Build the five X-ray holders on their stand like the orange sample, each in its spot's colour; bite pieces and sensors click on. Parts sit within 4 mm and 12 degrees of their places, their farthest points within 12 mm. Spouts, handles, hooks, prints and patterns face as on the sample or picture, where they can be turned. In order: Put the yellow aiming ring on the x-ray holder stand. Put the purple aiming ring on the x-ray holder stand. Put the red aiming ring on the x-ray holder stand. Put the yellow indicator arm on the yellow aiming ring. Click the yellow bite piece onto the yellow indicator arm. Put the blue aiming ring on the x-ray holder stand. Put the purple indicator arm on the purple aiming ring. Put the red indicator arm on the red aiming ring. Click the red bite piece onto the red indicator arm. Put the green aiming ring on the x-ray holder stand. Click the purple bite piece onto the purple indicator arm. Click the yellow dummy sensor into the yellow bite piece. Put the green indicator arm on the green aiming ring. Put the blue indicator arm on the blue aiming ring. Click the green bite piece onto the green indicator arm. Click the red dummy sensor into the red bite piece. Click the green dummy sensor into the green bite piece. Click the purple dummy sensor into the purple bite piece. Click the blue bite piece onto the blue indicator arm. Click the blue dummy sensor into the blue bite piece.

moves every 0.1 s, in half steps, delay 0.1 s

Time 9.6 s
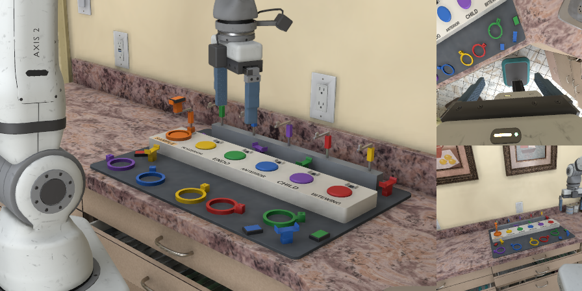C520 R507592535500600499540500408110e437499485

hold
B499500504
B495500515
B490500532
R496498500 B486500551
B482500567
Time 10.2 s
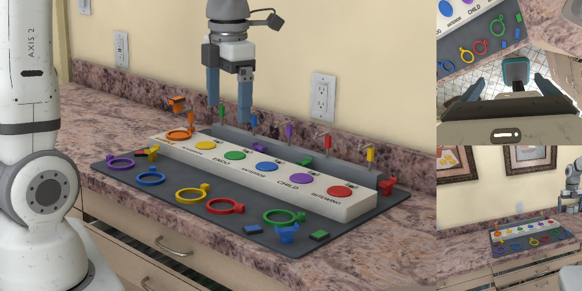C520 R502591537500600499543500410110e435499484

B479499583
R497500499 B478499594
B478500602
B479499606
B479498604
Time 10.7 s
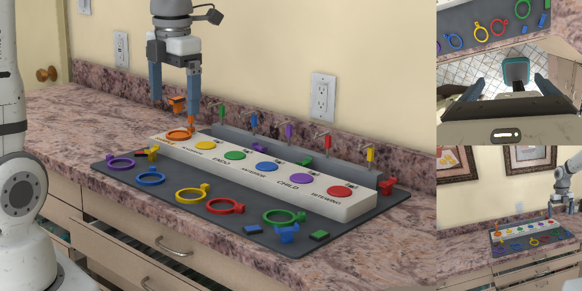C520 R476592548500600499561499421110e423499481

R500498496 B483500594
B486500582
B489498565
B493498546
R502498496 B500499531
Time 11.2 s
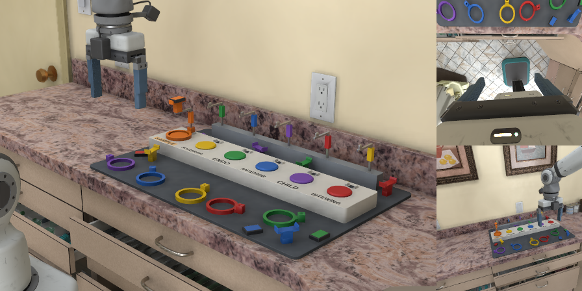C520 R452591555500600499577499436110e413499478

B507498529
B516498540
R503500498 B526499558
R500502504 B534500575
B538500588
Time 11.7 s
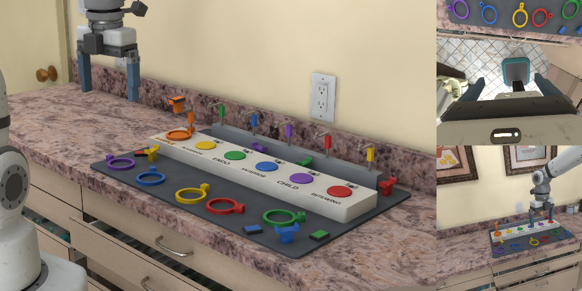C520 R447591567500600499582500443110e415499485

B540501598
R499498498 B539503600
R496502505 B534504594
B525503581
B517507556
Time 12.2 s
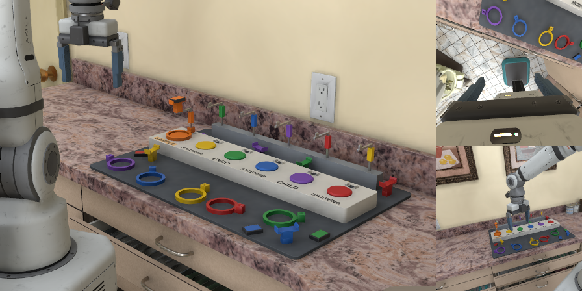C520 R433592591500600499594499465110e421499504

R500500500 B508510520
R500502504 B503510498
R506496494 B506510480
B511510460
B516509435
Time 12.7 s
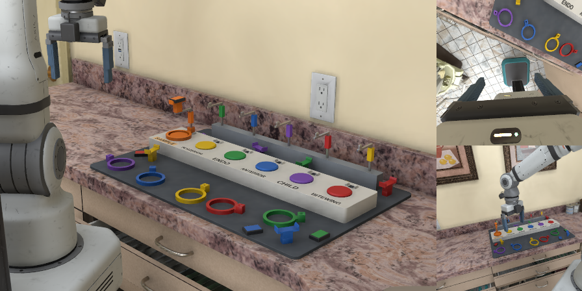C520 R430591595500600500595500470110e422499510

R504502502 B521509415
B524508396
B525507383
R503502501500502500500 B525506375
B525505373
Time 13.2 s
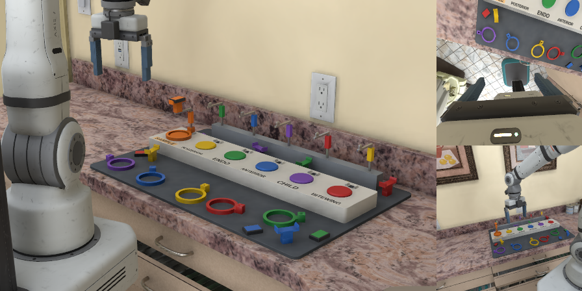C520 R452592602500600499589500454110e429499518

R502500499 B523503380
B519503395
B515502412
R494498499 B512499439
B507499460
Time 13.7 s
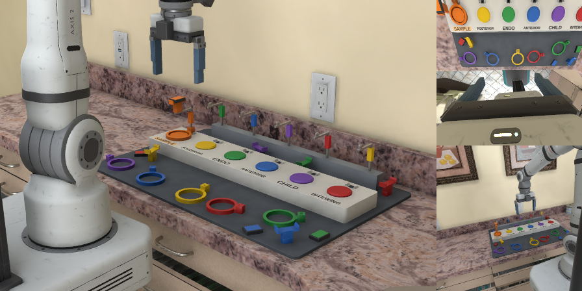C520 R480591599500600499574499433110e438499524

R498500501500498500500
hold
R498500501
hold
hold
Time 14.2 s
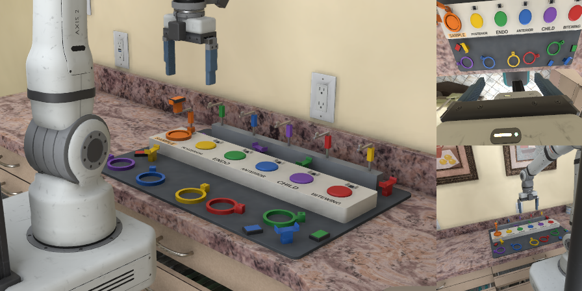C520 R485592597500600499571500430110e439499525

hold
hold
hold
hold
R503520501 B500500500
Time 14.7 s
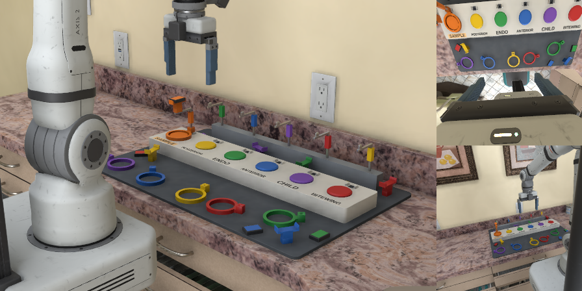C520 R485592598500600499571499430110e439499525

R507544500498500501500
R512570500496500505500
R514590501493500507460
R516600500489500509460
R516602500490500511460
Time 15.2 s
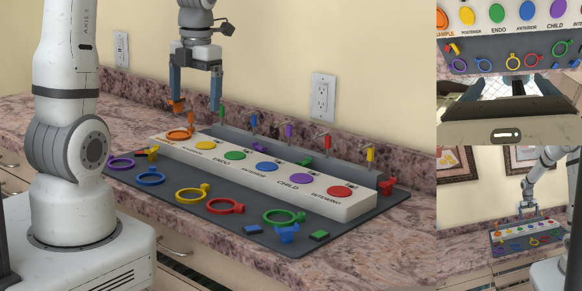C520 R488608598496600495571499430105e445500533

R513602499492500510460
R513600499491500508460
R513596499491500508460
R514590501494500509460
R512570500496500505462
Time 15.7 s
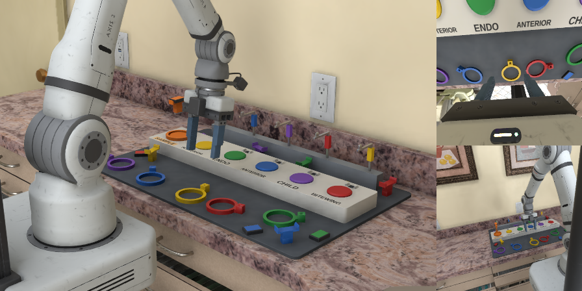C520 R491636597487598486571500430060e461508554

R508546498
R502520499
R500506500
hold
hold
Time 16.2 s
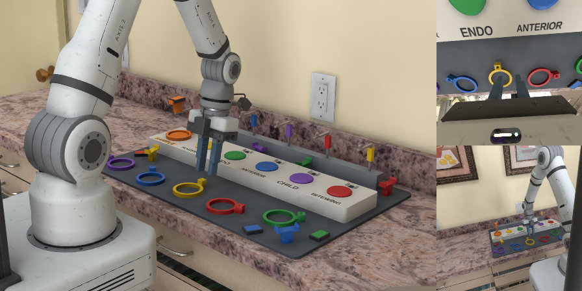C520 R493644597485598485571500430026e467513561

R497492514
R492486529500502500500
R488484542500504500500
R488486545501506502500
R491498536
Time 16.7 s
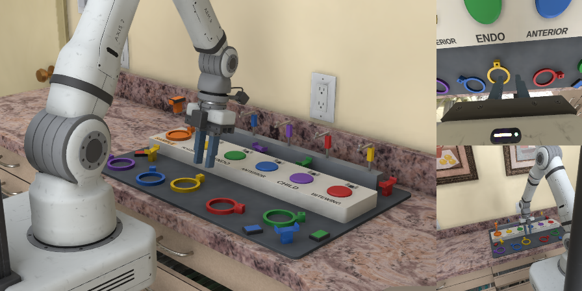C520 R491642604485598485570500429026e466513563

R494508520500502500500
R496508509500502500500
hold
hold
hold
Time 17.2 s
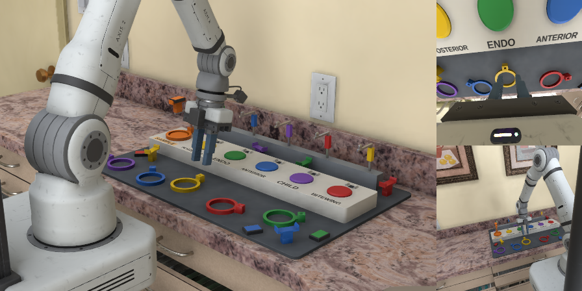C520 R490643608484598486568500427026e466515566

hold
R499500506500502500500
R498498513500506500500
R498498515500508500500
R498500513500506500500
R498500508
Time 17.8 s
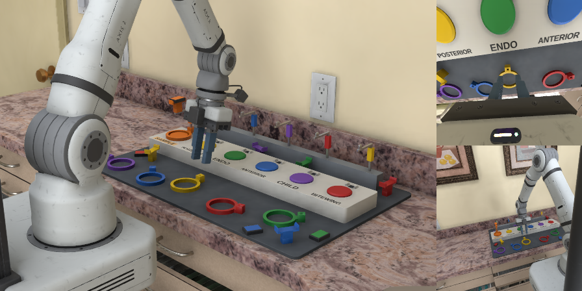C520 R490642611484598486565500424026e466515567

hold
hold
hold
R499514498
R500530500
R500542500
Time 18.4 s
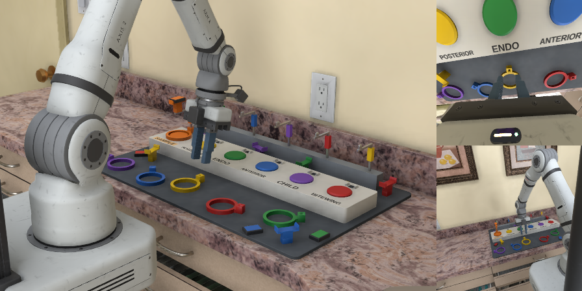C520 R490643611484598487565500424026e466516568

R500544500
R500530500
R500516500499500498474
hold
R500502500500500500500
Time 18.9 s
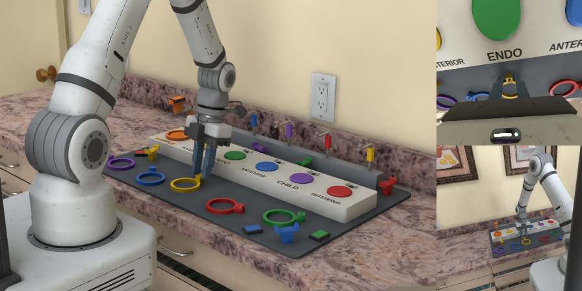C520 R490652611484598486565500424026e469520573

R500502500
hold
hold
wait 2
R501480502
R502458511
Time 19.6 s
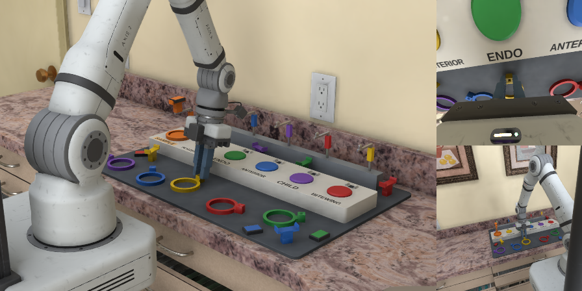C520 R490653611484598486565500424014e469520573

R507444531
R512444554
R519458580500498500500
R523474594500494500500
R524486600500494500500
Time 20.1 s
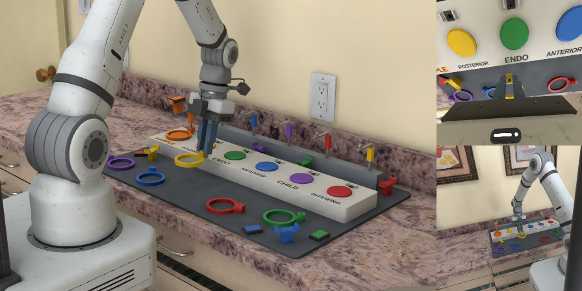C520 R492640623484598486565500424014e467519573

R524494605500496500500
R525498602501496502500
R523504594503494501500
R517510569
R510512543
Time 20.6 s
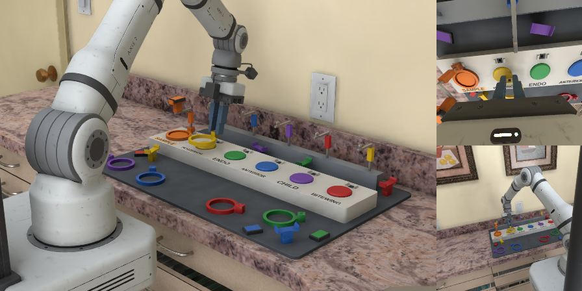C520 R499639650484598485569500428014e471534588

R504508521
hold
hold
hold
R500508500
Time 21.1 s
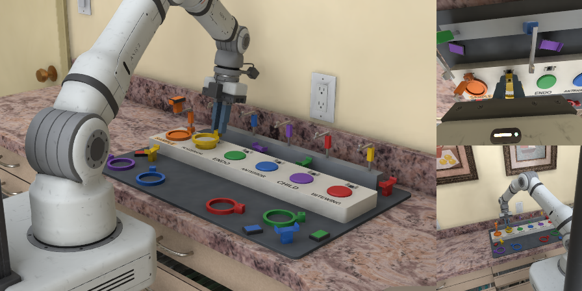C520 R501640656485598486569500428014e472539592

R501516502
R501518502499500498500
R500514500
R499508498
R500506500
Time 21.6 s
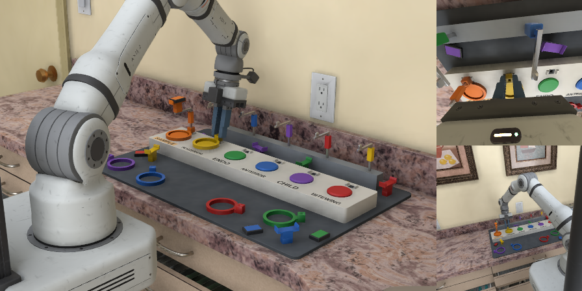C520 R501644656486598485569499428014e473541593

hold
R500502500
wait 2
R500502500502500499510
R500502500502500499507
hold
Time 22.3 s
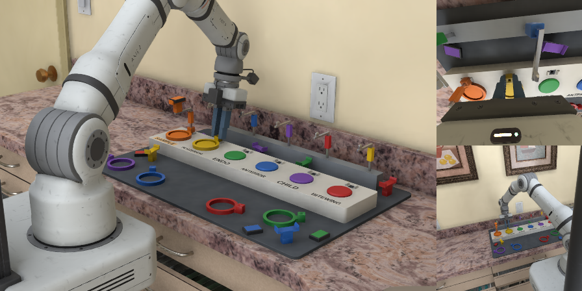C520 R501644656485598485569500428014e473541593

hold
hold
hold
R500486500
R500466500
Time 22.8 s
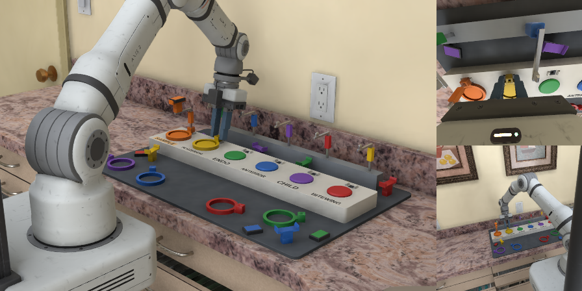C520 R501644656486598486569500428021e473541593

R494438499500500500505
R483412496
R463412492
R441430487502500499500
R421462485504500495500
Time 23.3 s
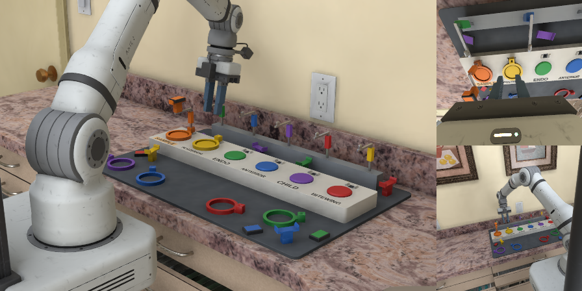C520 R495626655486598486569500428026e468532588

R403492484506498494500
R395514482506498494500
R395522482507498493500
R397526481507500493500
R397526481506500494500
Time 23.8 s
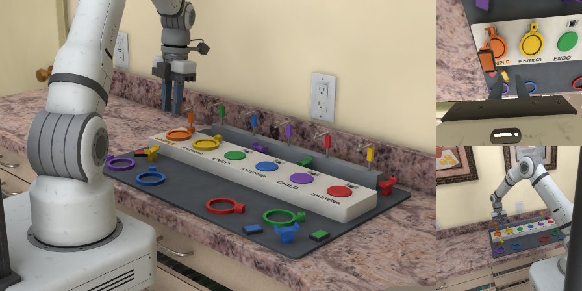C520 R469626651493599492570500429026e454520580

R397526481507498496500
R398528483509498495500
R401534483506500494500
R406544485506500494500
R429548487
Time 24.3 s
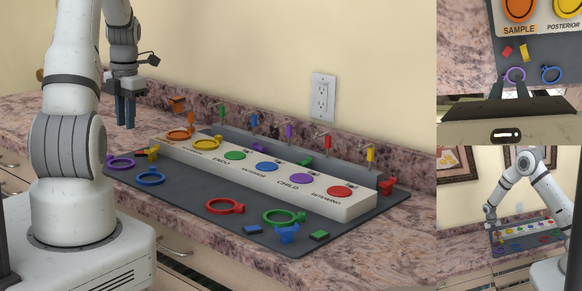C520 R441635646499600498571499429026e440516577

R459544490502498499500
R483532496
R496514500
hold
hold
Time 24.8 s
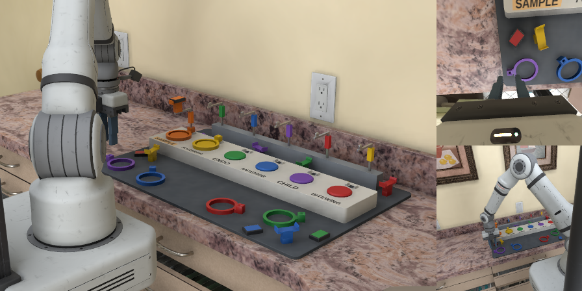C520 R433643645500600499571500430026e435519580

hold
R501514502500502500500
R503528501
R502538499
R500536500
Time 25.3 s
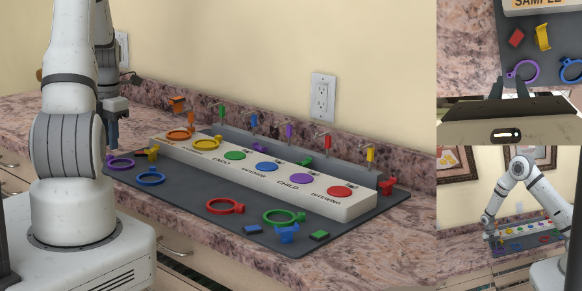C520 R434647645500600499571500429026e435520582

R500526500
R500514500502500499474
R500506500
R499504498
hold
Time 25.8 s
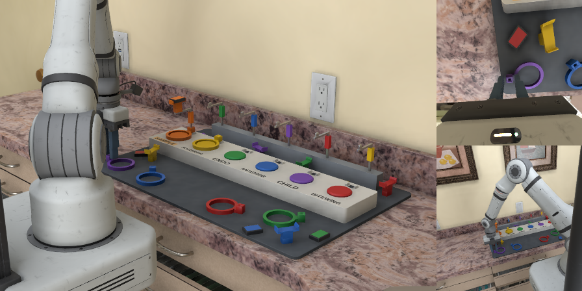C520 R433652645500600500571500429018e434523585

hold
hold
hold
R502478499
R508454498
R525430492500502500500
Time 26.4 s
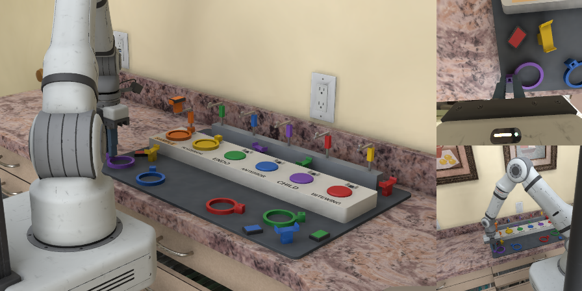C520 R434649645500600500571500429014e435522584

R546422483500506500500
R570436476500514500500
R589462469500524500500
R600486464498534501500
R602500463497542499500
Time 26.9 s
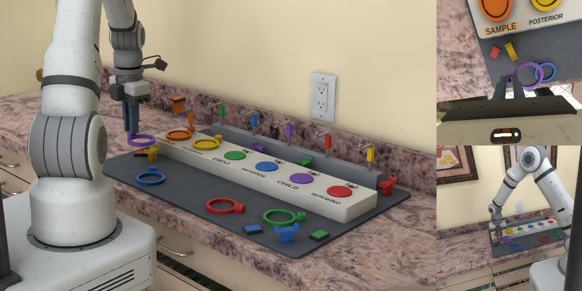C520 R451635639500600500560501420014e441513572

R603504465499546498500
R603506465501546497500
R605506464502546499500
R603506465500544500500
R602506463499544498500
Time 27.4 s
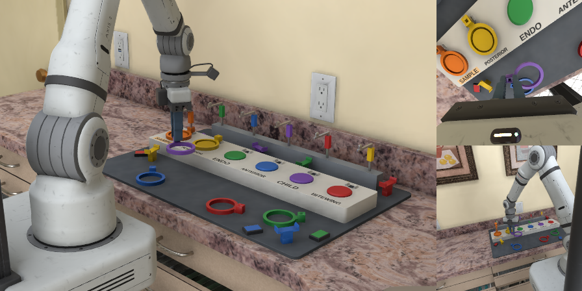C520 R479636629499600501522501402014e453512567

R602506463499546498500
R602504463499546498500
R603506465499544498500
R602506463500544500500
R602506463500546500500
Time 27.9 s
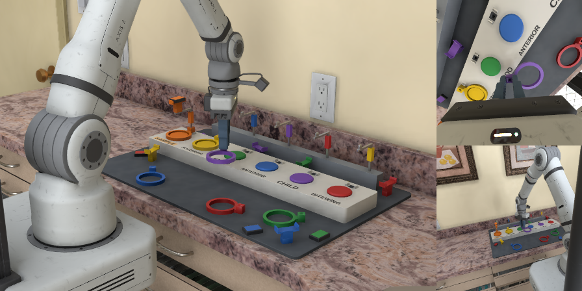C520 R506638619500600500480500402014e466514564

R602506463499546498500
R603506465499544498500
R601504466499544498500
R602504463500542500500
R599506463502536499500
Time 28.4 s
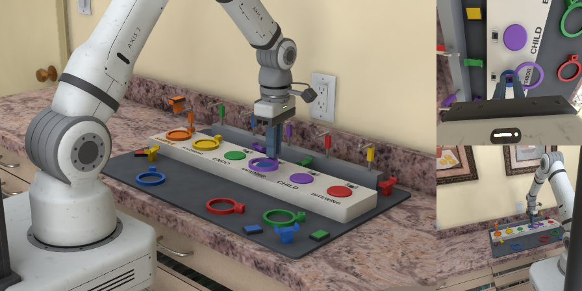C520 R534639609500600499441499419014e480519562

R592506467501526497500
R571504475499514498500
R548502482
R523500491
hold
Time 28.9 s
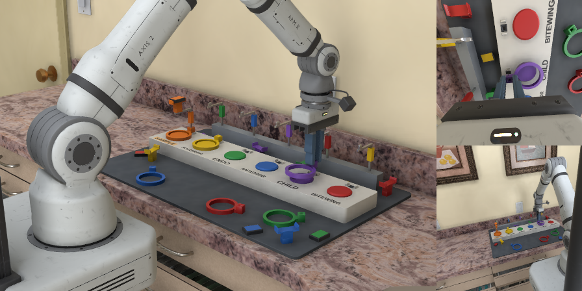C520 R553640602500600500428500430014e492525559

R501498502
R501498502500502500500
R500500500
R499500498500500500500
hold
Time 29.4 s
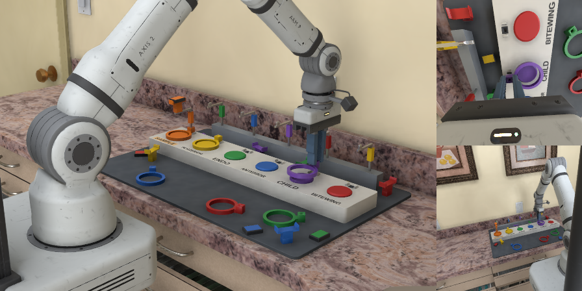C520 R554640602500600500428500431014e492526559

R498506501
R499514503
R499518503
R500516500
R499510498
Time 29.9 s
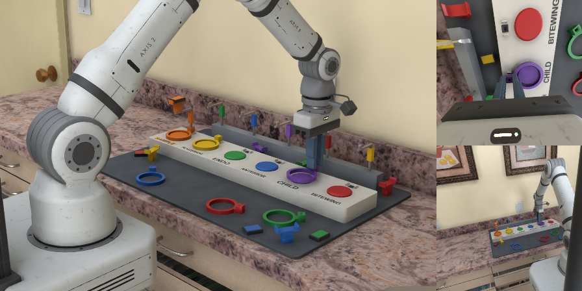C520 R553643602500600500428500431014e493527560

R500504500
R500502500
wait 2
R500502500500500500510
R500502500500500500507
hold
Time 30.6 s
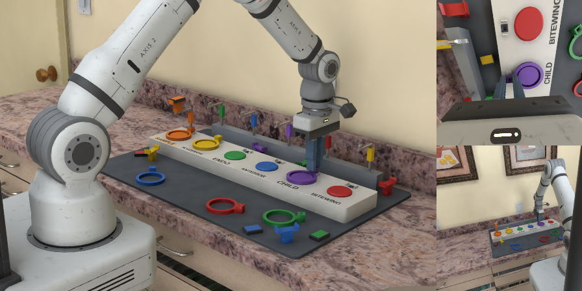C520 R553644602500600500428500431019e494527561

hold
R499490498
R495474496
R482466485500500500505
R462466469501498502500
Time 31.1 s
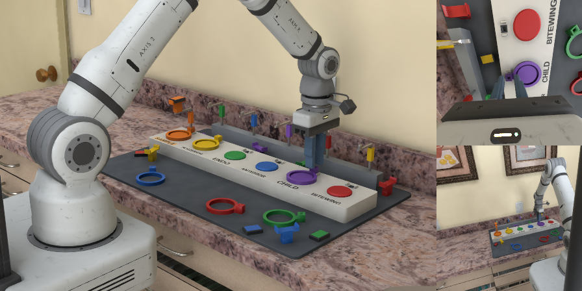C520 R553641601500600500428500431021e493526560

R444476455502494503500
R429488445506490506500
R422498442508486509500
R421504440509484511500
R424508441509484511500
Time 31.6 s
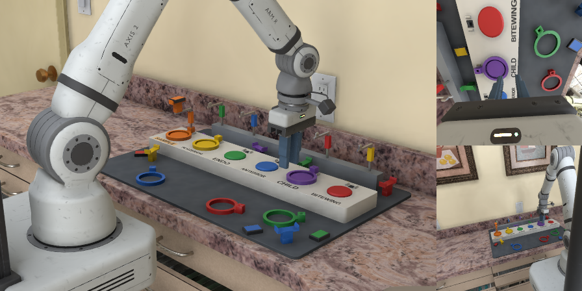C520 R535637588495600504434500425026e483515550

R422508442507482512500
R423510444507482512500
R426514444507484512500
R441516454504490510500
R462518469501494506500
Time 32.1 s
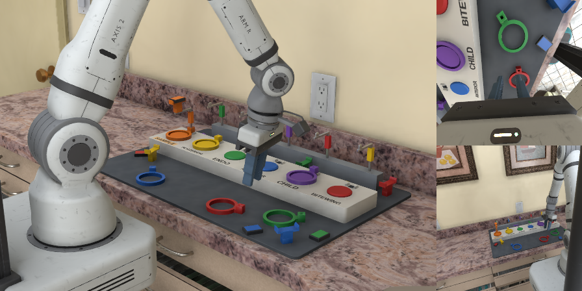C520 R515640573484598511447500415026e475509541

R481514484
R491508494
hold
hold
hold
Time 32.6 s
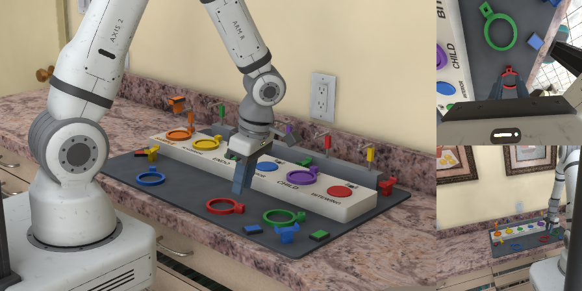C520 R511643570482598511448500415026e475508540

R501514502
R501530502500498500500
R500540500
R500540500
R499528498
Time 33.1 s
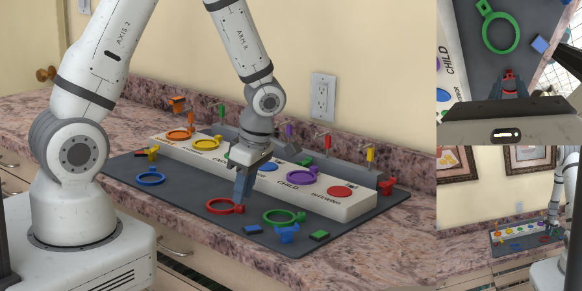C520 R511649570482598510449500414026e479511542

R500516500500500500474
hold
R500504500
hold
hold
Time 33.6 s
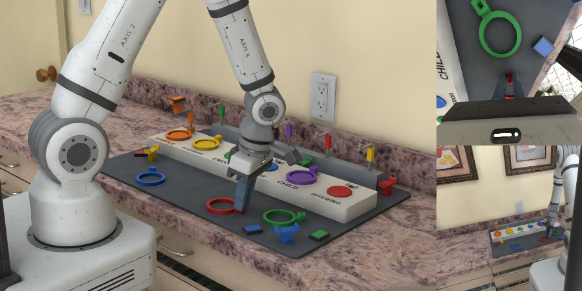C520 R511652570482598511449500414014e483513544

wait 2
R502484499
R508464502
R526448508500498500500
R547444511500492500500
R569456516500470500500
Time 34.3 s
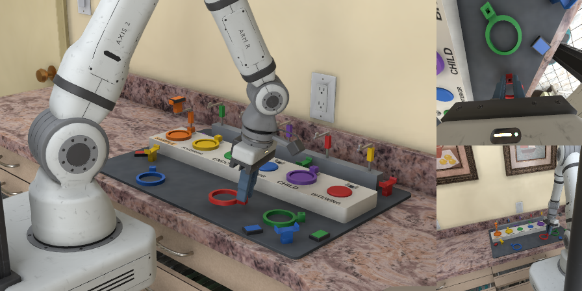C520 R513646571482598510449500414014e479511542

R583472520500448500500
R592486521500436500500
R595494521500430500500
R595496521500428500500
R594496522499428498500
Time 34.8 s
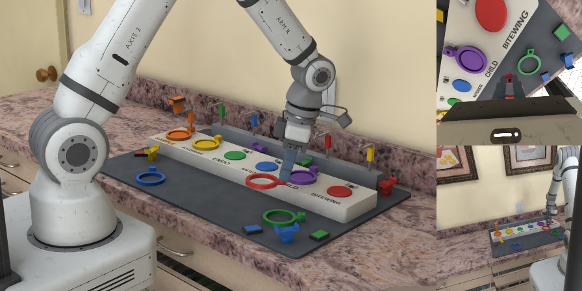C520 R536639576478598501494500400014e488517546

R594498520501428497500
R594498520501430497500
R592502521500436500500
R584506521500444500500
R562510516501464497500
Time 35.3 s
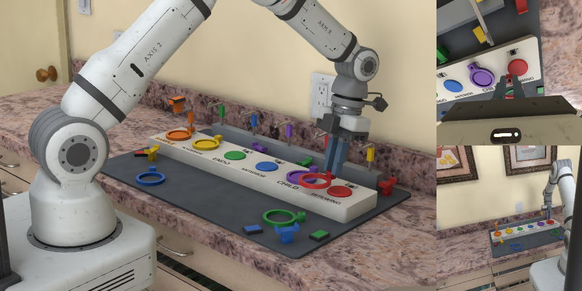C520 R562638581482598488556500417014e502531553

R537512508501484497500
R515508502
hold
hold
hold
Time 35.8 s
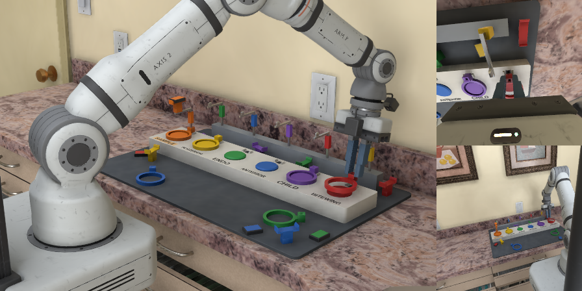C520 R571641584485598485570500428014e507538556

hold
R499508503
R500514504501500502500
R499516503
R500514500
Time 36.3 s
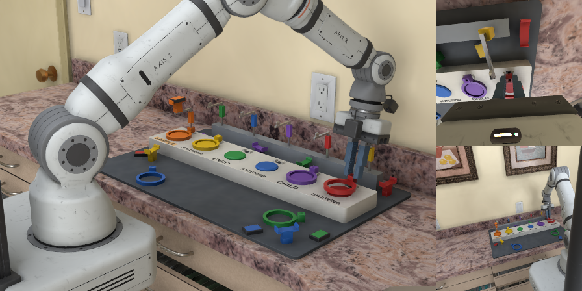C520 R571642584485598486570500428014e508539556

R500510500
R500506500
hold
hold
R500500500500500500500
hold
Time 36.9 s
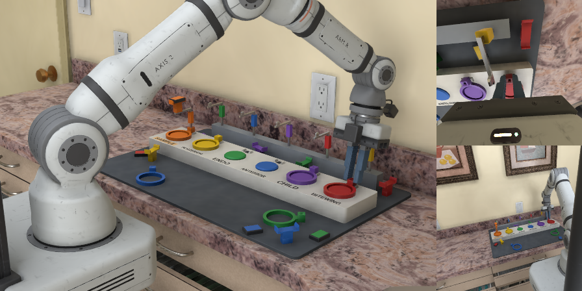C520 R571644584484598485570500428014e509540557

hold
hold
R500500500500500500510
R500500500500500500507
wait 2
R500492500
R500476500
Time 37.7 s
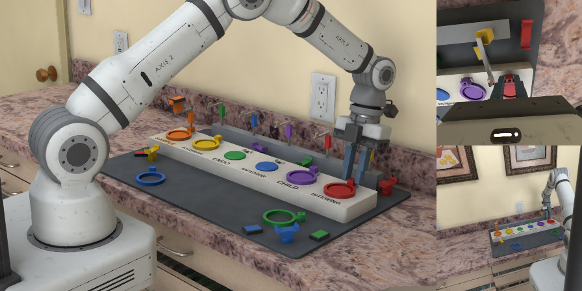C520 R571644584484598485570500428021e509540557

R501452502502500499500
R504428507503500498500
R509416515506500494500
R517426525508500490500
R526446538510500489500
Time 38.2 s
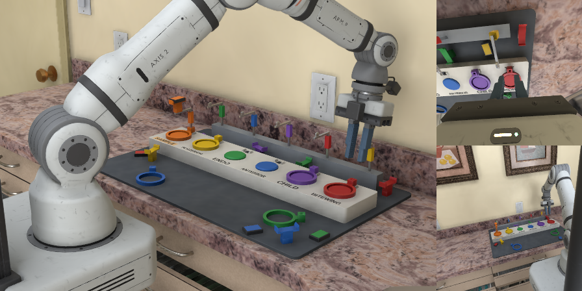C520 R572630586487598488569500428021e505534555

R538466554512500488500
R544484564512500488500
R542504561512500488500
R535518549510500489500
R519528528507500493500
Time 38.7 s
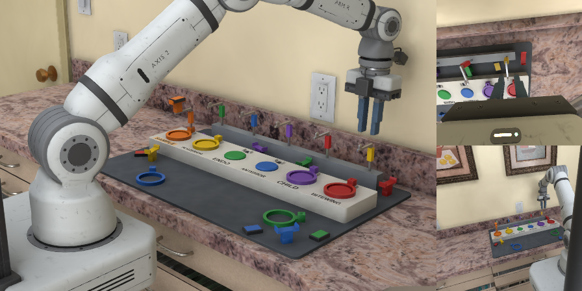C520 R582622600497600498570500428021e506537558

R507528512
R501516502
R500504500502500499500
hold
hold
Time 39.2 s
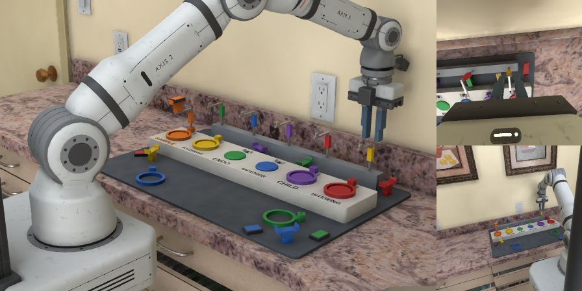C520 R585627604501600501570500428021e507540560

hold
R501516502
R499532503499500498500
R499544503
R500546500
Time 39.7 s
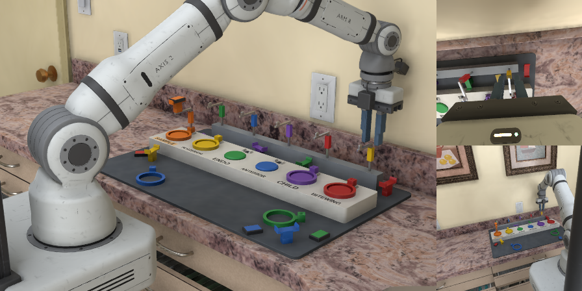C520 R585631604501600501570500428021e508542561

R502532499
R500516500500502500479
R498506501
R499504498
hold
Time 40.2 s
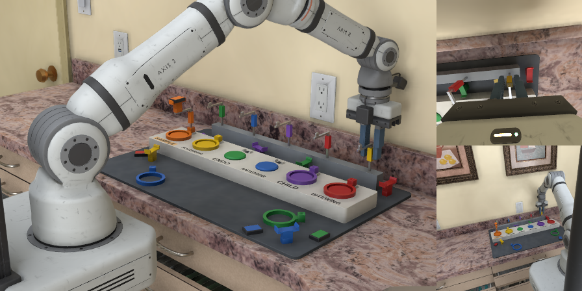C520 R585638604501600501569500428018e509544562

hold
hold
hold
hold
R499478498
R499450498
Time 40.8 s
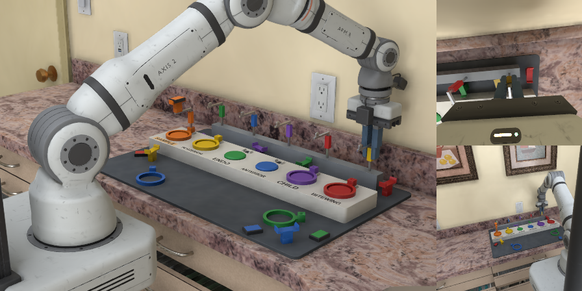C520 R585638604501600501569500428011e509544562

R497416499
R493398504
R480394513
R462402523
R439426538
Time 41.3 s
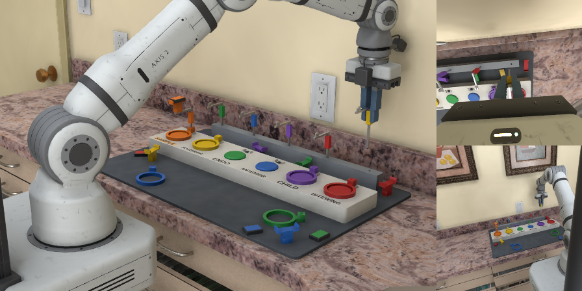C520 R582614606502600501569499428011e504537560

R418454550
R408480556
R406498558
R406506558499498503500
R403508557
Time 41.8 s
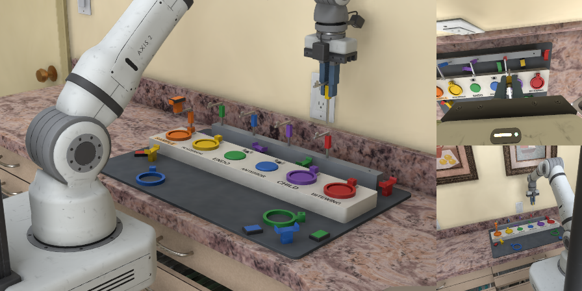C520 R560607620502600500569499428011e490526562

R405508559
R405506559
R405506559
R403508557
R403506557
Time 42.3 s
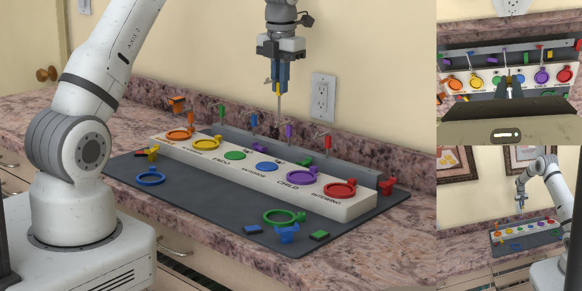C520 R534609636501600500570499428011e478521568

R406508558
R406512558
R408520556499500503500
R415536550
R432554542
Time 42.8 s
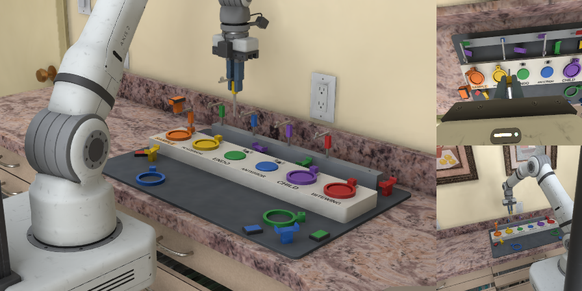C520 R509613652500600499570499428011e467521575

R459556525
R481546512
R497524502
R499506498
hold
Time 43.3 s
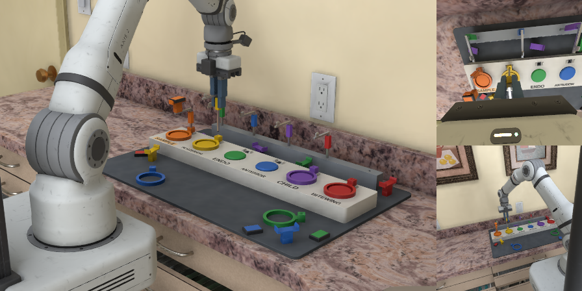C520 R501624656500600500570500428011e465525581

hold
R500504500
R500510500502500499500
R500514500
R500516500
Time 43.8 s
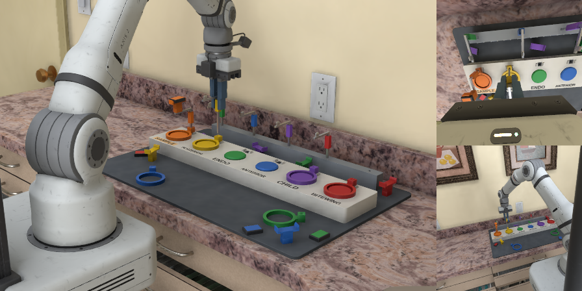C520 R501625656500600500570500428011e465525581

R500522500
R500528500
R500536500
R500542500
R500542500
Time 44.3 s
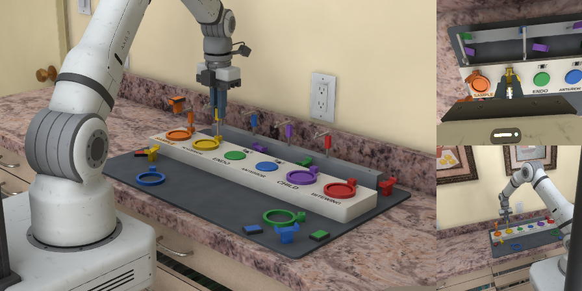C520 R501632656501600501570500428011e466527583

R500538500
R500530500
R500524500
R500522500
R500520500
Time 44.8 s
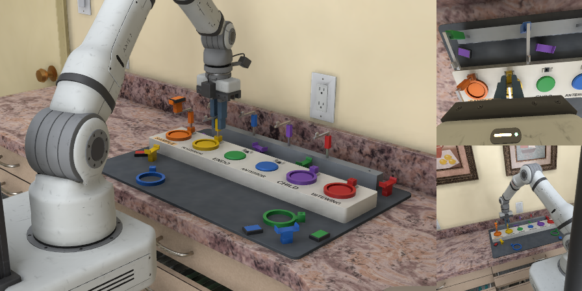C520 R501638656501600501570500428011e467529585

hold
R500516500
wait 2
R500508500
R500502500500502500510
R500500500500502500508
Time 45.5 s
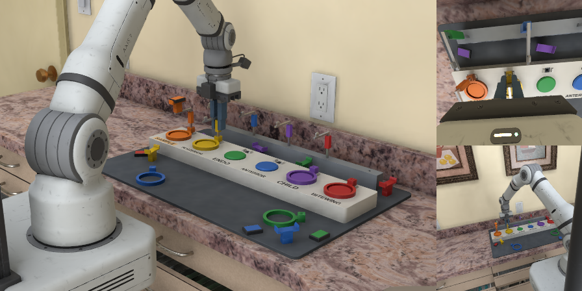C520 R501638656501600501570500428011e467530586

R500500500500500500500
hold
R500494500
R500476500
R497452499500500500509
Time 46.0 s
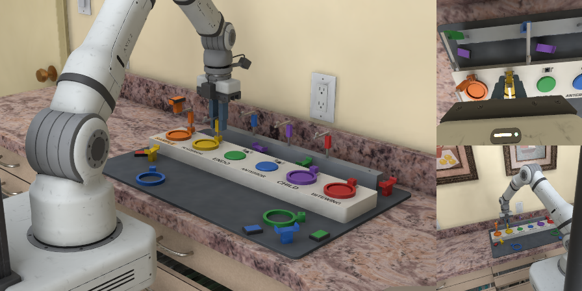C520 R501638656501600501569500428019e467529585

R491430496
R481420495
R461442491500496500500
R442476486500490500500
R425514480498484501500
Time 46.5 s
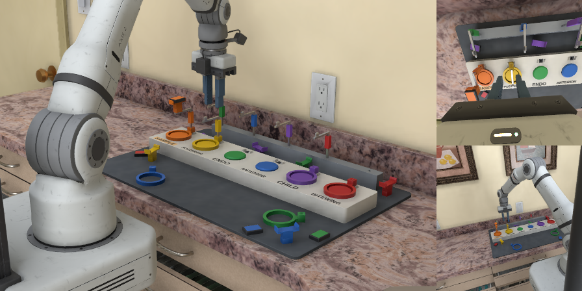C520 R496622656501600501570500429028e462522579

R414542478498480501500
R411558477498478501500
R414562478500476500500
R416562479500476500500
R419558479498480501500
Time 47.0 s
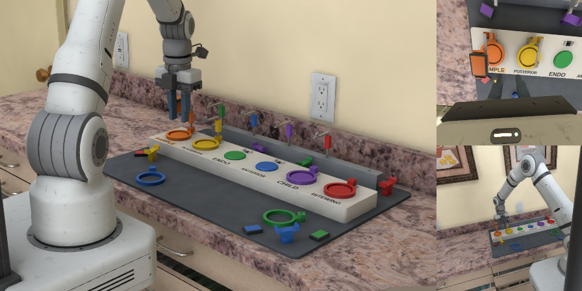C520 R474633650501600500582500443028e453519578

R437544485501486502500
R459530490501494502500
R480514494
hold
hold
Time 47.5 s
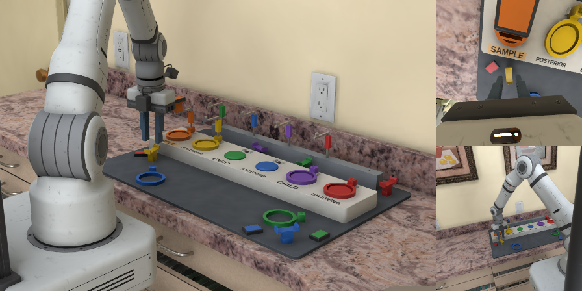C520 R460643646500600500588500452028e447520581

hold
hold
R500512500
R500524500
R500532500
R500532500
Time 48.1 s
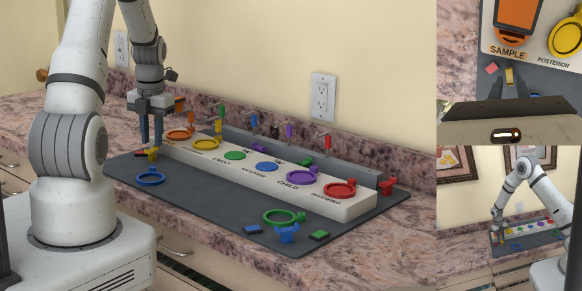C520 R460646646500600500588500452028e448521582

R500522500
R500512500499500498472
R500504500
R500502500
hold
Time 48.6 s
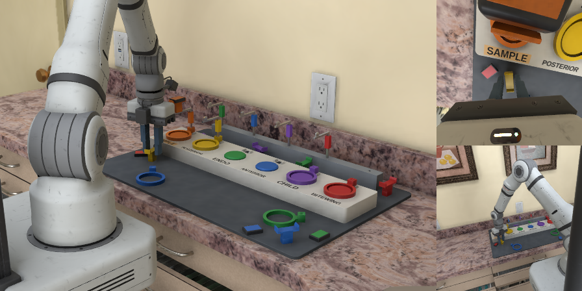C520 R460651646500600499588499452020e448524585

hold
hold
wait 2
R502480499
R504458500
R513432499500502500500
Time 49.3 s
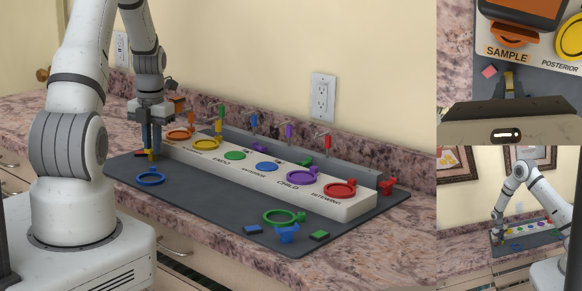C520 R460650646500600499588499452015e448523584

R524418501500504500500
R542418503500512500500
R559426504500518500500
R574440506500522500500
R584450507502526499500
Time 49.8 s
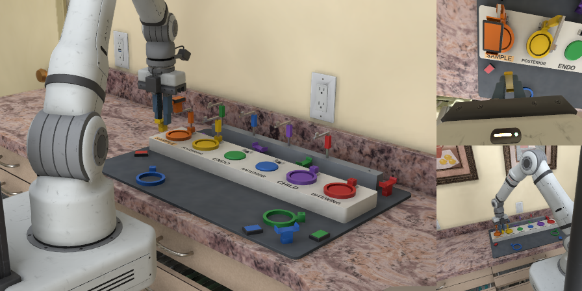C520 R469630647500600500584500445015e450516574

R589460507502526499500
R586468506502522499500
R566486504500514500500
R543498504500506500500
R520502502
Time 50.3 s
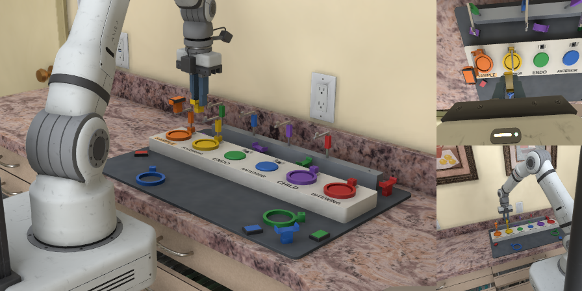C520 R490620648500600501571500429015e458517573

hold
hold
R500500500
R500502500
R500506500500502500500
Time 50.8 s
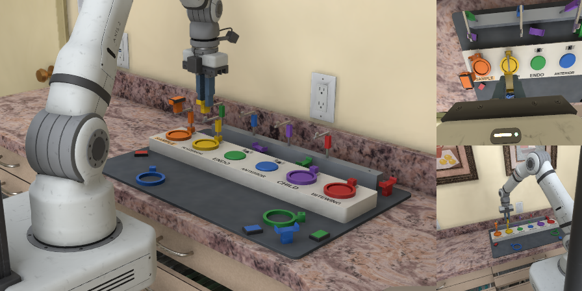C520 R493620649500600501570500429015e460517573

R500512500
R500514500
R500514500
R500512500
R500512500
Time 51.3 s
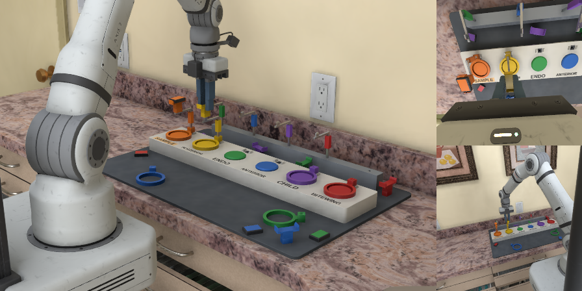C520 R493623649500600501570500428015e460518575

R500512500
R500514500
R500514500
R501518502
R501518502499500498500
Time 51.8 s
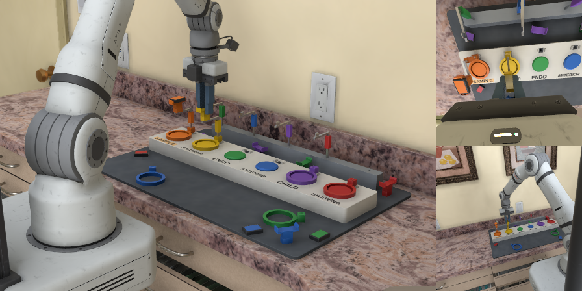C520 R493625648500600501570500428015e460519575

hold
hold
hold
R503506501
R503498501498500501510
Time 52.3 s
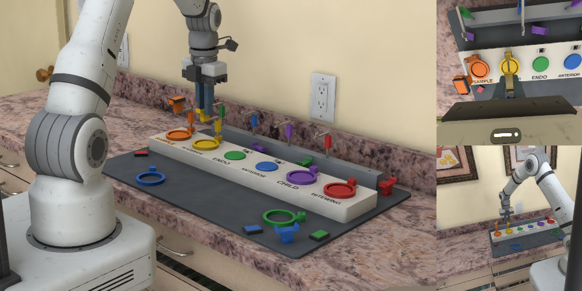C520 R492626649501600501570500428015e460519575

R503496501498500501508
hold
hold
R500496500
R499482498
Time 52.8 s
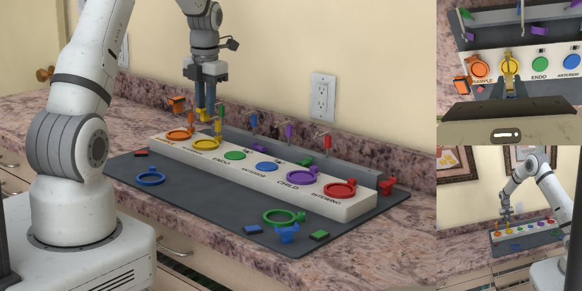C520 R493625649500600500570500428023e460519575

R495464496
R483456487500500500503
R468462478498496501500
R448486461495482503500
R432512450493468507500
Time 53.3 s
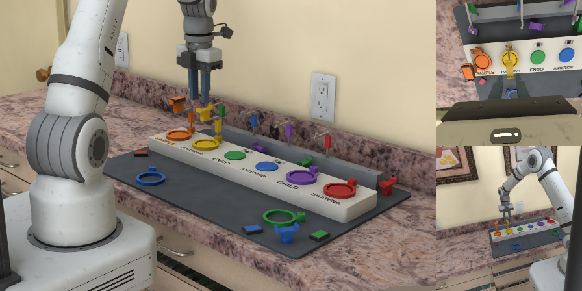C520 R488617645500600500572500430026e457515570

R426530444491456508500
R426542444488448507500
R430554447485446507500
R436562450484446505500
R449568459486450504500
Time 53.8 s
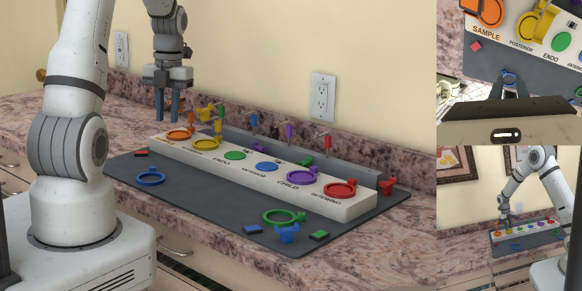C520 R468627631496599488595500468026e451512567

R462570469488456503500
R480560482491470501500
R491544494496486500500
R498522497
hold
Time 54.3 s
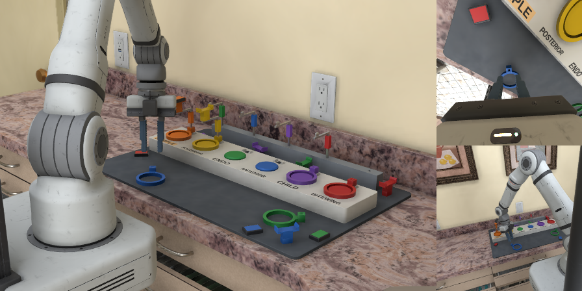C520 R461643625499598479600500497026e448516575

hold
hold
R500514500
R499530498
R499542498498500501500
R500542500
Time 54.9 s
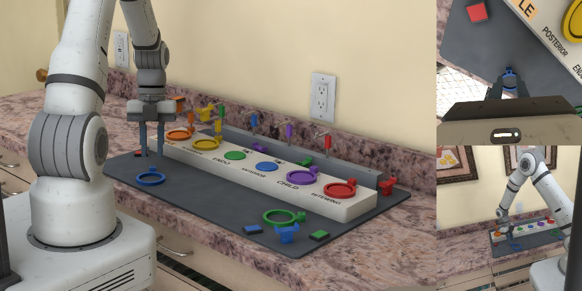C520 R461646624499598479600500496026e449518578

R500530500
R500516500500500500474
R500506500
hold
R500500500
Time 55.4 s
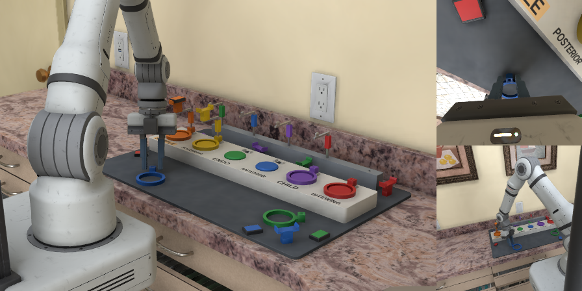C520 R461653625499598478600500496025e450522582

hold
hold
hold
hold
R504482500
R511460498
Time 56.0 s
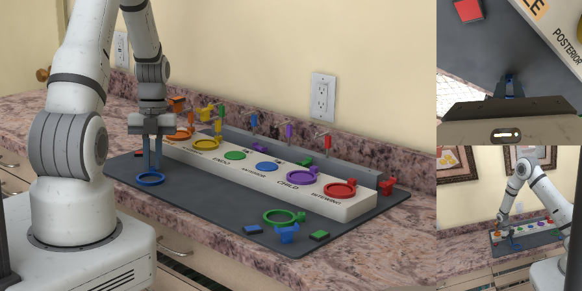C520 R461653625499598478600500496014e450522582

R531446497502502499500
R556444496500506500500
R581458495498516501500
R593474495500526500500
R597488494500530500500
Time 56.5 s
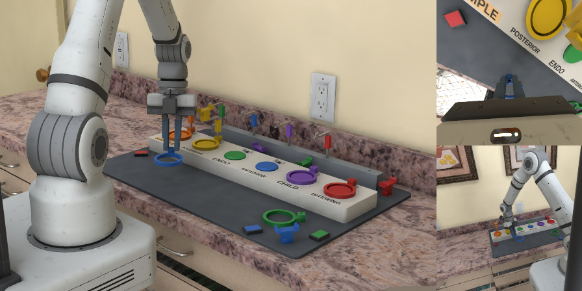C520 R475640624497598479599501488014e454517575

R599494493499534498500
R599496493499534498500
R597498494499534498500
R598498496500536500500
R598496496500534500500
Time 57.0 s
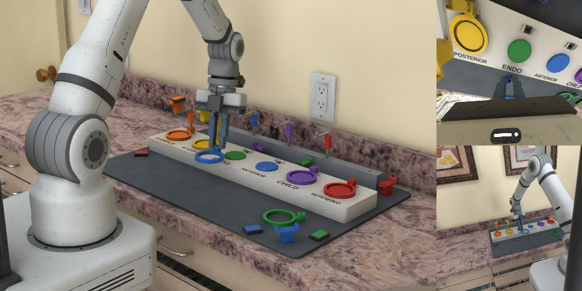C520 R502639622490598480590500457014e468521574

R597496494499534498500
R596498495499534498500
R594502496502530499500
R588506495502526499500
R567510494500516500500
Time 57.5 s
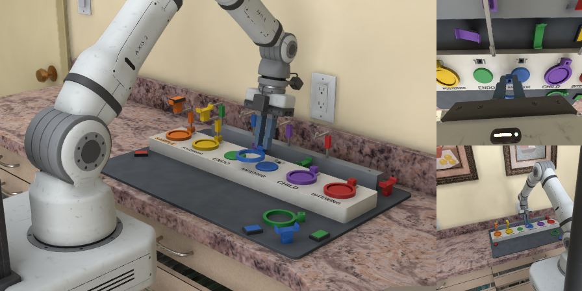C520 R528639621485598484573501432014e483528573

R540514497499506498500
R518510498
hold
hold
hold
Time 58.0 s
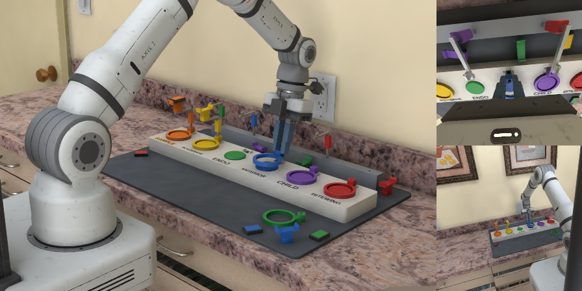C520 R536641620485598485570500428014e490533574

R499506503
R499514503501500502500
R498516501
R500514500
R499510498
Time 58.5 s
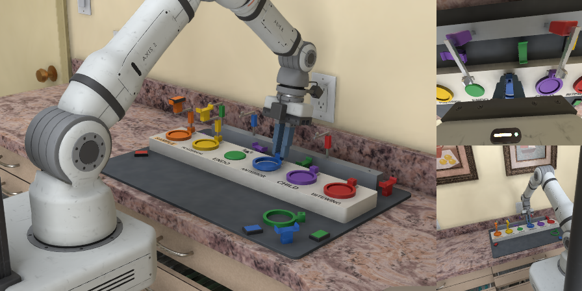C520 R536643620484598485570500428014e490534574

hold
R500502500
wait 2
R500500500500500500510
R500500500500500500507
hold
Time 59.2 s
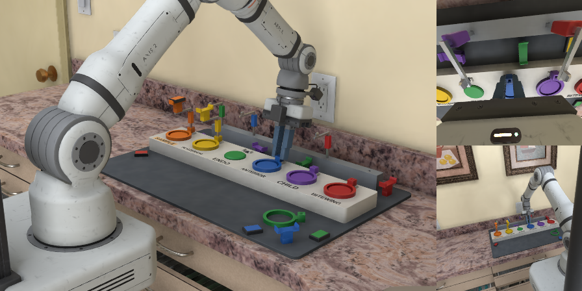C520 R536644620484598485570500428016e491535575

hold
R500490500
R500470500
R500446504502500499500
R503426512
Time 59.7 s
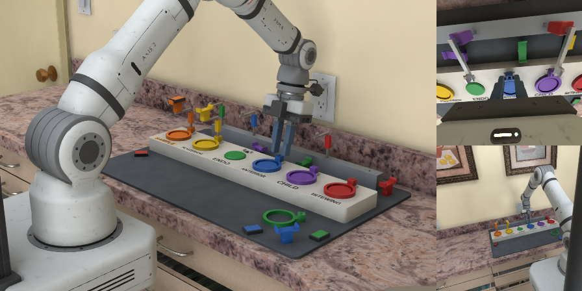C520 R536640620484598485570500428021e490534574

R507422524504500495500
R511434538508500490500
R517450555512500488500
R524466570513500487500
R525484576513500487500
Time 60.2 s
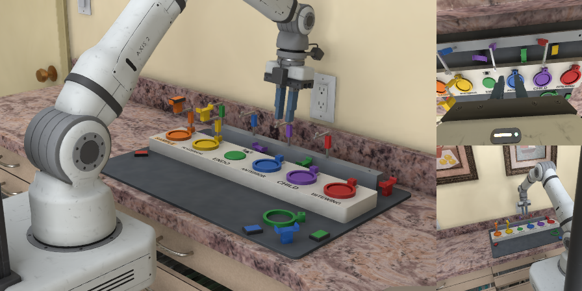C520 R539623631492599492570500428021e486529572

R524502574513500487500
R519518558510500489500
R512528535507500493500
R505526516
hold
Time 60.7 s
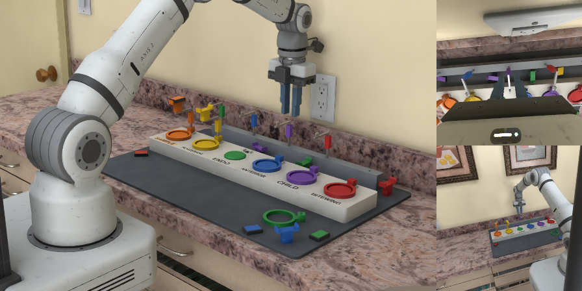C520 R544626646501600501570500428021e487536579

hold
R499500498
hold
R500508500
R498524501499502498500
R498540501
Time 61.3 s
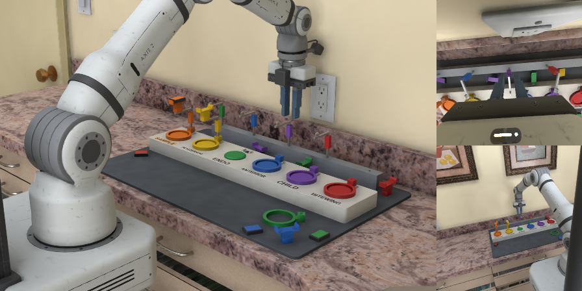C520 R545628646501600501570500428021e487536579

R498546501
R500540500
R500524500
R500512500500500500479
hold
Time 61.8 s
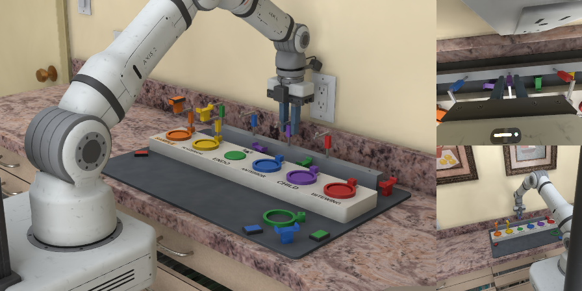C520 R544638646501600501569500428021e489540582

hold
hold
hold
hold
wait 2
R499480498
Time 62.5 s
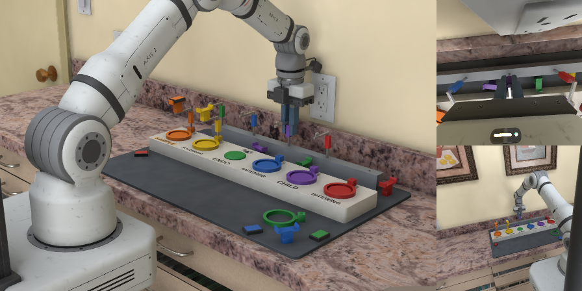C520 R544638646501600501569500428011e489540582

R499458498
R501430497
R501412494
R503408486
R503418475
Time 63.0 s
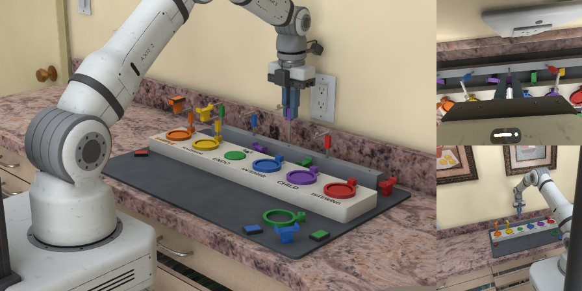C520 R545625646502600501569500428011e486535579

R508452460
R511486442
R518512423498500501500
R520522410
R521528405498500501500
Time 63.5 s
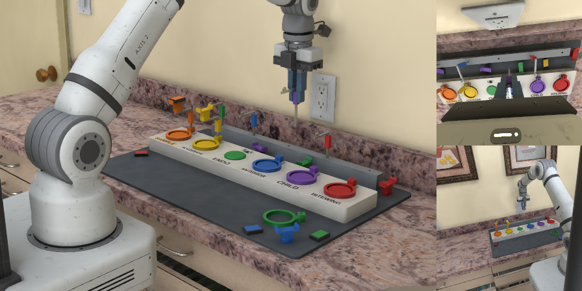C520 R547615633501600501569500428011e485526570

R520526406
R519526409498498501500
R519524416
R514520435
R509512457
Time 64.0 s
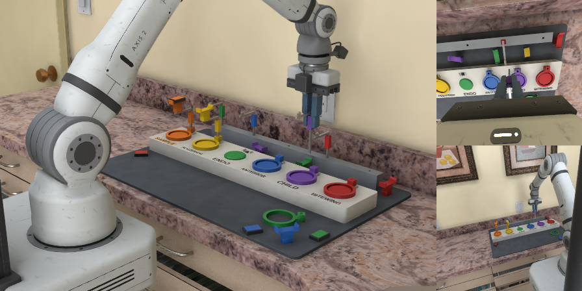C520 R552622608500600500570500428011e486521558

R504506479
hold
hold
hold
R500504500
R500508500501500502500
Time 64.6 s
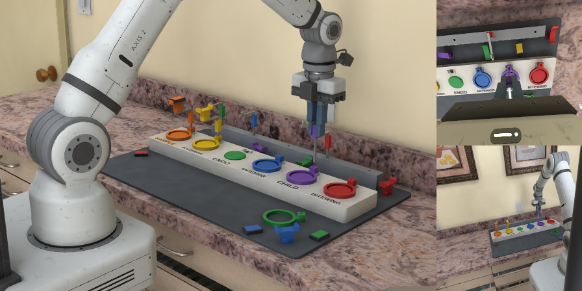C520 R553624602500600500570500428011e487520556

R498512501
R500516500
R500522500
R500528500
R499536498
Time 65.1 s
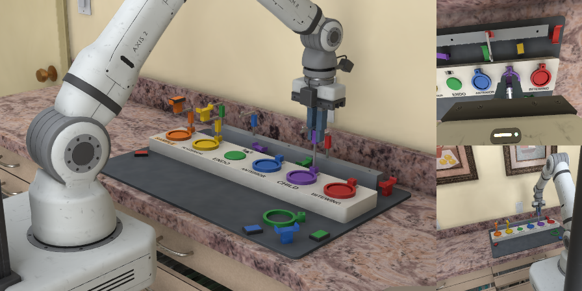C520 R554628602500600500570500428011e488521557

R500540500
R500538500
R499534498
R499528498
R500522500
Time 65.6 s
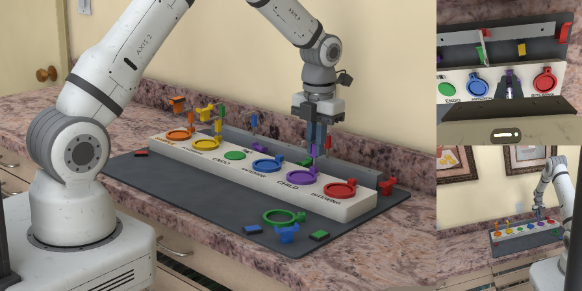C520 R554636602500600500570500428011e491524559

R500520500
R500518500
hold
hold
R500508500
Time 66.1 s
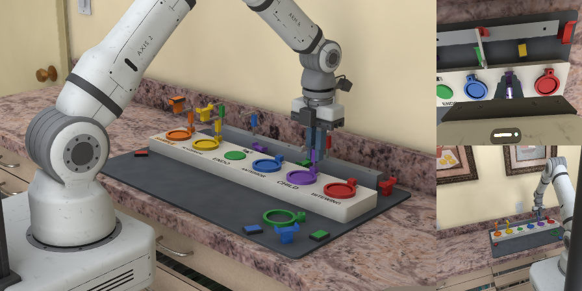C520 R554638602500600500570500428011e492526559

R499502498500500500510
R499500498500500500508
hold
hold
R498494501
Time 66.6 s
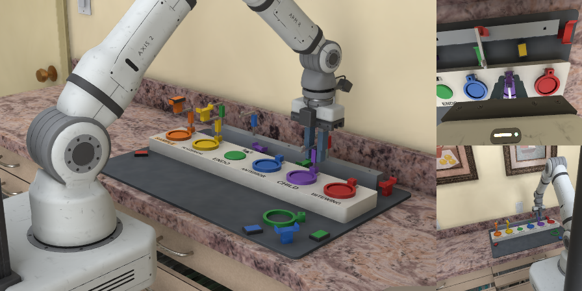C520 R553639602500600500570500428019e492525559

R498476501
R501454502500500500504
R507440512
R513438529
R526450557
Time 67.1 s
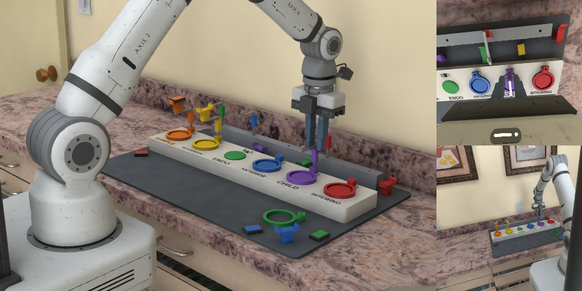C520 R554630603500600500570500428019e490523558

R536466579501500497500
R540488584
R535504572
R524522546
R513532525502500499500
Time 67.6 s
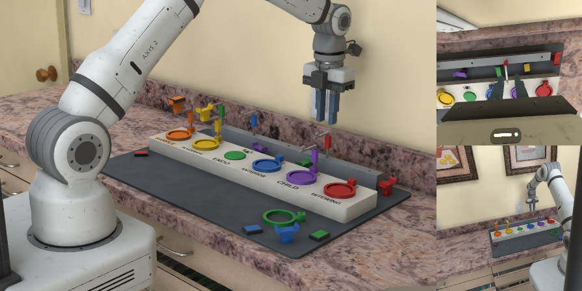C520 R563623622501600500570500428023e494532567

R504522510
hold
hold
hold
R500516500
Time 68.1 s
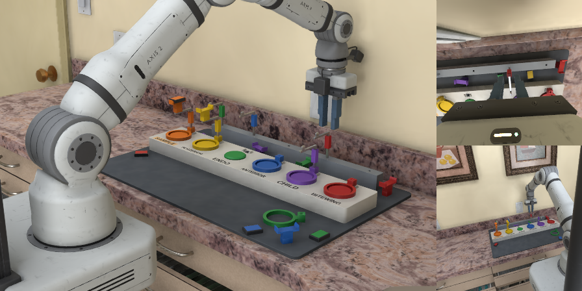C520 R565627625501600501570500428023e496536570

R500534500
R500544500
R500544500
R500532500
R500518500500502500477
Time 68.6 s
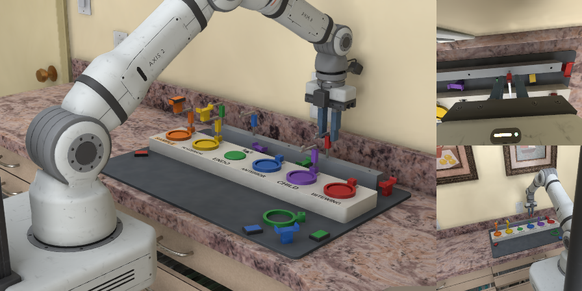C520 R565636625501600501570500428023e498539571

R500506500
R500502500
hold
hold
hold
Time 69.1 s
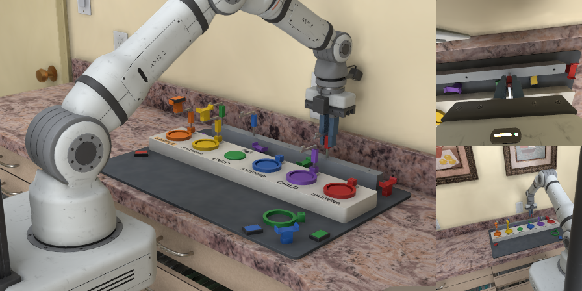C520 R565638625501600501569500428011e499540572

hold
hold
R500478500
R500450500
R501418497
R500402493
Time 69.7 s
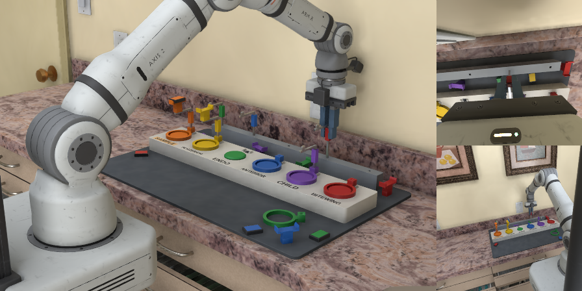C520 R565631625501600501569500428011e498538571

R504406479
R506428464
R510468440499498503500
R512506420
R517526405498500501500
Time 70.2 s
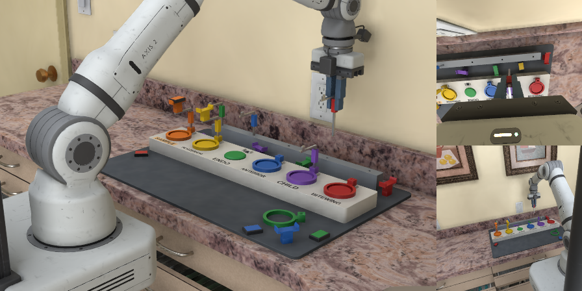C520 R566614615500600501570500428011e494529563

R517530398
R517532398
R516530403498500501500
R512524424
R506516449
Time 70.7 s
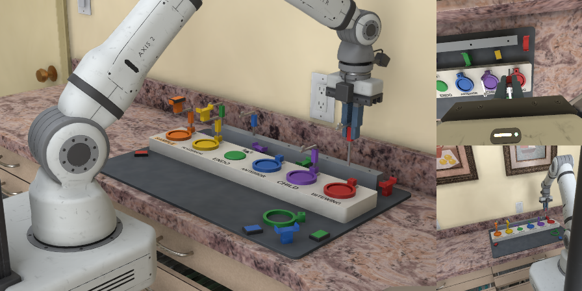C520 R570622589499600500569501428011e496524551

R503508475
hold
hold
hold
hold
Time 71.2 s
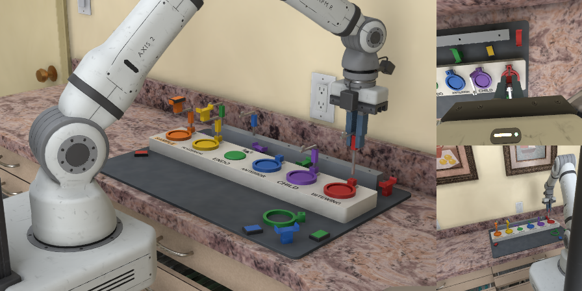C520 R571624584499600500569500428011e496524549

hold
R498504501
R498508501502500499500
R500512500
R499516498
R499524498
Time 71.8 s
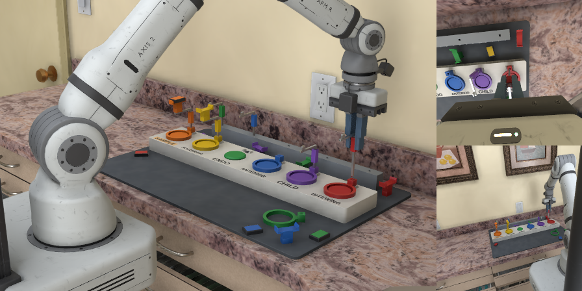C520 R571626584500600501569500428011e497524549

R500530500
R500536500
R500544500
R500542500
R500538500
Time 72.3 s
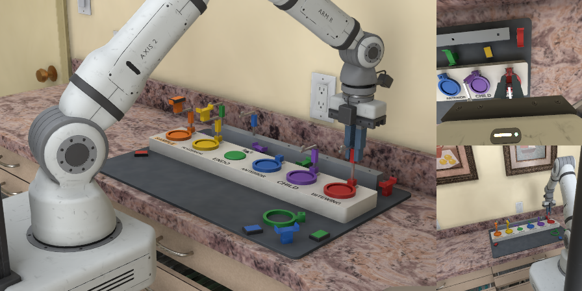C520 R571632584500600501569500428011e499526550

R500532500
R500526500
R500522500
R500520500
R500516500
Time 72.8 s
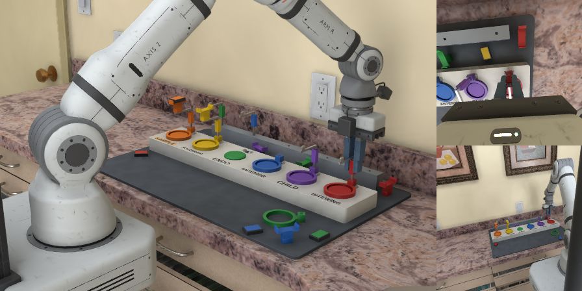C520 R571638584500600501569500428011e501529551

hold
hold
R500508500
R500502500501500502510
R500500500501500502508
R500500500500500500500
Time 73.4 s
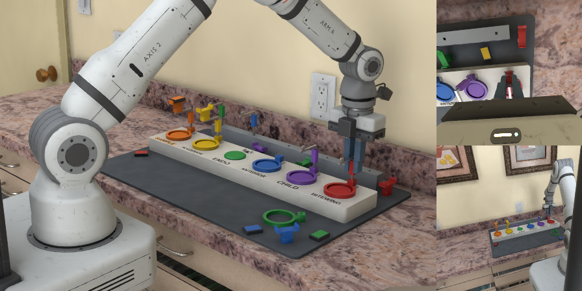C520 R571638584499600501569501428011e501529551

hold
R498496501
R500480500
R500462500
R503448501
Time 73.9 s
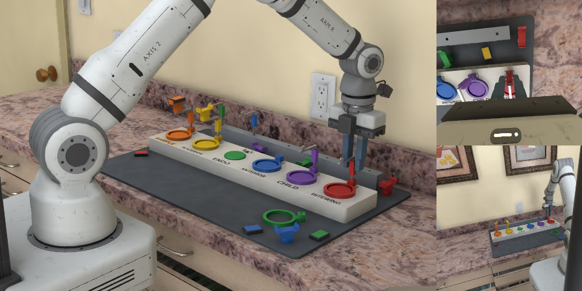C520 R571636584500600501569501428019e500528550

R509446504500500500509
R524466509
R538494512
R551526518
R560550522498502501500
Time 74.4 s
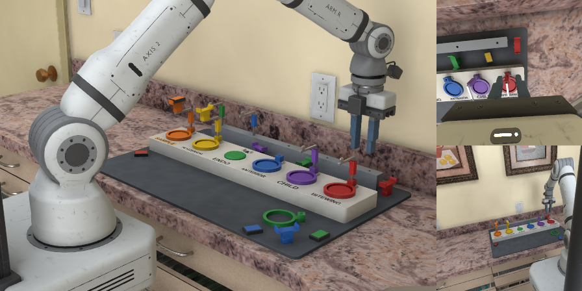C520 R577628586500600501569501428028e500528550

R561562523498504501500
R557560521
R542546514
R527530509501502497500
R513514506
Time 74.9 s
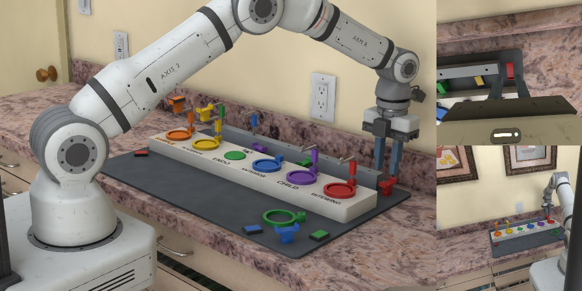C520 R591642591499600500568501427028e514546556

hold
R500500500
hold
hold
R500510500
R501522502
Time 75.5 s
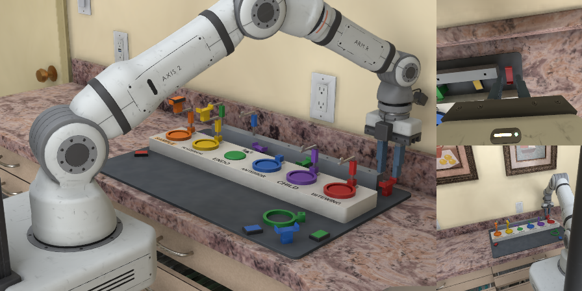C520 R593643592500600500567500426028e515548556

R501532502
R500534500
R500524500
R500510500500500500472
R500504500
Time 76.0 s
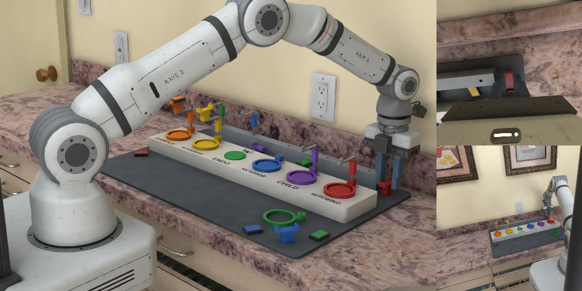C520 R593651592500600500567500426028e517552557

hold
R499502498
hold
hold
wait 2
R500478500
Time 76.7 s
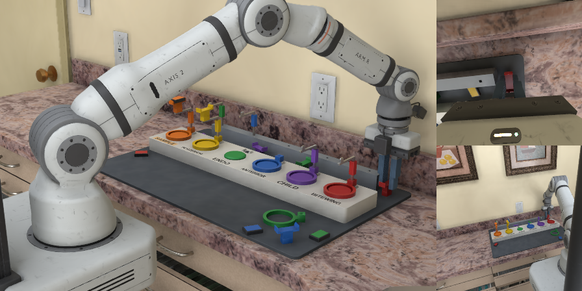C520 R593651592500600500567500426015e517552557

R499454498
R492422495
R482404490
R466404483
R452418475500498500500
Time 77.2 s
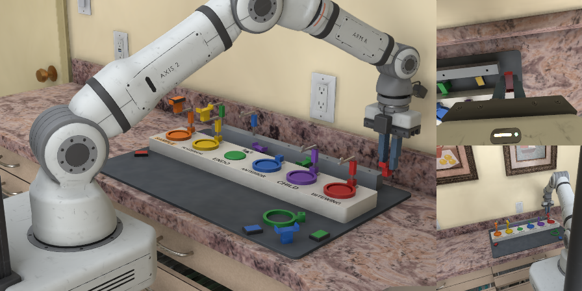C520 R591636591500600500567500426015e512544555

R437436466
R424452457500498500500
R415468453500498500500
R416480455501498502500
R436494464501498502500
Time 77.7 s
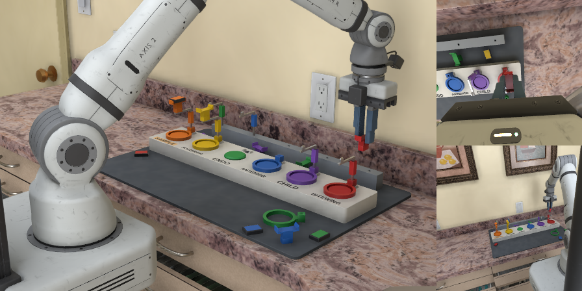C520 R573621582501600501569500427015e496523547

R459504476
R479506489
hold
R500500500
hold
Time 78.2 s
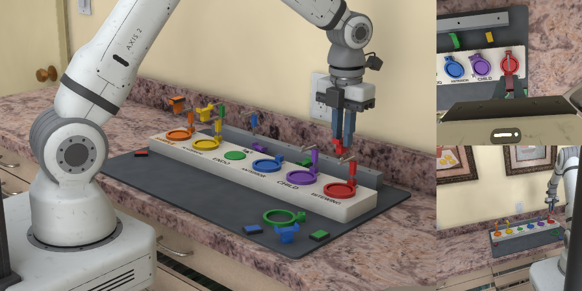C520 R563620576500600501569501428015e488516543

R500502500
R500506500500498500500
R502512499
R502516499500498500500
R502516499
R500512500
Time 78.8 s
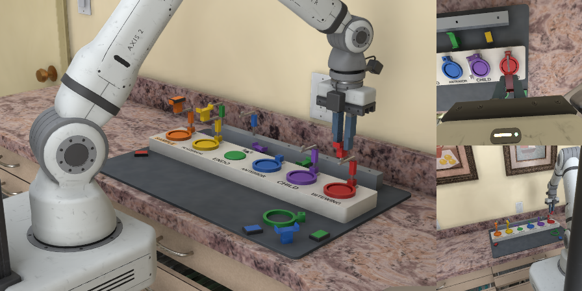C520 R563623576500600501570501429015e489517543

R500510500
R500512500
R500512500
R500514500
R501518502500502500500
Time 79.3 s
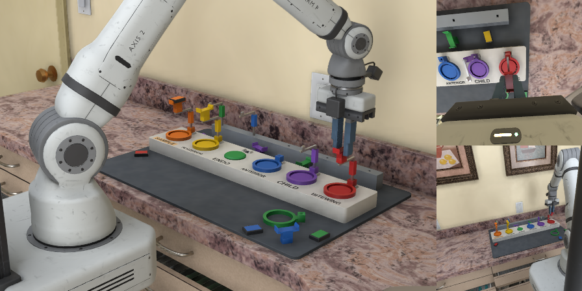C520 R563625576500600501570501429015e491518544

R501518502
hold
hold
R501506502
R501498502498500501510
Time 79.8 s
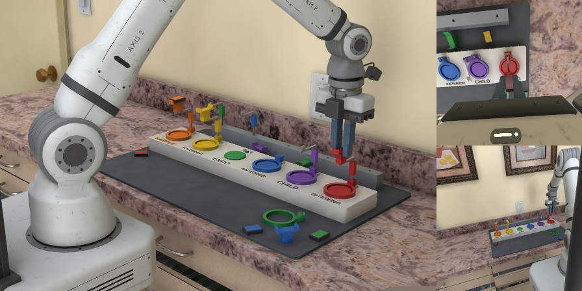C520 R563626576501600502570501428015e491518544

R501496502498500501508
hold
hold
R500496500
R499476498
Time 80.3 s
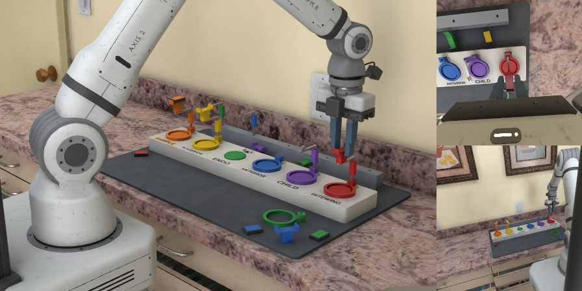C520 R563625576500600501570501428023e490518544

R495456496
R481452484500496500500
R464464473500490500503
R444492459500472500500
R431524449498454501500
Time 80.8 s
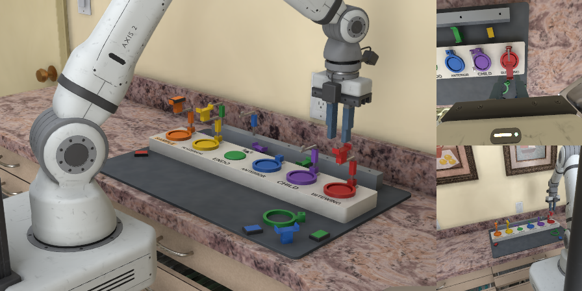C520 R559616573500600501572500431023e484513540

R434552449498446501500
R445572456498446501500
R460586468498446501500
R473590479497448499500
R485576488499464498500
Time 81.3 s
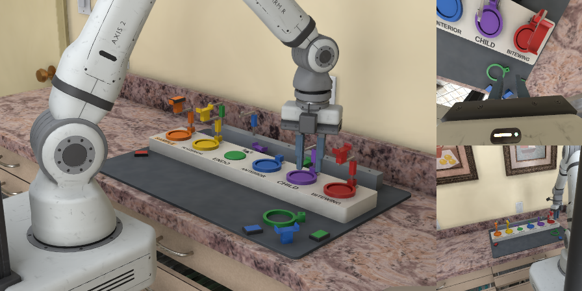C520 R543631561499600500596501472026e480510537

R492554495500482500500
R497526499
R500508500500498500500
hold
hold
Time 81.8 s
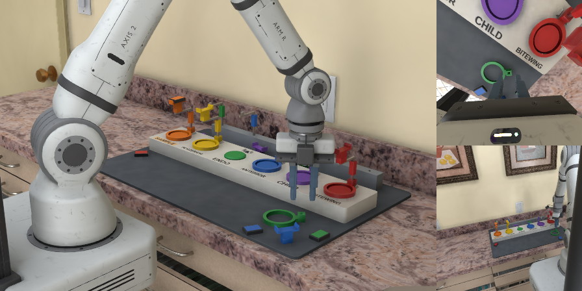C520 R541643560500600500599500490026e485514539

R500512500
R498528501
R498538501
R500538500500498500500
R500526500
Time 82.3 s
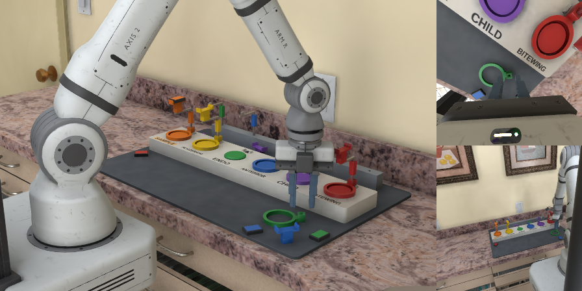C520 R541648560500600500599500490026e489516540

R500514500500500500474
R500506500
R500502500
R500500500
hold
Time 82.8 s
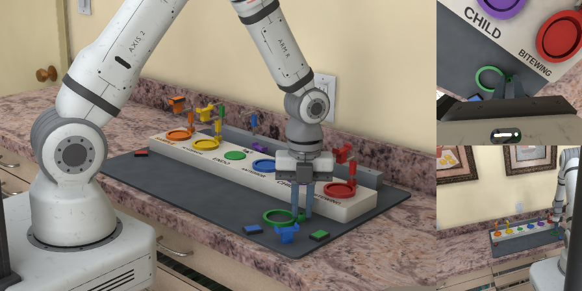C520 R541653560499600500600501490015e491518541

hold
R500500500
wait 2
R498478504
R497456514
R487442541500496500500
R478444567500490500500
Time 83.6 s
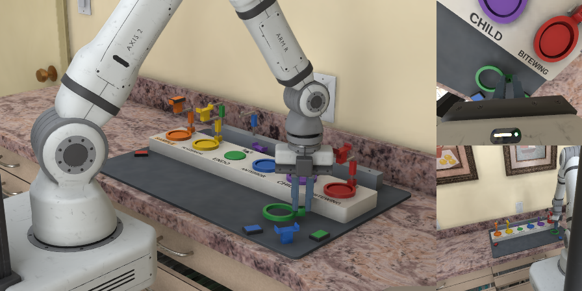C520 R541648561500600500600500490014e488516541

R472460588500480500500
R471478598501470502500
R472490599501464502500
R472496599501462502500
R469498599502462499500
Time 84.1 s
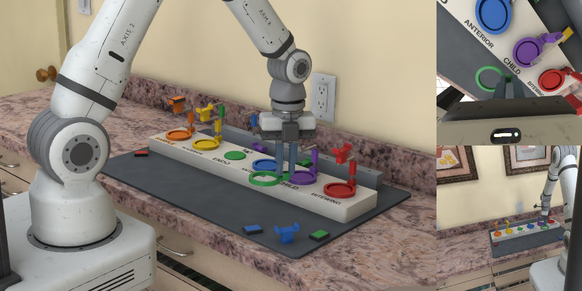C520 R534639584500600499599501512014e480514549

R469498599502462499500
R469498599500462500500
R471498598501464502500
R471496598501464502500
R471496598502462499500
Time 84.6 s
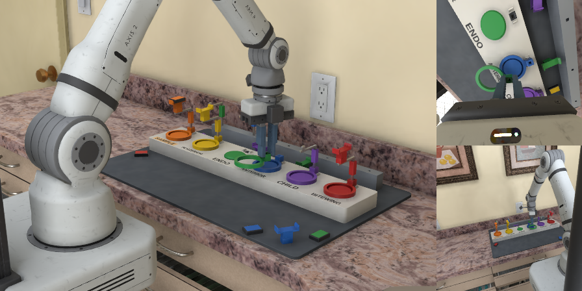C520 R526638611500600499589501546014e478518562

R471500598502464499500
R472504592500470500500
R477510570500482500500
R486514546503492501500
R494510520
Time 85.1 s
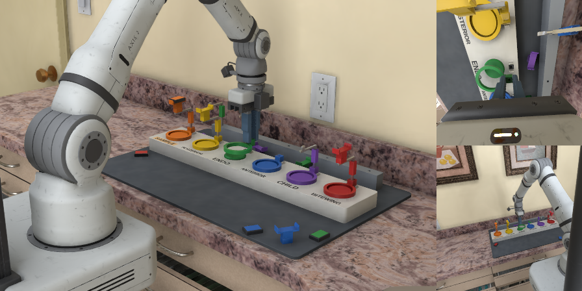C520 R519639636500600499573501569014e475525575

hold
hold
hold
R499508498
R499516498499500498500
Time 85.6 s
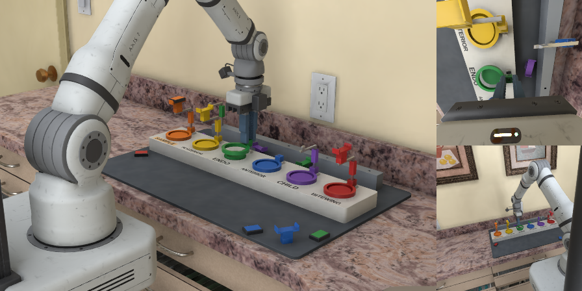C520 R518641638500600500572500570014e476526577

R500516500
R500514500
R499510498
R499506498
hold
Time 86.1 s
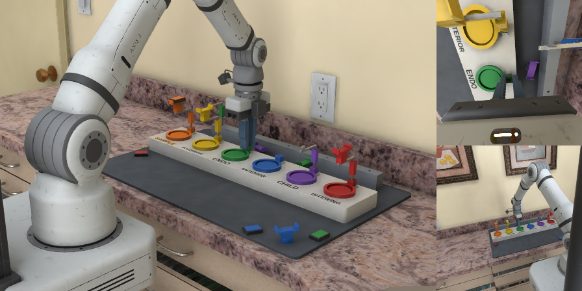C520 R518644638500600500572500570014e476528578

hold
R500502500500500500510
R500502500500500500507
hold
hold
R500490500
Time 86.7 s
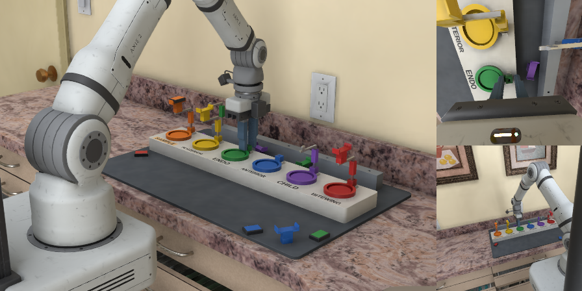C520 R518645638500600499572500570021e476528579

R500476500
R502464503
R507462507
R512472516502504503504
R517486525506512506500
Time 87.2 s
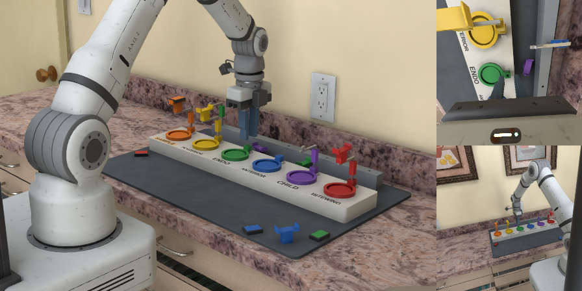C520 R519637639500600500572500569021e475526577

R522506531511520510500
R525524536516526514500
R525530536516524511500
R519526528512518509500
R509516518508510505500
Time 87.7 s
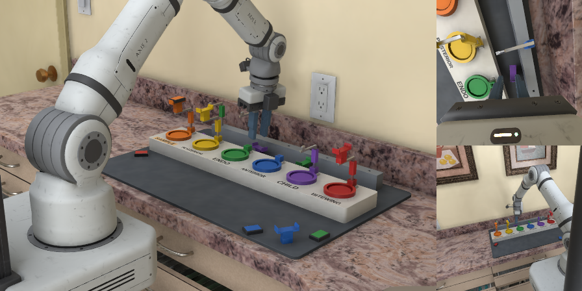C520 R525641648492599512584501554025e481532579

R504506507
R501500502
hold
hold
R498512501
R498524501501502502500
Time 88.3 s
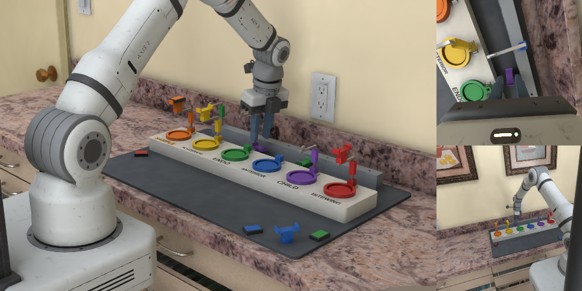C520 R526643650491599514585500552025e483534580

R500534500
R500534500
R500524500
R500512500500500500475
R500504500
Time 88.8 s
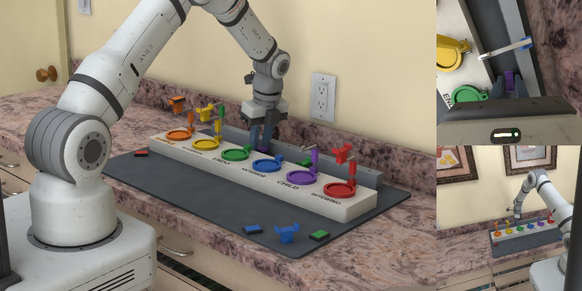C520 R526650650490598514586501551025e485538583

R499502498
hold
hold
hold
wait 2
R503480493
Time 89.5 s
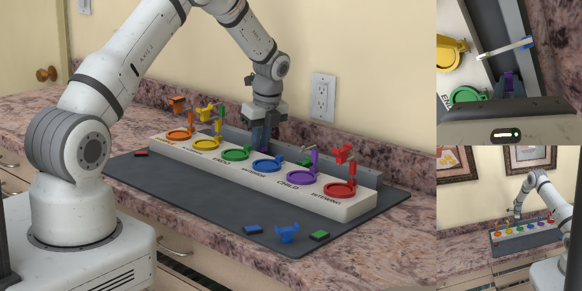C520 R526651650490598515586501551015e485538583

R506458482
R515442456500510500500
R525438430500524500500
R530440416498550501500
R533448409498572501500
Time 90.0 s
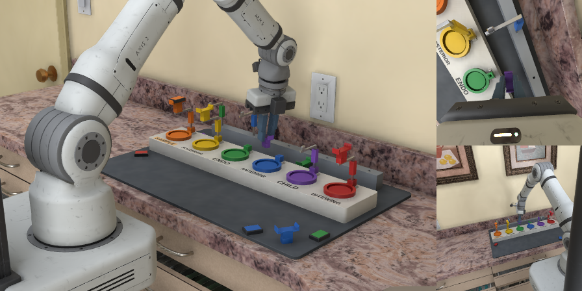C520 R530638639492598516592501539015e484529574

R535454408500582500500
R536454405500582500500
R535454404498582501500
R536456405498582501500
R536460405500578500500
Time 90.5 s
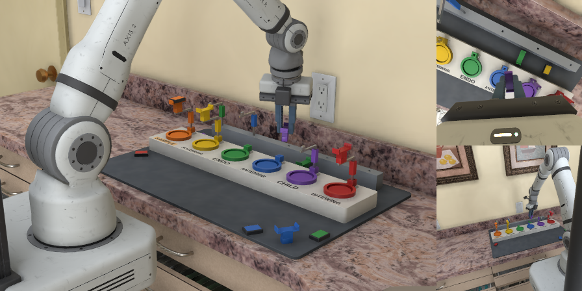C520 R539626613505598517594501465015e478516556

R533466409499570498500
R525480430497546499500
R515496456498520501500
R508502479500506500500
hold
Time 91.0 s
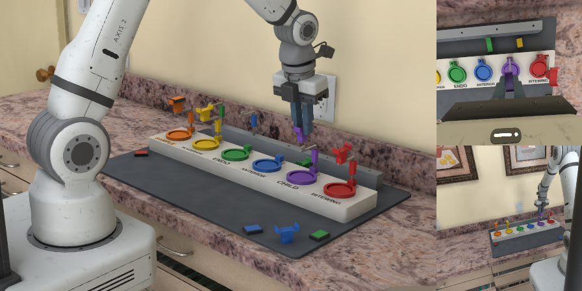C520 R546620595512598513570501429015e475510546

hold
hold
R501508502498500501500
R501514502
R501516502498500501500
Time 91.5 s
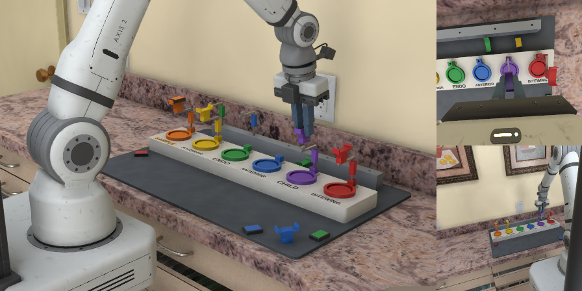C520 R546621595512599512570500428015e475510545

R500514500
R500512500
R500510500
R500512500
R500512500
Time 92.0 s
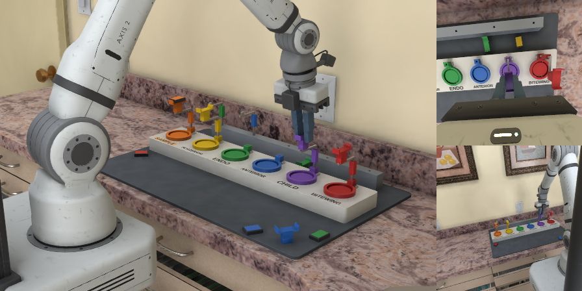C520 R546625595512599512570500428015e477511547

R500516500
R501518502502500499500
R502518503
hold
hold
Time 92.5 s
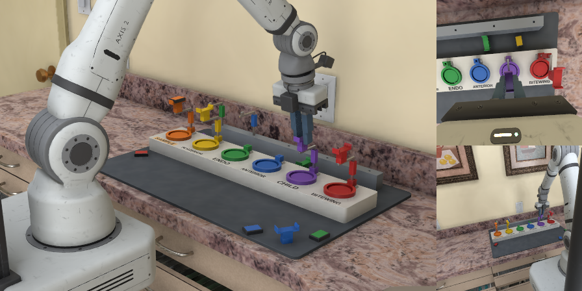C520 R545625594512598512570500428015e477511547

R505524504
R505528504
hold
hold
R505512504
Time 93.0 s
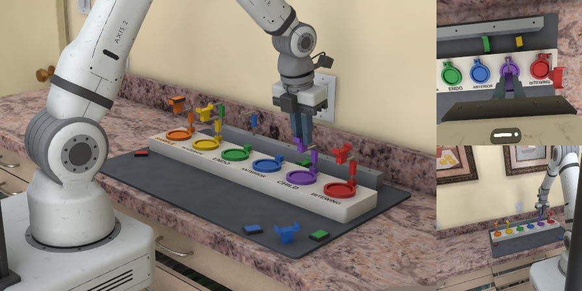C520 R545626594513598514570501428015e477511547

R505500504495500503510
R502498503495500503508
hold
R500498500
R502494499
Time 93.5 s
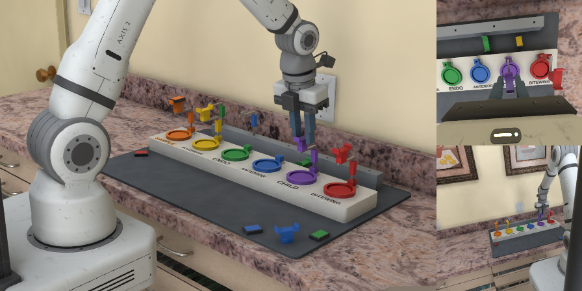C520 R546625595511599511570500428023e477512547

R503478501
R506458501500500500512
R520452509
R541462517498498501500
R563496527496494505500
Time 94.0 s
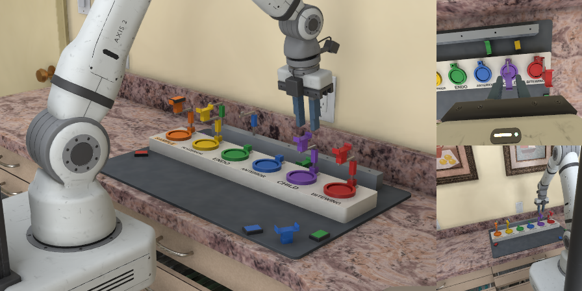C520 R549617596512599511570500428032e476510546

R575528531494492509500
R574554529489490509500
R563572527489488509500
R545586519491488508500
R530592510491490508500
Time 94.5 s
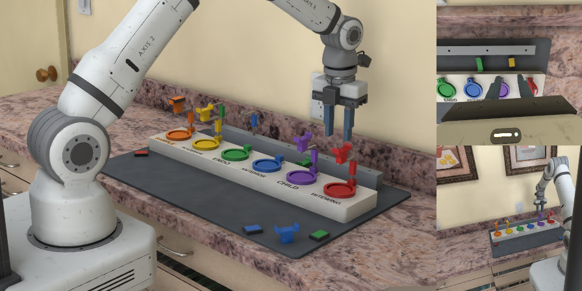C520 R567628604502600504576501435035e494525556

R514576503493494504500
R506552501
R500524500500498500500
hold
hold
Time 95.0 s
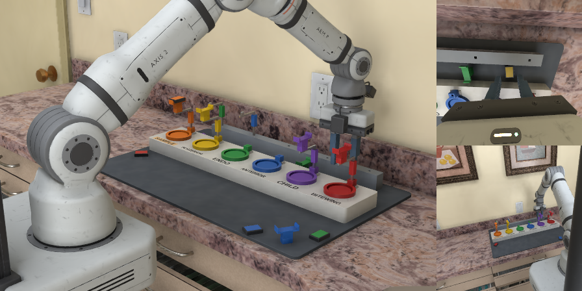C520 R570643604499600500579501439035e503537562

hold
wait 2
R500518500500504500500
R500536500500506500500
R500548500
R500548500
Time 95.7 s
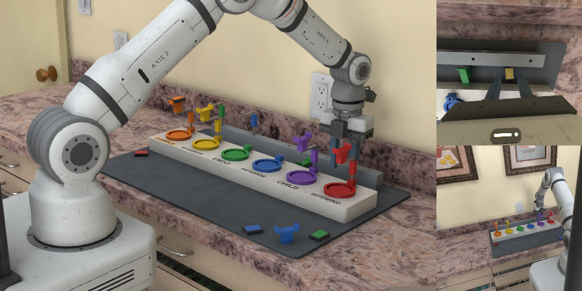C520 R570647604499600500577501437035e504539563

R500534500
R500518500500500500465
R500508500
hold
hold
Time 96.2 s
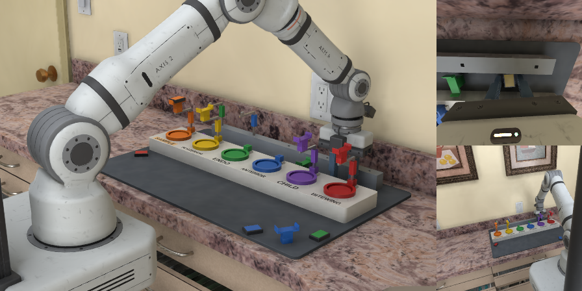C520 R570655605499600500577501436034e506543564

hold
hold
hold
hold
R496478500
R490454504
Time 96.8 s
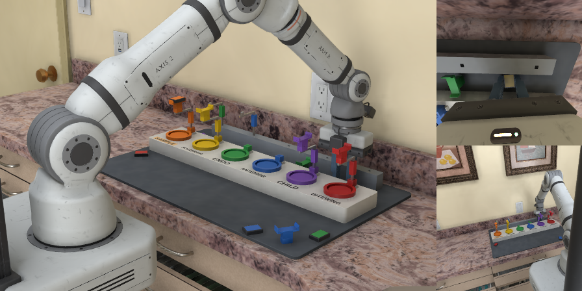C520 R570655605499600500577501436024e506543564

R469434514
R446430526
R424438537500502500500
R413450542500504500500
R410460544500504500500
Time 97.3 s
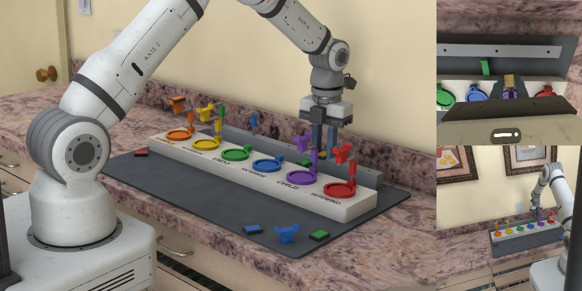C520 R557638611500600500576500436024e496531564

R408466545500504500500
R406470546501504502500
R407470548501504502500
R407468548500504500500
R406468546500504500500
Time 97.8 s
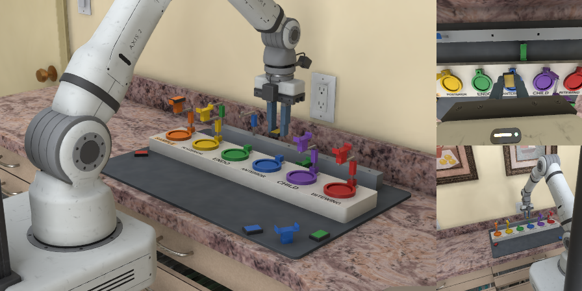C520 R532629624500600500574500433024e480522566

R406470546503504501500
R408470545503504501500
R408468545500504500500
R406470546500506500500
R408474545
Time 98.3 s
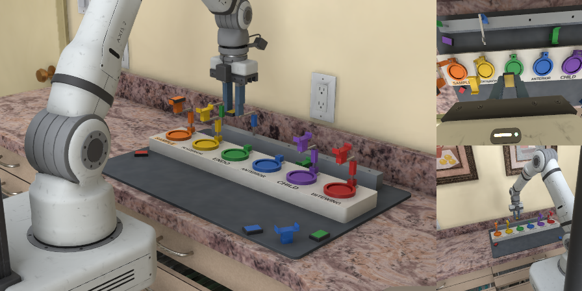C520 R507621636501600500571499430024e466516567

R415478541501502502500
R435490533
R457502522
R480504510
hold
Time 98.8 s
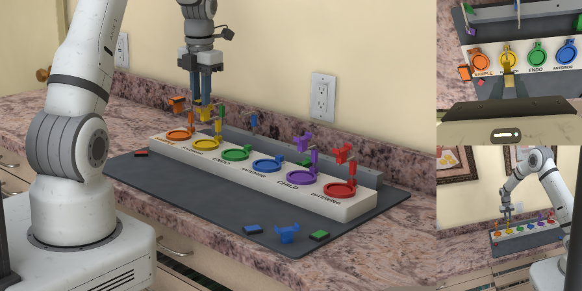C520 R489618645501600501570500428024e457514570

R500500500
hold
R501500502
R510500508499500498500
R517502516499498498500
R517504516
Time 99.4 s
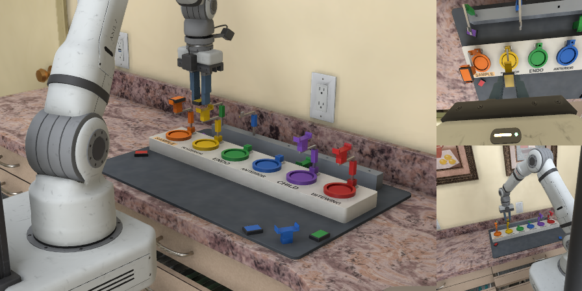C520 R491618646501600501570500429024e458515571

R511506510499498498500
R505506504
R501510502
R500512500
R499514498
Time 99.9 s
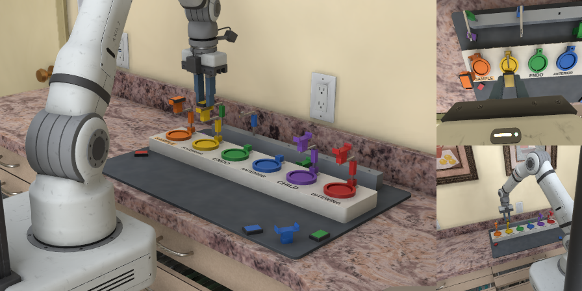C520 R493621649502600500571499429024e459517573

R499516498501502502500
R500516500503504501500
R502518499
R503524501
R503528501
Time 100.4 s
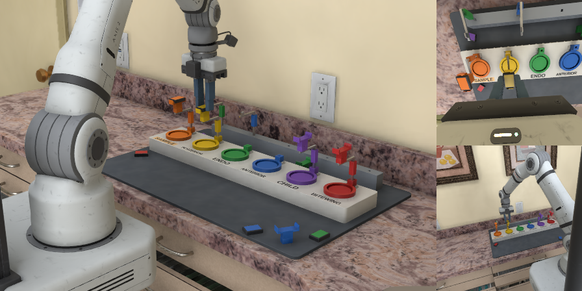C520 R492623648502600502570500428024e459518574

R503534501500500500500
R504538502
R504542502499502498500
R504544502
hold
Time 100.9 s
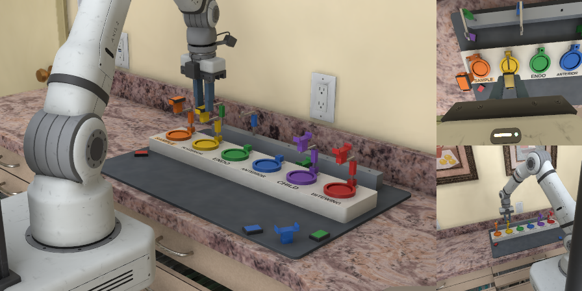C520 R492623648503600503569500428024e459517574

hold
R505520504497500502500
R505500504495500503510
R504496502495500503507
hold
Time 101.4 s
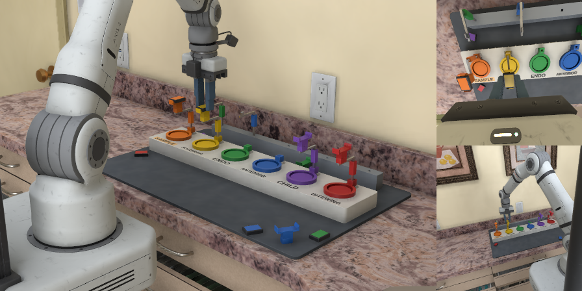C520 R493623648501600501570500428026e459518574

hold
R500496500
R500484504
R502470511500500500492
R509470530
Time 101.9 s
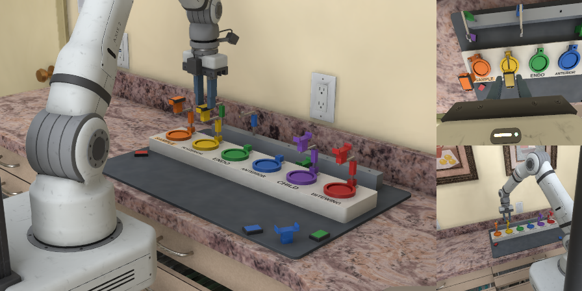C520 R493620649501600501569500428026e460518574

R515480554
R521500576
R524514589
R524522593
R523526591
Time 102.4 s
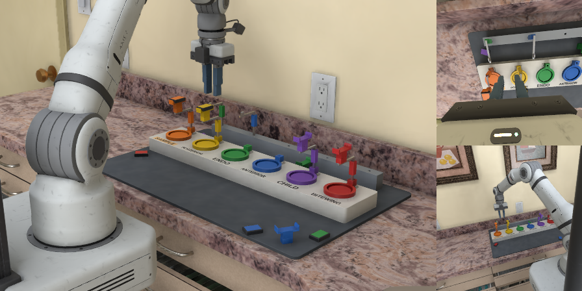C520 R498618667501600500569500428023e463527584

R523530587502500499500
R523530580
R517528558
R509524534
R504512514
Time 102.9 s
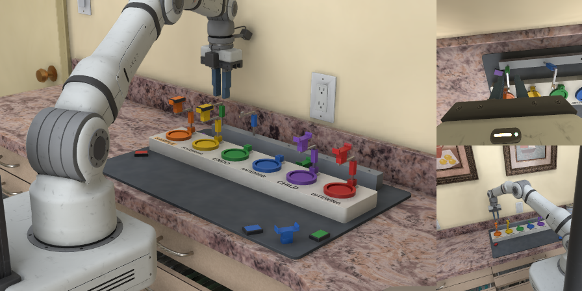C520 R503626687501600500569499428023e468550601

hold
R500500500
hold
R500502500
R500516500
R500532500
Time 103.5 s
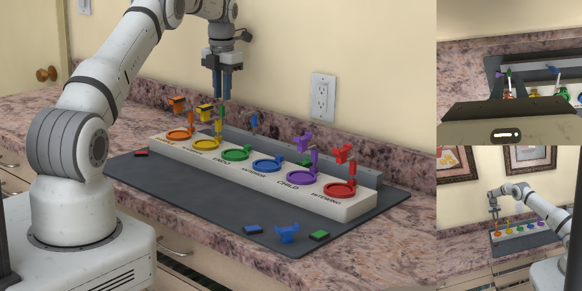C520 R504628688501600501569500428023e469553603

R501544502
R501544502
R500532500
R499518498500500500477
hold
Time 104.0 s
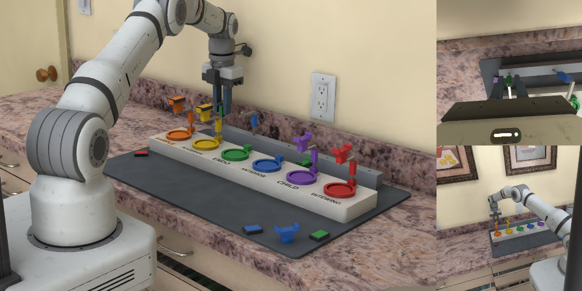C520 R504638688501600501569500428023e470556604

R500502500
hold
hold
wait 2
R500482500
R500458500
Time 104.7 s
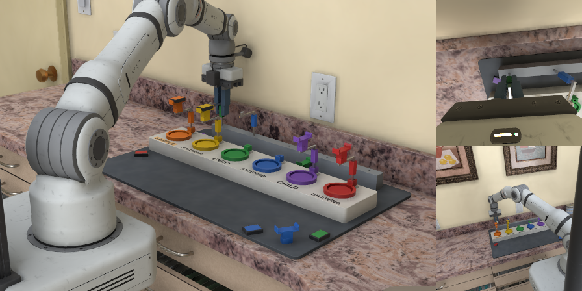C520 R504638688501600500569500428011e470557604

R500428500
R501408497
R505402485
R507406470
R514426449
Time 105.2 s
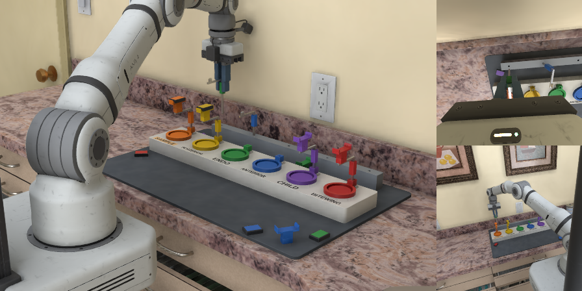C520 R504619687501600501569500428011e469550601

R520448434
R525472419
R528492408498500501500
R529506402
R529512402
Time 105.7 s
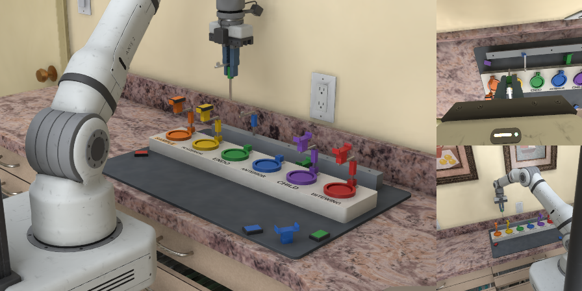C520 R510608668501600501569500428011e469531586

R529520405498500501500
R528528408
R525544422
R519556439498500501500
R510556463
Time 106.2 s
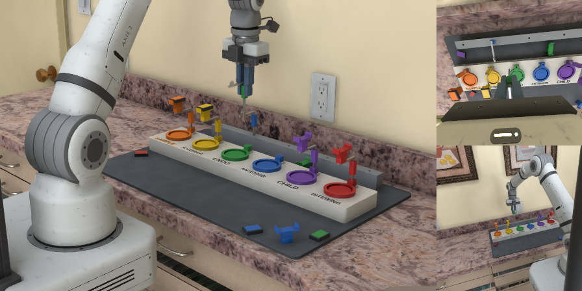C520 R517615643500600500569500428011e470520572

R505542485
R501522497
hold
hold
hold
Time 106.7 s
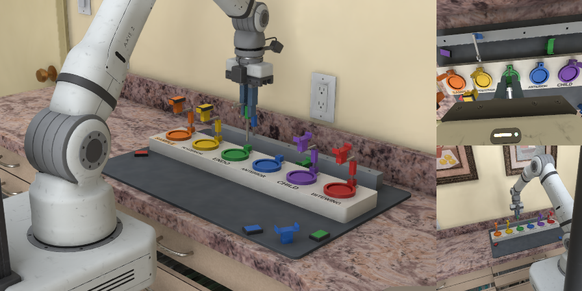C520 R518624638499600500569500428011e472521572

R500504500
R499508498
R501512497501498497500
R500516500
R500522500500500500500
R500530500
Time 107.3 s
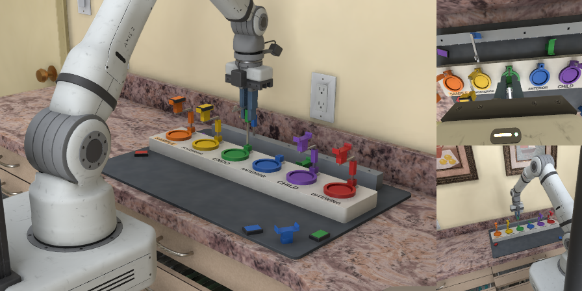C520 R518627638501600500570500429011e472521572

R500534500
R500538500
R500538500
R500534500
R500526500
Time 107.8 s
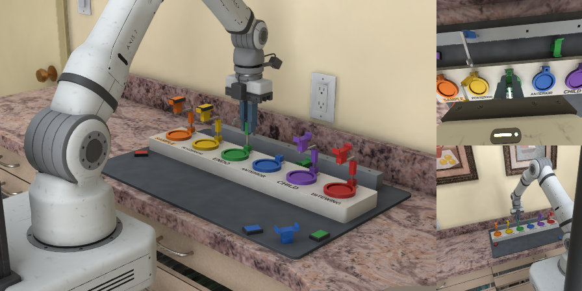C520 R518635638500600500570500429011e474524575

R500520500
R500518500
R500516500
hold
hold
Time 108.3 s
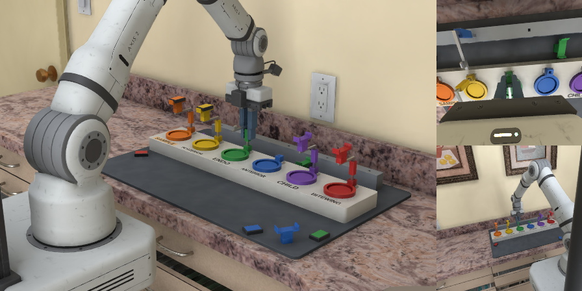C520 R518638638500600500570500429011e475526577

R500508500
R500502500500500500510
R500500500500500500508
hold
hold
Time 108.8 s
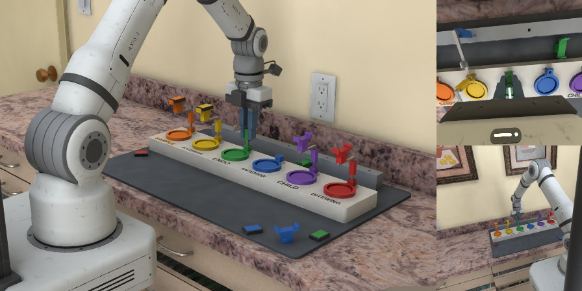C520 R518638638500600500570500429017e475526576

R500494500
R500476500
R499454503500500500504
R501440513
R504440530
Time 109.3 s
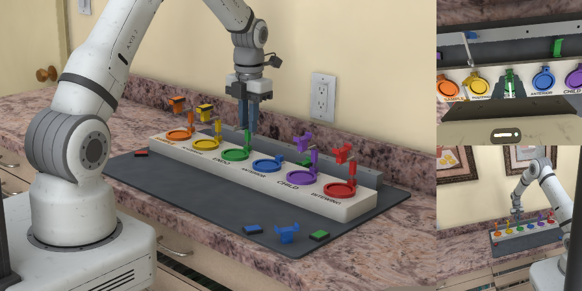C520 R518632639500600500570500429022e474524575

R511458559502500499500
R516482587
R518498599
R519504596502500499500
R513512572
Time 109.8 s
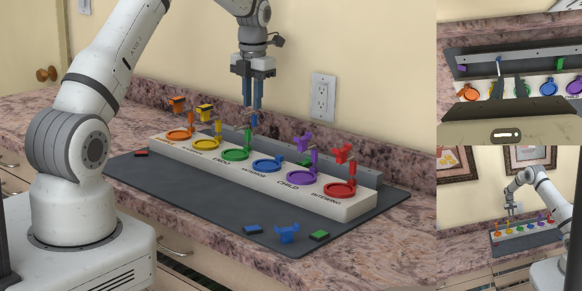C520 R522625659501600500570500428023e475531583

R507518542
R503514520
hold
hold
hold
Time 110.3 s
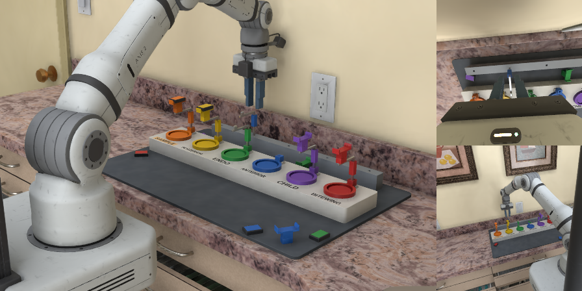C520 R524627667501600501570500428023e478541590

R502516499500502500500
R502534499
R502546499
R500544500
R500532500
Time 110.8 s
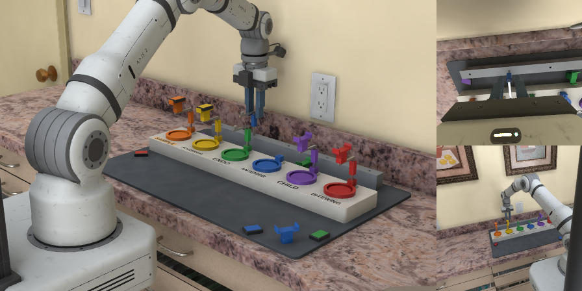C520 R524635667501600501569500428023e479543592

R499518498500500500477
R500508500
hold
R500500500
hold
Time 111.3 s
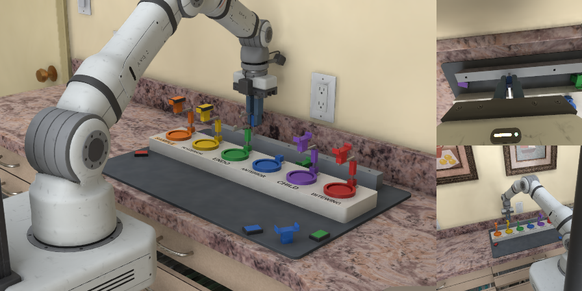C520 R524639667501600501569500428011e479545593

hold
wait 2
R500478500
R499454498
R499426498
R501410494
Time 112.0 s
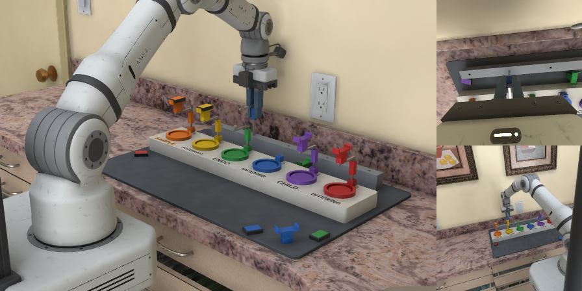C520 R524632667501600501569500428011e479543592

R502406485
R507420470
R513456452
R518492433498500501500
R523514418
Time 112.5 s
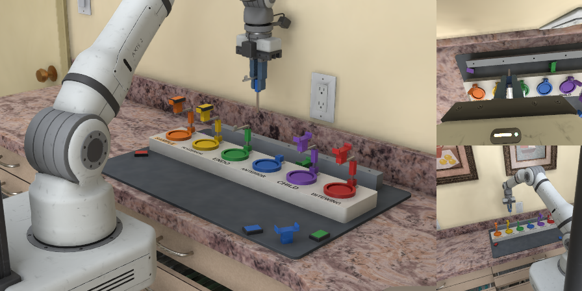C520 R526614659501600501569500428011e477533584

R525522407498500501500
R525526403
R525528403498500501500
R526526404
R524524413
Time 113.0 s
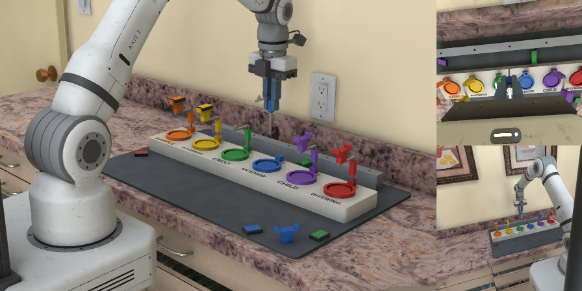C520 R533620634500600500569500428011e478523571

R518518433
R512512455
R507506477
hold
hold
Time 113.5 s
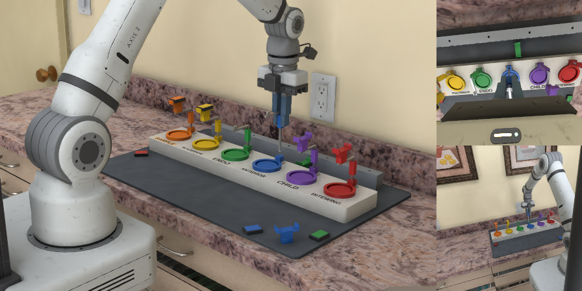C520 R536624620500600500569500428011e479519563

hold
hold
R498502501
R498508501500498500500
R498514501
R499516498
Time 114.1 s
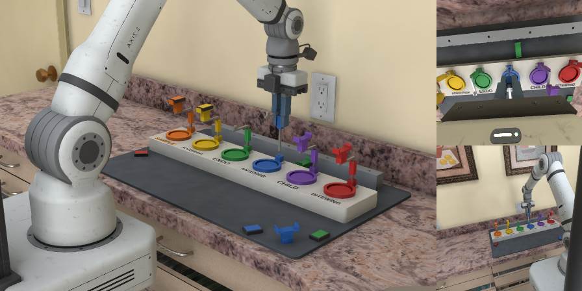C520 R536625620500600500570500428011e479520564

R499522498
R500530500
R500536500
R500538500
R500536500
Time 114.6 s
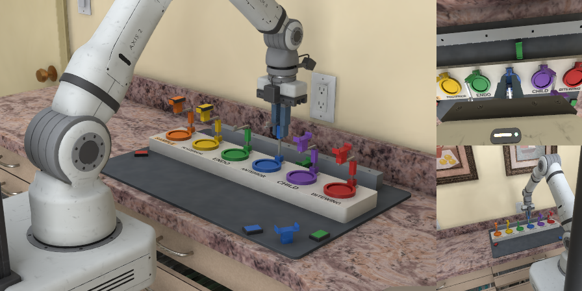C520 R536632620500600500570500429011e481522566

R500532500
R500526500
R500520500
R500516500
R500516500
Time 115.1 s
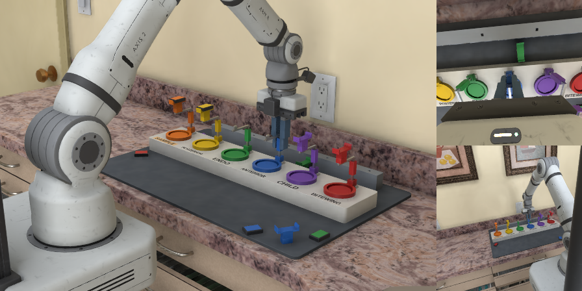C520 R536638620500600500570500429011e483524568

hold
hold
R500508500
R500500500500500500510
R500498500500500500508
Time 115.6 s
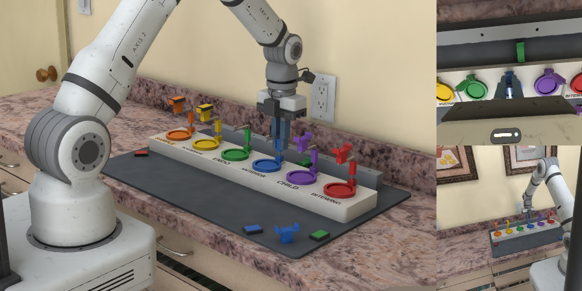C520 R536638620500600500570500429011e483524568

hold
hold
R498496501
R498482501
R500466500500500500509
R503446498
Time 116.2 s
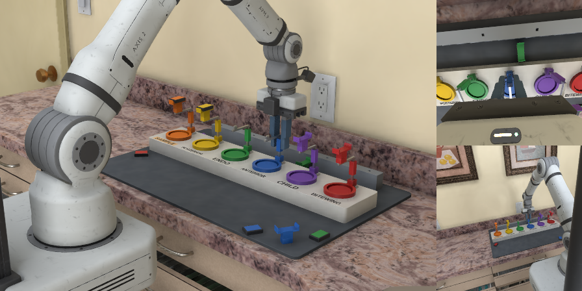C520 R536637621500600500570500429019e483524567

R507438500
R518454503
R529482506
R546520510498498501500
R553548510500496500500
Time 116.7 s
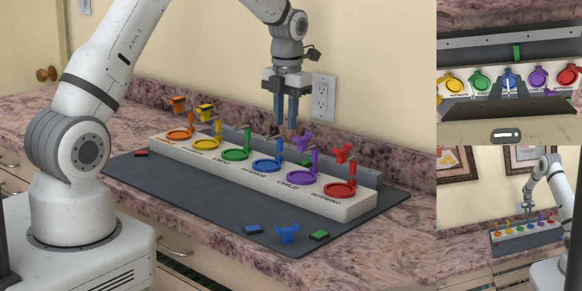C520 R539625621500600500570500429028e482521565

R547564508500496500500
R537566508500496500500
R522556505
R508540502
R503518501
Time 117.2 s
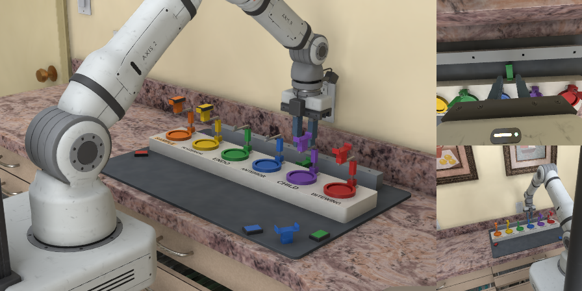C520 R550641623499600499572500431028e492533571

hold
hold
hold
R498510501
R498524501
R500532500
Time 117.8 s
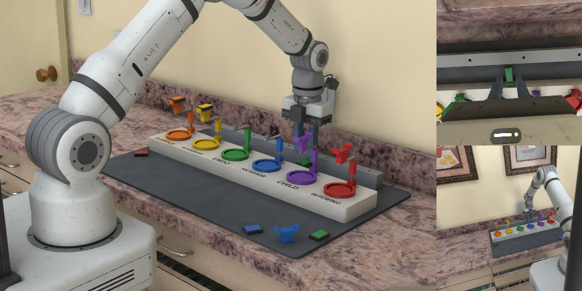C520 R551644623500600500572500431028e493535572

R500532500
R500522500
R500512500500498500472
R500504500
hold
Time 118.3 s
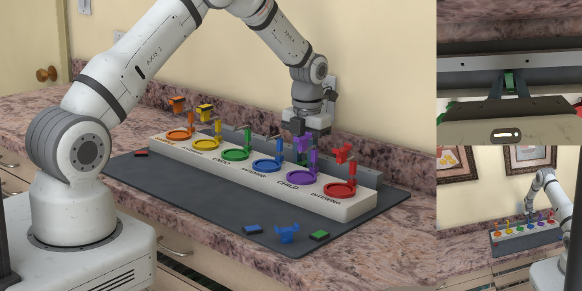C520 R551651624499600499573500431025e495538573

R500500500
hold
hold
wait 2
R500480500
R497456499
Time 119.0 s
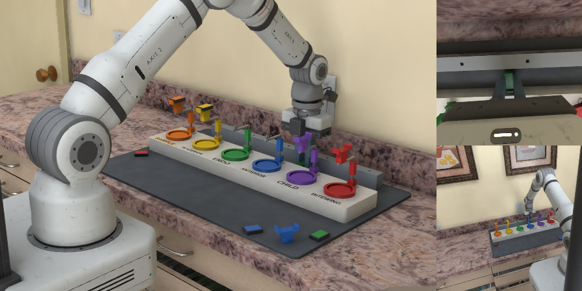C520 R551651624499600499573500431015e495538573

R491426501
R480408503
R465406505500502500500
R450416507
R432430511501502502500
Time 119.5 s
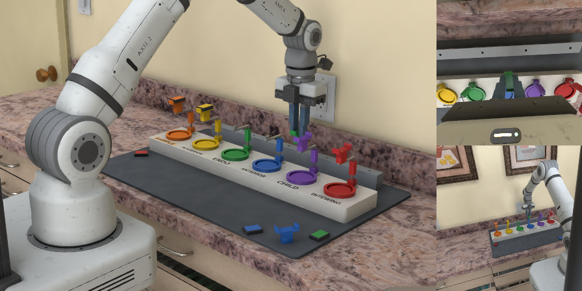C520 R545630624500600500572500431015e488528569

R417444514
R406458515500504500500
R402468516
R404482516500502500500
R412496514501502502500
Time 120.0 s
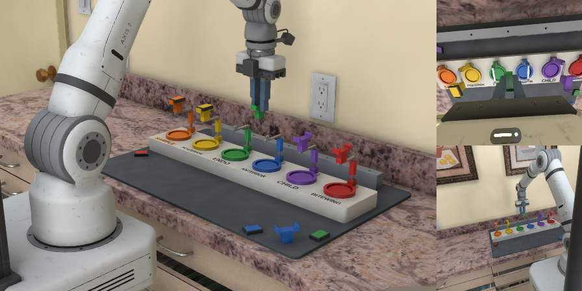C520 R522617628500600500571500429015e472516564

R438512510
R468522505
R489518502500500500500
hold
R500500500
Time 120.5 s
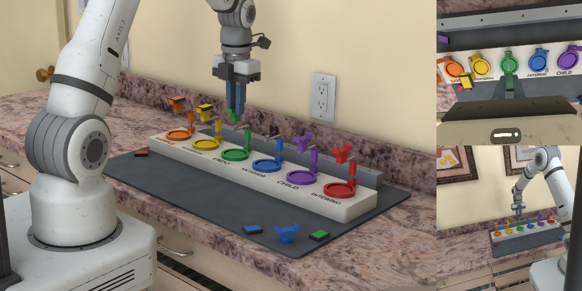C520 R510620630500600500570500428015e466514564

hold
hold
hold
R500506500
R500512500
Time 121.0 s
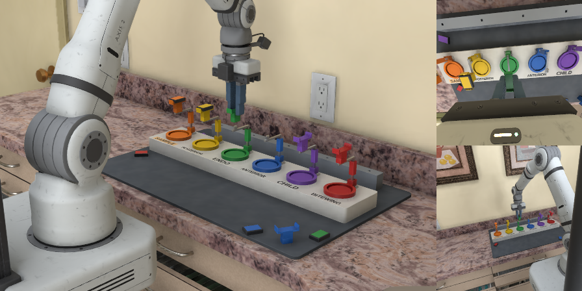C520 R510620630500600500570500429015e466514564

R500516500
R500514500
R500512500
R500512500
R500516500
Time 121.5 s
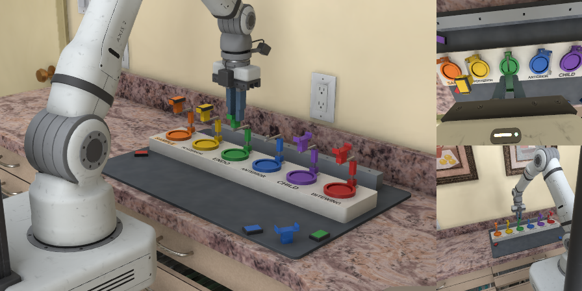C520 R511624631500600500570500429015e467515566

R498518501
R501524502501500497500
R502528503
R504528502
hold
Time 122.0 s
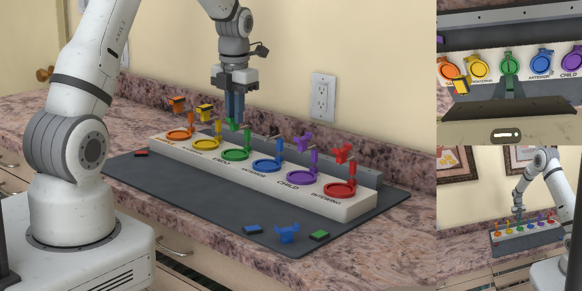C520 R510626630501600501570500429015e467515566

hold
R505512504
R505498504497502502510
R505496504497502502508
hold
R500498500502500499500
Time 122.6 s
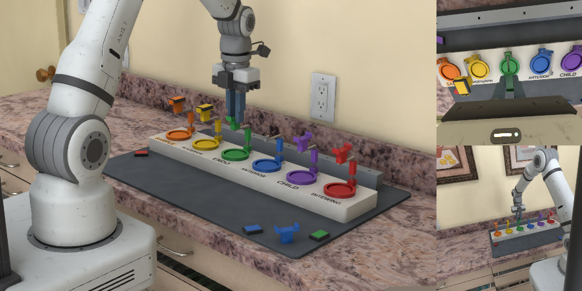C520 R510625631500600499570500428017e467516566

R500496500
R497478499
R494460501500500500512
R473450510
R450452521500502500500
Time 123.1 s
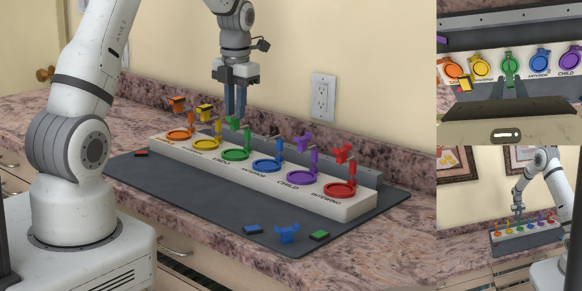C520 R510621631500600500570500428023e466514565

R427472531500512500500
R413494537500522500500
R406510539498528501500
R405518540499532503500
R406522539501534502500
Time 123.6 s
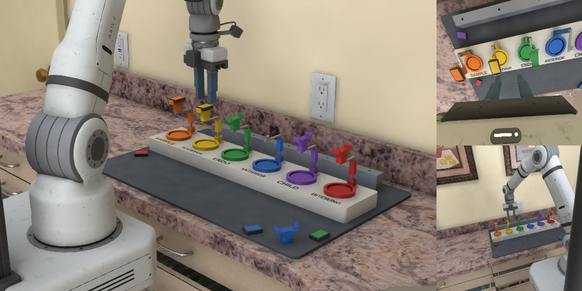C520 R491615639501600500559499419035e457512565

R406524539501534502500
R406524539501532502500
R408528538500532500500
R416542535500534500500
R426558532501534502500
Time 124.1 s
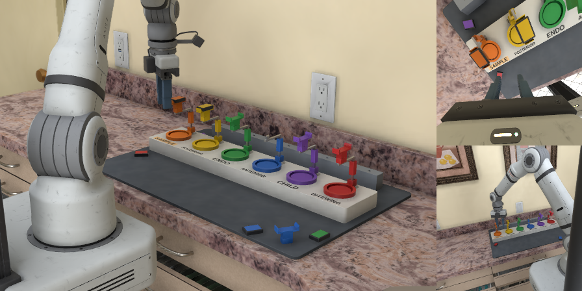C520 R465622650501600499531499405035e448515573

R445574522501530502500
R464580515501524502500
R481568507501514502500
R492546502500506500500
R498522501
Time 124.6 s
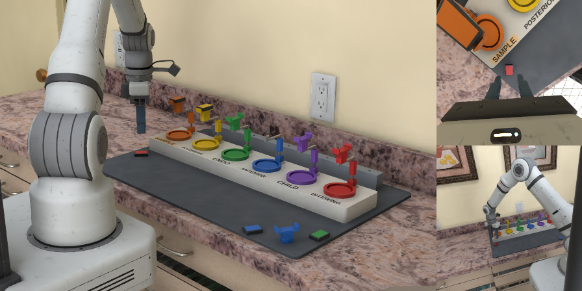C520 R452640656500600500507500400035e444523584

hold
hold
hold
hold
R502516499
R501534497
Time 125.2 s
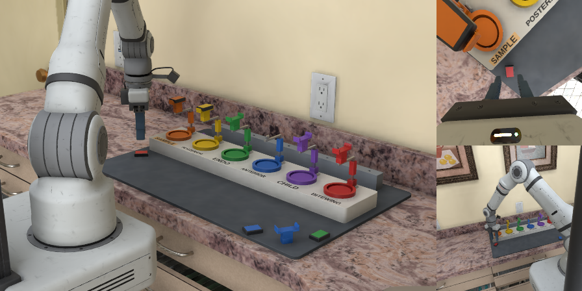C520 R452643656500600500506500400035e444524586

R501548497500502500500
R500548500
R500534500
R500518500501500502465
R500508500
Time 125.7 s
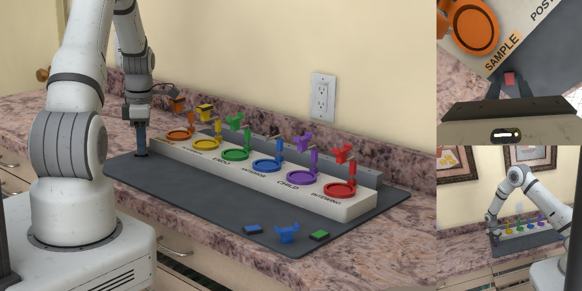C520 R452654656500600500505500400035e444529591

R502504499
R500502500
hold
hold
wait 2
R502480496
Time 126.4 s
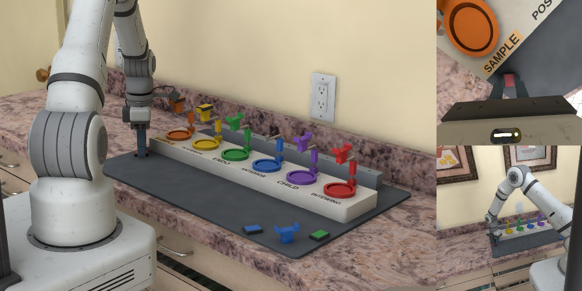C520 R452655656500600500505500400024e445529591

R509456492
R529436478500498500500
R550430462
R567440449499494498500
R577458441499490498500
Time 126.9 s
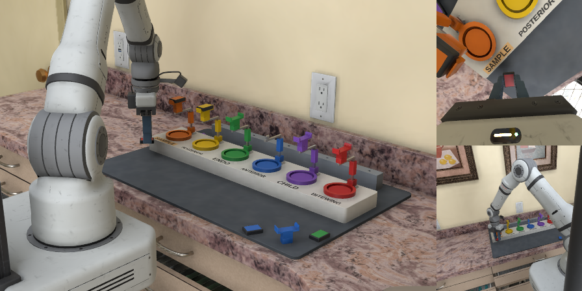C520 R458643651499600500506500400024e447522583

R582470438499486498500
R585474436500484500500
R585474436500482500500
R583474437499482498500
R583476437499482498500
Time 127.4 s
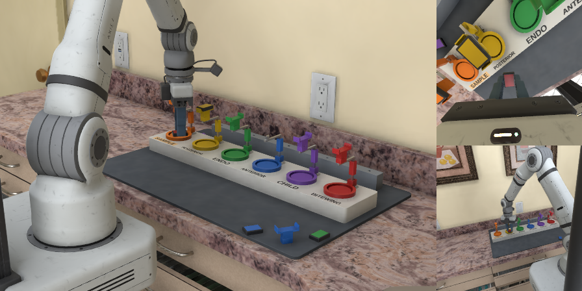C520 R480634634499600501520501402024e455513569

R583476437499482498500
R585476436499482498500
R585474436499482498500
R583474437499480498500
R583476437499480498500
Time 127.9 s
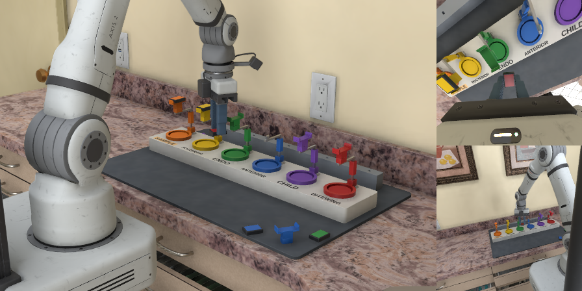C520 R503627617500600500536500407024e462509557

R583476437501482497500
R583476437502482499500
R585474436500482500500
R585474436499482498500
R583476437499482498500
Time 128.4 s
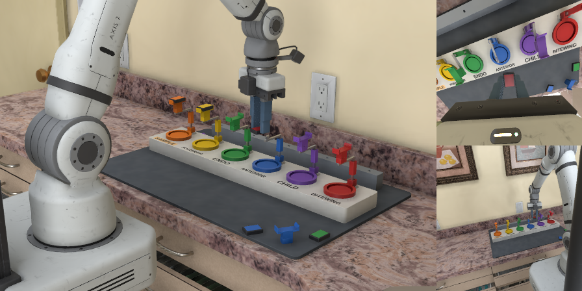C520 R525620599500600502552501415024e468508548

R582476435499482498500
R582476435499482498500
R583480437499482498500
R583490440499486498500
R576502444500492500500
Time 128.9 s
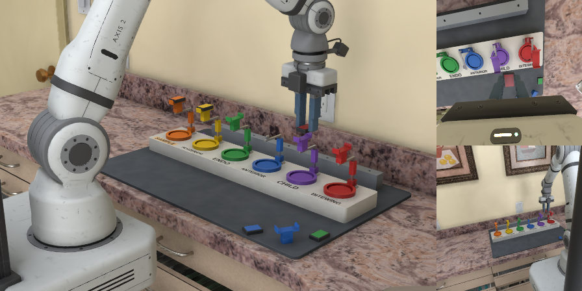C520 R548614582500600501566501425024e477510542

R553516460500496500500
R527526479
R507518493
hold
R500500500
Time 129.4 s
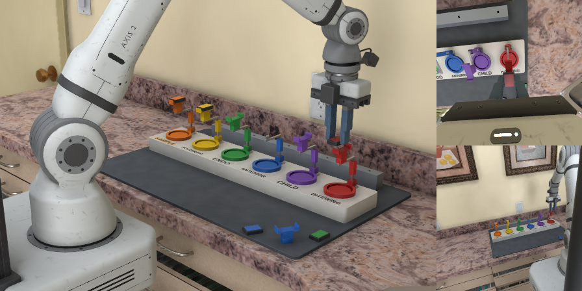C520 R559618573500600501569501428024e485514541

hold
R501500502
R510500508
R517502516
R515506517
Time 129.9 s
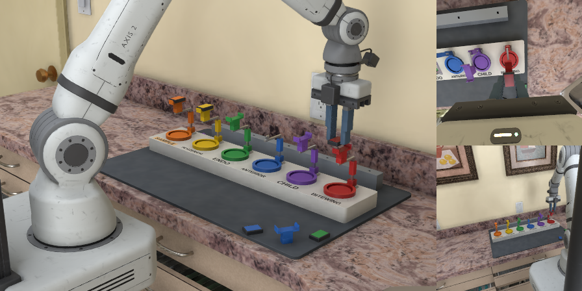C520 R560618574500600501569501428024e486514541

R509506511
R505506504502500499500
R501508502
R500512500
R500514500
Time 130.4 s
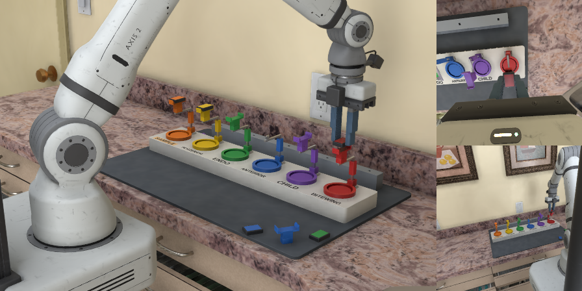C520 R563620576500600502569501428024e488516543

R500516500
R499516498499498498500
R500518500
R501524502502498499500
R501530502
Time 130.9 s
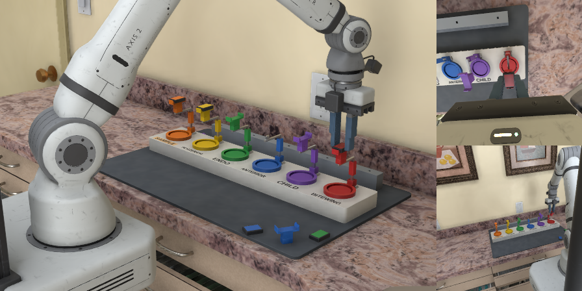C520 R563622576502600502570500428024e489517543

R502534503502500499500
R502540503
R505544504
R505544504
hold
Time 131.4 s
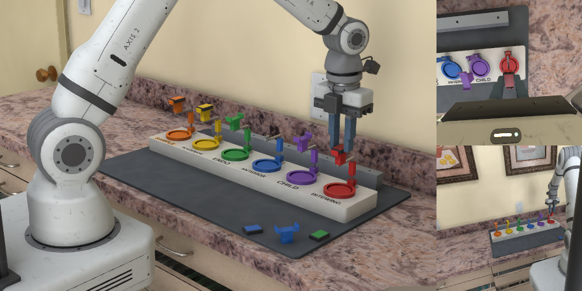C520 R562623575503600503570500429024e489516543

hold
R503520505498500504500
R503500505496500505510
R502498503497500502507
R501498502500500500500
hold
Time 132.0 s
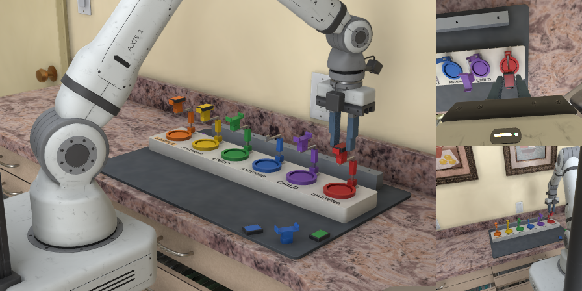C520 R563622576501600501570500428033e489517543

R500496500
R499484498
R497466495500500500504
R491462482
R487474468
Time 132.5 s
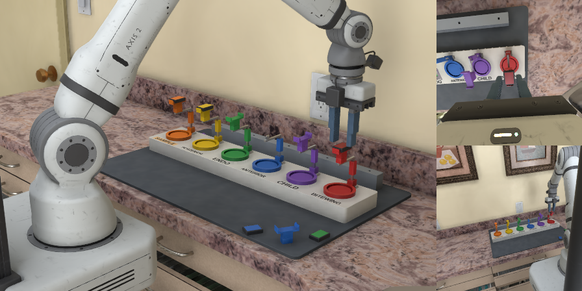C520 R563619576501600502570501428031e487515542

R479502450
R475530436498502501500
R472550431498504501500
R472560431498504501500
R470564432498504501500
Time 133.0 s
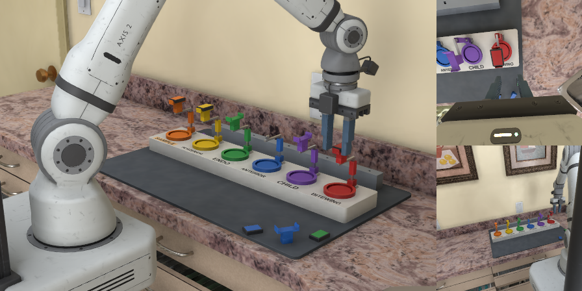C520 R557621562500600501569501427035e483512536

R470564432
R472562435498502501500
R476560442498504501500
R483550461
R491534477
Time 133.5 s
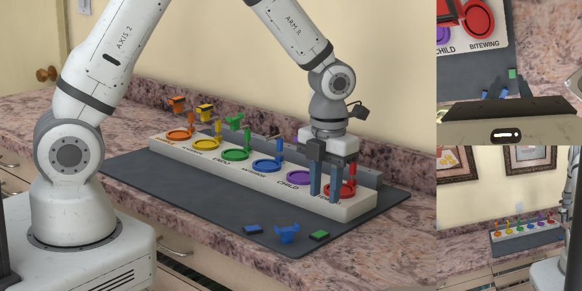C520 R549638544499600500567501425035e486513531

R494518490
R498506497
hold
hold
R501516502
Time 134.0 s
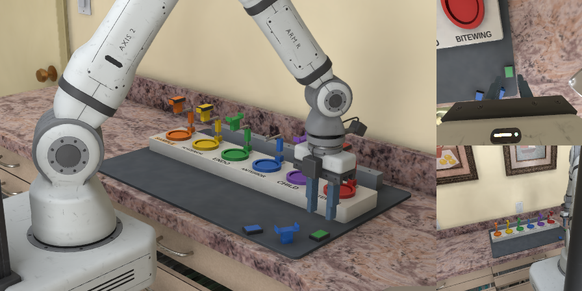C520 R548643541499600500566501425035e489514530

R499534503
R501548502
R501548502
R500534500
R500518500499500498465
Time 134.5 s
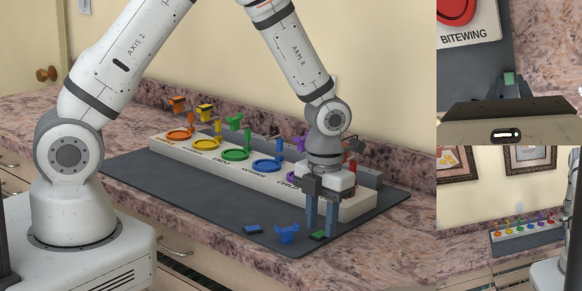C520 R548653542499600500566501425035e495518531

R499508498
R498504501
hold
hold
hold
hold
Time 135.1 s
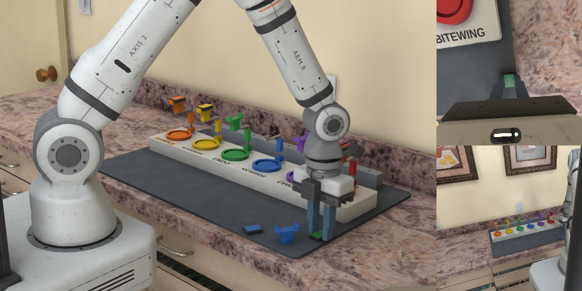C520 R548655542500600499566500425024e496519532

hold
R495480508
R490460518
R478446544
R466444570
R459448586501498502500
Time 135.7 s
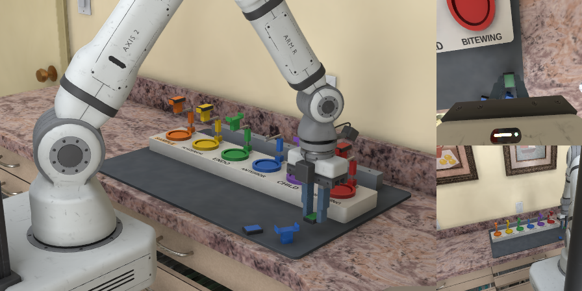C520 R544646549500600499566499425024e490515533

R455456591
R456462593502498499500
R454466594502498499500
R454466594
R454464594503498501500
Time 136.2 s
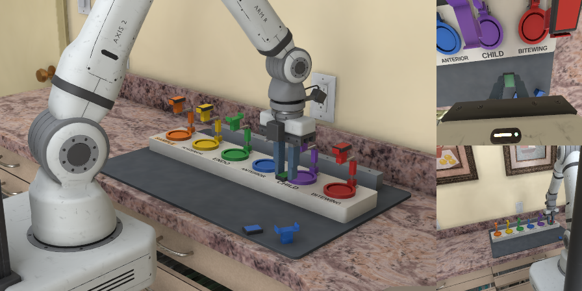C520 R532635573501600500568499426024e477510541

R455464595
R453466595
R454466594502498499500
R456464593
R454464594
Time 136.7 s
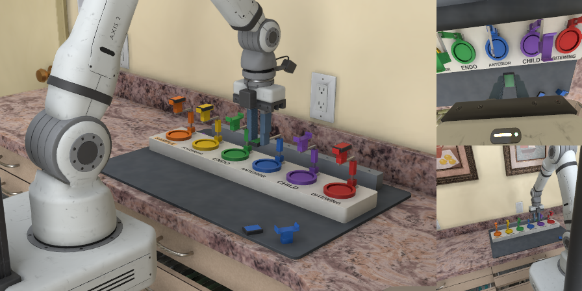C520 R520626599502600500569499427024e468508549

R454466594501498502500
R456468593
R459474586
R467488565
R478500544
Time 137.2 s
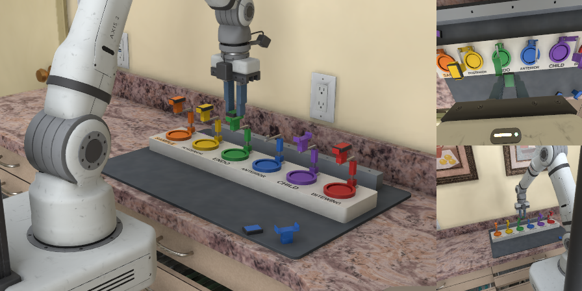C520 R509617623501600500569499428024e463510557

R489504521
hold
R500500500502500499500
hold
hold
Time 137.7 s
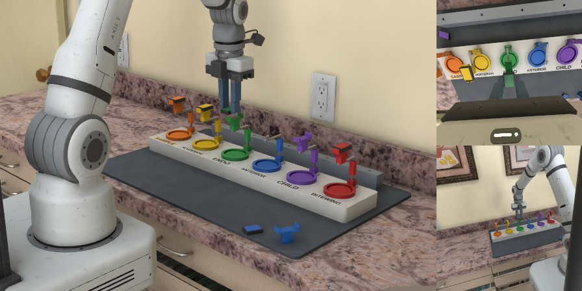C520 R507618627502600501569500428024e463511560

R509500506
R516500514
R516504514
R512506512500502500500
R506506506
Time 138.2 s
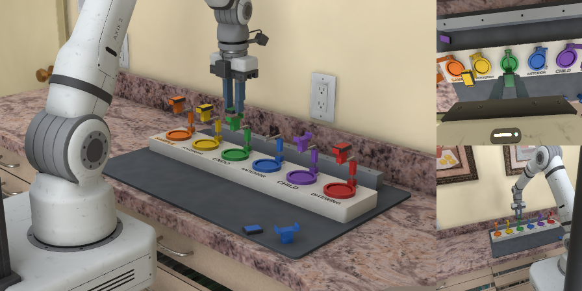C520 R510619630502600501569500428024e464512562

R501508502
R500512500
R499516498
R499516498500498500500
R500516500502496499500
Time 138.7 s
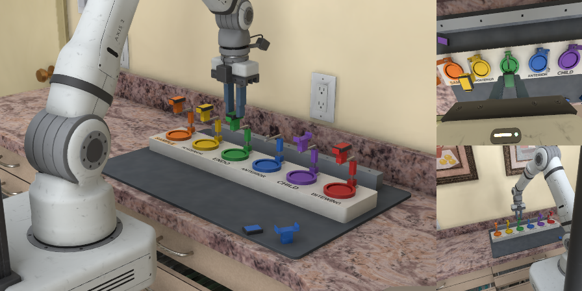C520 R510622630502600501569500427024e465514564

R500516500
R500522500
R501528502
R501534502500500500500
R502538503500500500500
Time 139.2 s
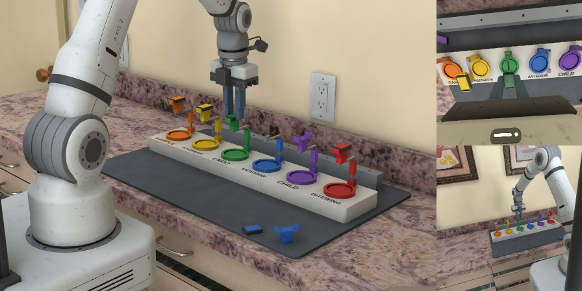C520 R510623630503600503570500428024e466514564

R504542502500500500500
hold
R505542504
hold
hold
R505518504497500502500
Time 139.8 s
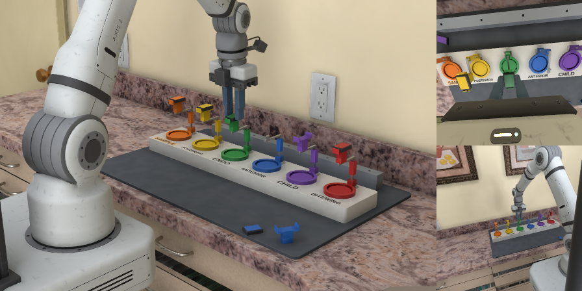C520 R510623630504600503570500428024e465514564

R505500504496500505510
R502496503498500504507
hold
hold
R500496500
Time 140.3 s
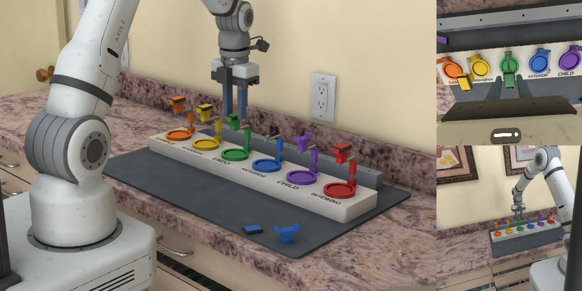C520 R510622630502600501570500428031e466514564

R499482503
R496468512
R485468537500498500500
R477476566498492501500
R470494584497476502497
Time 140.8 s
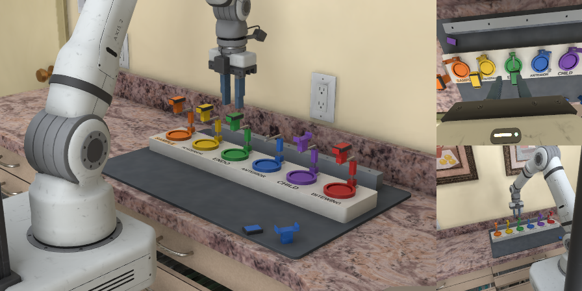C520 R508616636502600502571500429031e464514564

R467506591495462503500
R465514592496452505500
R467516591496446505500
R467518591495444503500
R467518591494444501500
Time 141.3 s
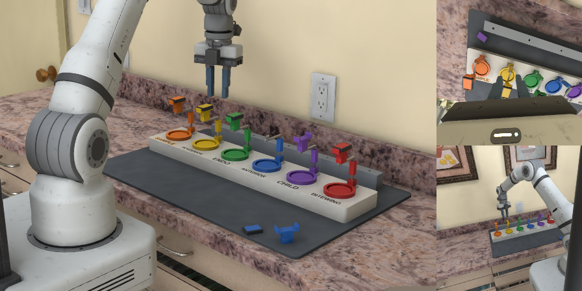C520 R500618660498600496593500463028e465525581

R467522591494444501500
R470526589494444501500
R472540581493444500500
R476556571494446499500
R481570554494452499500
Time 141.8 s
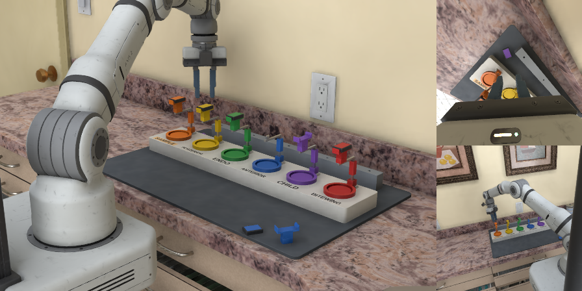C520 R491627684501599489599501515028e463548602

R489576535496460498500
R494564518499476498500
R498544508500490500500
R501520502
R502506499
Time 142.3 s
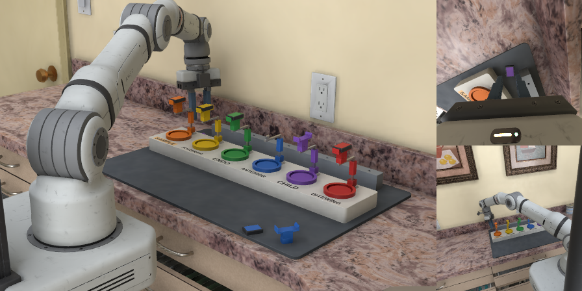C520 R489643691505599486592501539028e461566611

hold
hold
R499504503
R499510503
R499522503
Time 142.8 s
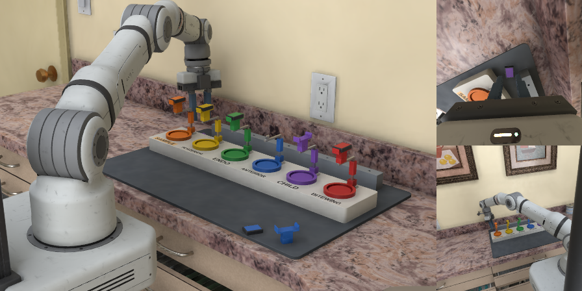C520 R489643691505599487592501539028e462566611

R500534500
R500542500
R500542500
R500532500
R500516500500502500472
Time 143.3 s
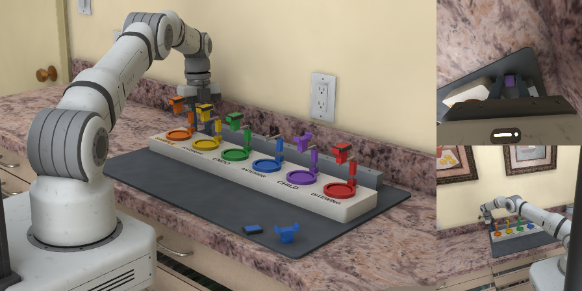C520 R489653691505599486592501539028e462571613

R500506500
R499504498
hold
hold
hold
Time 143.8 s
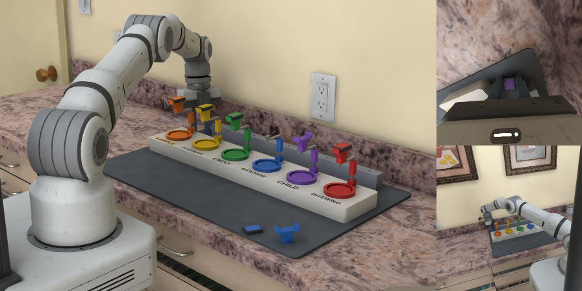C520 R489655691505599487592501538025e462572613

hold
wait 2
R502476499
R501450497
R505422490
R511406479
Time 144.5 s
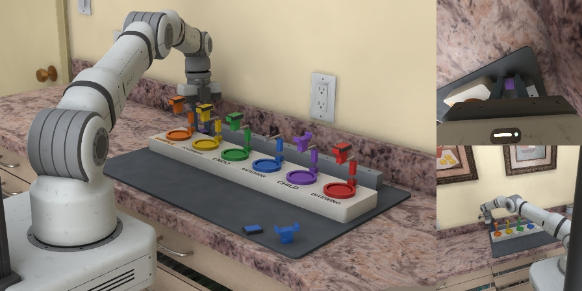C520 R490650691505599487592501538024e462569612

R522404463500506500500
R531416443499514498500
R541434426500522500500
R547454415500530500500
R551468408500534500500
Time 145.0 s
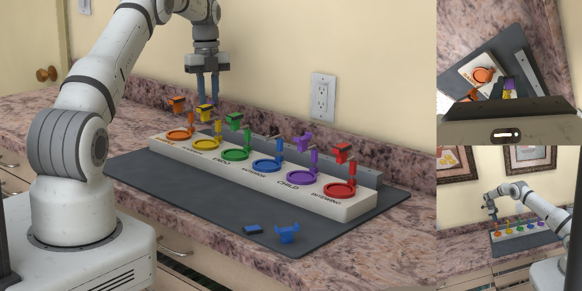C520 R496627679504599487596500529024e464548602

R551474408500536500500
R551476408500536500500
R551476408500536500500
R551476408498536501500
R553476407500536500500
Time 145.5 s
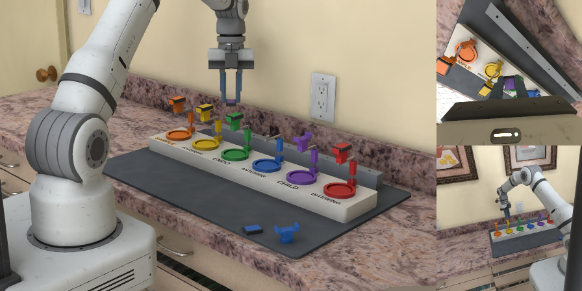C520 R510620654499599487600500496024e470530584

R553476407499534498500
R551476408499534498500
R551476408500536500500
R553476407500536500500
R553476407500536500500
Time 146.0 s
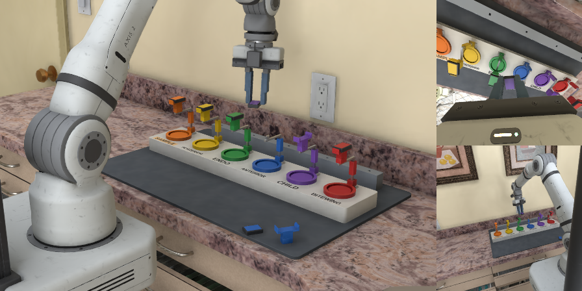C520 R524614628495599488593500463024e474519568

R551478408500534500500
R551482408499534498500
R552488409497534499500
R548508417500528500500
R540532428500520500500
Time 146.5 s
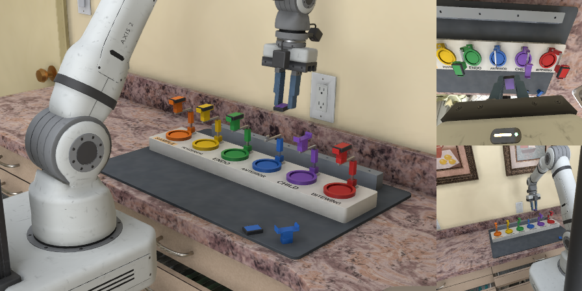C520 R538609603492599490576500435024e477514554

R525542457
R510540482499504498500
R502524496
R502508499500500500500
R500500500
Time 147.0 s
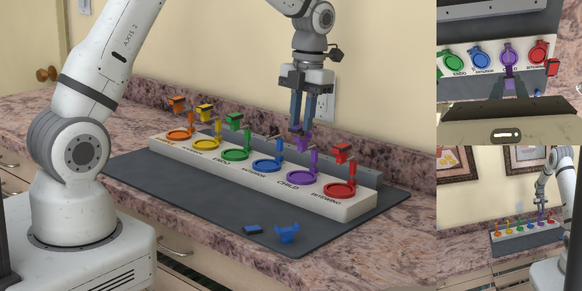C520 R543618593492599491569499428024e481515551

hold
hold
hold
R509500506
R516502514
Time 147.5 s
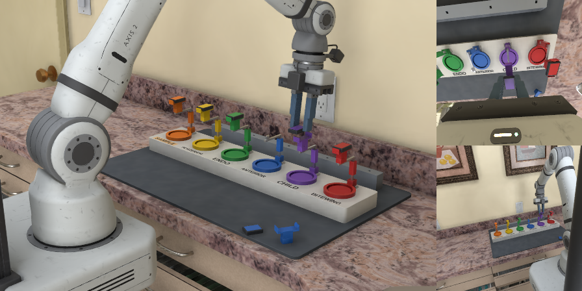C520 R543618593491599491569500428024e481515551

R517506516
R512506512
R505506504
R500508500
R500512500
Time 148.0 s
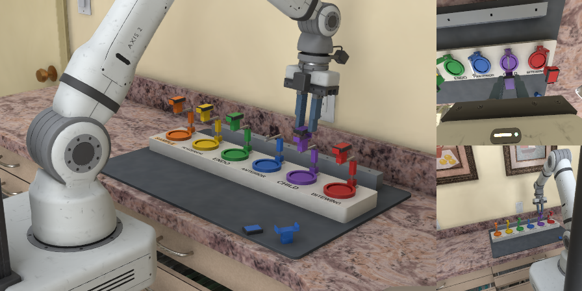C520 R547619596491599491569500428024e484518554

R500514500
R500514500
R499516498502500499500
R499516498
R502522499502500499500
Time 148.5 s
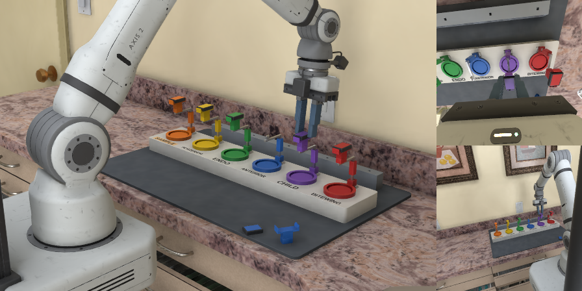C520 R547622596491599492569500428024e485518554

R503526501
R501532502
R501538502500500500500
R503542501502500499500
hold
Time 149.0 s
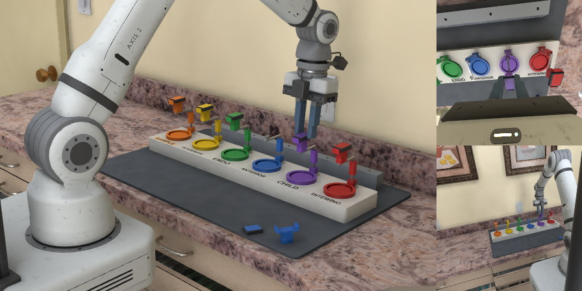C520 R546623595492599493570500428024e485518554

R504542502
hold
hold
R502518503497500502500
R502498503495500503510
R501496502497500502507
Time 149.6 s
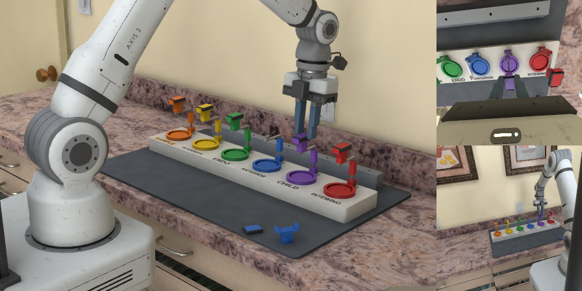C520 R546623595492599493570501428024e485518554

hold
R499496498
R500496500
R501482497
R496470486500500500497
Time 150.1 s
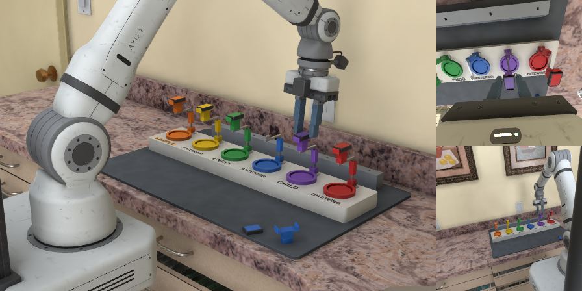C520 R547622596491599492570500428031e485518554

R488472458500502500500
R482486429500504500500
R478504410502512496500
R474518404502520496500
R474526404502524496500
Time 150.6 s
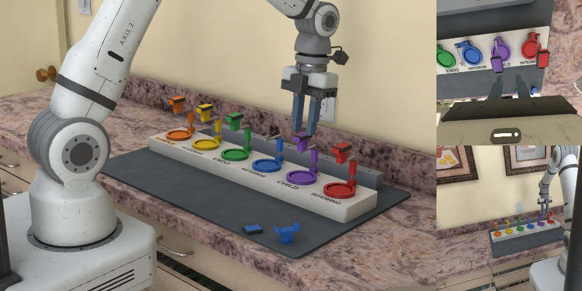C520 R543618582492599493566500425028e479512545

R476528404504526495500
R475528402504526495500
R475530402501526494500
R477536406501528494500
R479544412501526494500
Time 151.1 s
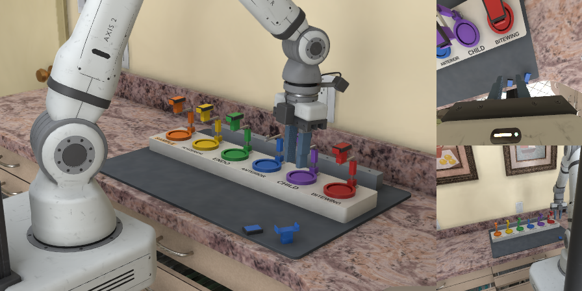C520 R536625556495600498547500412028e472506533

R482558424501524494500
R485566441500520496500
R492560465501512497500
R498544485499506498500
R498524497
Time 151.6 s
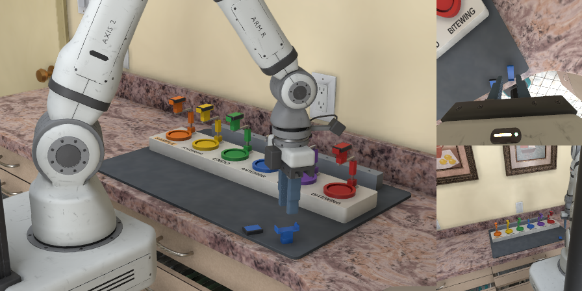C520 R531640538499600500529500404028e477507527

hold
R500500500
hold
hold
hold
R500512500
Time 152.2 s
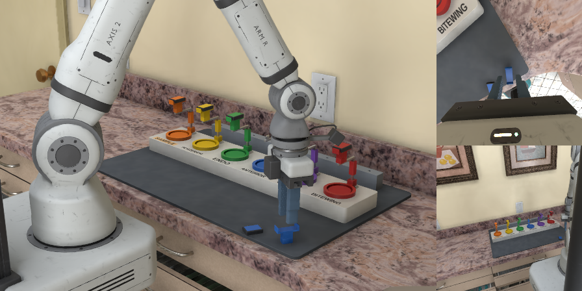C520 R531643537500600499528500404028e479508528

R500524500
R500532500
R500532500
R500524500
R502512499500500500472
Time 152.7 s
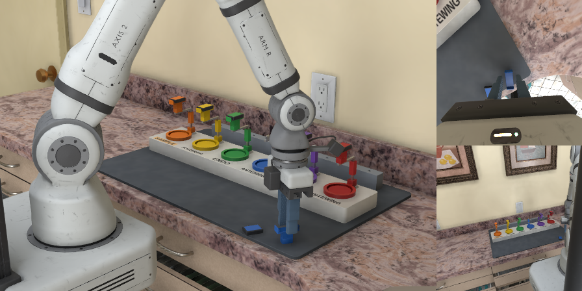C520 R531649537500600499528500404028e484511529

R500506500
hold
hold
hold
hold
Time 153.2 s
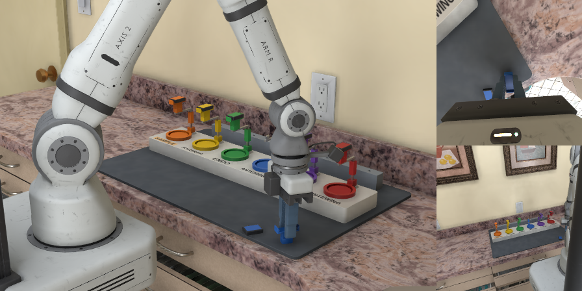C520 R531651537499600499528500404015e486512529

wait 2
R499484514
R498466534
R495456564500496500500
R495454588503492501500
R494456602503484501500
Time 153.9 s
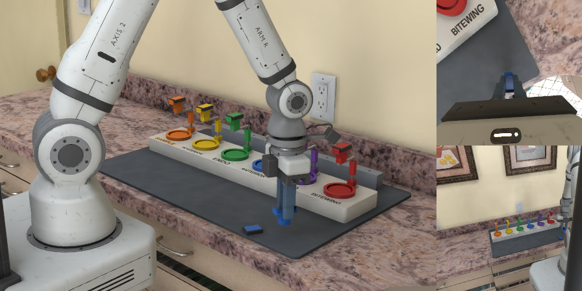C520 R531644547500600499530499404015e481510532

R494456605500478500500
R494456605500476500500
R494458605503474501500
R494458602503474501500
R494458602500476500500
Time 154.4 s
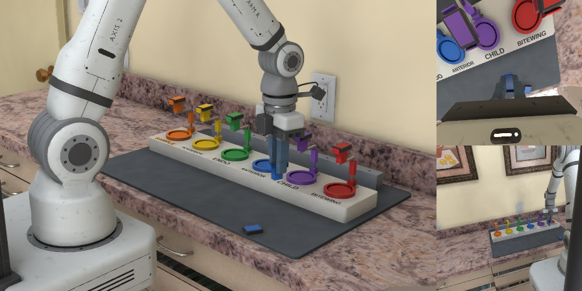C520 R530632575500600500549500413015e473508541

R494458605500476500500
R494460605503474501500
R494464602503476501500
R495468595500480500500
R495482576500488500500
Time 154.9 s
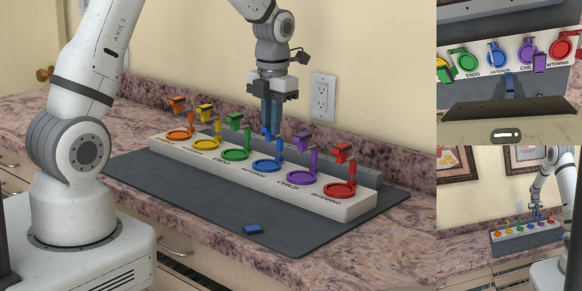C520 R528622603500600500567500426015e471510551

R498496550
R499502522503498501500
R500500507
hold
hold
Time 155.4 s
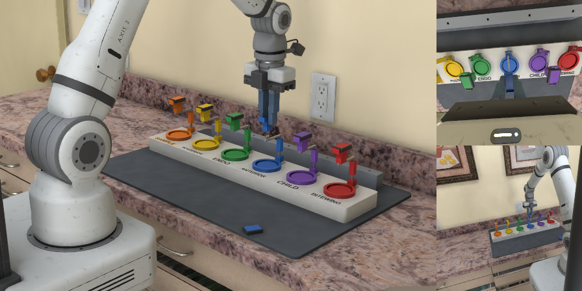C520 R528620613500600500570500429015e472513556

R499508498
R499514498497500499500
R500514500
R500514500
R500512500
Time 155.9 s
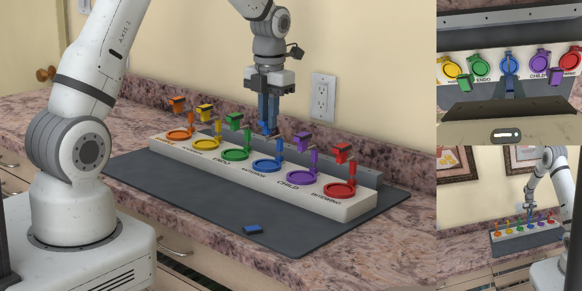C520 R528623613500600499570499429015e473514557

R500512500
R500516500502502499500
R499520498
R499522498
R501526502502500499500
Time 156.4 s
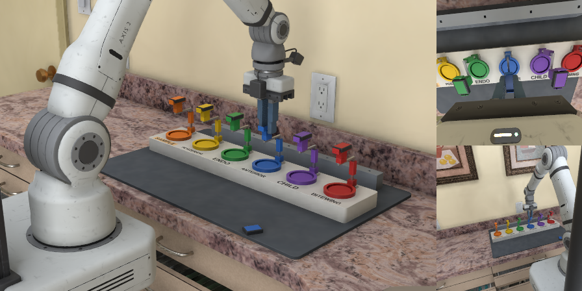C520 R528626612501600500570500428015e474514558

R504526502
R504526502
hold
hold
R504532502
R504536502
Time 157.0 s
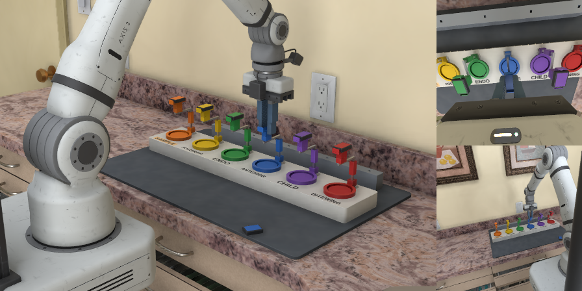C520 R527626612501600501570500428015e474514558

R502536503
R503536505
hold
hold
R505514504498500504500
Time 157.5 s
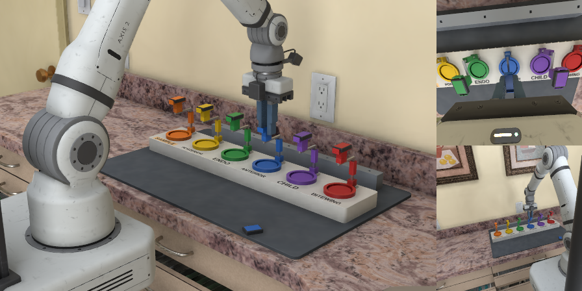C520 R527626612502600501570500428015e474514558

R505496504496500505510
R502494503498500504508
hold
hold
R500494500
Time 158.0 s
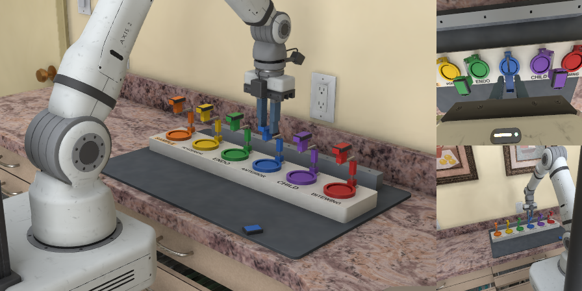C520 R528625613500600500570500428023e474514558

R501476497
R499458491500500500512
R493456469
R490470445500504500500
R486498420500510500500
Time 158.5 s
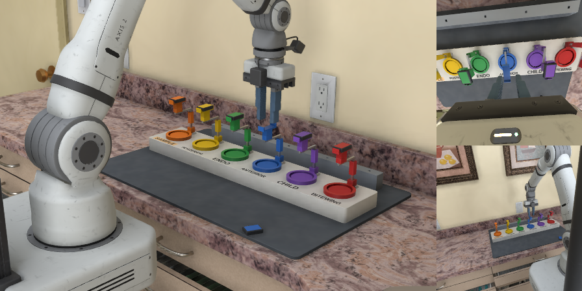C520 R527618608500600500570500428032e471511554

R484524404500518500500
R484542402498522501500
R483548403498524501500
R484548404499524498500
R483548403499524498500
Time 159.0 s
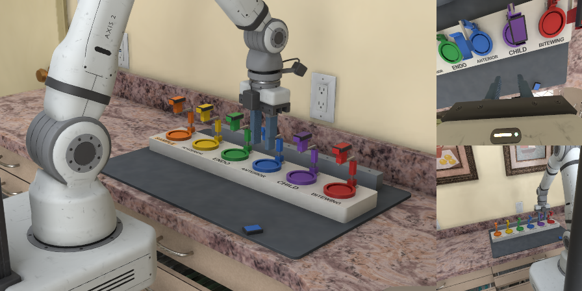C520 R522626583499600500555500417035e467506543

R483548403500526500500
R484550404498526501500
R485548406498522501500
R485544411500518500500
R488534430499512498500
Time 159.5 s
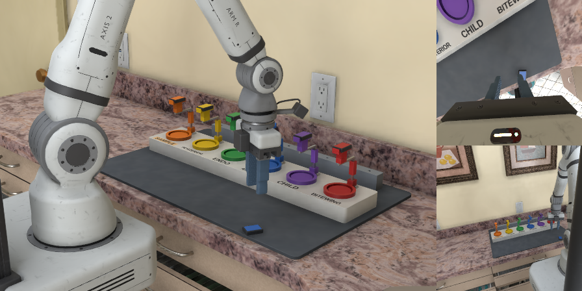C520 R518639557499600500535501406035e468505535

R491524451497506499500
R495512477
hold
hold
hold
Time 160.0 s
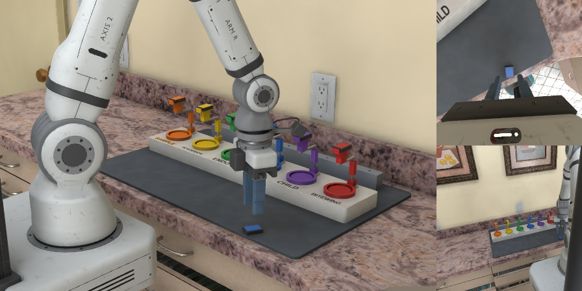C520 R516643548500600500531500405035e470505532

hold
R502518499
R501536497
R502548499
R500548500
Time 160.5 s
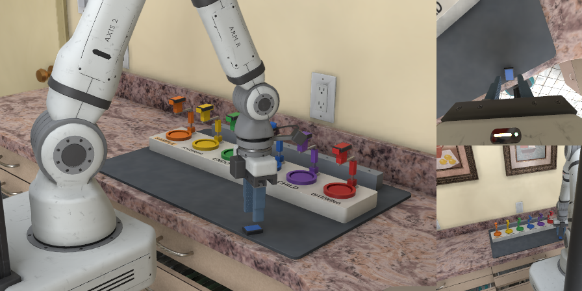C520 R516648548500600499531500405035e474507534

R500534500
R500518500500500500465
R499508498
R499504498
R500502500
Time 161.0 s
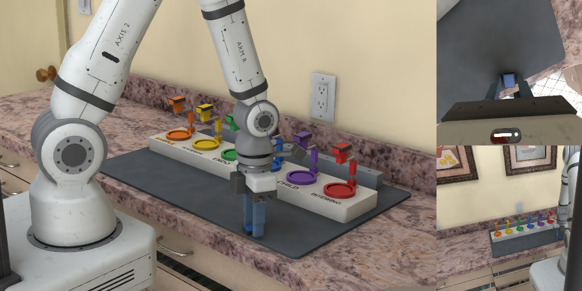C520 R516655548499600499531500405031e482511536

hold
hold
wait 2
R500482512
R502464527
R506448552502498499500
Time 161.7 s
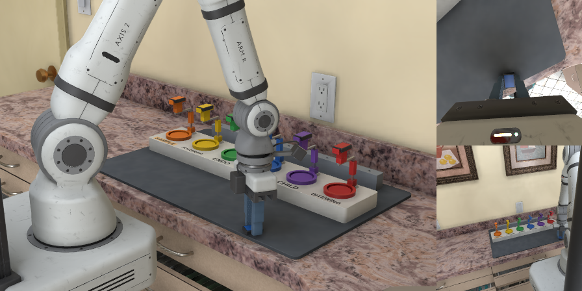C520 R516654549499600499531500405024e480510536

R510440574502494499500
R510438585500486500500
R511440587500478500500
R511440587503476501500
R511440587503476501500
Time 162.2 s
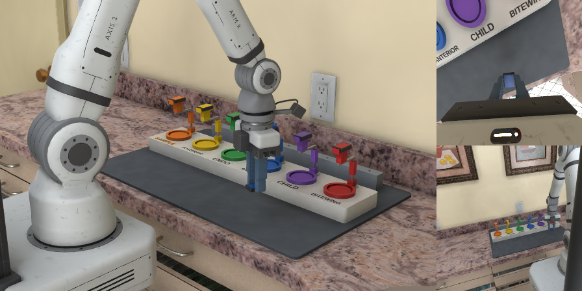C520 R519638568500600499541499409024e469506540

R509442588502476499500
R510442590502476499500
R512442589502476499500
R511444587502478499500
R510456585500480500500
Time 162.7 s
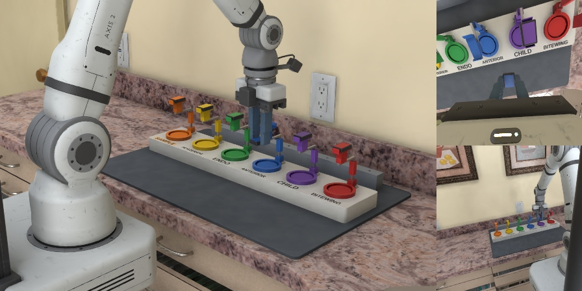C520 R522622592501600500560500420024e466506545

R510472578500484500500
R507496554502490499500
R503516528
R501514509
hold
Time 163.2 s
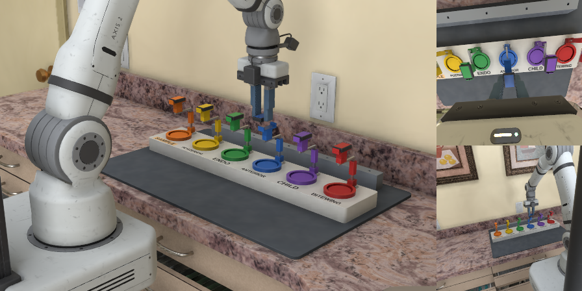C520 R524618609501600501570500428024e468510552

R500500500
hold
R501500502
R509502506
R516502514501502502500
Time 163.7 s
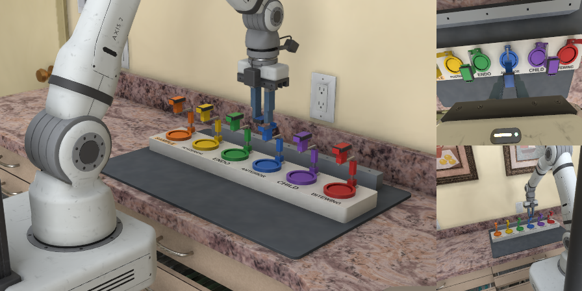C520 R525618610502600501569500428024e468510553

R516504514
R511506510
R505508504
R500510500
R500512500
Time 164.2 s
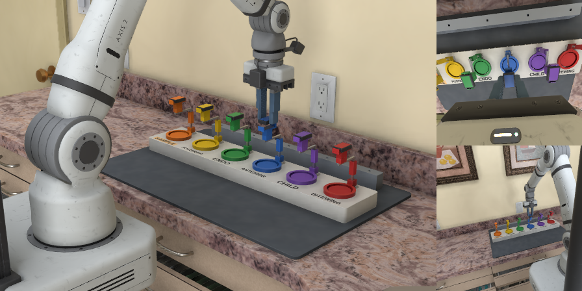C520 R528620612501600502569501427024e471512555

R500514500
R500516500502498499500
R499516498
R499516498
R500522500500498500500
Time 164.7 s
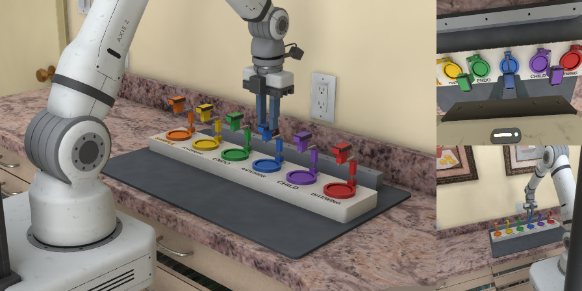C520 R528623612502600503569501428024e472513556

R501528502500498500500
R501534502500500500500
R501538502500500500500
R502542503
R502542503
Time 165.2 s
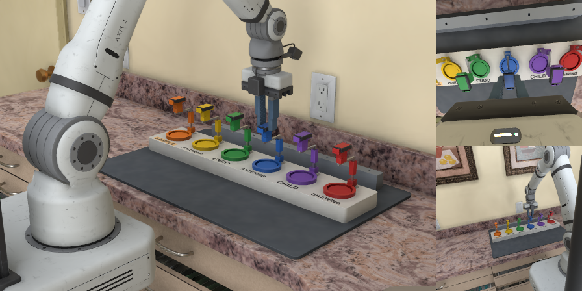C520 R527623612503600504570500428024e472512556

hold
hold
R502518503497500502500
R502500503496500505510
R501496502498500504507
R500496500
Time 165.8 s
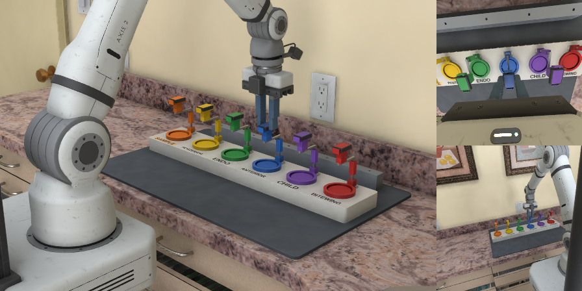C520 R528623612502600502570500428027e472513556

hold
R500494500
R499482498
R493462497500500500540
R483438492498500501540
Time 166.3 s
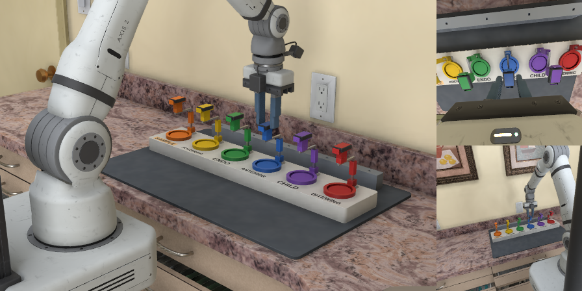C520 R527621612501600502570500428031e472512555

R476422487498500501540
R471416483498500501540
R470422481497500502540
R476440487498500504540
R486462492499500503540
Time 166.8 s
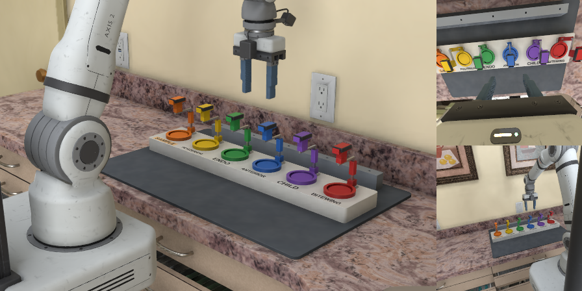C520 R521601608501600500570500428064e462506547

R493482497500500500537
hold
R500500500
hold
hold
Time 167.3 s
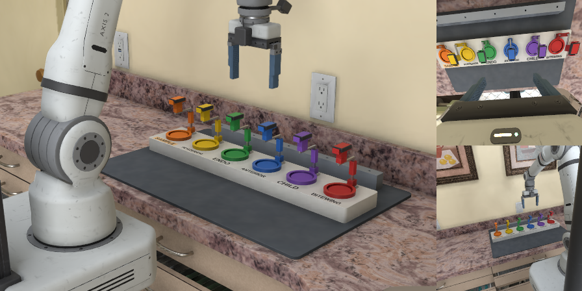C520 R519596607500600500570500428109e459504544

hold
hold
hold
hold
hold
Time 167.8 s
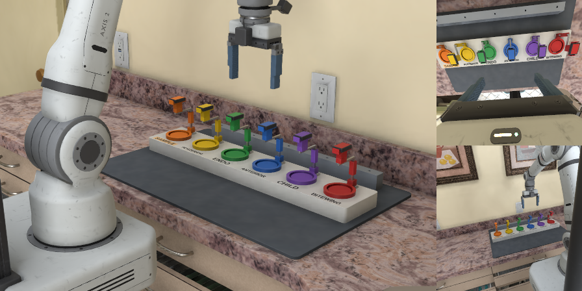C520 R519596607500600500570500428110e460504544

hold
hold
hold
hold
hold
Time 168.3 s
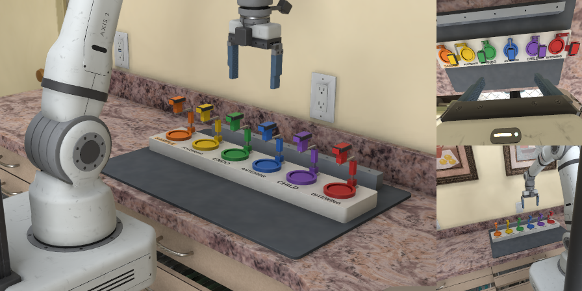C520 R519596607500600500570500428110e460504544

done
